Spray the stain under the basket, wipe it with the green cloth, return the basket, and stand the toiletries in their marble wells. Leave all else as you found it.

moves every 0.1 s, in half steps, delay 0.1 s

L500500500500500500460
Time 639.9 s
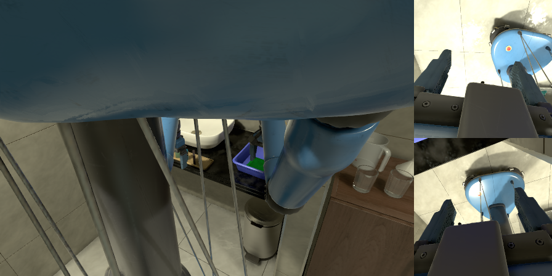C531 R552638434500600500577500436094e546604358 L462656463500600500577500436094e459612384

R502500487504502497500 L511494496502494498460
R506502468506504491500 L531484492503484493460
R517506440513508483500 L562470484506470487460
R529510411518514478500 L593454474508454480465
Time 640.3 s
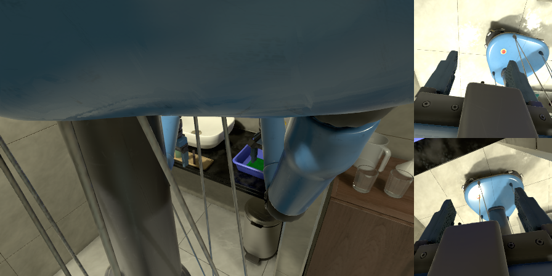C531 R553639429505600504576499435094e545605354 L467654462503600502582498443068e459612383

R546508389516518478500 L610442466508444476500
R561504384513520481500 L617436465505442473500
R571502386507520484500 L622434468501440471500
R578500391502520487500 L621432470497440472500
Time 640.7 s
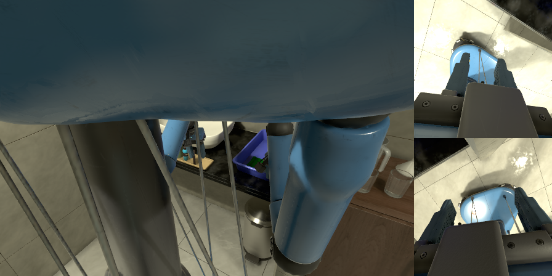C531 R564640405521597513566496425094e543612327 L491641455518598511597484481041e456612378

R584498396496522491500 L617432471495442474500
R586496398493522493500 L611436472493444477500
R587494395491522496500 L591446476494454481500
R589492395489522496500 L564460481495468487500
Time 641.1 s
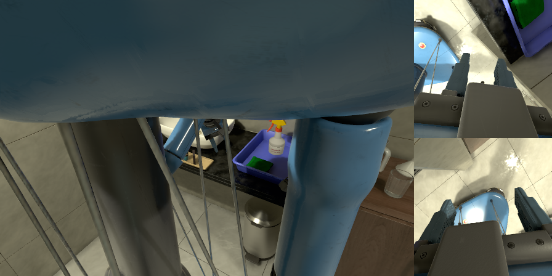C531 R583639382528596507552491415094e539612310 L515627449528594518592468523041e455612383

R589490395489520494500 L537476491498482492500
R587490395487520494500
R585488394487520496500 L502498500
R583486392489520498500
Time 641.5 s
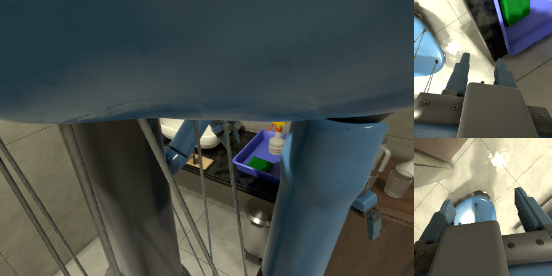C531 R602637359531595495538482409094e532611308 L522623447530593521587464534041e458612386

R576484389491520498500
R571482384494520499500
R558480379496518499500
R544480373498518498500
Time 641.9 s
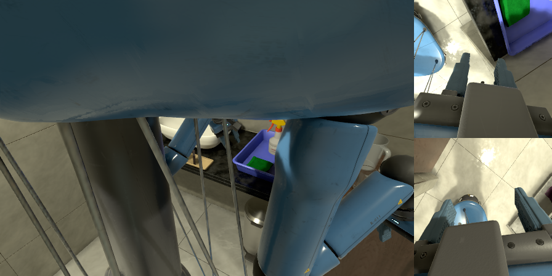C531 R617634334530594486525478406094e532611314 L522623447531593521587464534041e458612386

R528480370502516498500
R511478369504516497500
R491476371506516497500
R473476375509514494500
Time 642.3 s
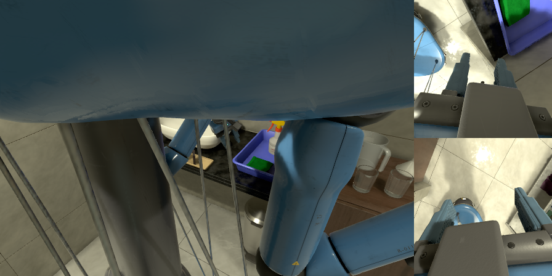C531 R622629306530594485512480403094e534612319 L522623447531593521587464534041e458612386

R457478384511512494500
R443480395511512494500
R445482419507510495500
R459488445505506495500
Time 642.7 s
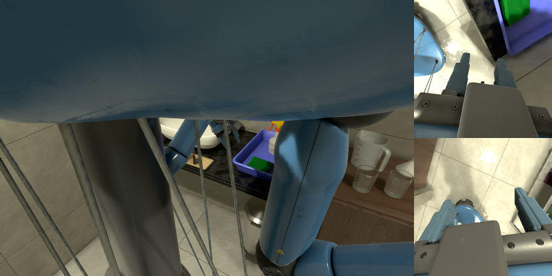C531 R611624282533594490502489401094e534612324 L522623447531593521587464534041e458612386

R478494470
R491498487500502500500
hold
hold
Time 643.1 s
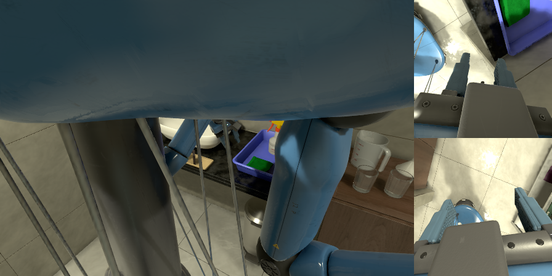C531 R607623276535593491500490400094e535612325 L522623447531593521587464534041e458612386

hold
B501502501
B503506503
B506511506
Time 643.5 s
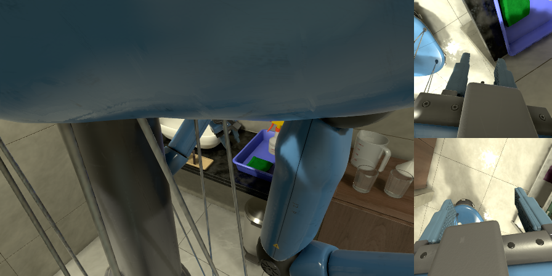C531 R607623277534593491500490400094e535612326 L521623447531593521587464534041e457612387

B509517509
B512523511
B515528514
B517533517
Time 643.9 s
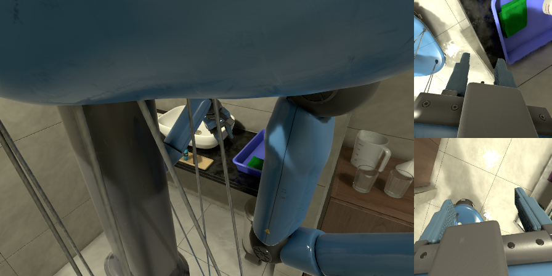C531 R605623289535594492503490401094e533612334 L515623457530593522586464536041e453612393

B519538520
B521542521
B523546523
B525550526
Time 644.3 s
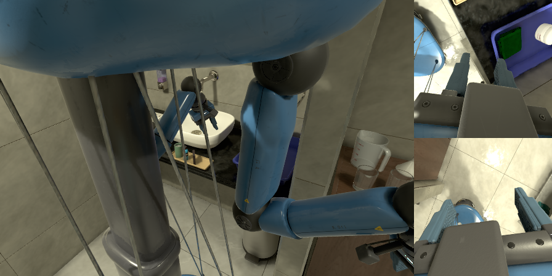C531 R600623314535593494509490401094e525612353 L499623476529593524583464542041e443612408

R498498502 B527553528
B528556529
B529559530
B530562531
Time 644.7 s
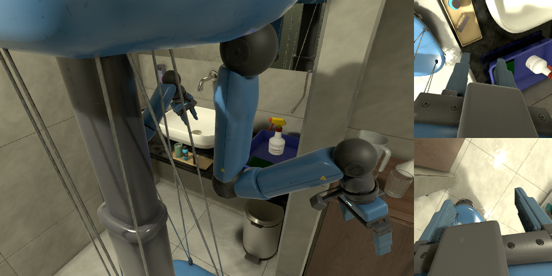C531 R590623348535594497518490402094e513612380 L476623501526593526580464549041e426612427

B531563532
B532564533
B532564533
B532564533
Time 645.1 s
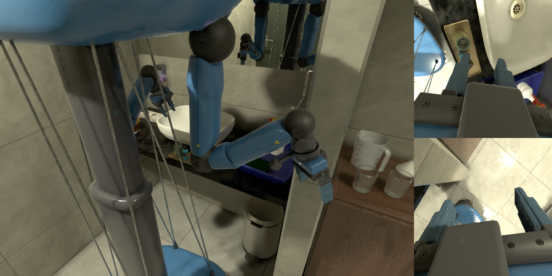C531 R575623387536593501527490404094e496612410 L446623527524593528574464556041e404612449

B531564533
B531563532
B531562532
B530559531
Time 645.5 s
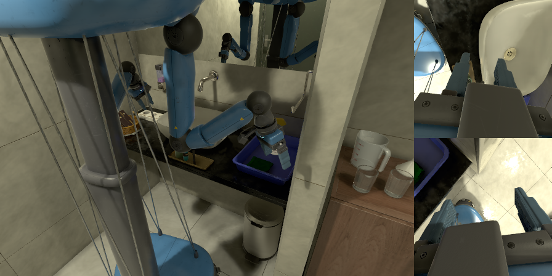C531 R556623424535593504537490408094e475612439 L414623551521593531568464564041e380612468

B528557529
B527554527
B525551526
B524547525
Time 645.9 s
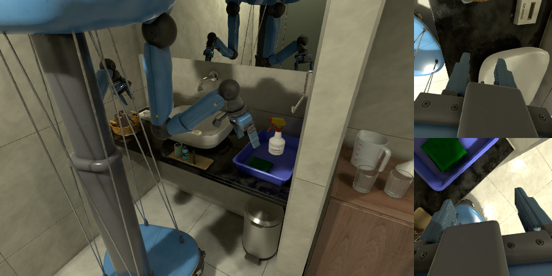C531 R536623455535593507545490411094e453612463 L383623569518593532562464569041e357612484

B522543522
B520538520
B517534518
B515529515
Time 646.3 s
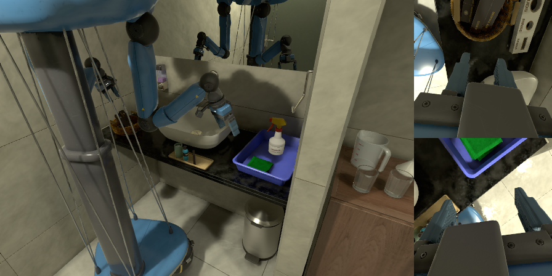C531 R520623477534593509551490415094e436612481 L360623580516593533557464573041e338612494

B512523512
B509518509
B507513507
B504507504
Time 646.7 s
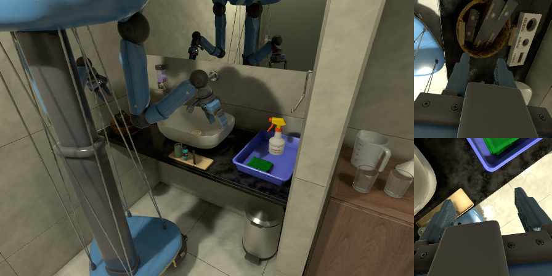C531 R511623488534593511554490416094e425612489 L347623585515593534555464575041e327612499

hold
hold
hold
R501506498e500506500 L501506498e500506500
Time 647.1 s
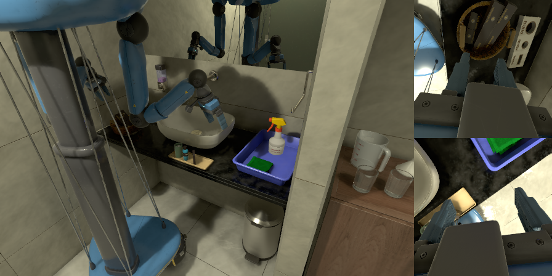C531 R510623489534593511554490417094e424612491 L346623586514593534555464576041e325612500

R497518501e500520500 L497520501e500520500
R497532503e500534500 L497534501e500534500
R499546502e496540500 L499546502e499540497
R500552500e493540501 L500552500e499540493
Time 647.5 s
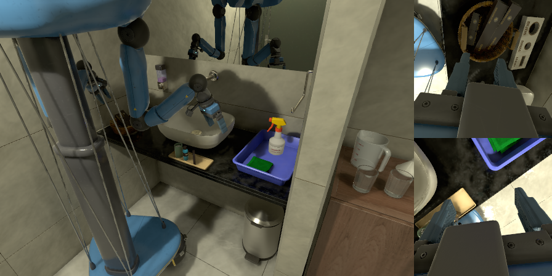C531 R510629489534593511554490417094e423616491 L346629586514593534555464576041e325616500

R501546498e496540500 L501544498e499540497
R501540498e500540500 L501540498e500540500
R500538500e500540500 L500538500e499540502
R500538500e502540501 L500538500e501540503
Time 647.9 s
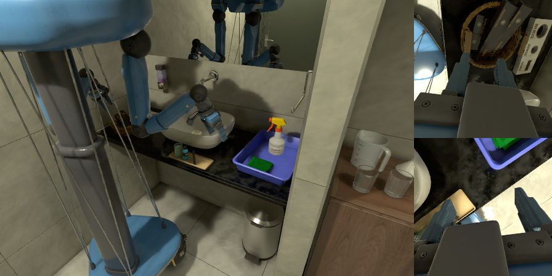C531 R510639489534593511554490417094e422625491 L346639585514593534555464576041e325625499

R500538500e502540501 L499538502e501540503
R500534500e503540499 L499534502e500540504
R500524500e509540499 L500524500e501538509
hold
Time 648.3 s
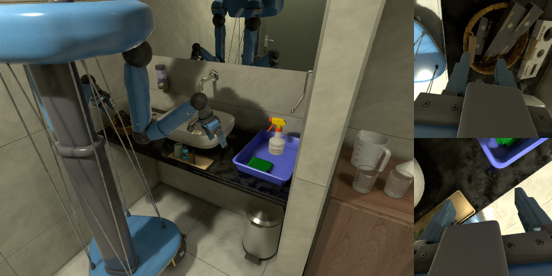C531 R510647489534593511554490417094e423634491 L346647586514593534555464576041e325634499

hold
hold
hold
hold
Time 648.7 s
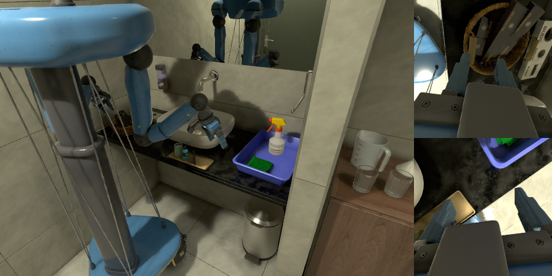C531 R510648489534593511554490417094e424636491 L346647586514593534555464576041e325637500

R518502503504496495500 L510502513
R542502508508490490500 L522504531
R576502515512482481500 L537506552
R603502522517474474500 L551506570498500499500
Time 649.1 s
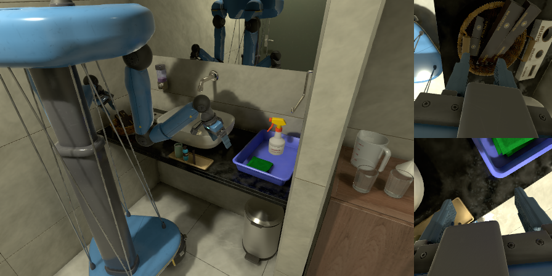C531 R516648490538591517558491419094e426636491 L349648590514593534555464576041e326637503

R620502524523470470500 L561510583494498500500
R625502527526466467500 L564514588489498500500
R626500529529462466500 L561518583486500503500
R624498530532460463500 L553522571483500504500
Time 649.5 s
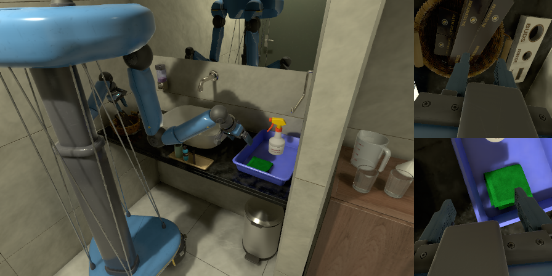C531 R543649496549576542574489434094e440636488 L362651608514595528554469578041e332634522

R614498528535460462500 L536520549486500503500
R602498526536460465500 L523514529488500502500
R584496523537464467500 L510508513493500501500
R565496522533468470500 L502502505
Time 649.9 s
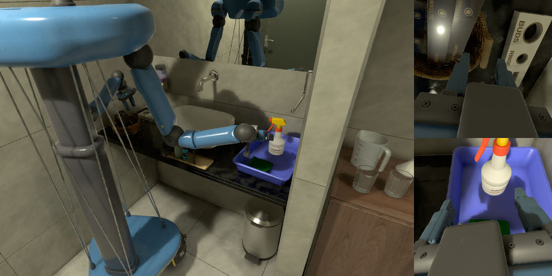C531 R566648502548547574588482455094e460632482 L370655618511598518555479581041e338629537

R553498519530470473500
R542498519527474476500
R531498515522482483500
R514498508513490490500
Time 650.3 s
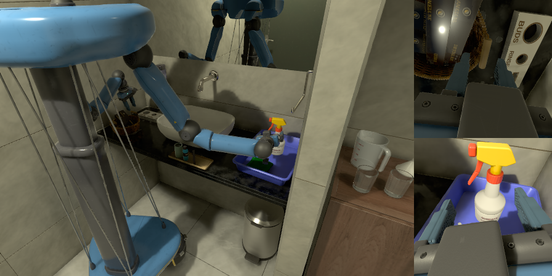C531 R577648506537521591591474469094e478623476 L370655619511598518555479581041e339628539

R504498501
hold
hold
hold
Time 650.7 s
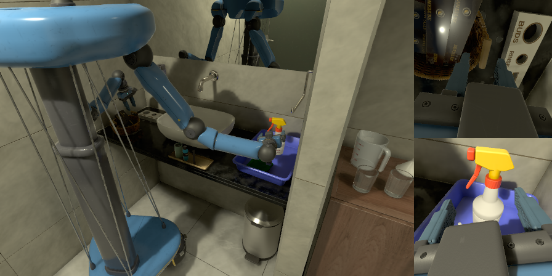C531 R579648507535516592591472471094e484620475 L370655619511598518555479581041e338628539

R500500500
R504502510 L504508501
R513506527 L509522506497500501500
R521510545 L510534506495500502500
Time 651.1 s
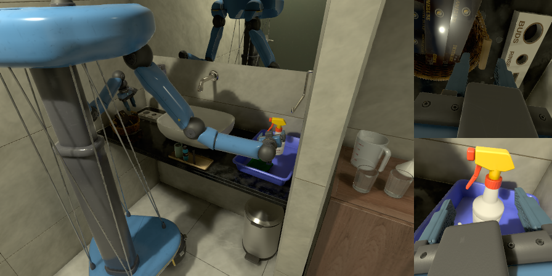C531 R579648509535517592591472471094e484620475 L370656619511598517555479581041e339628538

R526512558500498500500 L511538509495500502500
R527512561 L510538508
R524510553 L506534507
R519508544 L503534503
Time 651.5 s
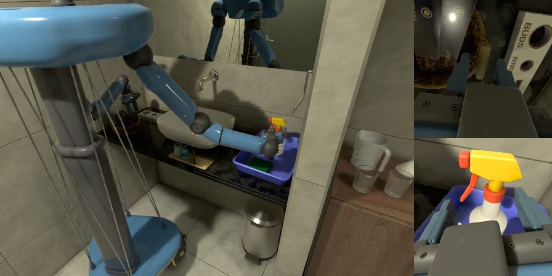C531 R585651521534516593592472471094e490616479 L372665621510598514555483582041e340627540

R514506540 L503534503
R512506539 L503532503
R513508538 L503528503
R512504529 L503522503
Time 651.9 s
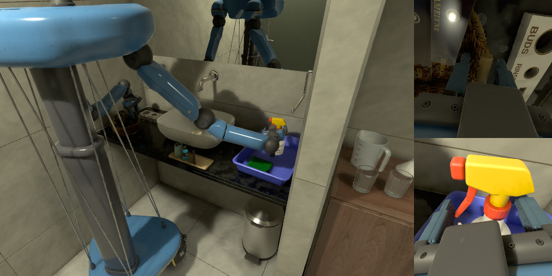C531 R588652530534516593592472471094e494612483 L373672622510598515555483582041e340628539

hold
hold
hold
R498500499500500500480 L498498499500500500460
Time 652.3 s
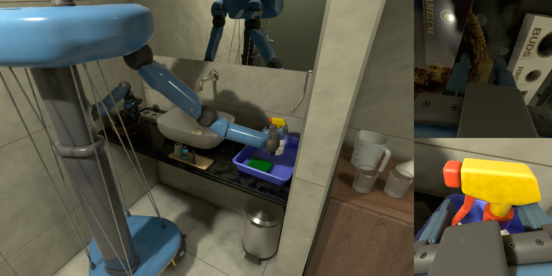C531 R589653533534517593592472471094e497610484 L373674622510598515555482582041e340628539

hold
L500500500
hold
hold
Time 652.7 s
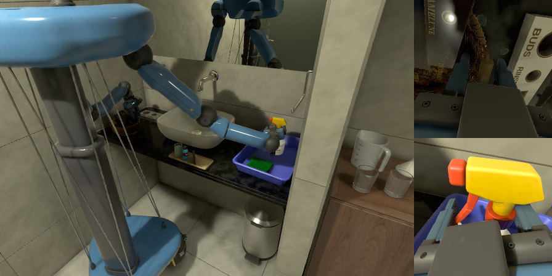C531 R589653533534517593592472471077e497610484 L373674622510598515555483582034e340628539

hold
hold
R500500500499500502496
hold
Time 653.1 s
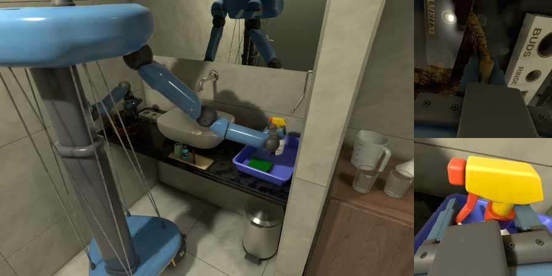C531 R589653533534517593592472471077e497610484 L373674622510598515555482582018e340628539

hold
hold
hold
hold
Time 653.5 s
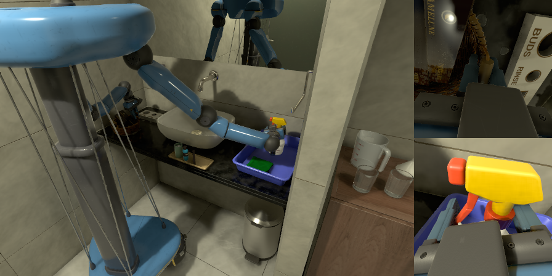C531 R589653533534517593592472472076e497610484 L373674622510598515555482582018e340628539

hold
hold
hold
L498498499
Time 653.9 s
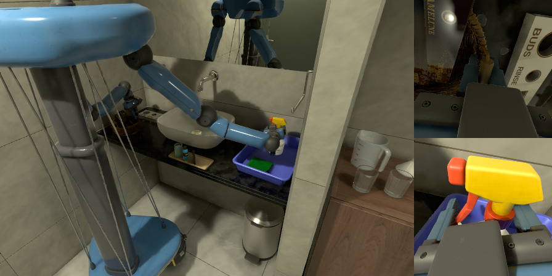C531 R589653533534517593592472472076e497610484 L373674622510598515555482582018e340628539

hold
hold
hold
R500480500 L500488500
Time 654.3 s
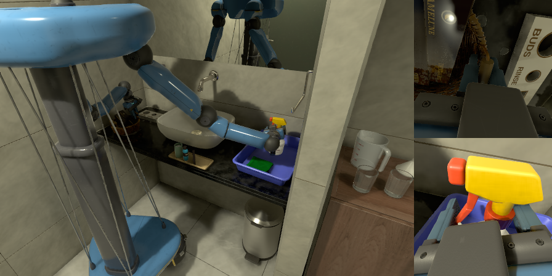C531 R589653533534517593592472472076e497610484 L373674622510598515555482582018e340628539

R500460500 L500476500
R498442499 L500466500
R494432500 L498462499
R489426500501498498500 L498464499
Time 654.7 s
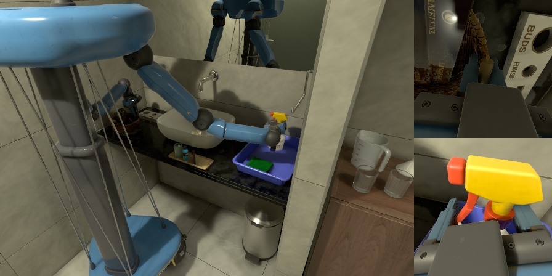C531 R589644533534517592592473471076e492614485 L373669622510598515555482582018e340627540

R481426503501496498500 L498472499
R467422506500494500500 L498484499
R456418508502492501500
R460432508503492499500
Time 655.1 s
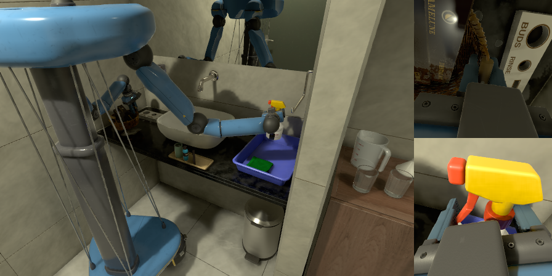C531 R584628534531518593593473474076e487619485 L373664622510598515555482582018e340627541

R470452505501494498500
R483476504
R496492500
hold
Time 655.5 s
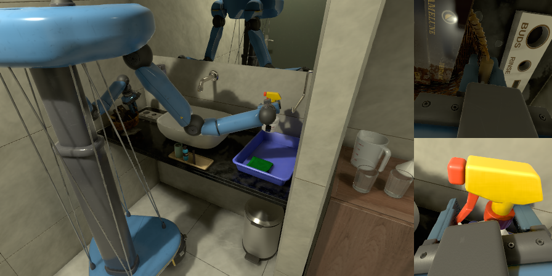C531 R578619535528517594594473477076e483621486 L373664622510598515555482582018e340627541

hold
hold
hold
R479496504500492496500 L490498483
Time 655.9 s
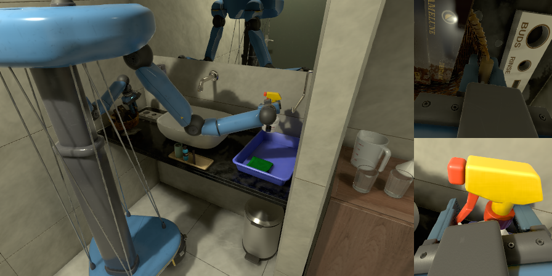C531 R578619535528517595594473477076e483621486 L373664622510598515555482582018e340627541

R456494513499486491500 L479498466
R423490521501476487500 L466498445
R392488528500468485500 L459498432
R374486534499464480500 L454500427497500501500
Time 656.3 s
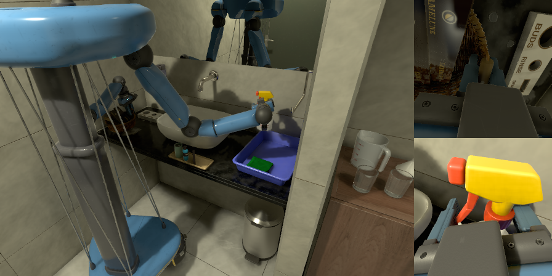C531 R566618538516516598594466490076e479624486 L368664613510598515555482582018e337630534

R367486535502462479500 L452500427
R365486534504460480500 L454500427
R365488534504460480500 L456500426
R368490533506464481500 L456500426
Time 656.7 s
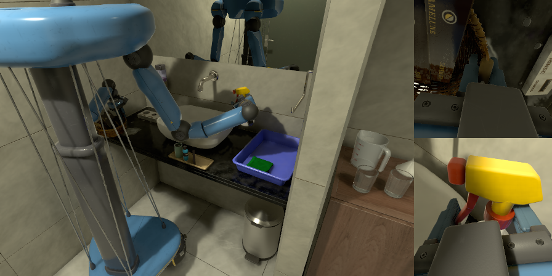C531 R537615546491514599586452515076e468630489 L358664597510598515555482582018e331635519

R366492532507466481500 L456500426
R364492532507466481500 L454500427
R366492532507468483500 L454500427
R369494531509470484500 L456500426
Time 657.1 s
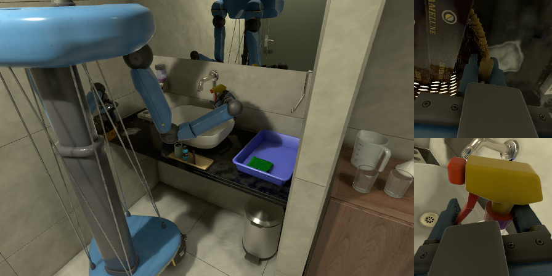C531 R508614553468513594573440533076e454634491 L348664581510598515555482582018e326637503

R369496531509472484500 L456500426
R370500534509472484500 L456500426
R371502536510472485500 L457498429
R374502544510472485500 L465498443
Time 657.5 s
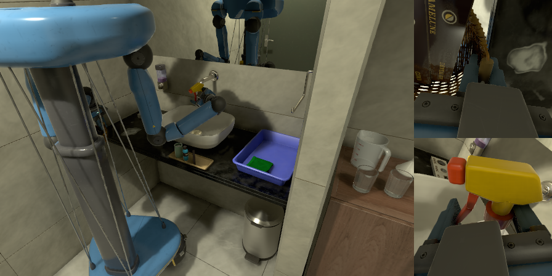C531 R480614561451512586557430543076e439636491 L339664565510598514555482582018e323635484

R380504553511476483500 L473500459
R391508568514480482500 L487500478
R403508581514484482500
R413510592516494481500 L500500500
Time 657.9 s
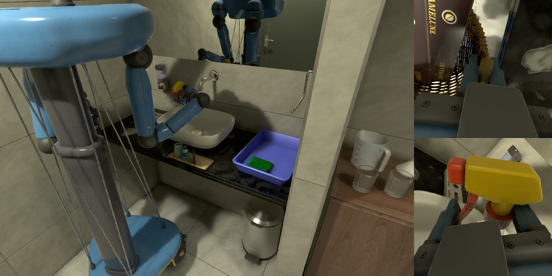C531 R454615574438512577540420544076e429637488 L334664557510598515555483582018e324632473

R421514600521502480500
R425516601523510481500
R427518602523518479500
R428520603522524477500
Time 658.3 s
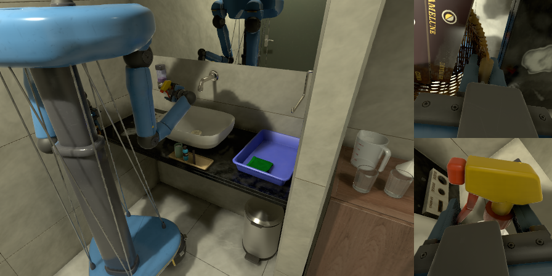C531 R437618596441508581529409530075e429636485 L334664557510599514555483582018e324632473

R430522603522528477500
R433522598520528476500
R439522588516526476500
R453514567511522483500
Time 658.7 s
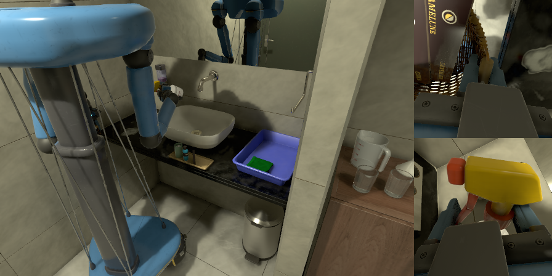C531 R421623618459504591516402512075e432637486 L334664557510599514555483582018e324632473

R469508544509516489500
R485502520
hold
hold
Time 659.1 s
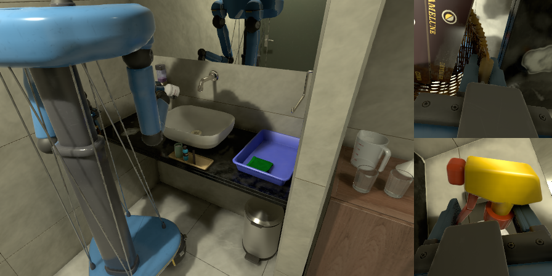C531 R416625626468502595511401506075e433637491 L334664557510598514555483582018e324632473

R500500500501500498500
hold
hold
hold
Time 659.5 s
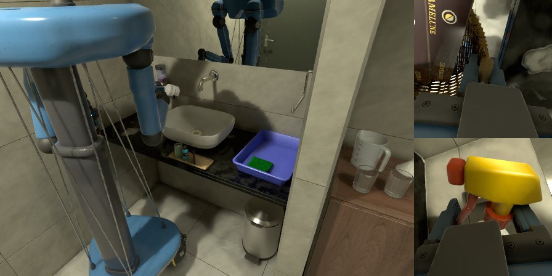C531 R416625626468502595510401506075e433637491 L334664557510598514555483582018e324632473

hold
hold
R499496497
hold
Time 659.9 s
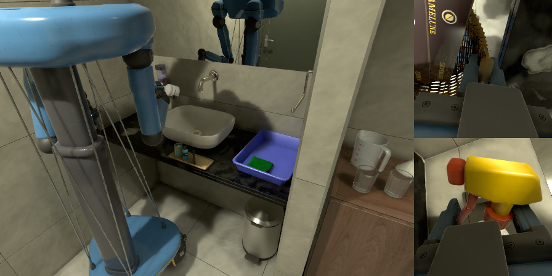C531 R416625626468502595510401506075e433637491 L334664557510598514555483582018e324632473

R498498499
hold
hold
R495498507
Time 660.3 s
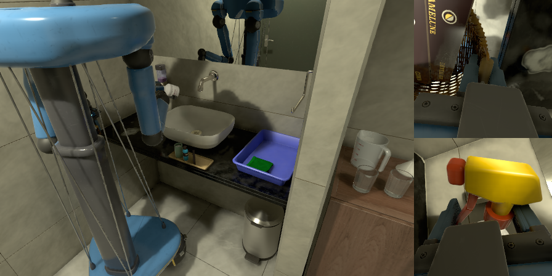C531 R415625626468502595510401506075e433637491 L334664557510598514555483582018e324632473

R490498513
R488498514
R490498513500502500500
R494498509
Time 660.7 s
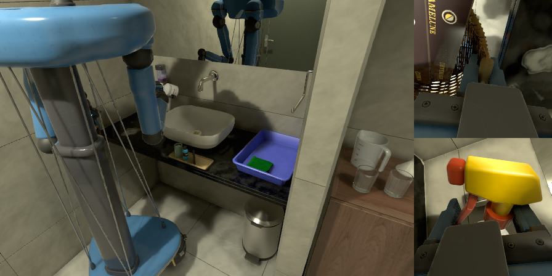C531 R413625629468502595510401506075e433637494 L334664557510598514555483582018e324632473

hold
hold
R499498497501500498490
R498498499501500498490
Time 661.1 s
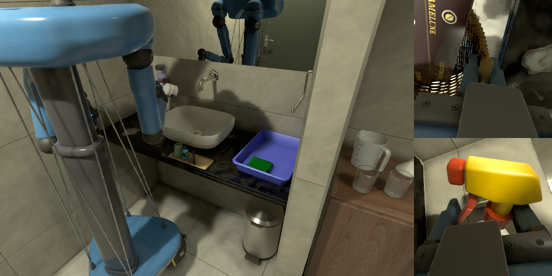C531 R413625629468502595511401506075e433637495 L334664557510598514555483582018e324632473

R500498500501500498490
hold
R501498498500500500490
R500498500500500500490
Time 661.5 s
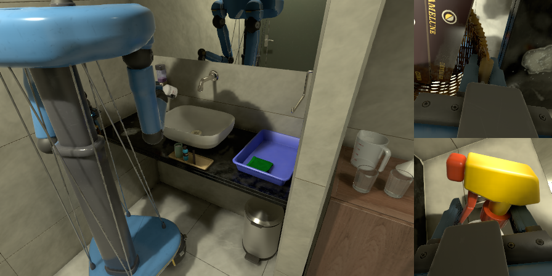C531 R413625629468502595510401506068e433637495 L334664557510598514555483582018e324632473

R500498500501500498490
hold
R497500497500500500513
R488500487504500495500
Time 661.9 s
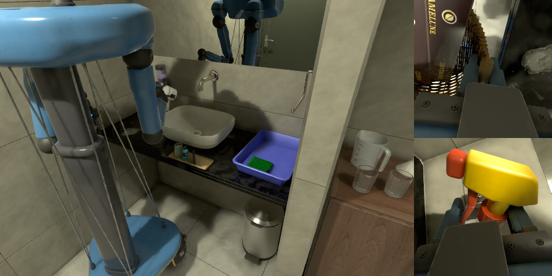C531 R413625629468502595510401506074e433637495 L334664557510598514555483582018e324632473

R476498473506500490500
R472496467507500488500
R473496470507500488500
R483498483
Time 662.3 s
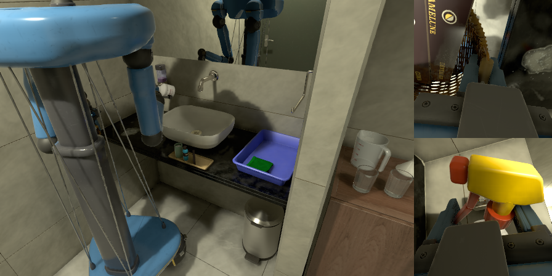C531 R408624624469501595504400502077e433637490 L334664557510598514555483582018e324632473

hold
hold
R500498500501498498490
R500498500501498498490
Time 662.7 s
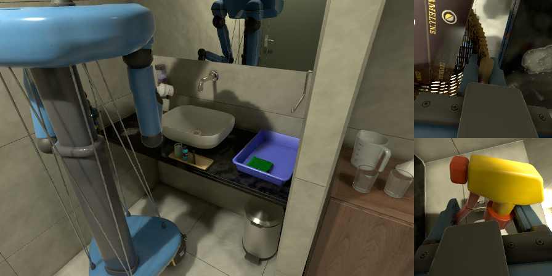C531 R407624623468500595502400501077e433637488 L334664557510598514555483582018e324632473

R501498498500500500490
hold
R500496500501500498490
hold
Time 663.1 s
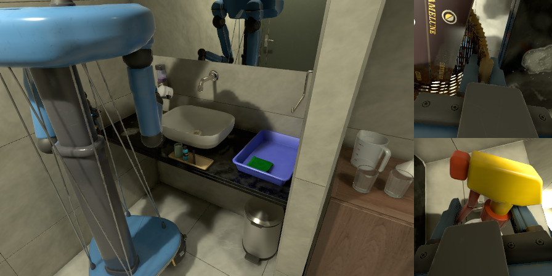C531 R407624623468500595502400501064e433637488 L334664557510598514555483582018e324632473

R500498500501500498513
hold
hold
hold
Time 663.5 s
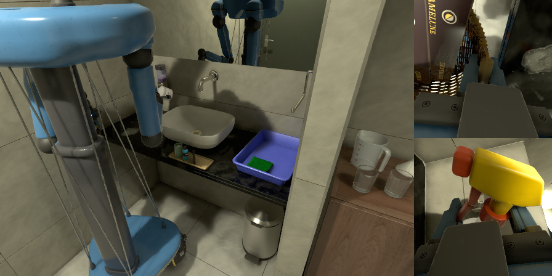C531 R407624623468500595501400501078e433637488 L334664557510598514555483582018e324632473

R500500500500500500497
hold
hold
R499498497
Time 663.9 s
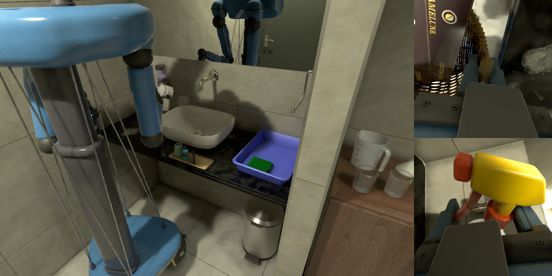C531 R407624623468500595502400501077e433637488 L334664557510598514555483582018e324632473

hold
hold
hold
R514498486497494503500
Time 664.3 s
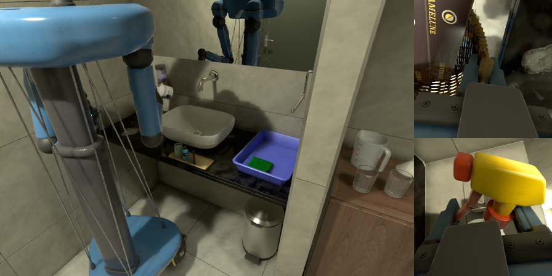C531 R406624623468500595502400501077e433637488 L334664557510598514555483582018e324632473

R532496468493486508500
R554490442487478516500
R571484421483470521500
R582480408480466522500
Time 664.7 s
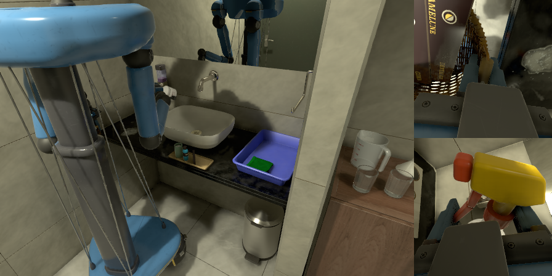C531 R415623613456504590510401510077e432636484 L334664557510598514555483582018e324632473

R586478403478468521500
R587482401478474521500
R588484404477480519500
R590482405481490516500
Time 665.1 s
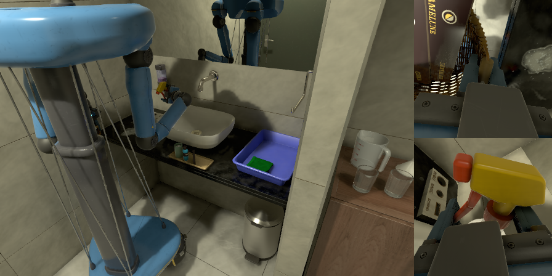C531 R434619592437508577523407529077e428636483 L334664557510598514555483582018e324632473

R595482404481498514500
R600484411484508513500
R608488420488516514500
R616490432490522515500
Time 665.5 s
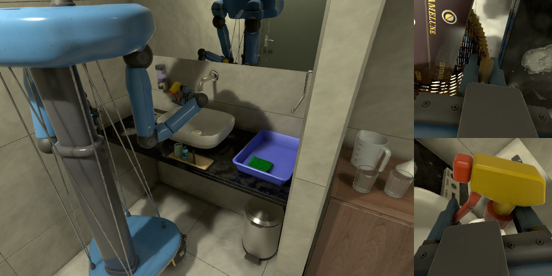C531 R456616572437511577533414539077e428637487 L334664557510598514555483582018e324632473

R626492445490524513500
R632494456491526511500 L500498500
R636496462490528513500
R639498465490530513500
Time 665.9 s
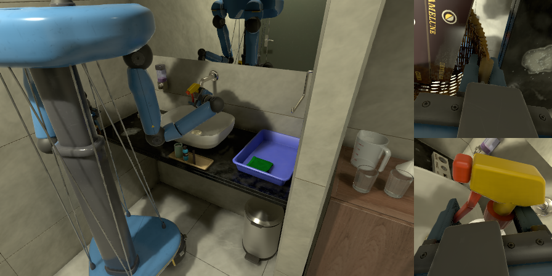C531 R483614560451511587548421538077e437637491 L334664557510598514555483582018e324632473

R640500468491528511500
R639502470492528514500
R639506470492530514500
R641510471492530514500
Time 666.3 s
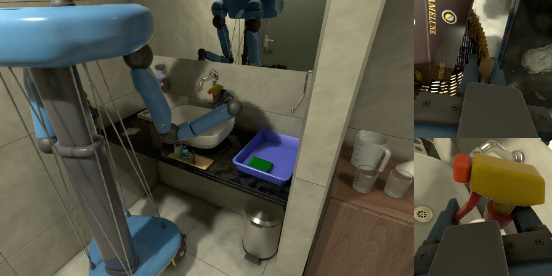C531 R513615552469513594563429531077e454634492 L334664557510598514555483582018e324632473

R641512471493530517500
R640516468493534517500
R641522466493536517500
R641528466495536517500
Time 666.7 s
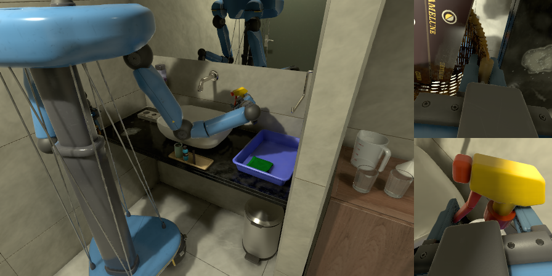C531 R543618545489515598577439518077e470629489 L334664557510598514555483582018e324632473

R638534467497538518500
R636544466498542521500
R630554466499544523500
R614566468500544522500
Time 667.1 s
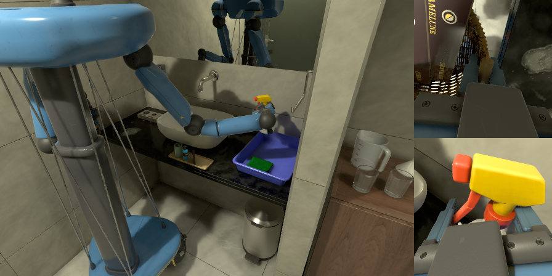C531 R572626538514516598587451495078e483621486 L334664557510598514555483582018e324632473

R595576473501542520500
R558578485501528513500
R526572495500514506500
R509562499
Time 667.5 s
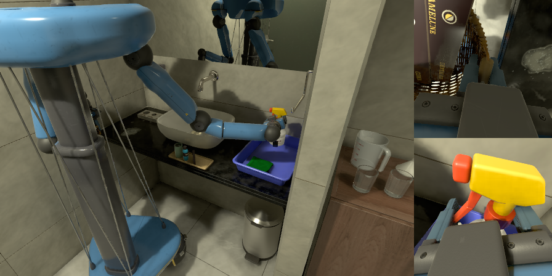C531 R589642533535517592589462474078e490616485 L334664557510598514555483582018e324632473

R502548501
R500536500
R500526500
R500514500
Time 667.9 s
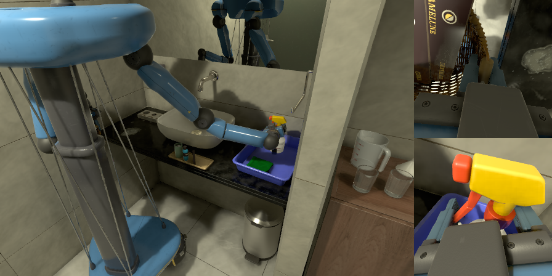C531 R590652533536517592588462472078e494613485 L334664557510598514555483582018e324632473

R500502500
hold
hold
R500498500500500500517
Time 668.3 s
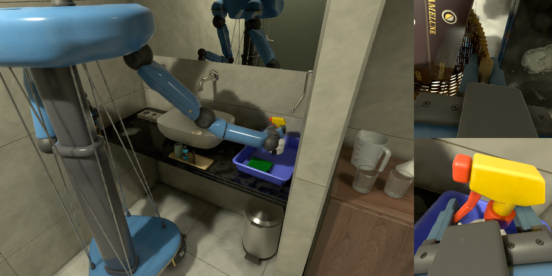C531 R590653533536518592588462472078e495612485 L334664557510598514555483582018e324632473

hold
hold
hold
hold
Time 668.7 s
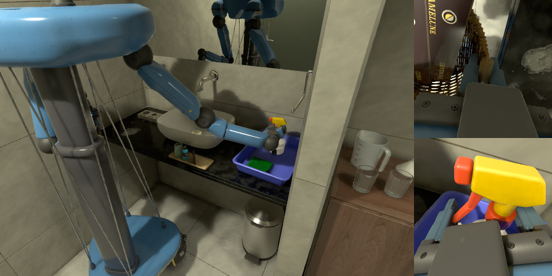C531 R590653533536518592589462472088e495612485 L334664557510598514555483582018e324632473

R498500499
hold
hold
hold
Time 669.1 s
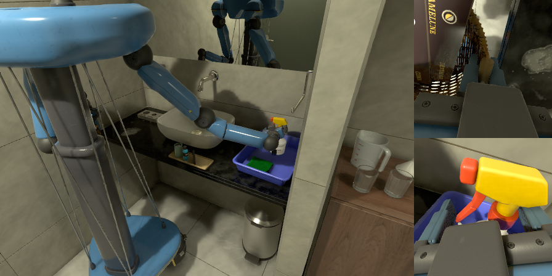C531 R590653533536518592589462472094e495612485 L334664557510598514555483582018e324632473

hold
R498502499501500509500
R499504497506500524500
R498504495511500532500
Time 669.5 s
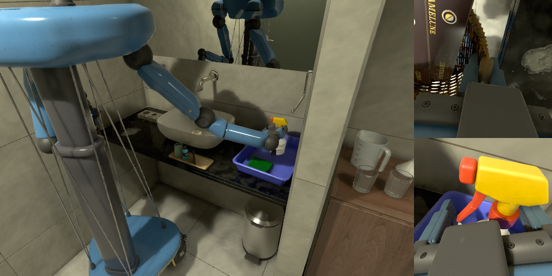C531 R589654533535519592590467472094e495612485 L334664557510598514555483582018e324632473

R497504490510500534500
R493500475507500526500
R485492453504500512500
R477486433500502504500
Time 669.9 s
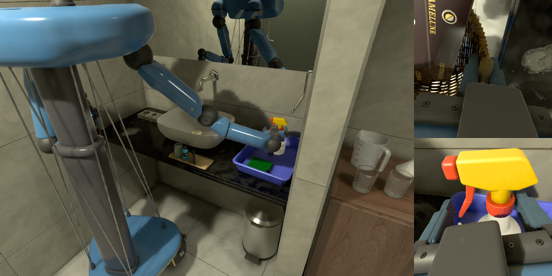C531 R588654529531520593595489471094e498609483 L334664557510599514555483582018e324632473

R472486426497502503500
R471492432484502509481
R472502446467506517500
R471510454455512525500
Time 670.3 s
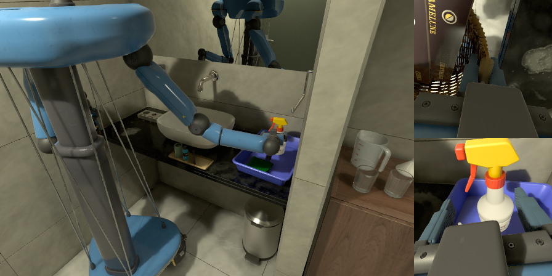C531 R582652514532530590595492469094e489616478 L334664557510598514555483582018e324632473

R464516451442516533500
R458520444430518539500
R455522441425518541500
R452524442425518543500
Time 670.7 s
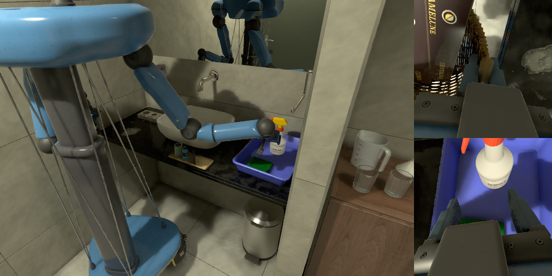C531 R574656502528574562591500459075e480623480 L334664557510598514555483582018e324632473

R455526445427520542500
R459526451430518539500
R469520466444512531500
R479512478462508524500
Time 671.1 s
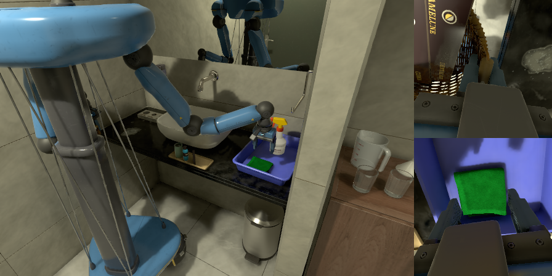C531 R564661490507599513584501446075e482622486 L334664557510598514555483582018e324632473

R489506489480504511500
hold
hold
hold
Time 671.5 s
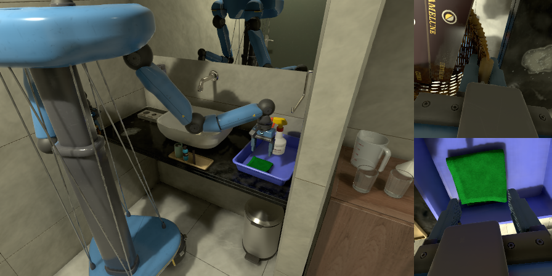C531 R562662488500600500582500443075e484621489 L334664557510598514555483582018e324632473

hold
hold
R501500503
R501502503
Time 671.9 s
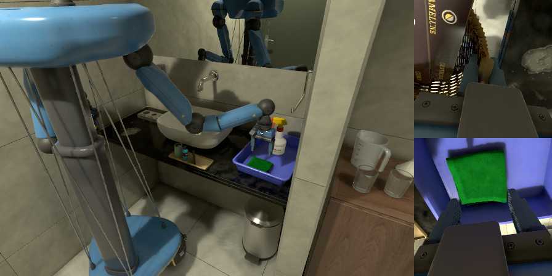C531 R562662489500600500583500444075e484621489 L334664557510598514555483582018e324632473

hold
hold
R500502500
R498516499500502500500
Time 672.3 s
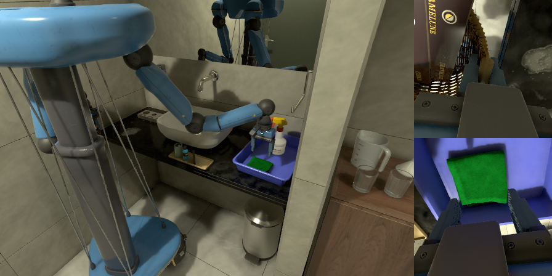C531 R562663489500600500583500444075e484621489 L334664557510598514555483582018e324632473

R496534500
R493548501500502500500
R493552501500502500500
R495546502500502500500
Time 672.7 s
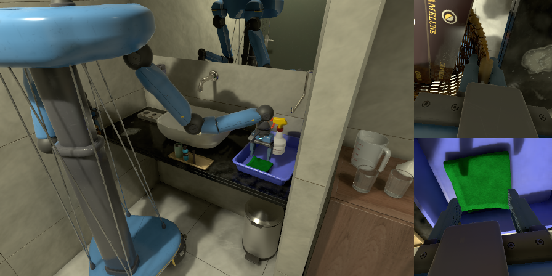C531 R561671489500600500582500442075e482622489 L334664557510598514555483582018e324632473

R497538501
R497532501
R498530499
R500528500
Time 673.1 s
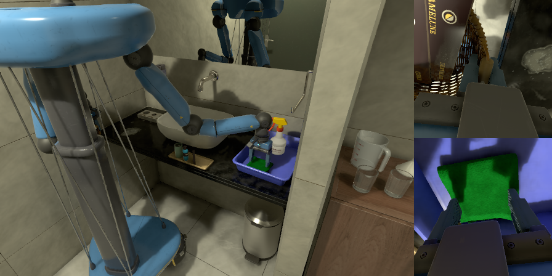C531 R561679489500600500581500442075e481623490 L334664557510598514555483582018e324632473

R500526500
R500516500
hold
R500508500500500500490
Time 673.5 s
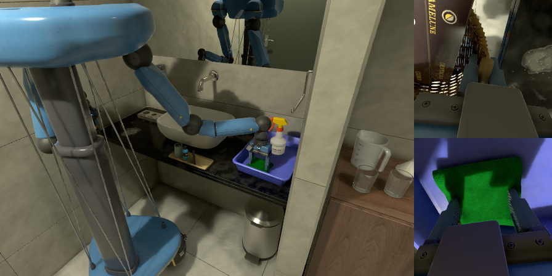C531 R561683489500600500581500442075e481623490 L334664557510598514555483582018e324632473

R500508500499500502490
R500508500501500503490
hold
R498506499500500500490
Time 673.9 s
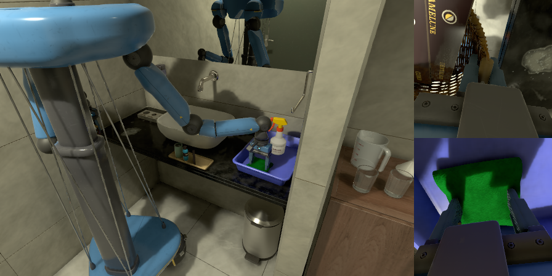C531 R561683489500600500581500442066e481623490 L334664557510598514555483582018e324632473

R497506501500500500490
R497508501499500502490
R497508501499500502490
R498506499502500501490
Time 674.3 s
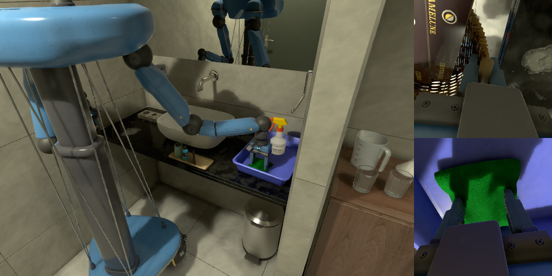C531 R561683489500600499581500442056e481623490 L334664557510598514555483582018e324632473

R500506500502500501490
R500508500499500502490
R500506500499500502490
R497506501500500500490
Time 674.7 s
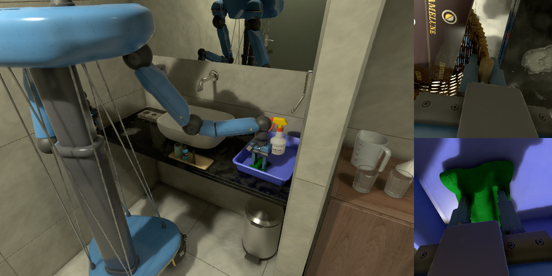C531 R561683489500600500581500442037e481623490 L334664557510598514555483582018e324632473

R497508501500500500490
R498508499499500502490
R498506499501500503490
R500508500502500501490
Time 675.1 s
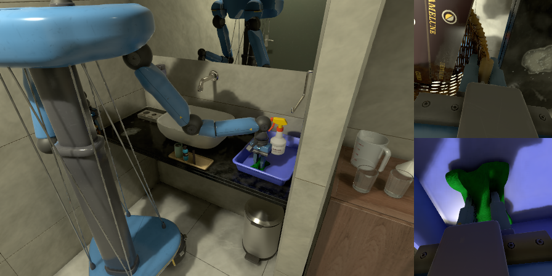C531 R561683489500600500581500442019e481623490 L334664557510598514555483582018e324632473

R500508500500500500491
R498506499499500502491
R498508499499500502493
R500508500500500500493
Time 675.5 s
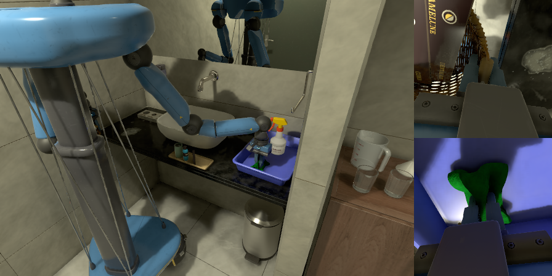C531 R561683489500600500581500442014e481623490 L334664557510598514555483582018e324632473

R498508499500500500493
hold
hold
R500488500
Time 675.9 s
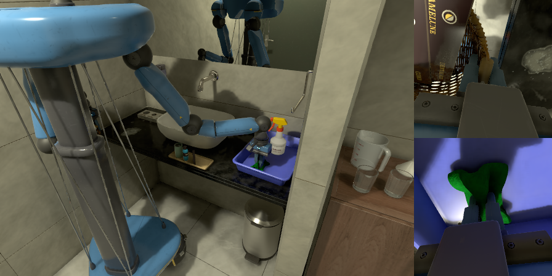C531 R561683489500600500581500442013e481623490 L334664557510598514555483582018e324632473

R500466500
R500446500
R500432500501500498500
R497422503500500489500
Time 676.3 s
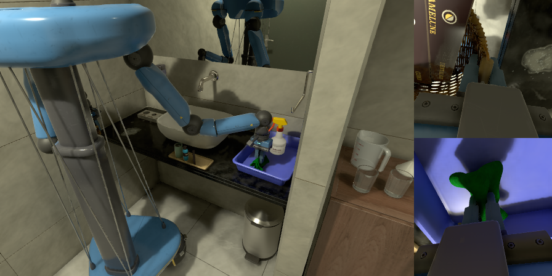C531 R561674489500600500581500442013e481623490 L334664557510599514555483582018e324632473

R494414504499500480500
R493402508500500472500
R494398510501500466500
R494416510501500470500
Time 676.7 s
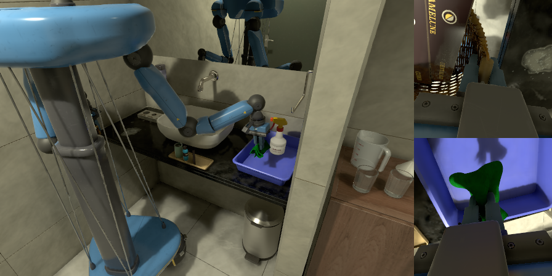C531 R560654491517598500580486442013e476626490 L334664557510598514555483582018e324632473

R495442507500500478500
R499470504
R500492500500500496500
hold
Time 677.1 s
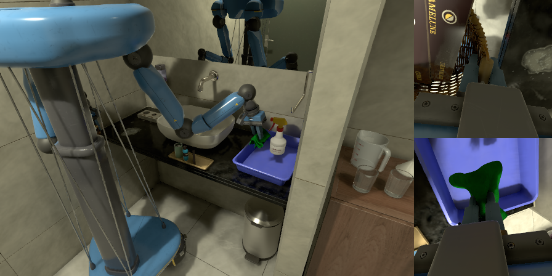C531 R559643492530595501578476442013e472628490 L334664557510598514555483582018e324632473

R500500500
hold
R497500503499500497500
R485500516496494494500
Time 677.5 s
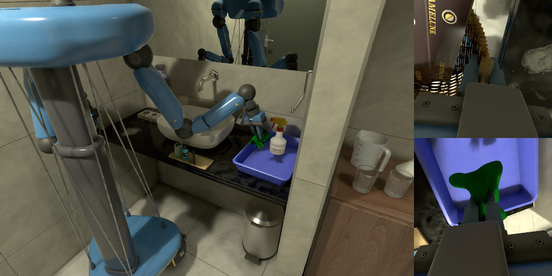C531 R559643492531595501577476442013e472628490 L334664557510598514555483582018e324632473

R469498535496488490500
R444496559493478484500
R423496579490470481500
R410496589488466482500
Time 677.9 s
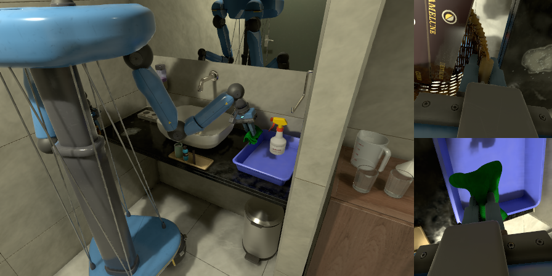C531 R549643502539592501581466453013e463632493 L334664557510599514555483582018e324632473

R406496594485466483500
R404496593484466485500
R404496593486464488500
R402496592486464492500
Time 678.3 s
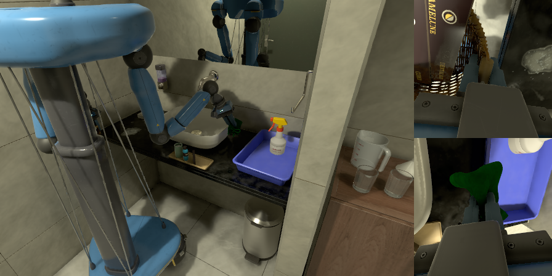C531 R528642522549587502585452478012e442636494 L334664557510599514555483582018e324632473

R400496589488466493500
R398498588490466494500
R395500589489466496500
R391502588491466496500
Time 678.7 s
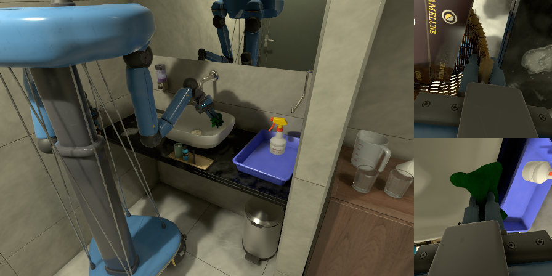C531 R506641542553584507584446504012e431637489 L334664557510598514555483582018e324632473

R389504583494466498500
R386504579498464499500
R382500578500462500500
R378498572502462501500
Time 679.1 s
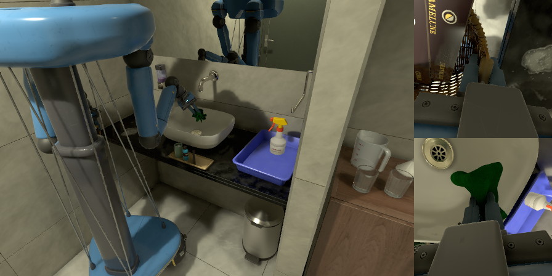C531 R481641560553583518579444526012e431637485 L334664557510599514555483582018e324632473

R374498566504460501500
R370496560506460502500
R368492555506460502500
R364494549504458501500
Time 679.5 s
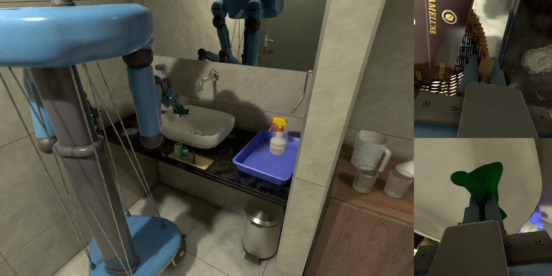C531 R454640573545582535569443545012e433637486 L334664557510599514555483582018e324632473

R361496545503458503500
R361500541500460504500
R361508535496460505500
R361520530491460507500
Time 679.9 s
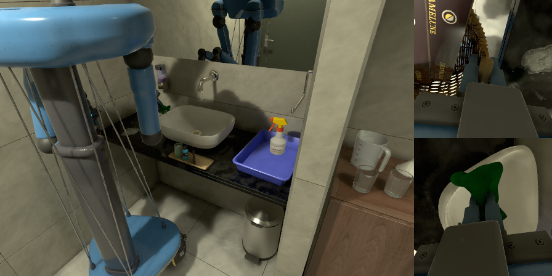C531 R424640582532582548554443562012e432637492 L334664557510598514555483582018e324632473

R363534525484462509500
R368554516476464512500
R376574508466464514500
R390592501453466515500
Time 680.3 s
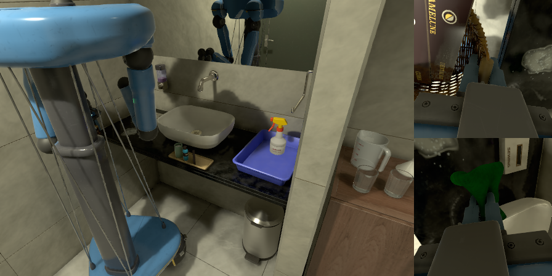C531 R395649586514590542538456581012e425636502 L334664557510598514555483582018e324632473

R405602494445470514500
R433602490448476511500
R461596489457484506500
R483578493473492504500
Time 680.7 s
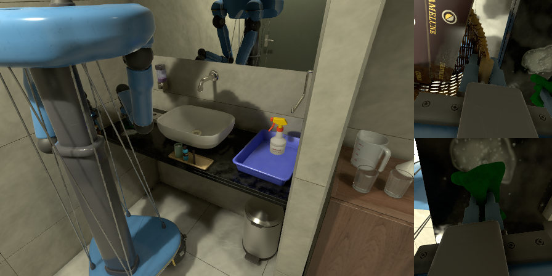C531 R377671585501600508522492597012e418633513 L334664557510598514555483582018e324632473

R497556497488498502500
R501540498
R501530498
R500518500
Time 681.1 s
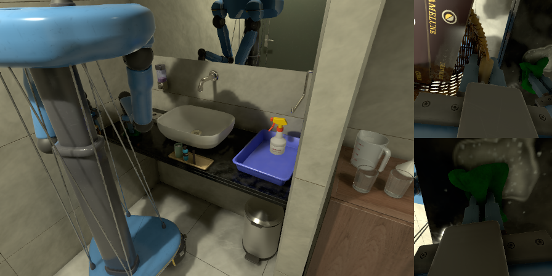C531 R376683584500600500520500598012e417631516 L334664557510598514555483582018e324632473

R500506500498498499500
hold
hold
hold
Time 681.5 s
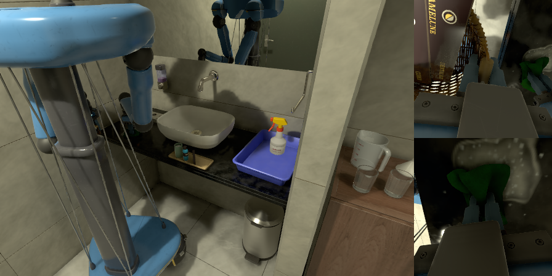C531 R376683584500600500520500598012e417631516 L334664557510598514555483582018e324632473

R503506519
R508506540
R513506559
R515506569
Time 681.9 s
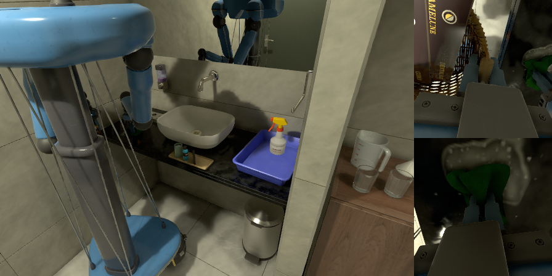C531 R377683590500600500520500598012e416630519 L334664557510598514555483582018e324632473

R513506570
R504506564
R482506540
R461506510
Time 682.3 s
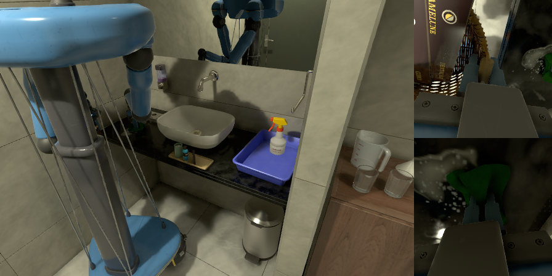C531 R378683604500600500520500598012e413625531 L334664557510598514555483582018e324632473

R462506472
R474504442
R484504427
R488506424
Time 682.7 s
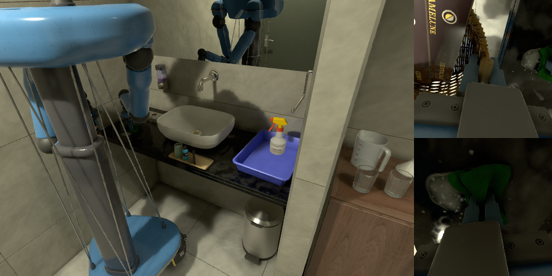C531 R371683597500600501520499598012e411625529 L334664557510598514555483582018e324632473

R486506428
R480506436
R467506463
R458506496
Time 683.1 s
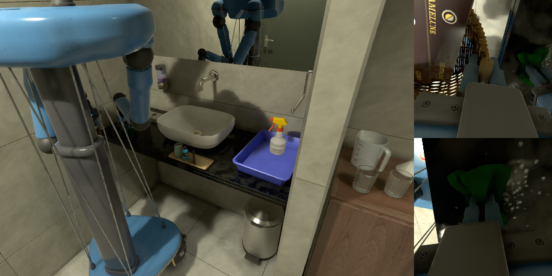C531 R367683583500600501520499598012e413630518 L334664557510598514555483582018e324632473

R472506532
R495504556
R511504569
R516506573
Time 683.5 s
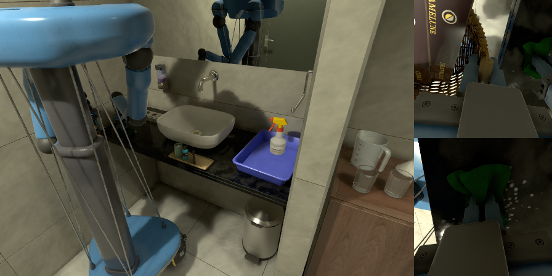C531 R362683591500600500520500598012e408626524 L334664557510598514555483582018e324632473

R517504571
R516500562
R510484541
R506460517502500501500
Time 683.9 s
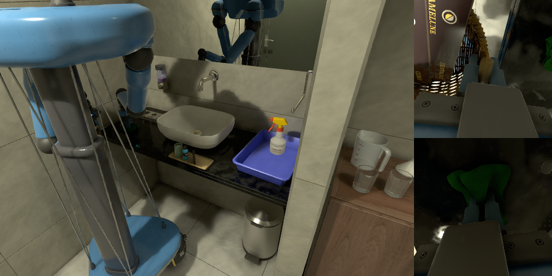C531 R365683604500600499520500598012e406620535 L334664557510598514555483582018e324632473

R510438502506500502500
R519428486512500503500
R535424473519500506500
R548424461525498508500
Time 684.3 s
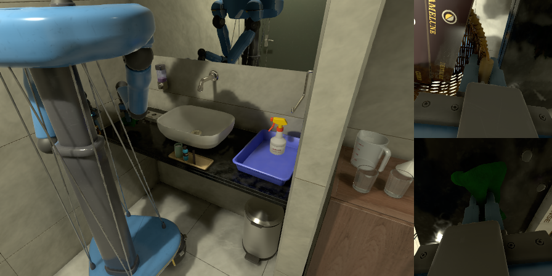C531 R368669604498600507520493598012e408622533 L334664557510598514555483582018e324632473

R561428451527498507500
R575428442527500507500
R587432434527500507500
R594438428524500505500
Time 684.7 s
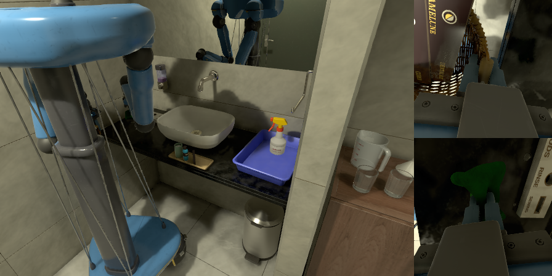C531 R383653592492596527521475595012e419632516 L334664557510598514555483582018e324632473

R594448426520500504500
R593456430516500504500
R581466442510502502500
R560478459506502500500
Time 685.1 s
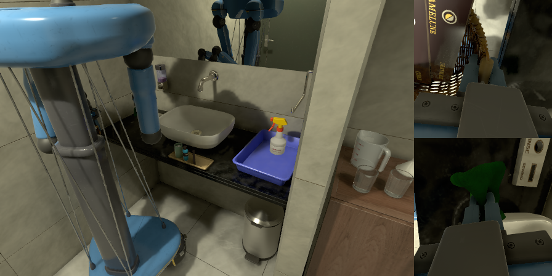C531 R403642577488591540522463591012e431637495 L334664557510598514555483582018e324632473

R533488477
R512496492
R503500499
R502500501502500501500
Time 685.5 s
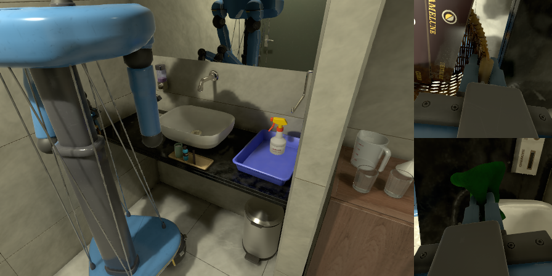C531 R409640572488590541522462590012e433637488 L334664557510598514555483582018e324632473

hold
hold
R500498500503500499500
R504500501 L501500503
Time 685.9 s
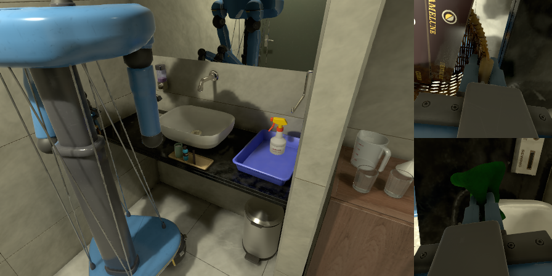C531 R409640572488590542522462590012e433637488 L334664557510598514555483582018e324632473

R520500508501506496500 L509500516
R543500517503514493500 L521500534
R579502530504524484500 L535500557
R611504536504534480500 L546500574
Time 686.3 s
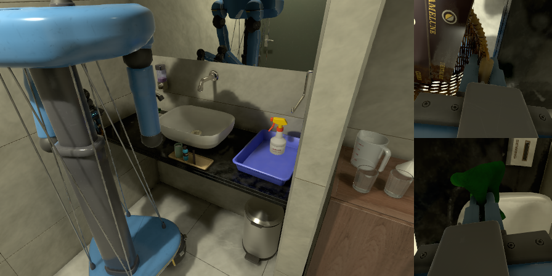C531 R416640575495590543527459587012e433637488 L337664562510599514555483582018e323633478

R629504528505540483500 L549500582
R638502515505542487500 L549500582
R640500494503542493500 L550500580
R638498478501542496500 L550500578
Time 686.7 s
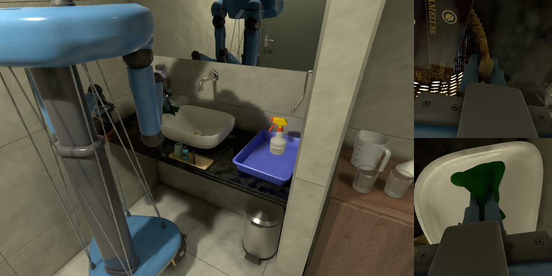C531 R444641580517588543546454576011e433637490 L348665581509599514555483582018e325637498

R633498465501542498500 L550500578
R628498455499542502500 L550500580
R626498443501542503500 L549500582
R621498435503540503500 L549500582
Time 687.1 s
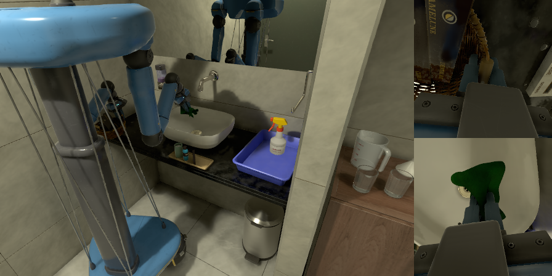C531 R473641572528589537566454559011e433637491 L359665599510599514555483582018e330635517

R616496426503538503500 L548500580
R614496421503538503500 L547500577
R611498417505540504500 L541502568
R606500413505540504500 L532508554
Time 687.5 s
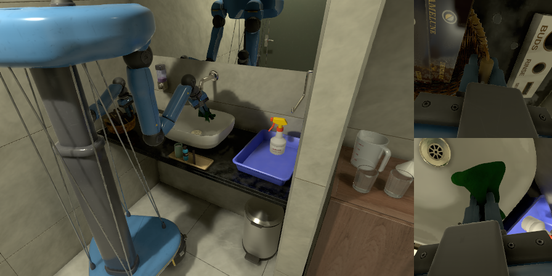C531 R498640555535589530581456538011e434637491 L370666616510599514555483582018e337630534

R603504410505538504500 L518522531
R599508408504538506500 L507532509
R598512406506540507500 L500530500
R597514403505540509500 L499524497501500498520
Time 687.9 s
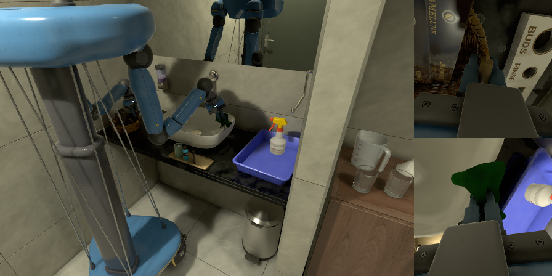C531 R521642536538590523590459512011e439636494 L373672622510599514555483582018e340627540

R595518403504542510500 L499514497
R593524404504542512500
R588530404502542516500
R585534402502544522500
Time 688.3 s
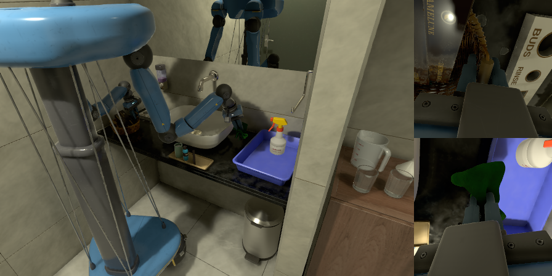C531 R541647515536592515593467483011e451635494 L373674622510598514555483582029e340627540

R580542403497548529500
R572552406495550535500 L498496499
R554562425493544538500 L499482497
R535572445493536538500 L498464495
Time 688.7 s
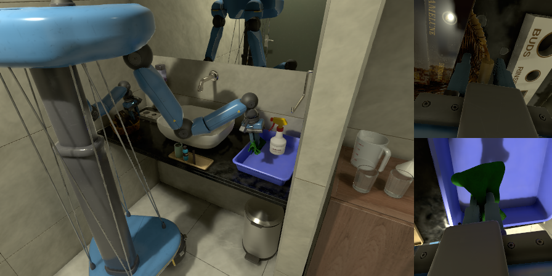C531 R558657495516599504587487452011e471628491 L373673622510598514555482582038e339628539

R516576472496522526500 L495450491
R501574492 L491444485504500500500
R496560499499502504500 L482448465513500494500
R496546500 L476456443523500490500
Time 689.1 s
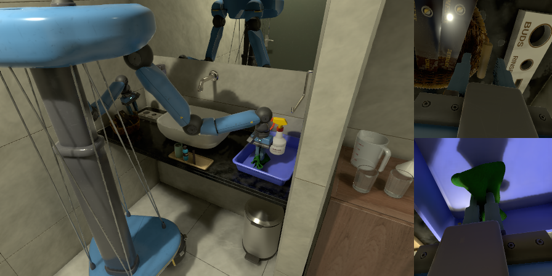C531 R561674489501600500581499442011e481623490 L372662619511598517555479581038e339628538

R500536500 L470470423529500486500
R498530499502502501500 L469484412532500485500
R500518500 L467496405531500487500
R500506500 L467502405529500488500
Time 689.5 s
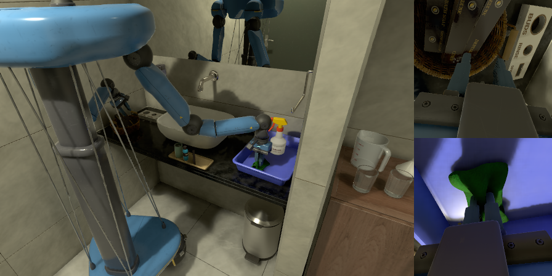C531 R561681489500600500581500442011e481623490 L365657602521590538551457574038e330636515

L467506405526500489500
L467508405524500488500
L467508405522500489500
L467506405521500491500
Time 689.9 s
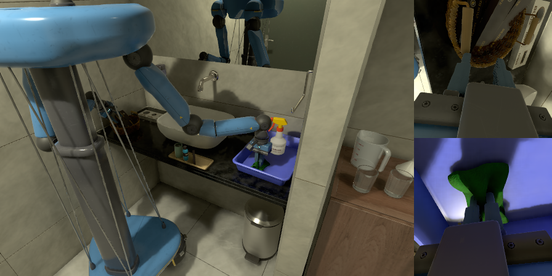C531 R561681489500600500581500442011e481623490 L358658581528579555547439564038e318634480

L469504406518500492500
L469502410516500493500
L475500429512500496500
L485500453510500497500
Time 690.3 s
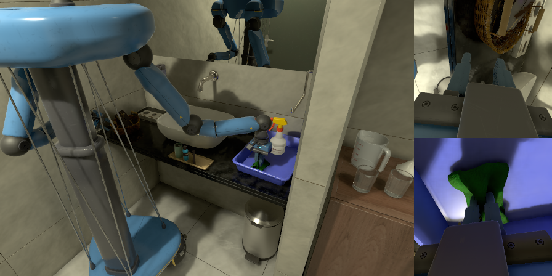C531 R561681489500600500581500442011e481623490 L351659561532570564543429555038e308618449

L492500477
hold
hold
hold
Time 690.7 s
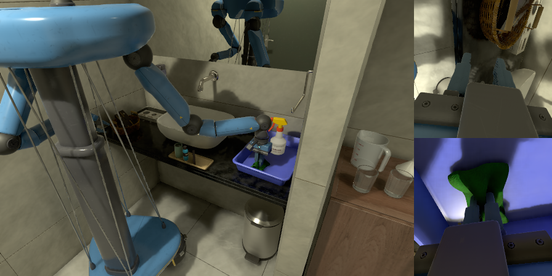C531 R561681489500600500581500442011e481623490 L349658556533567567543427553038e307610441

hold
hold
hold
R500502500500500500540
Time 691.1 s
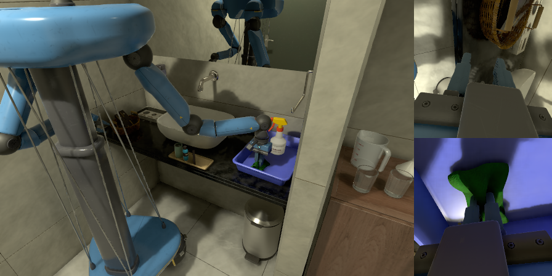C531 R561681489500600500581500442011e481623490 L349658556533567567543427553038e307611441

R500502500500500500540
R500502500500502500540
R500502500500502500540
R500500500500500500540
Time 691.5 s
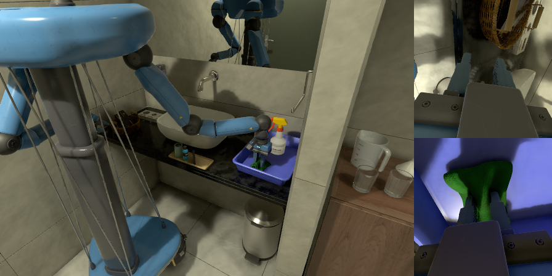C531 R561682489500600500581500441032e481623490 L349659556533567567543427553038e307611441

R500498500500500500531
hold
R500500500
hold
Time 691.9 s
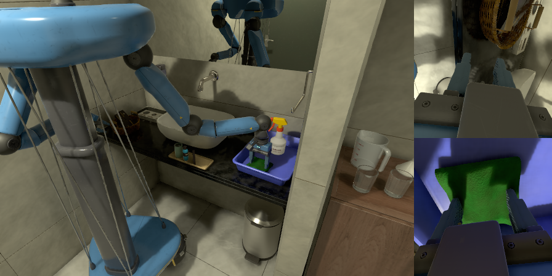C531 R561681489500600500581500441070e480623490 L349658556533567567543427553038e307611441

hold
R500496500
R500478500
R500460500500498500490
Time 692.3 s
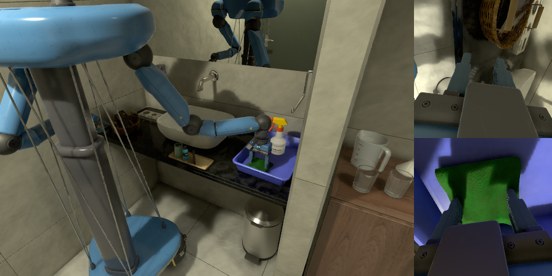C531 R561681489500600500581500441070e481623490 L349658556533567567543427553038e307611441

R496444500501494498471
R486436498500486494500
R462442498502462486500
R437454496500438478500
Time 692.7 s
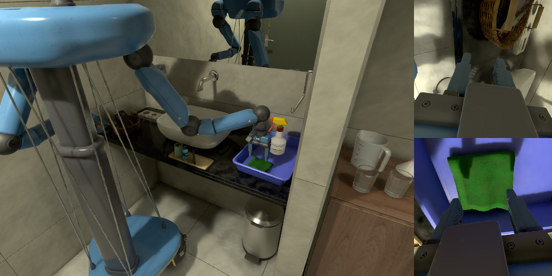C531 R559668489504600500586496449064e479624490 L349658556533567567543427553038e307611441

R409470496499424476500
R387486498497416480500
R373506499497416486500
R367524498496418494500
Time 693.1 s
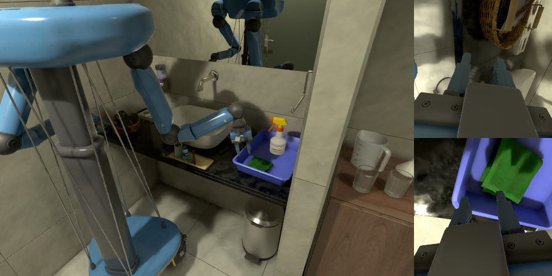C531 R538663489519598506598481504041e456634489 L349659556533567567543427553038e307611441

R371542500499424504500
R382552500501434509500
R409546500501450509500
R442532500500468506500
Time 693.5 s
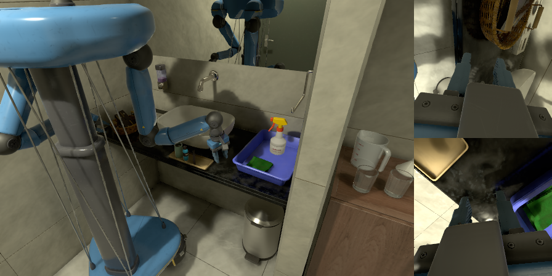C531 R511672488512598514583482554041e430637490 L349658556533567567543427553038e307611441

R472518500500484504500
R491506501
R500500500499500502500
R500500500
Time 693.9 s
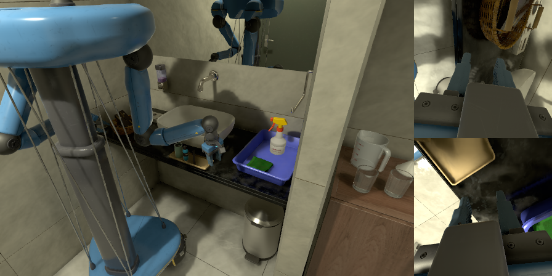C531 R505675488508598516577484562041e424636491 L349658556533567567543427553038e307611441

L500498500
R500492500e500492500 L500492500e495492502
R500476500e500478500 L500478500e496476500
R500462500e500464500 L500462500e498462499
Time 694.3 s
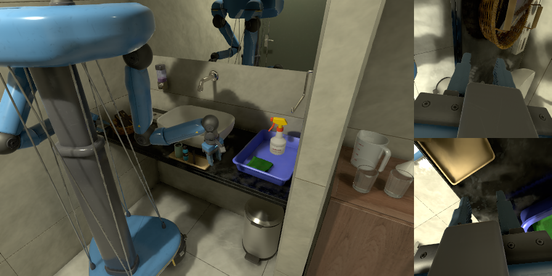C531 R506673488507599515577485562041e424636491 L349657556533567567543427553038e306610441

R500452500e500458500 L500450500e498458499
R500448500e503458499 L500450500e498456499
R500452500e502458501 L500454500e500458500
R500458500e500458500 L500458500e500458500
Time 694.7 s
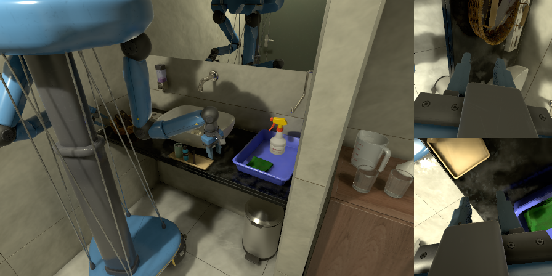C531 R505663488507599515577485562041e425627491 L349646556533567567543427553038e306601441

R500460500e500458500 L500460500e500458500
R500458500e500458500 L500458500e500458500
R500458500e500458500 L500458500e500458500
R500468500e497458501 L500468500e500458500
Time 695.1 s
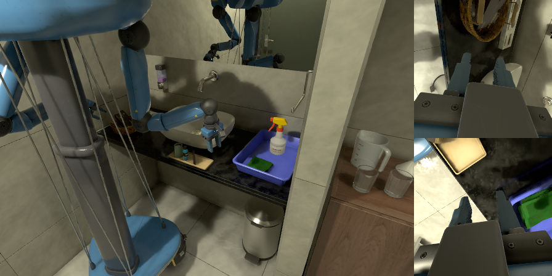C531 R505653488507599515577485562041e425618491 L350637556533567567543427553038e306592441

R500484500e496470500 L500484500e500470500
hold
hold
R500498500
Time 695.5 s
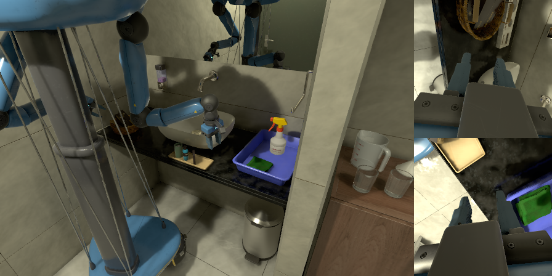C531 R505650488507599515577485562041e424611491 L349634556533567566543427553038e306586441

hold
hold
B500504503
B498512509
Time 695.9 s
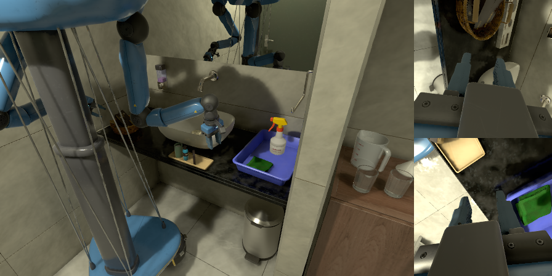C531 R505650488507599515577485562041e424612491 L349634556533567567543427553038e306586441

B495522518
B493532525
B491539530
B490542533
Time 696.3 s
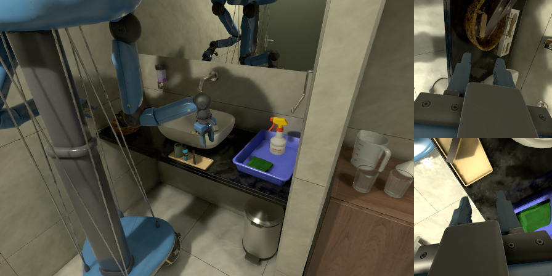C531 R494651495506599516573485567041e415612493 L335634554528567568540427556038e299586437

B490541533
L501498498 B492537530
B494529525
B496520517
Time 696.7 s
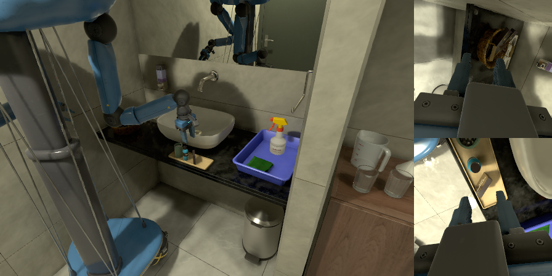C531 R472650504505599516566484573041e395612494 L307634546522567571534427559038e285586427

B498509508
hold
hold
hold
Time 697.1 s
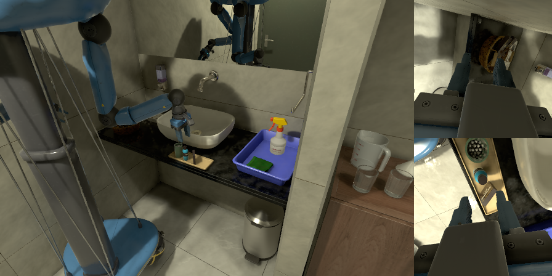C531 R469650506505599516564484575041e388612494 L303634544520567571532427560038e282586424

hold
hold
R496514495499500509500 B500500500
R498532492498500518500
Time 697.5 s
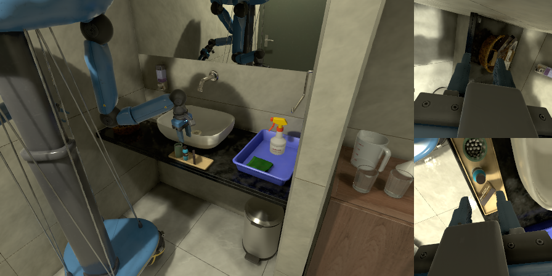C531 R469651506504599516565485575041e389612494 L303634545520567571533427560038e282586424

R502540494498500522500
R502538494496500521500
R500522496497500512500
hold
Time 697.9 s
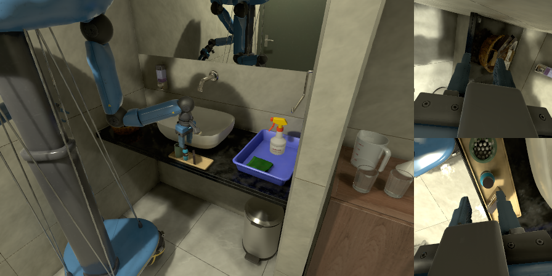C531 R469659504488598514566497575041e396612494 L304634545520567571533427560038e282586424

hold
hold
hold
R502500501
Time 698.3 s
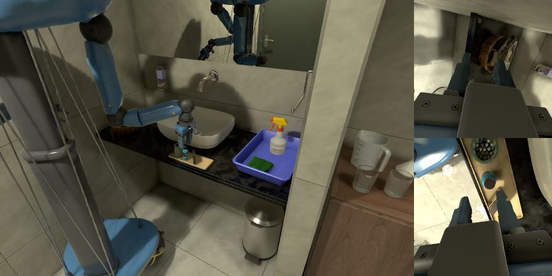C531 R468659504488598514566497575041e397612494 L303634545520567571533427560038e282586424

R504500500
hold
hold
hold
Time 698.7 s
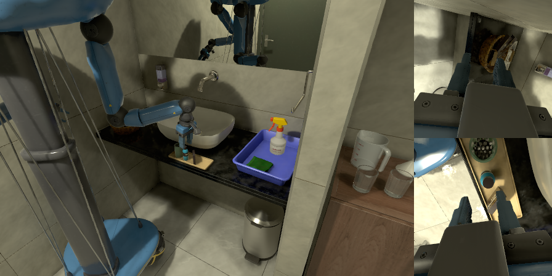C531 R469659504488598514566497575041e397612494 L304634545520567571533427560038e282586424

R498516511501500503500
R497532519500502504500
R497538524500502504500
R496540521500500504500
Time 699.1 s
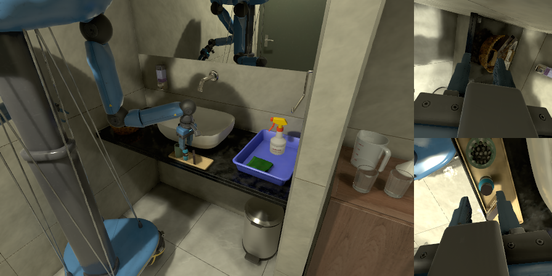C531 R469663507486598514567499575041e397612494 L303634545520567571533427560038e282586424

R495540516
R493536507
R492532505
R495528504
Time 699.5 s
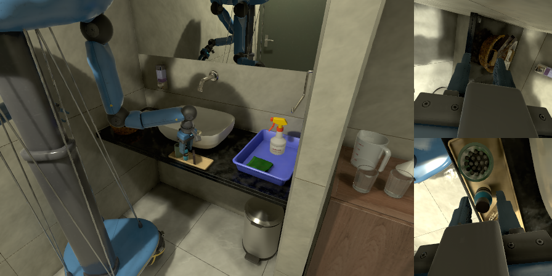C531 R467672510484598514566500575041e397612494 L303634545520567571533427560038e282586424

R498516503
hold
hold
R501500498500500500485
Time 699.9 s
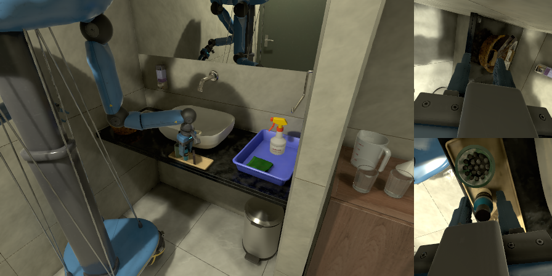C531 R467675510484598514566500575041e397612494 L303634545520567571533427560038e282586424

hold
hold
hold
hold
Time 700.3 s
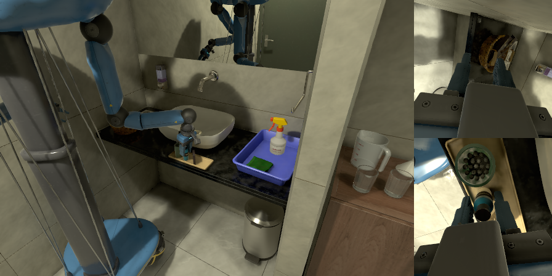C531 R467675510484598514566500575029e397612494 L303634545520567571533427560038e282586424

hold
R500498500500500500497
hold
hold
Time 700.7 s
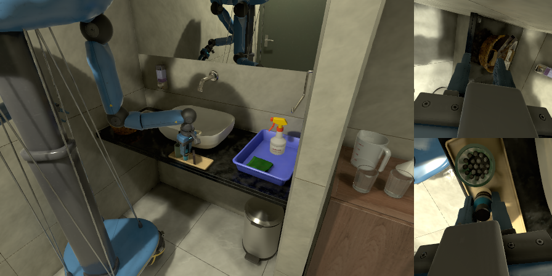C531 R467675510484598514566500575027e397612494 L303634545520567571533427560038e282586424

hold
hold
hold
R497500501
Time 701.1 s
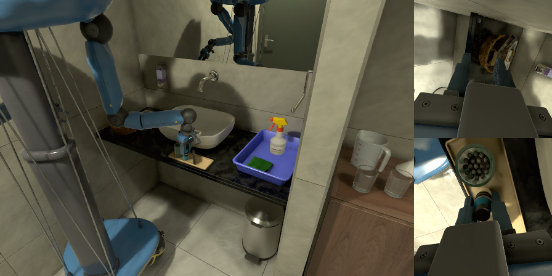C531 R467675510484598514566500575027e397612494 L303634545520567571533427560038e282586424

hold
R498498499
hold
hold
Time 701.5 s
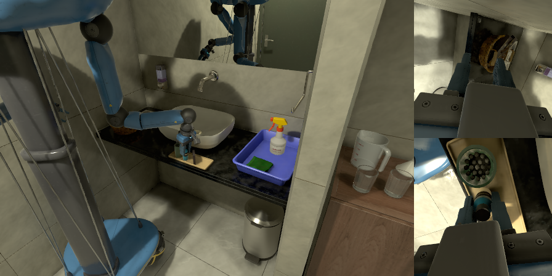C531 R467675510484598514566500575027e396612494 L303634545520567571533427560038e282586424

R500482500
R500464500
R500452500501500498500
R500444500503500495500
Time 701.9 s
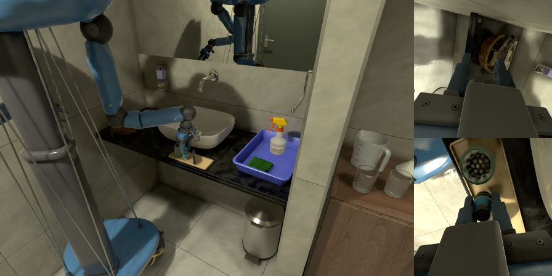C531 R467670510485598514566500575027e396612494 L303634545520567571533427560038e282586424

R497436498502500489500
R494430498502500485500
R496438500502500485500
R497456498503500488500
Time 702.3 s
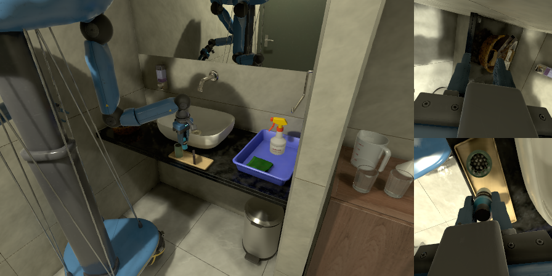C531 R466655510494599516566492575027e392612494 L303634545520567571533427560038e282586424

R498478499
R500492500501500498500
hold
hold
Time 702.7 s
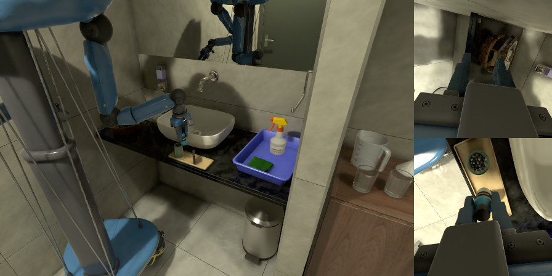C531 R466651510498599517566488575027e389612494 L303634545520567571533427560038e282586424

R507486511502506497500
R515468528505512492500
R520448555510518485500
R518436580511524483500
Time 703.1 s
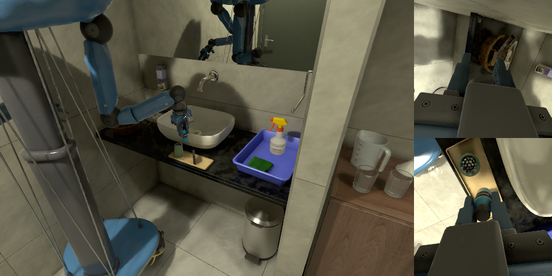C531 R468646514504598520570483570027e390612493 L303634545520567571533427560038e282586424

R498444600511524490500
R476458613511522497500
R457474617510520504500
R443486617508516510500
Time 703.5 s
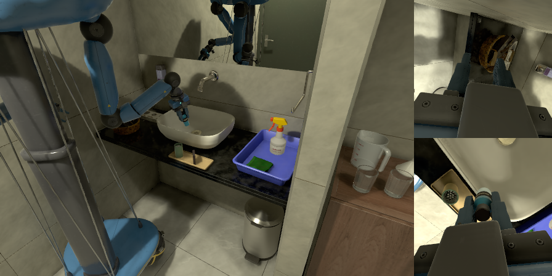C531 R466635537514596525579474555027e391612492 L303634545520567571533427560038e282586424

R435494615504514512500
R430500612503512514500
R428506611503510514500
R427508608503510514500
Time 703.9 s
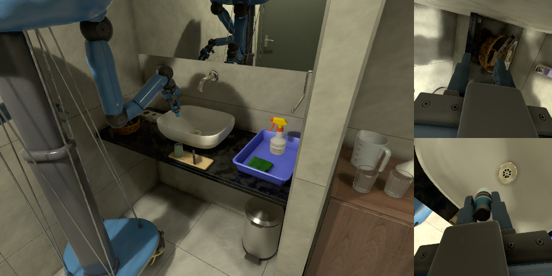C531 R451634562509596527587480546027e396612493 L303634545520567571533427560038e282586424

R426510607503510514500
R425514608501510513500
R426518607501510513500
R426520607501510513500
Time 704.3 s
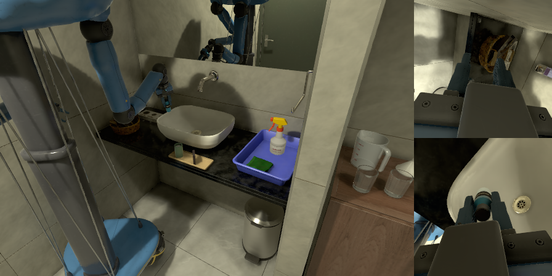C531 R435637585502596527592487538027e401612502 L303634545520567571533427560038e282586424

R428524606501510510500
R428528606502510508500
R429534604505510508500
R432540604506512506500
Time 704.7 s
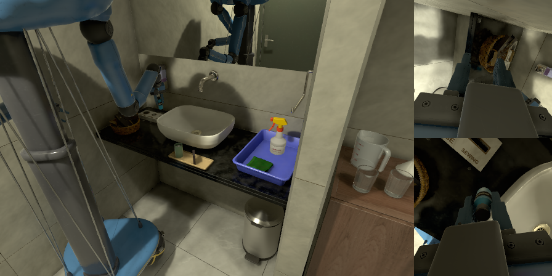C531 R419643609497596528595494531027e403609516 L303634545520567571533427560038e282586424

R435546603506512506500
R439554601507512504500
R446564589510514504500
R454566577510512504500
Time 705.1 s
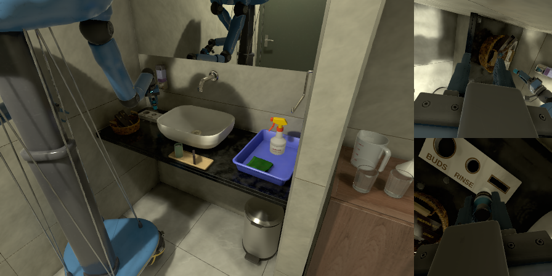C531 R405653631497595533598496521027e401604531 L303634545520567571533427560038e282586424

R468556555508510503500
R483538534506506502500
R494520513
R501506503
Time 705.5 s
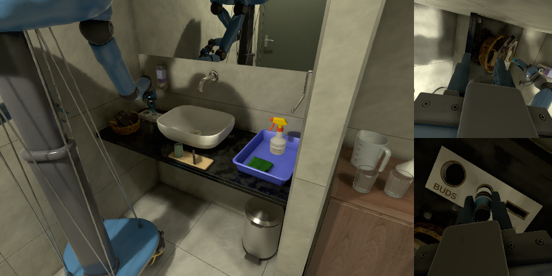C531 R399664642498593537599497515027e398600540 L303634545520567571533427560038e282586424

hold
hold
R502510501
R504520505500502500500
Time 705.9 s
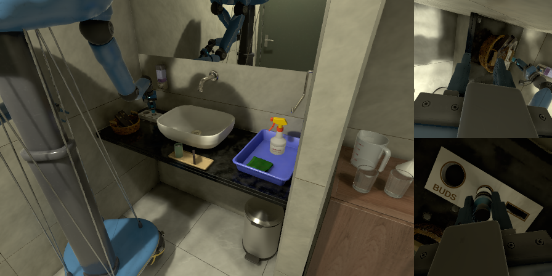C531 R399665642497593538599497515027e398599540 L303634545520567571533427560038e282586424

R502520504
R500516500
R500510493
R501504491
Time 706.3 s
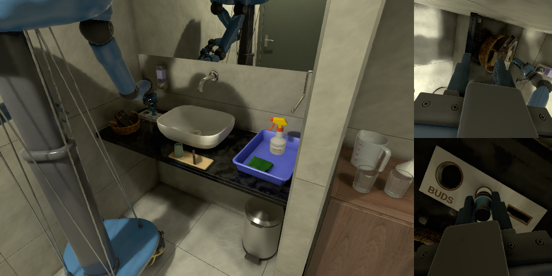C531 R399669642498593537599497514027e398599542 L303634545520567571533427560038e282586424

R500502496493500500500
R501506503483500501500
R499510509478500501500
R501512510481500500500
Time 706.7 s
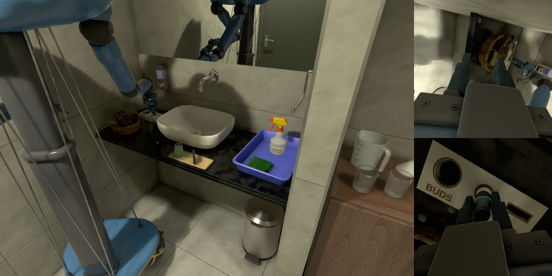C531 R399670642497595530599498514027e399596545 L303634544520567571533427560038e282586424

R499512509486500500500
R500512504
R501508503497500501500
R502506501
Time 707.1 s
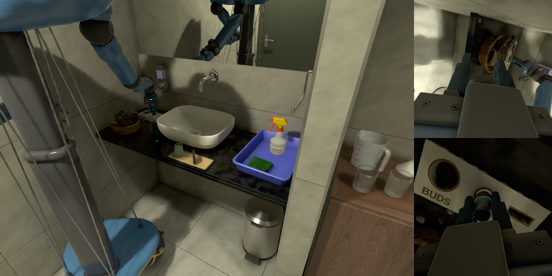C531 R399673643497598521599500514027e399588555 L303634545520567571533427560038e282586424

R502504501
hold
R499500502
hold
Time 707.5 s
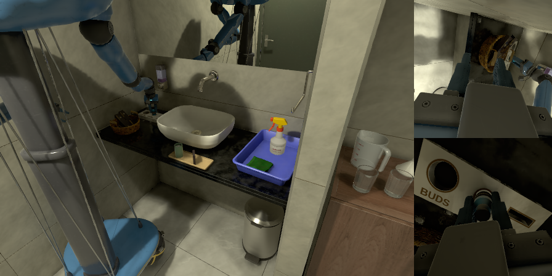C531 R399674643497598521599500514027e399587557 L303634545520567571533427560038e282586424

R500500500501500498513
hold
hold
hold
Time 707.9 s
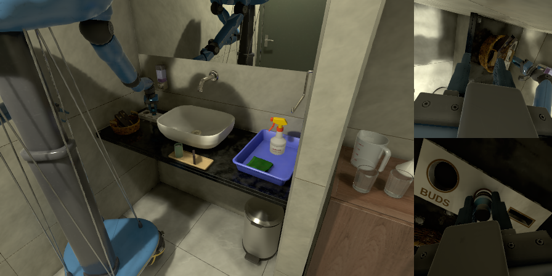C531 R399674643498598521599499514027e399587557 L303634545520567571533427560038e282586424

hold
R500500500
hold
hold
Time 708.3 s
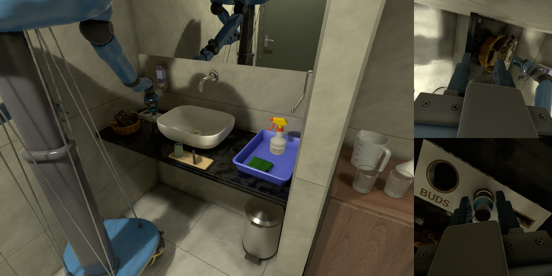C531 R399674644498598521599499514040e399587557 L303634545520567571533427560038e282586424

R500496500
R500482496
R501464491
R504450486
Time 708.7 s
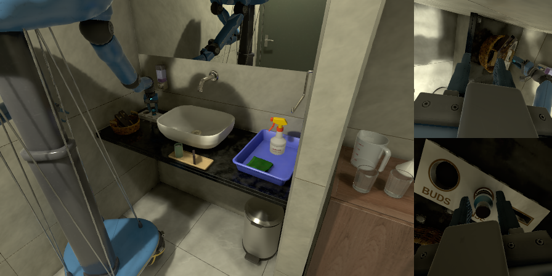C531 R399671643498598521599499514040e399588556 L303634545520567571533427560038e282586424

R506442480499500502485
R516440463
R529440443500500500500
R544446419
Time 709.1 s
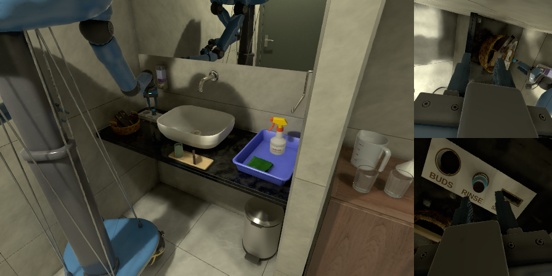C531 R402659637497598521599500514030e400596546 L303634545520567571533427560038e282586424

R555454402500502500500
R563464393
R565474390498502499500
R565482390
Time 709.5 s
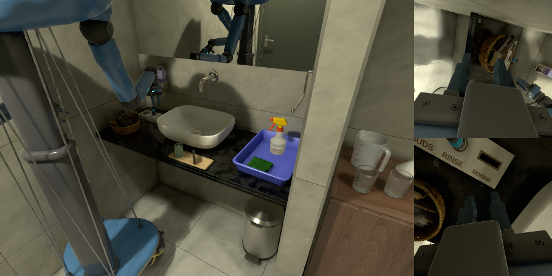C531 R414649615497598522599500513025e402606527 L303634545520567571533427560038e282586424

R567486391498502499500
R567488391
R568492389498502499500
R568494389
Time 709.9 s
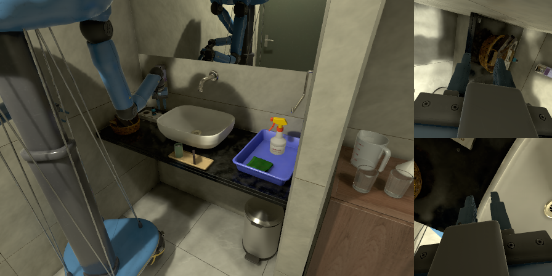C531 R428646591498598521599499512025e402611509 L303634545520567571533427560038e282586424

R569496390498502499500
R569500390
R568502389499502497500
R568504389
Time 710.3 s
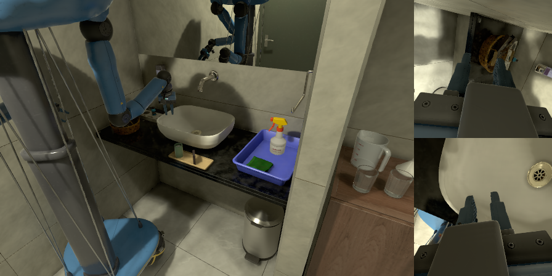C531 R443645567499598521599499511025e398612496 L303634545520567571533427560038e282586424

R566506388498502499500
R566510388499504497500
R566512388
R563516386
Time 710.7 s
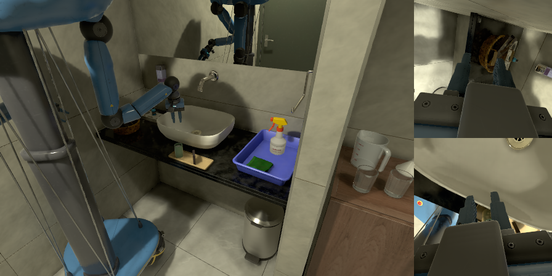C531 R457646543500597522600498509025e392612491 L303634545520567571533427560038e282586424

R560522386499502497500
R559530388498502499500
R556540389
R551554400497500501500
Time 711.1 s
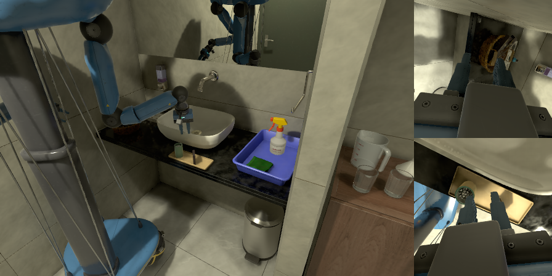C531 R470651518501597523600497508025e392612493 L303634545520567571533427560038e282586424

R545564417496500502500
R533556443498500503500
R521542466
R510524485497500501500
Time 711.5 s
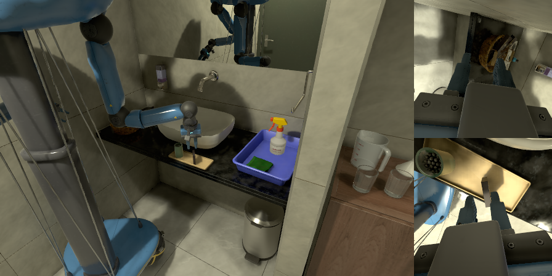C531 R478663503498597522600500509025e399612494 L304634545520567571533427560038e282586424

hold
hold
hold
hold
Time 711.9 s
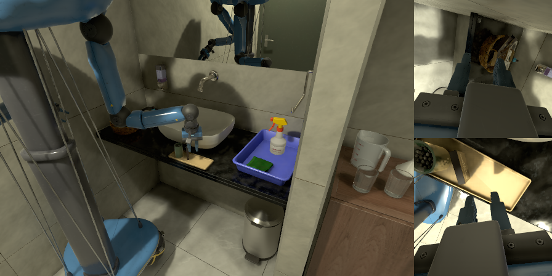C531 R479665502498598521600500509025e400612494 L303634545520567571533427560038e282586424

hold
hold
R489496510503488499532
R474490522506472499500
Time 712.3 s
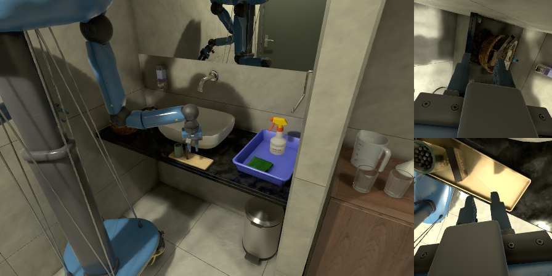C531 R479665502498598521600500510025e400612494 L303634545520567571533427560038e282586424

R456486536509454501500
R442484546512438500500
R439488549512430500500
R445494546512432500500
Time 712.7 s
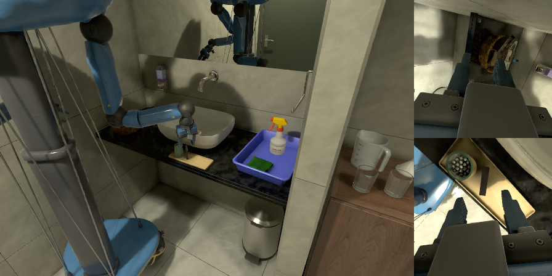C531 R468662510489596526588497547057e396612494 L303634545520567571533427560038e282586424

R458500533512448500500
R473502521507466500500
R486500510504484500500
R498500503502494501500
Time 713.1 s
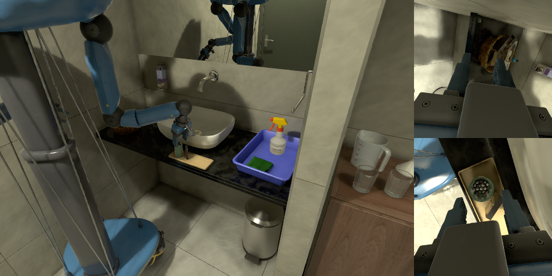C531 R460662517480594526567494574057e392612494 L303634545520567571533427560038e282586424

R500500500
hold
R500502500
R496512502497502508500
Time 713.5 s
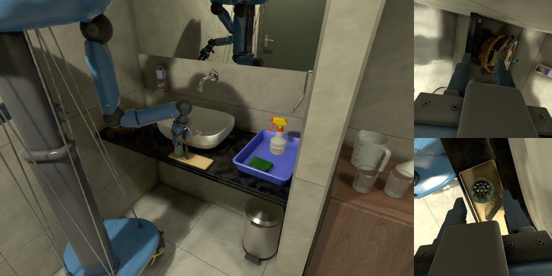C531 R460662517480594526566493575057e393612494 L303634545520567571533427560038e282586424

R491526506494500513500
R490532508496500510500
R492532509
R490530508
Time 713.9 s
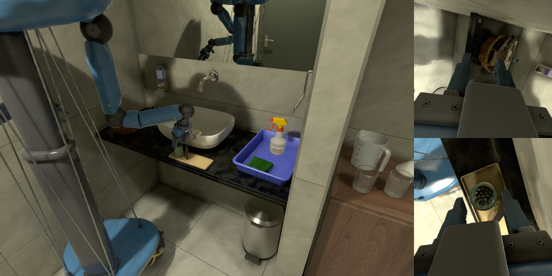C531 R458667518473593524566500575057e395612494 L303634545520567571533427560038e282586424

R491526506
R495514504
hold
hold
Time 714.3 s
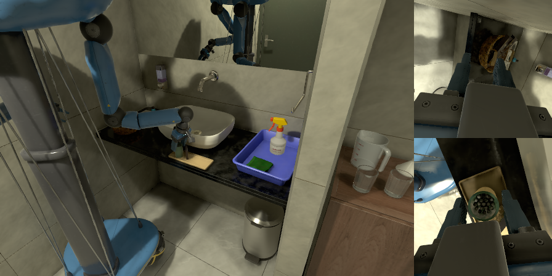C531 R457672520473593524566500575057e394612494 L303634545520567571533427560038e282586424

R500500500500500500485
R500500500
hold
hold
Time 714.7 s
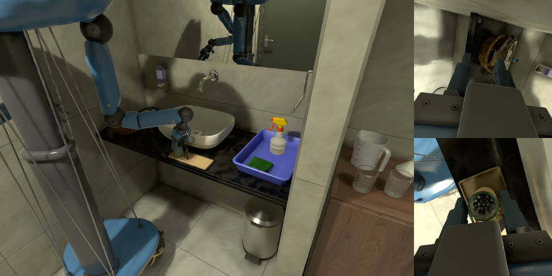C531 R457672520473593524566500575046e393612494 L303634545520567571533427560038e282586424

R500500500500500500497
hold
hold
R500482500501500498500
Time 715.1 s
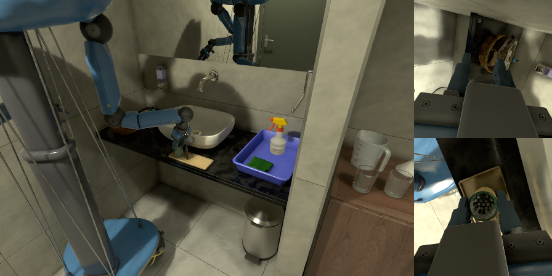C531 R457672520473593524566500575043e393612494 L303634545520567571533427560038e282586424

R503464499502500497500
R504452498502500494500
R504444498504500490500
R512434496506500483500
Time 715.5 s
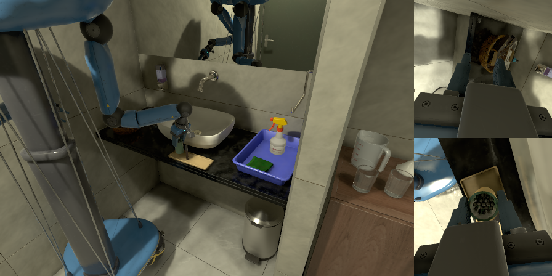C531 R458664519477594525566496575043e392612494 L303634545520567571533427560038e282586424

R519428493508500476500
R519438493508500476500
R515456495507500481500
R510476499504500490500
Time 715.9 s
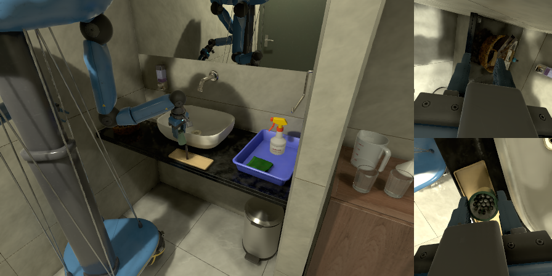C531 R461650518493595531565481574043e388612493 L303634545520567571533427560038e282586424

hold
hold
hold
R511482502500510496500
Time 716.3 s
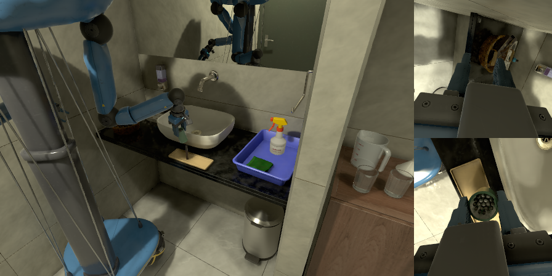C531 R462648518495595531564479574043e387611493 L303634545520567571533427560038e282586424

R522462507500522493500
R531446526503536492500
R534438552507544493500
R510448582508542498500
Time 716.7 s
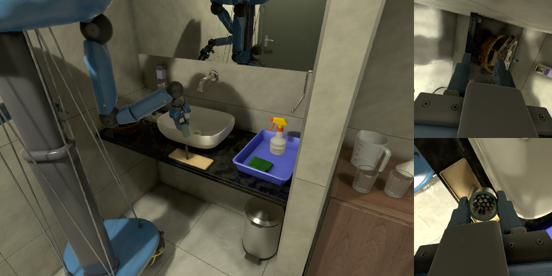C531 R467639522506594532577475559043e389612493 L303634545520567571533427560038e282586424

R480464603508536505500
R453476612507528511500
R432486611504520517500
R421496606504514517500
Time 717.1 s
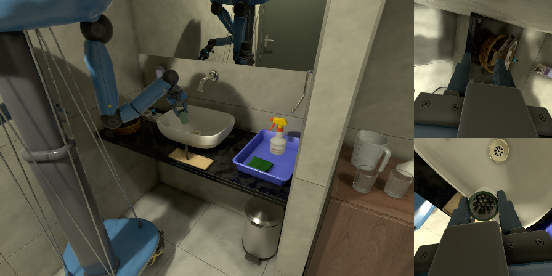C531 R461632545510593535590477537043e391612491 L303634545520567571533427560038e282586424

R418502604504510517500
R414504602501506517500
R412506598501504517500
R412510598502504515500
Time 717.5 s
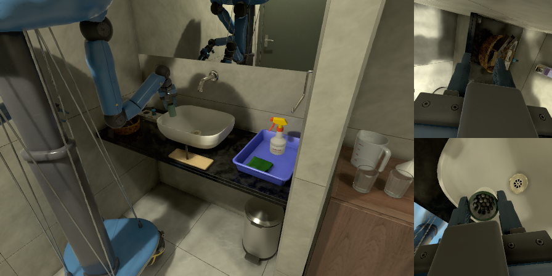C531 R443632567501594535595487530043e395612492 L303634545520567571533427560038e282586424

R410512597500504514500
R409514599501504513500
R410516597501504513500
R412518598500502512500
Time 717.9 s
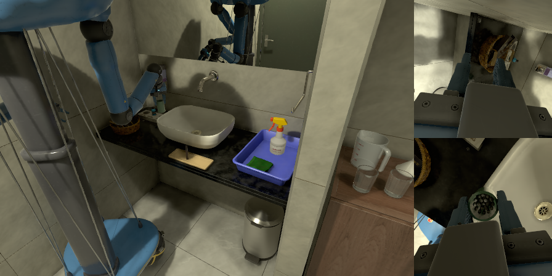C531 R424635589494593535596497526043e399612499 L303634545520567571533427560038e282586424

R413520597501502510500
R415524598503504511500
R417526599504504509500
R420530601503504507500
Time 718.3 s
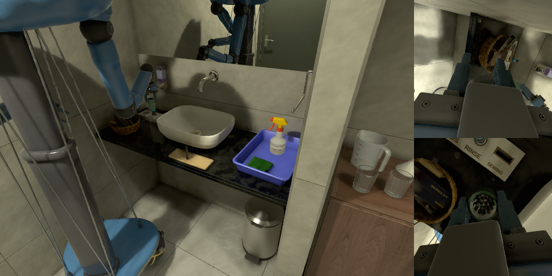C531 R405640611488592536597504523043e400610512 L303634545520567571533427560038e282586424

R426534602504504505500
R434542605506504502500
R443550606508506498500
R458556601512508496500
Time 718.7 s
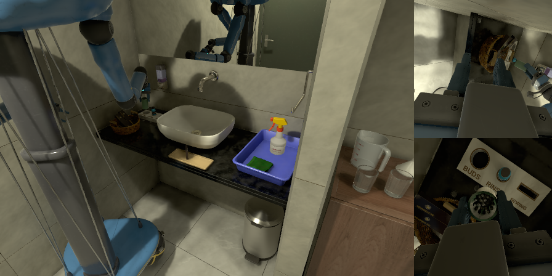C531 R389648634487591540598505520043e398605529 L303634545520567571533427560038e282586424

R474560590514508492500
R487552565513506491500
R496536540510504492500
R503518518
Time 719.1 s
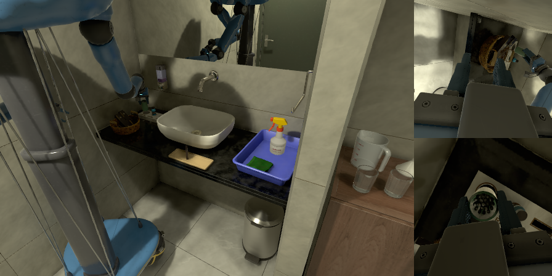C531 R383660651494588548599499515043e393598543 L303634545520567571533427560038e282586424

R502506504
hold
hold
hold
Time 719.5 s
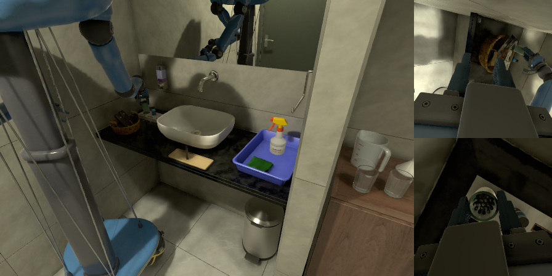C531 R383661652495587549599497514043e393597545 L303634545520567571533427560038e282586424

hold
R500512500
R500522500
R500520500
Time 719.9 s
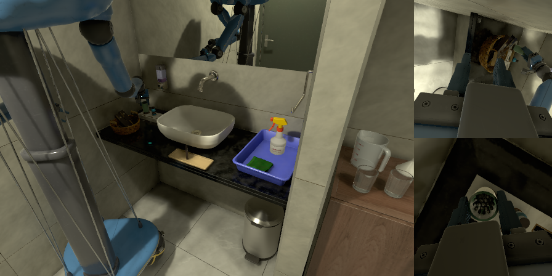C531 R383663652495587549599497514043e393596545 L303634545520567571533427560038e282586424

R501514498
R502508494
R500504488
R499504494493500500500
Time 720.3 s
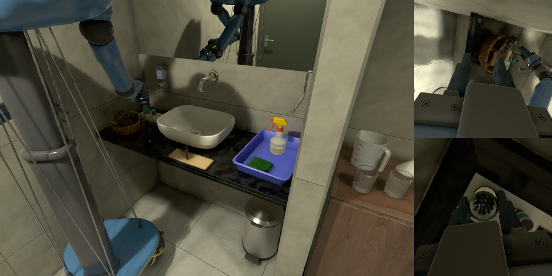C531 R383666652495587549599497514043e393596546 L303634545520567571533427560038e282586424

R500506504486500500500
R501510510483500501500
R501514510483500501500
R501512510488500500500
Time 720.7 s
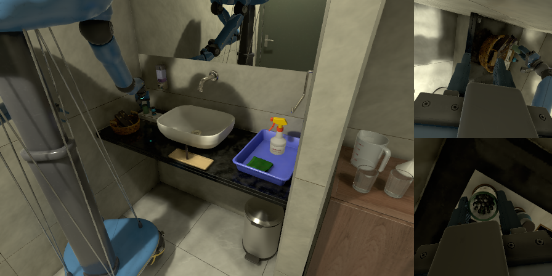C531 R383668653495591540599499514043e393592551 L303634545520567571533427560038e282586424

R501510506493500500500
R501508503
R502506501
R500504500
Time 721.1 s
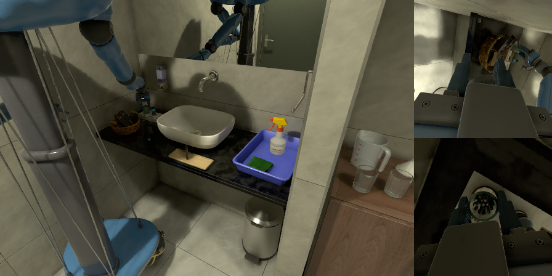C531 R383671654495593536599500514043e392584559 L303634545520567571533427560038e282586424

hold
hold
R500502500500500500513
hold
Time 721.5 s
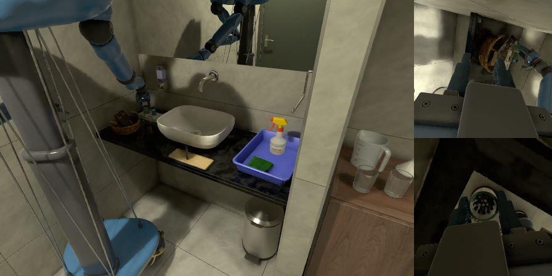C531 R383671654495593536599500514043e392584560 L303634545520567571533427560038e282586424

hold
hold
hold
hold
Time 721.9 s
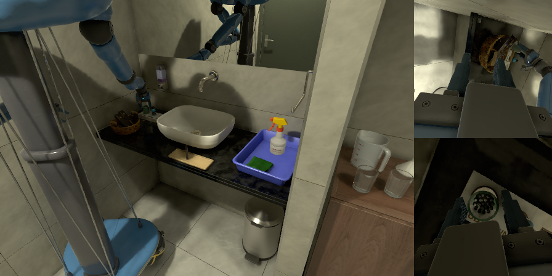C531 R383671654495593536599500514056e392584560 L303634545520567571533427560038e282586424

hold
hold
R499490497
R501474491
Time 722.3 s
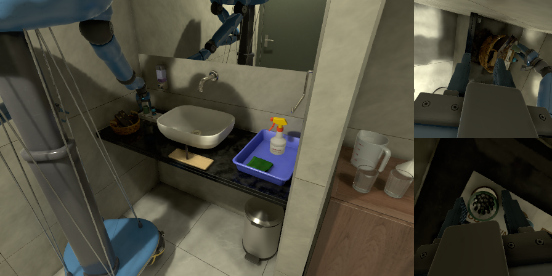C531 R383671654495593536599500514056e392584560 L303634545520567571533427560038e282586424

R503458483
R506446475
R515442462500500500469
R528442444498500499500
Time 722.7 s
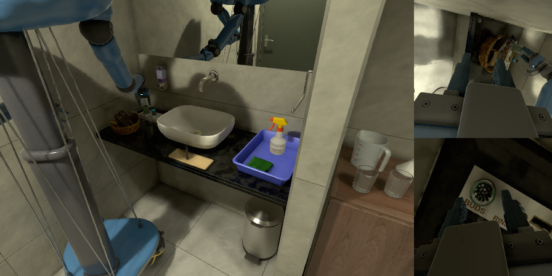C531 R384661649495593536599500514056e393592551 L303634545520567571533427560038e282586424

R544446426497502498500
R558454409496502500500
R569462397
R574470393496502500500
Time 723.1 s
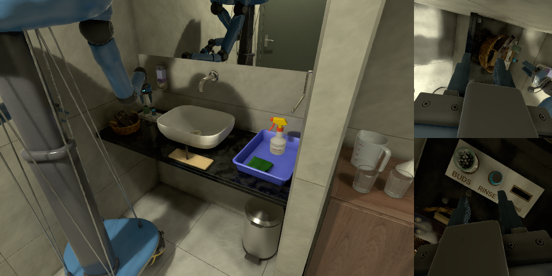C531 R395650632495594534599500514038e397602535 L303634545520567571533427560038e282586424

R576478394
R576484394497502498500
R579488394497502498500
R579490394496502500500
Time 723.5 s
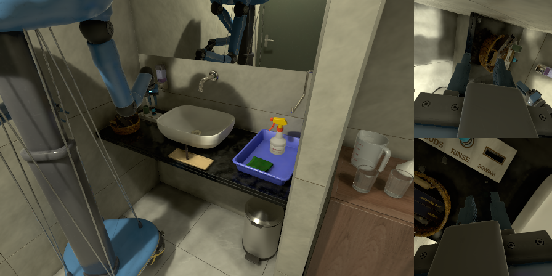C531 R412645609497594533599499512025e400609516 L303634545520567571533427560038e282586424

R578492395
R581494395497502498500
R581496395497502498500
R581498395497502498500
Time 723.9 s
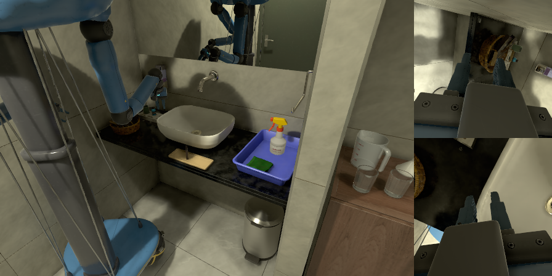C531 R429643585497595531599499511025e399612500 L303634545520567571533427560038e282586424

R579500394497502498500
R577502393497502498500
R577504393497502498500
R577506390497502498500
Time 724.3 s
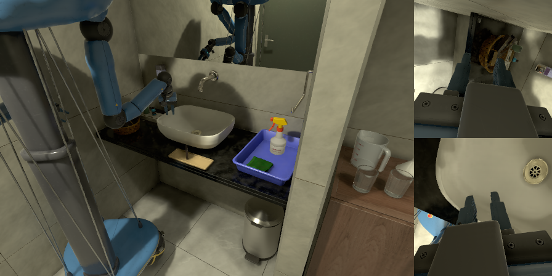C531 R446642562498595530600499510025e394612491 L303634545520567571533427560038e282586424

R573512388497502498500
R569516387495502497500
R559524384494502498500
R551534381493502500500
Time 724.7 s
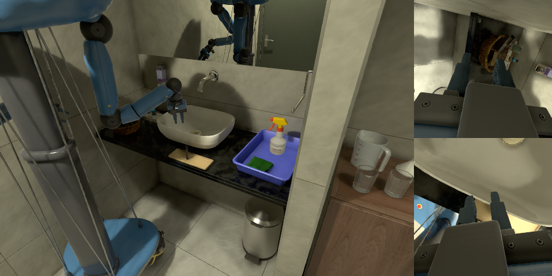C531 R461645538500596528600498509025e391612491 L303634545520567571533427560038e282586424

R538552391491500499500
R526574410490498501500
R516578437492498502500
R509564468
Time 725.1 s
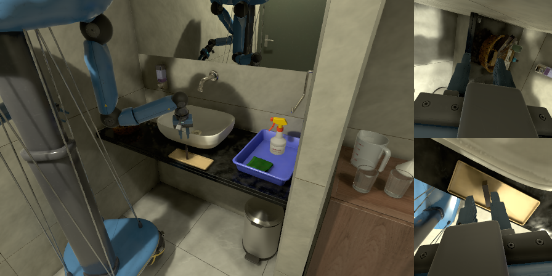C531 R468657516498597523600500509025e390612493 L303634545520567571533427560038e282586424

R506542487496500500500
R502518497
R500504500
hold
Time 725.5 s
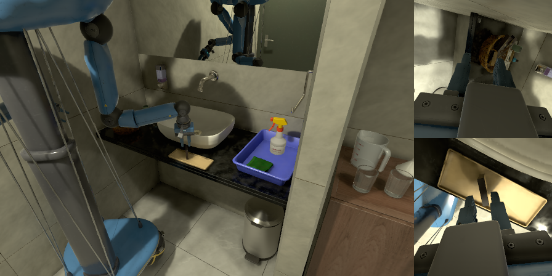C531 R468665514498598521600500509025e390612494 L303634545520567571533427560038e282586424

hold
R501512503
R501526506
R503530507
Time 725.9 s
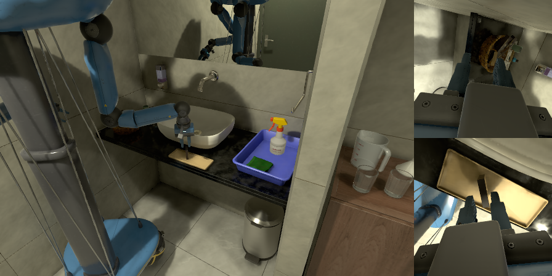C531 R468666514498598521600500509025e390612494 L303634545520567571533427560038e282586424

R501528506
R498528506
R500524504
R501514503
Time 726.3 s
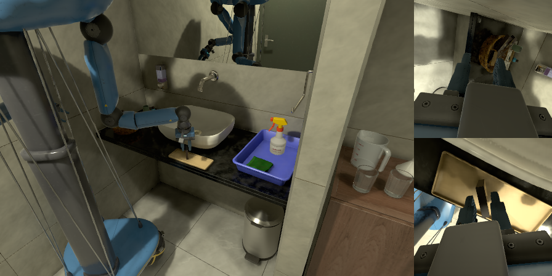C531 R469673515498598521600500509025e390612493 L303634545520567571533427560038e282586424

hold
hold
R500498500500500500485
hold
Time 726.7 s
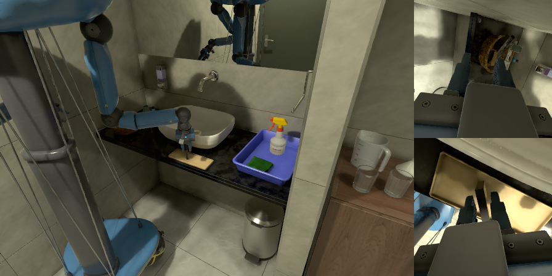C531 R469674516498598521600500509025e390612493 L303634545520567571533427560038e282586424

hold
hold
hold
hold
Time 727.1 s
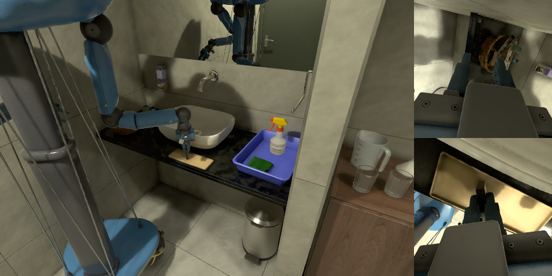C531 R469674516498598521600500509012e390612493 L303634545520567571533427560038e282586424

hold
hold
R500482500
R500464500
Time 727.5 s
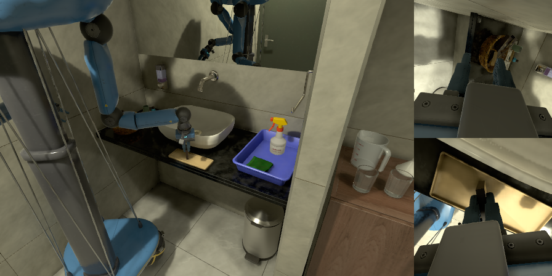C531 R469674516498598521600500509012e390612493 L303634545520567571533427560038e282586424

R497452501
R494444501
R491434506
R487430509
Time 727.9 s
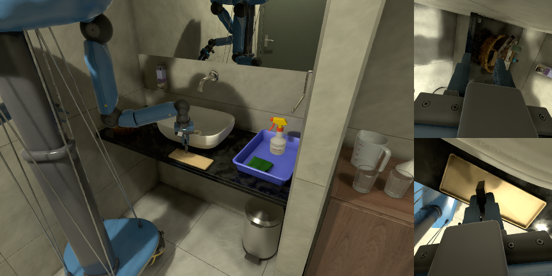C531 R468662516499598521600500509012e390612493 L303634545520567571533427560038e282586424

R486440508
R489458507
R492478505
hold
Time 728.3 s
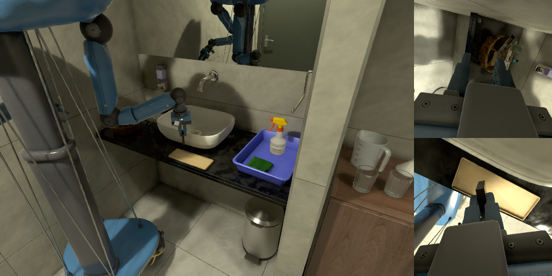C531 R465651518499598521600500509012e389612493 L303634545520567571533427560038e282586424

hold
hold
hold
R510482499498496492500
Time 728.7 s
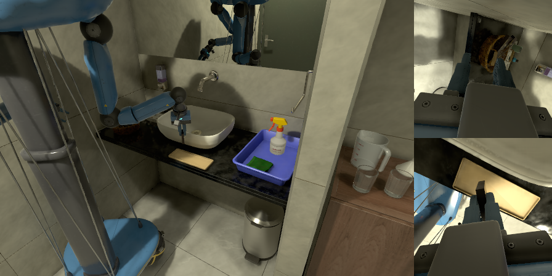C531 R465650518498598521600500509012e389612493 L303634545520567571533427560038e282586424

R519462503496492483500
R523444524496488476500
R520436551498484473500
R500444583504480479500
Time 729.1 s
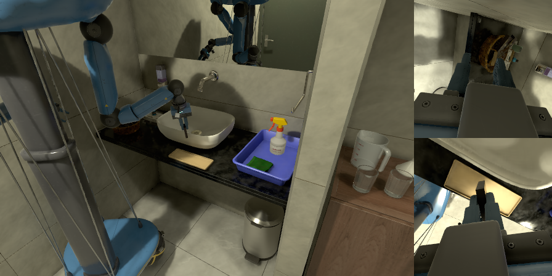C531 R469641521510598519598486517012e390612493 L303634545520567571533427560038e282586424

R475460607507478485500
R457474617507478493500
R447484618507478500500
R441492616504480505500
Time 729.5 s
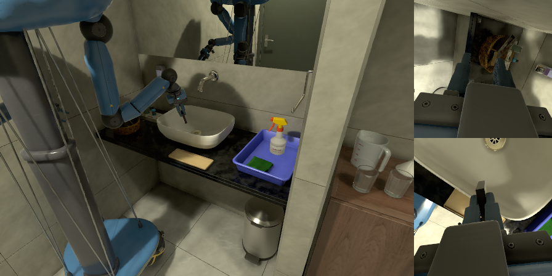C531 R463633544516596525592476531012e392612491 L303634545520567571533427560038e282586424

R436498616505480508500
R434502617505478508500
R432504616504478509500
R431508613503478511500
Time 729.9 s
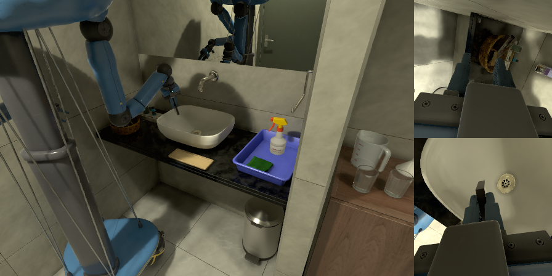C531 R449633570508595529587479545012e399612496 L303634545520567571533427560038e282586424

R430512612503478511500
R430516612503478511500
R432522611503476511500
R435532610502476508500
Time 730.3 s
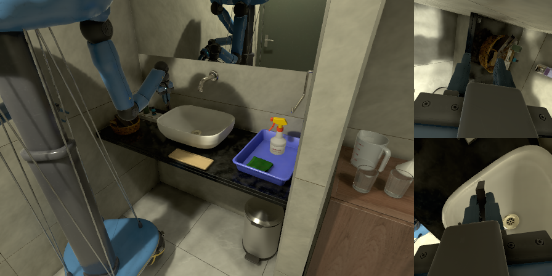C531 R434635594496595530579485559012e404611508 L303634545520567571533427560038e282586424

R439542608502476508500
R447556603503474507500
R454568596503474502500
R464580584503474502500
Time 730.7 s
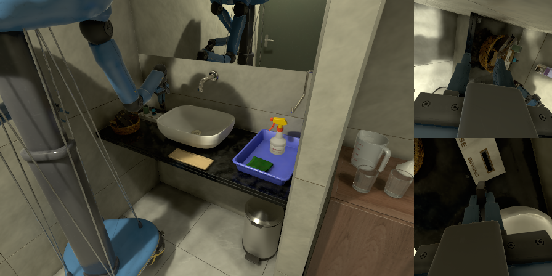C531 R421646617486595529567488573012e407607523 L303634545520567571533427560038e282586424

R473582568503476499500
R486568545503482499500
R493546526503488499500
R498524511503494499500
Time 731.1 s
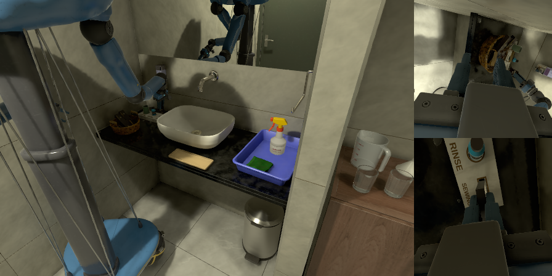C531 R416662631481594528555487583012e407601536 L303634545520567571533427560038e282586424

hold
hold
hold
hold
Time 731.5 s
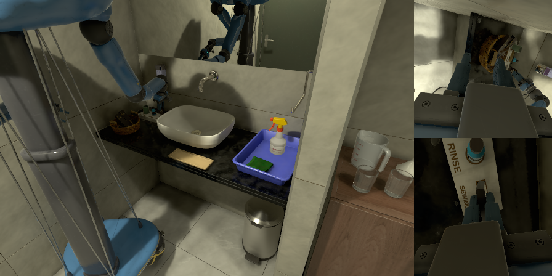C531 R415663631481594528553486583012e408600537 L303634545520567571533427560038e282586424

hold
R502502501
hold
hold
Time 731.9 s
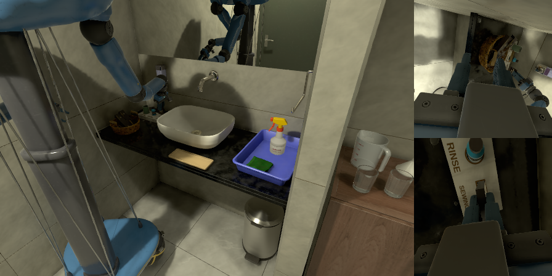C531 R416664632481594528553486583012e408600537 L303634545520567571533427560038e282586424

hold
R499508502
R501518503500498500500
R501518503
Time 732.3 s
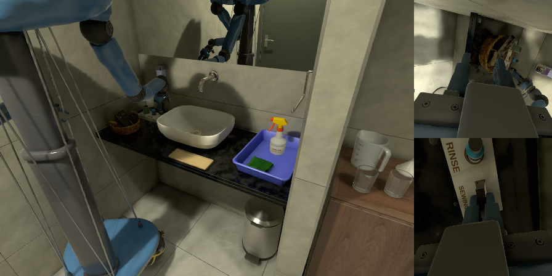C531 R415665632481594528553486583012e408600538 L303634545520567571533427560038e282586424

R503514499
R503508492
R501504487498500499500
R501506491491500499500
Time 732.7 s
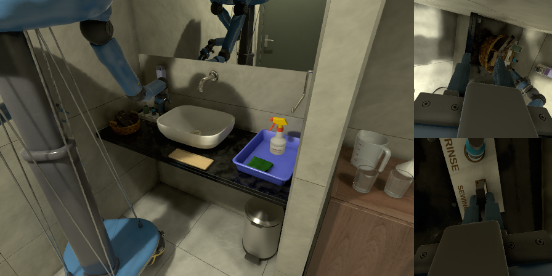C531 R416668631481594528553486584012e408600538 L303634545520567571533427560038e282586424

R501508503482500498500
R499512509479500499500
R498514511479500499500
R497514508485500498500
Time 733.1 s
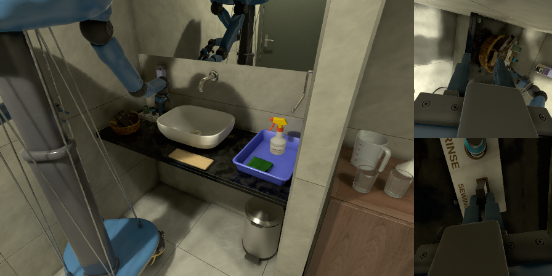C531 R416670632482597517552495585012e409596544 L303634545520567571533427560038e282586424

R497510508493500500500
R498508503497500501500
R501506503
R500506500
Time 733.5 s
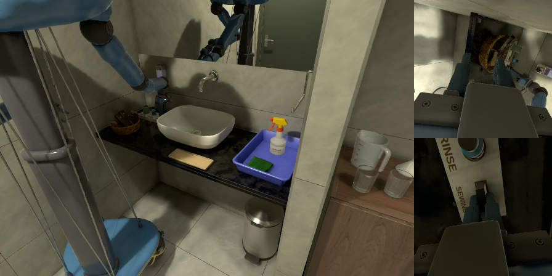C531 R416672633482598511552500585012e410590552 L303634545520567571533427560038e282586424

hold
hold
R500500500500500500512
hold
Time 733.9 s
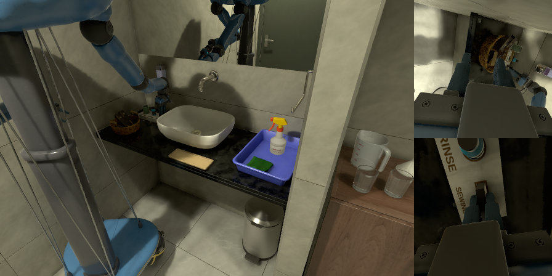C531 R416673633482598511552500585012e410590552 L303634545520567571533427560038e282586424

hold
hold
hold
hold
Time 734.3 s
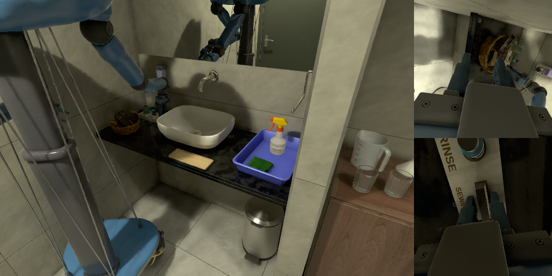C531 R416673633482598511552500585024e410590553 L303634545520567571533427560038e282586424

hold
hold
R501490498
R504474498
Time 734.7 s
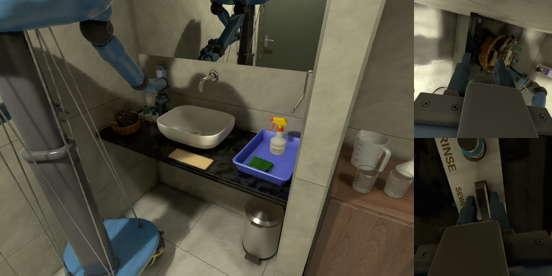C531 R416673633482598511552500585024e410590553 L303634545520567571533427560038e282586424

R508458495
R508448491500502500500
R506440480502508501500
R501438461504518505500
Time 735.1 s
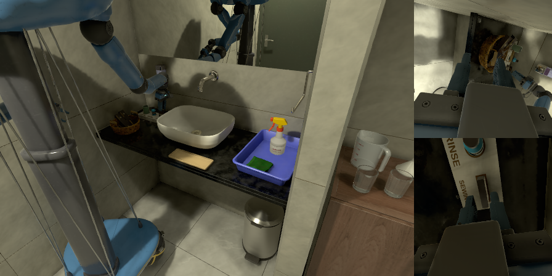C531 R417663632483598512554499584024e410593549 L303634545520567571533427560038e282586424

R495438440506526506500
R488442422507532507500
R483448411507536507500
R477452401508538510500
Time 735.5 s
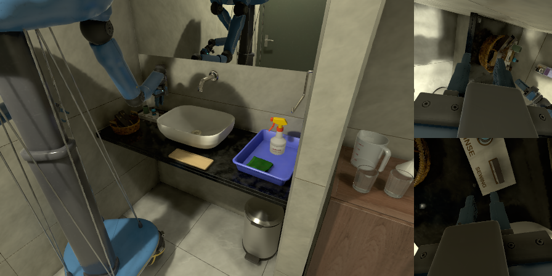C531 R416650618482596521570498571024e407603532 L303634545520567571533427560038e282586424

R476456395508538510500
R475462397506534509500
R478468408506530506500
R483478433504522505500
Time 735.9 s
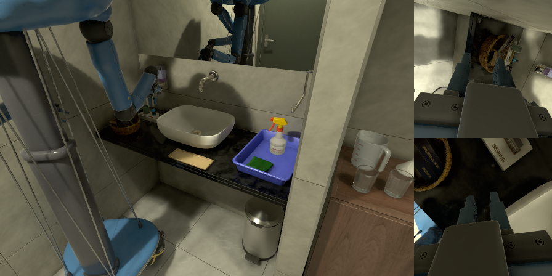C531 R411640595483593531587498550024e401611507 L303634545520567571533427560038e282586424

R491488459502514504500
R496496483
R499500497499502502500
hold
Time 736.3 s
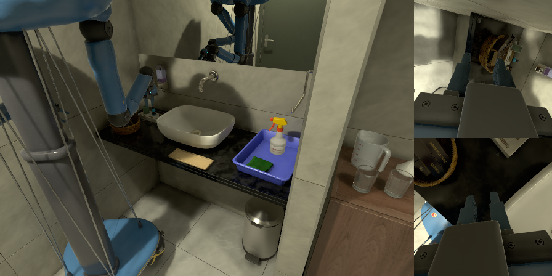C531 R409638588485593535591499542024e398612496 L303634545520567571533427560038e282586424

R500500500
hold
hold
R498498499
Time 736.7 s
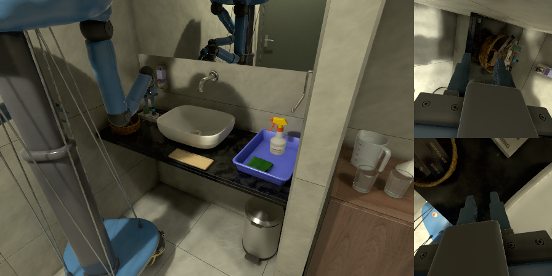C531 R409638588484593534591500542024e398612496 L303634545520567571533427560038e282586424

R498500499
R498500499
hold
hold
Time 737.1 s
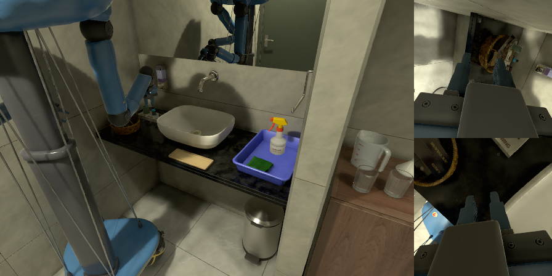C531 R409638588484593534591500542024e398612496 L303634545520567571533427560038e282586424

hold
hold
hold
hold
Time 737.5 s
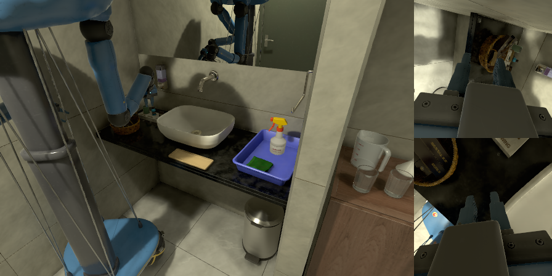C531 R409638587484593534591500542024e398612496 L303634545520567571533427560038e282586424

hold
hold
hold
hold
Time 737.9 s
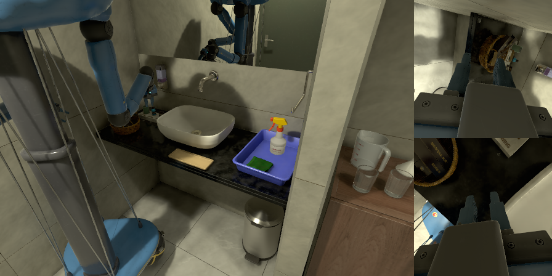C531 R409638587484593534591500542024e398612496 L303634545520567571533427560038e282586424

hold
hold
hold
hold
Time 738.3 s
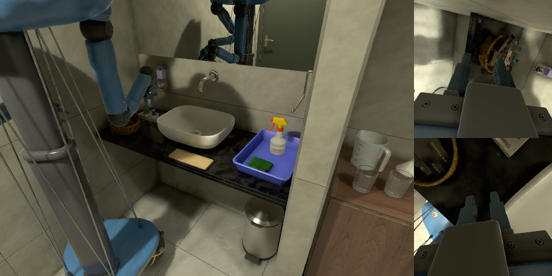C531 R409638587484593534591500542024e398612496 L303634545520567571533427560038e282586424

hold
hold
hold
hold
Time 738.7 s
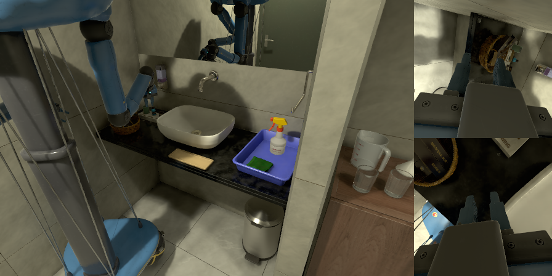C531 R409638587484593534591500542024e398612496 L303634545520567571533427560038e282586424

done
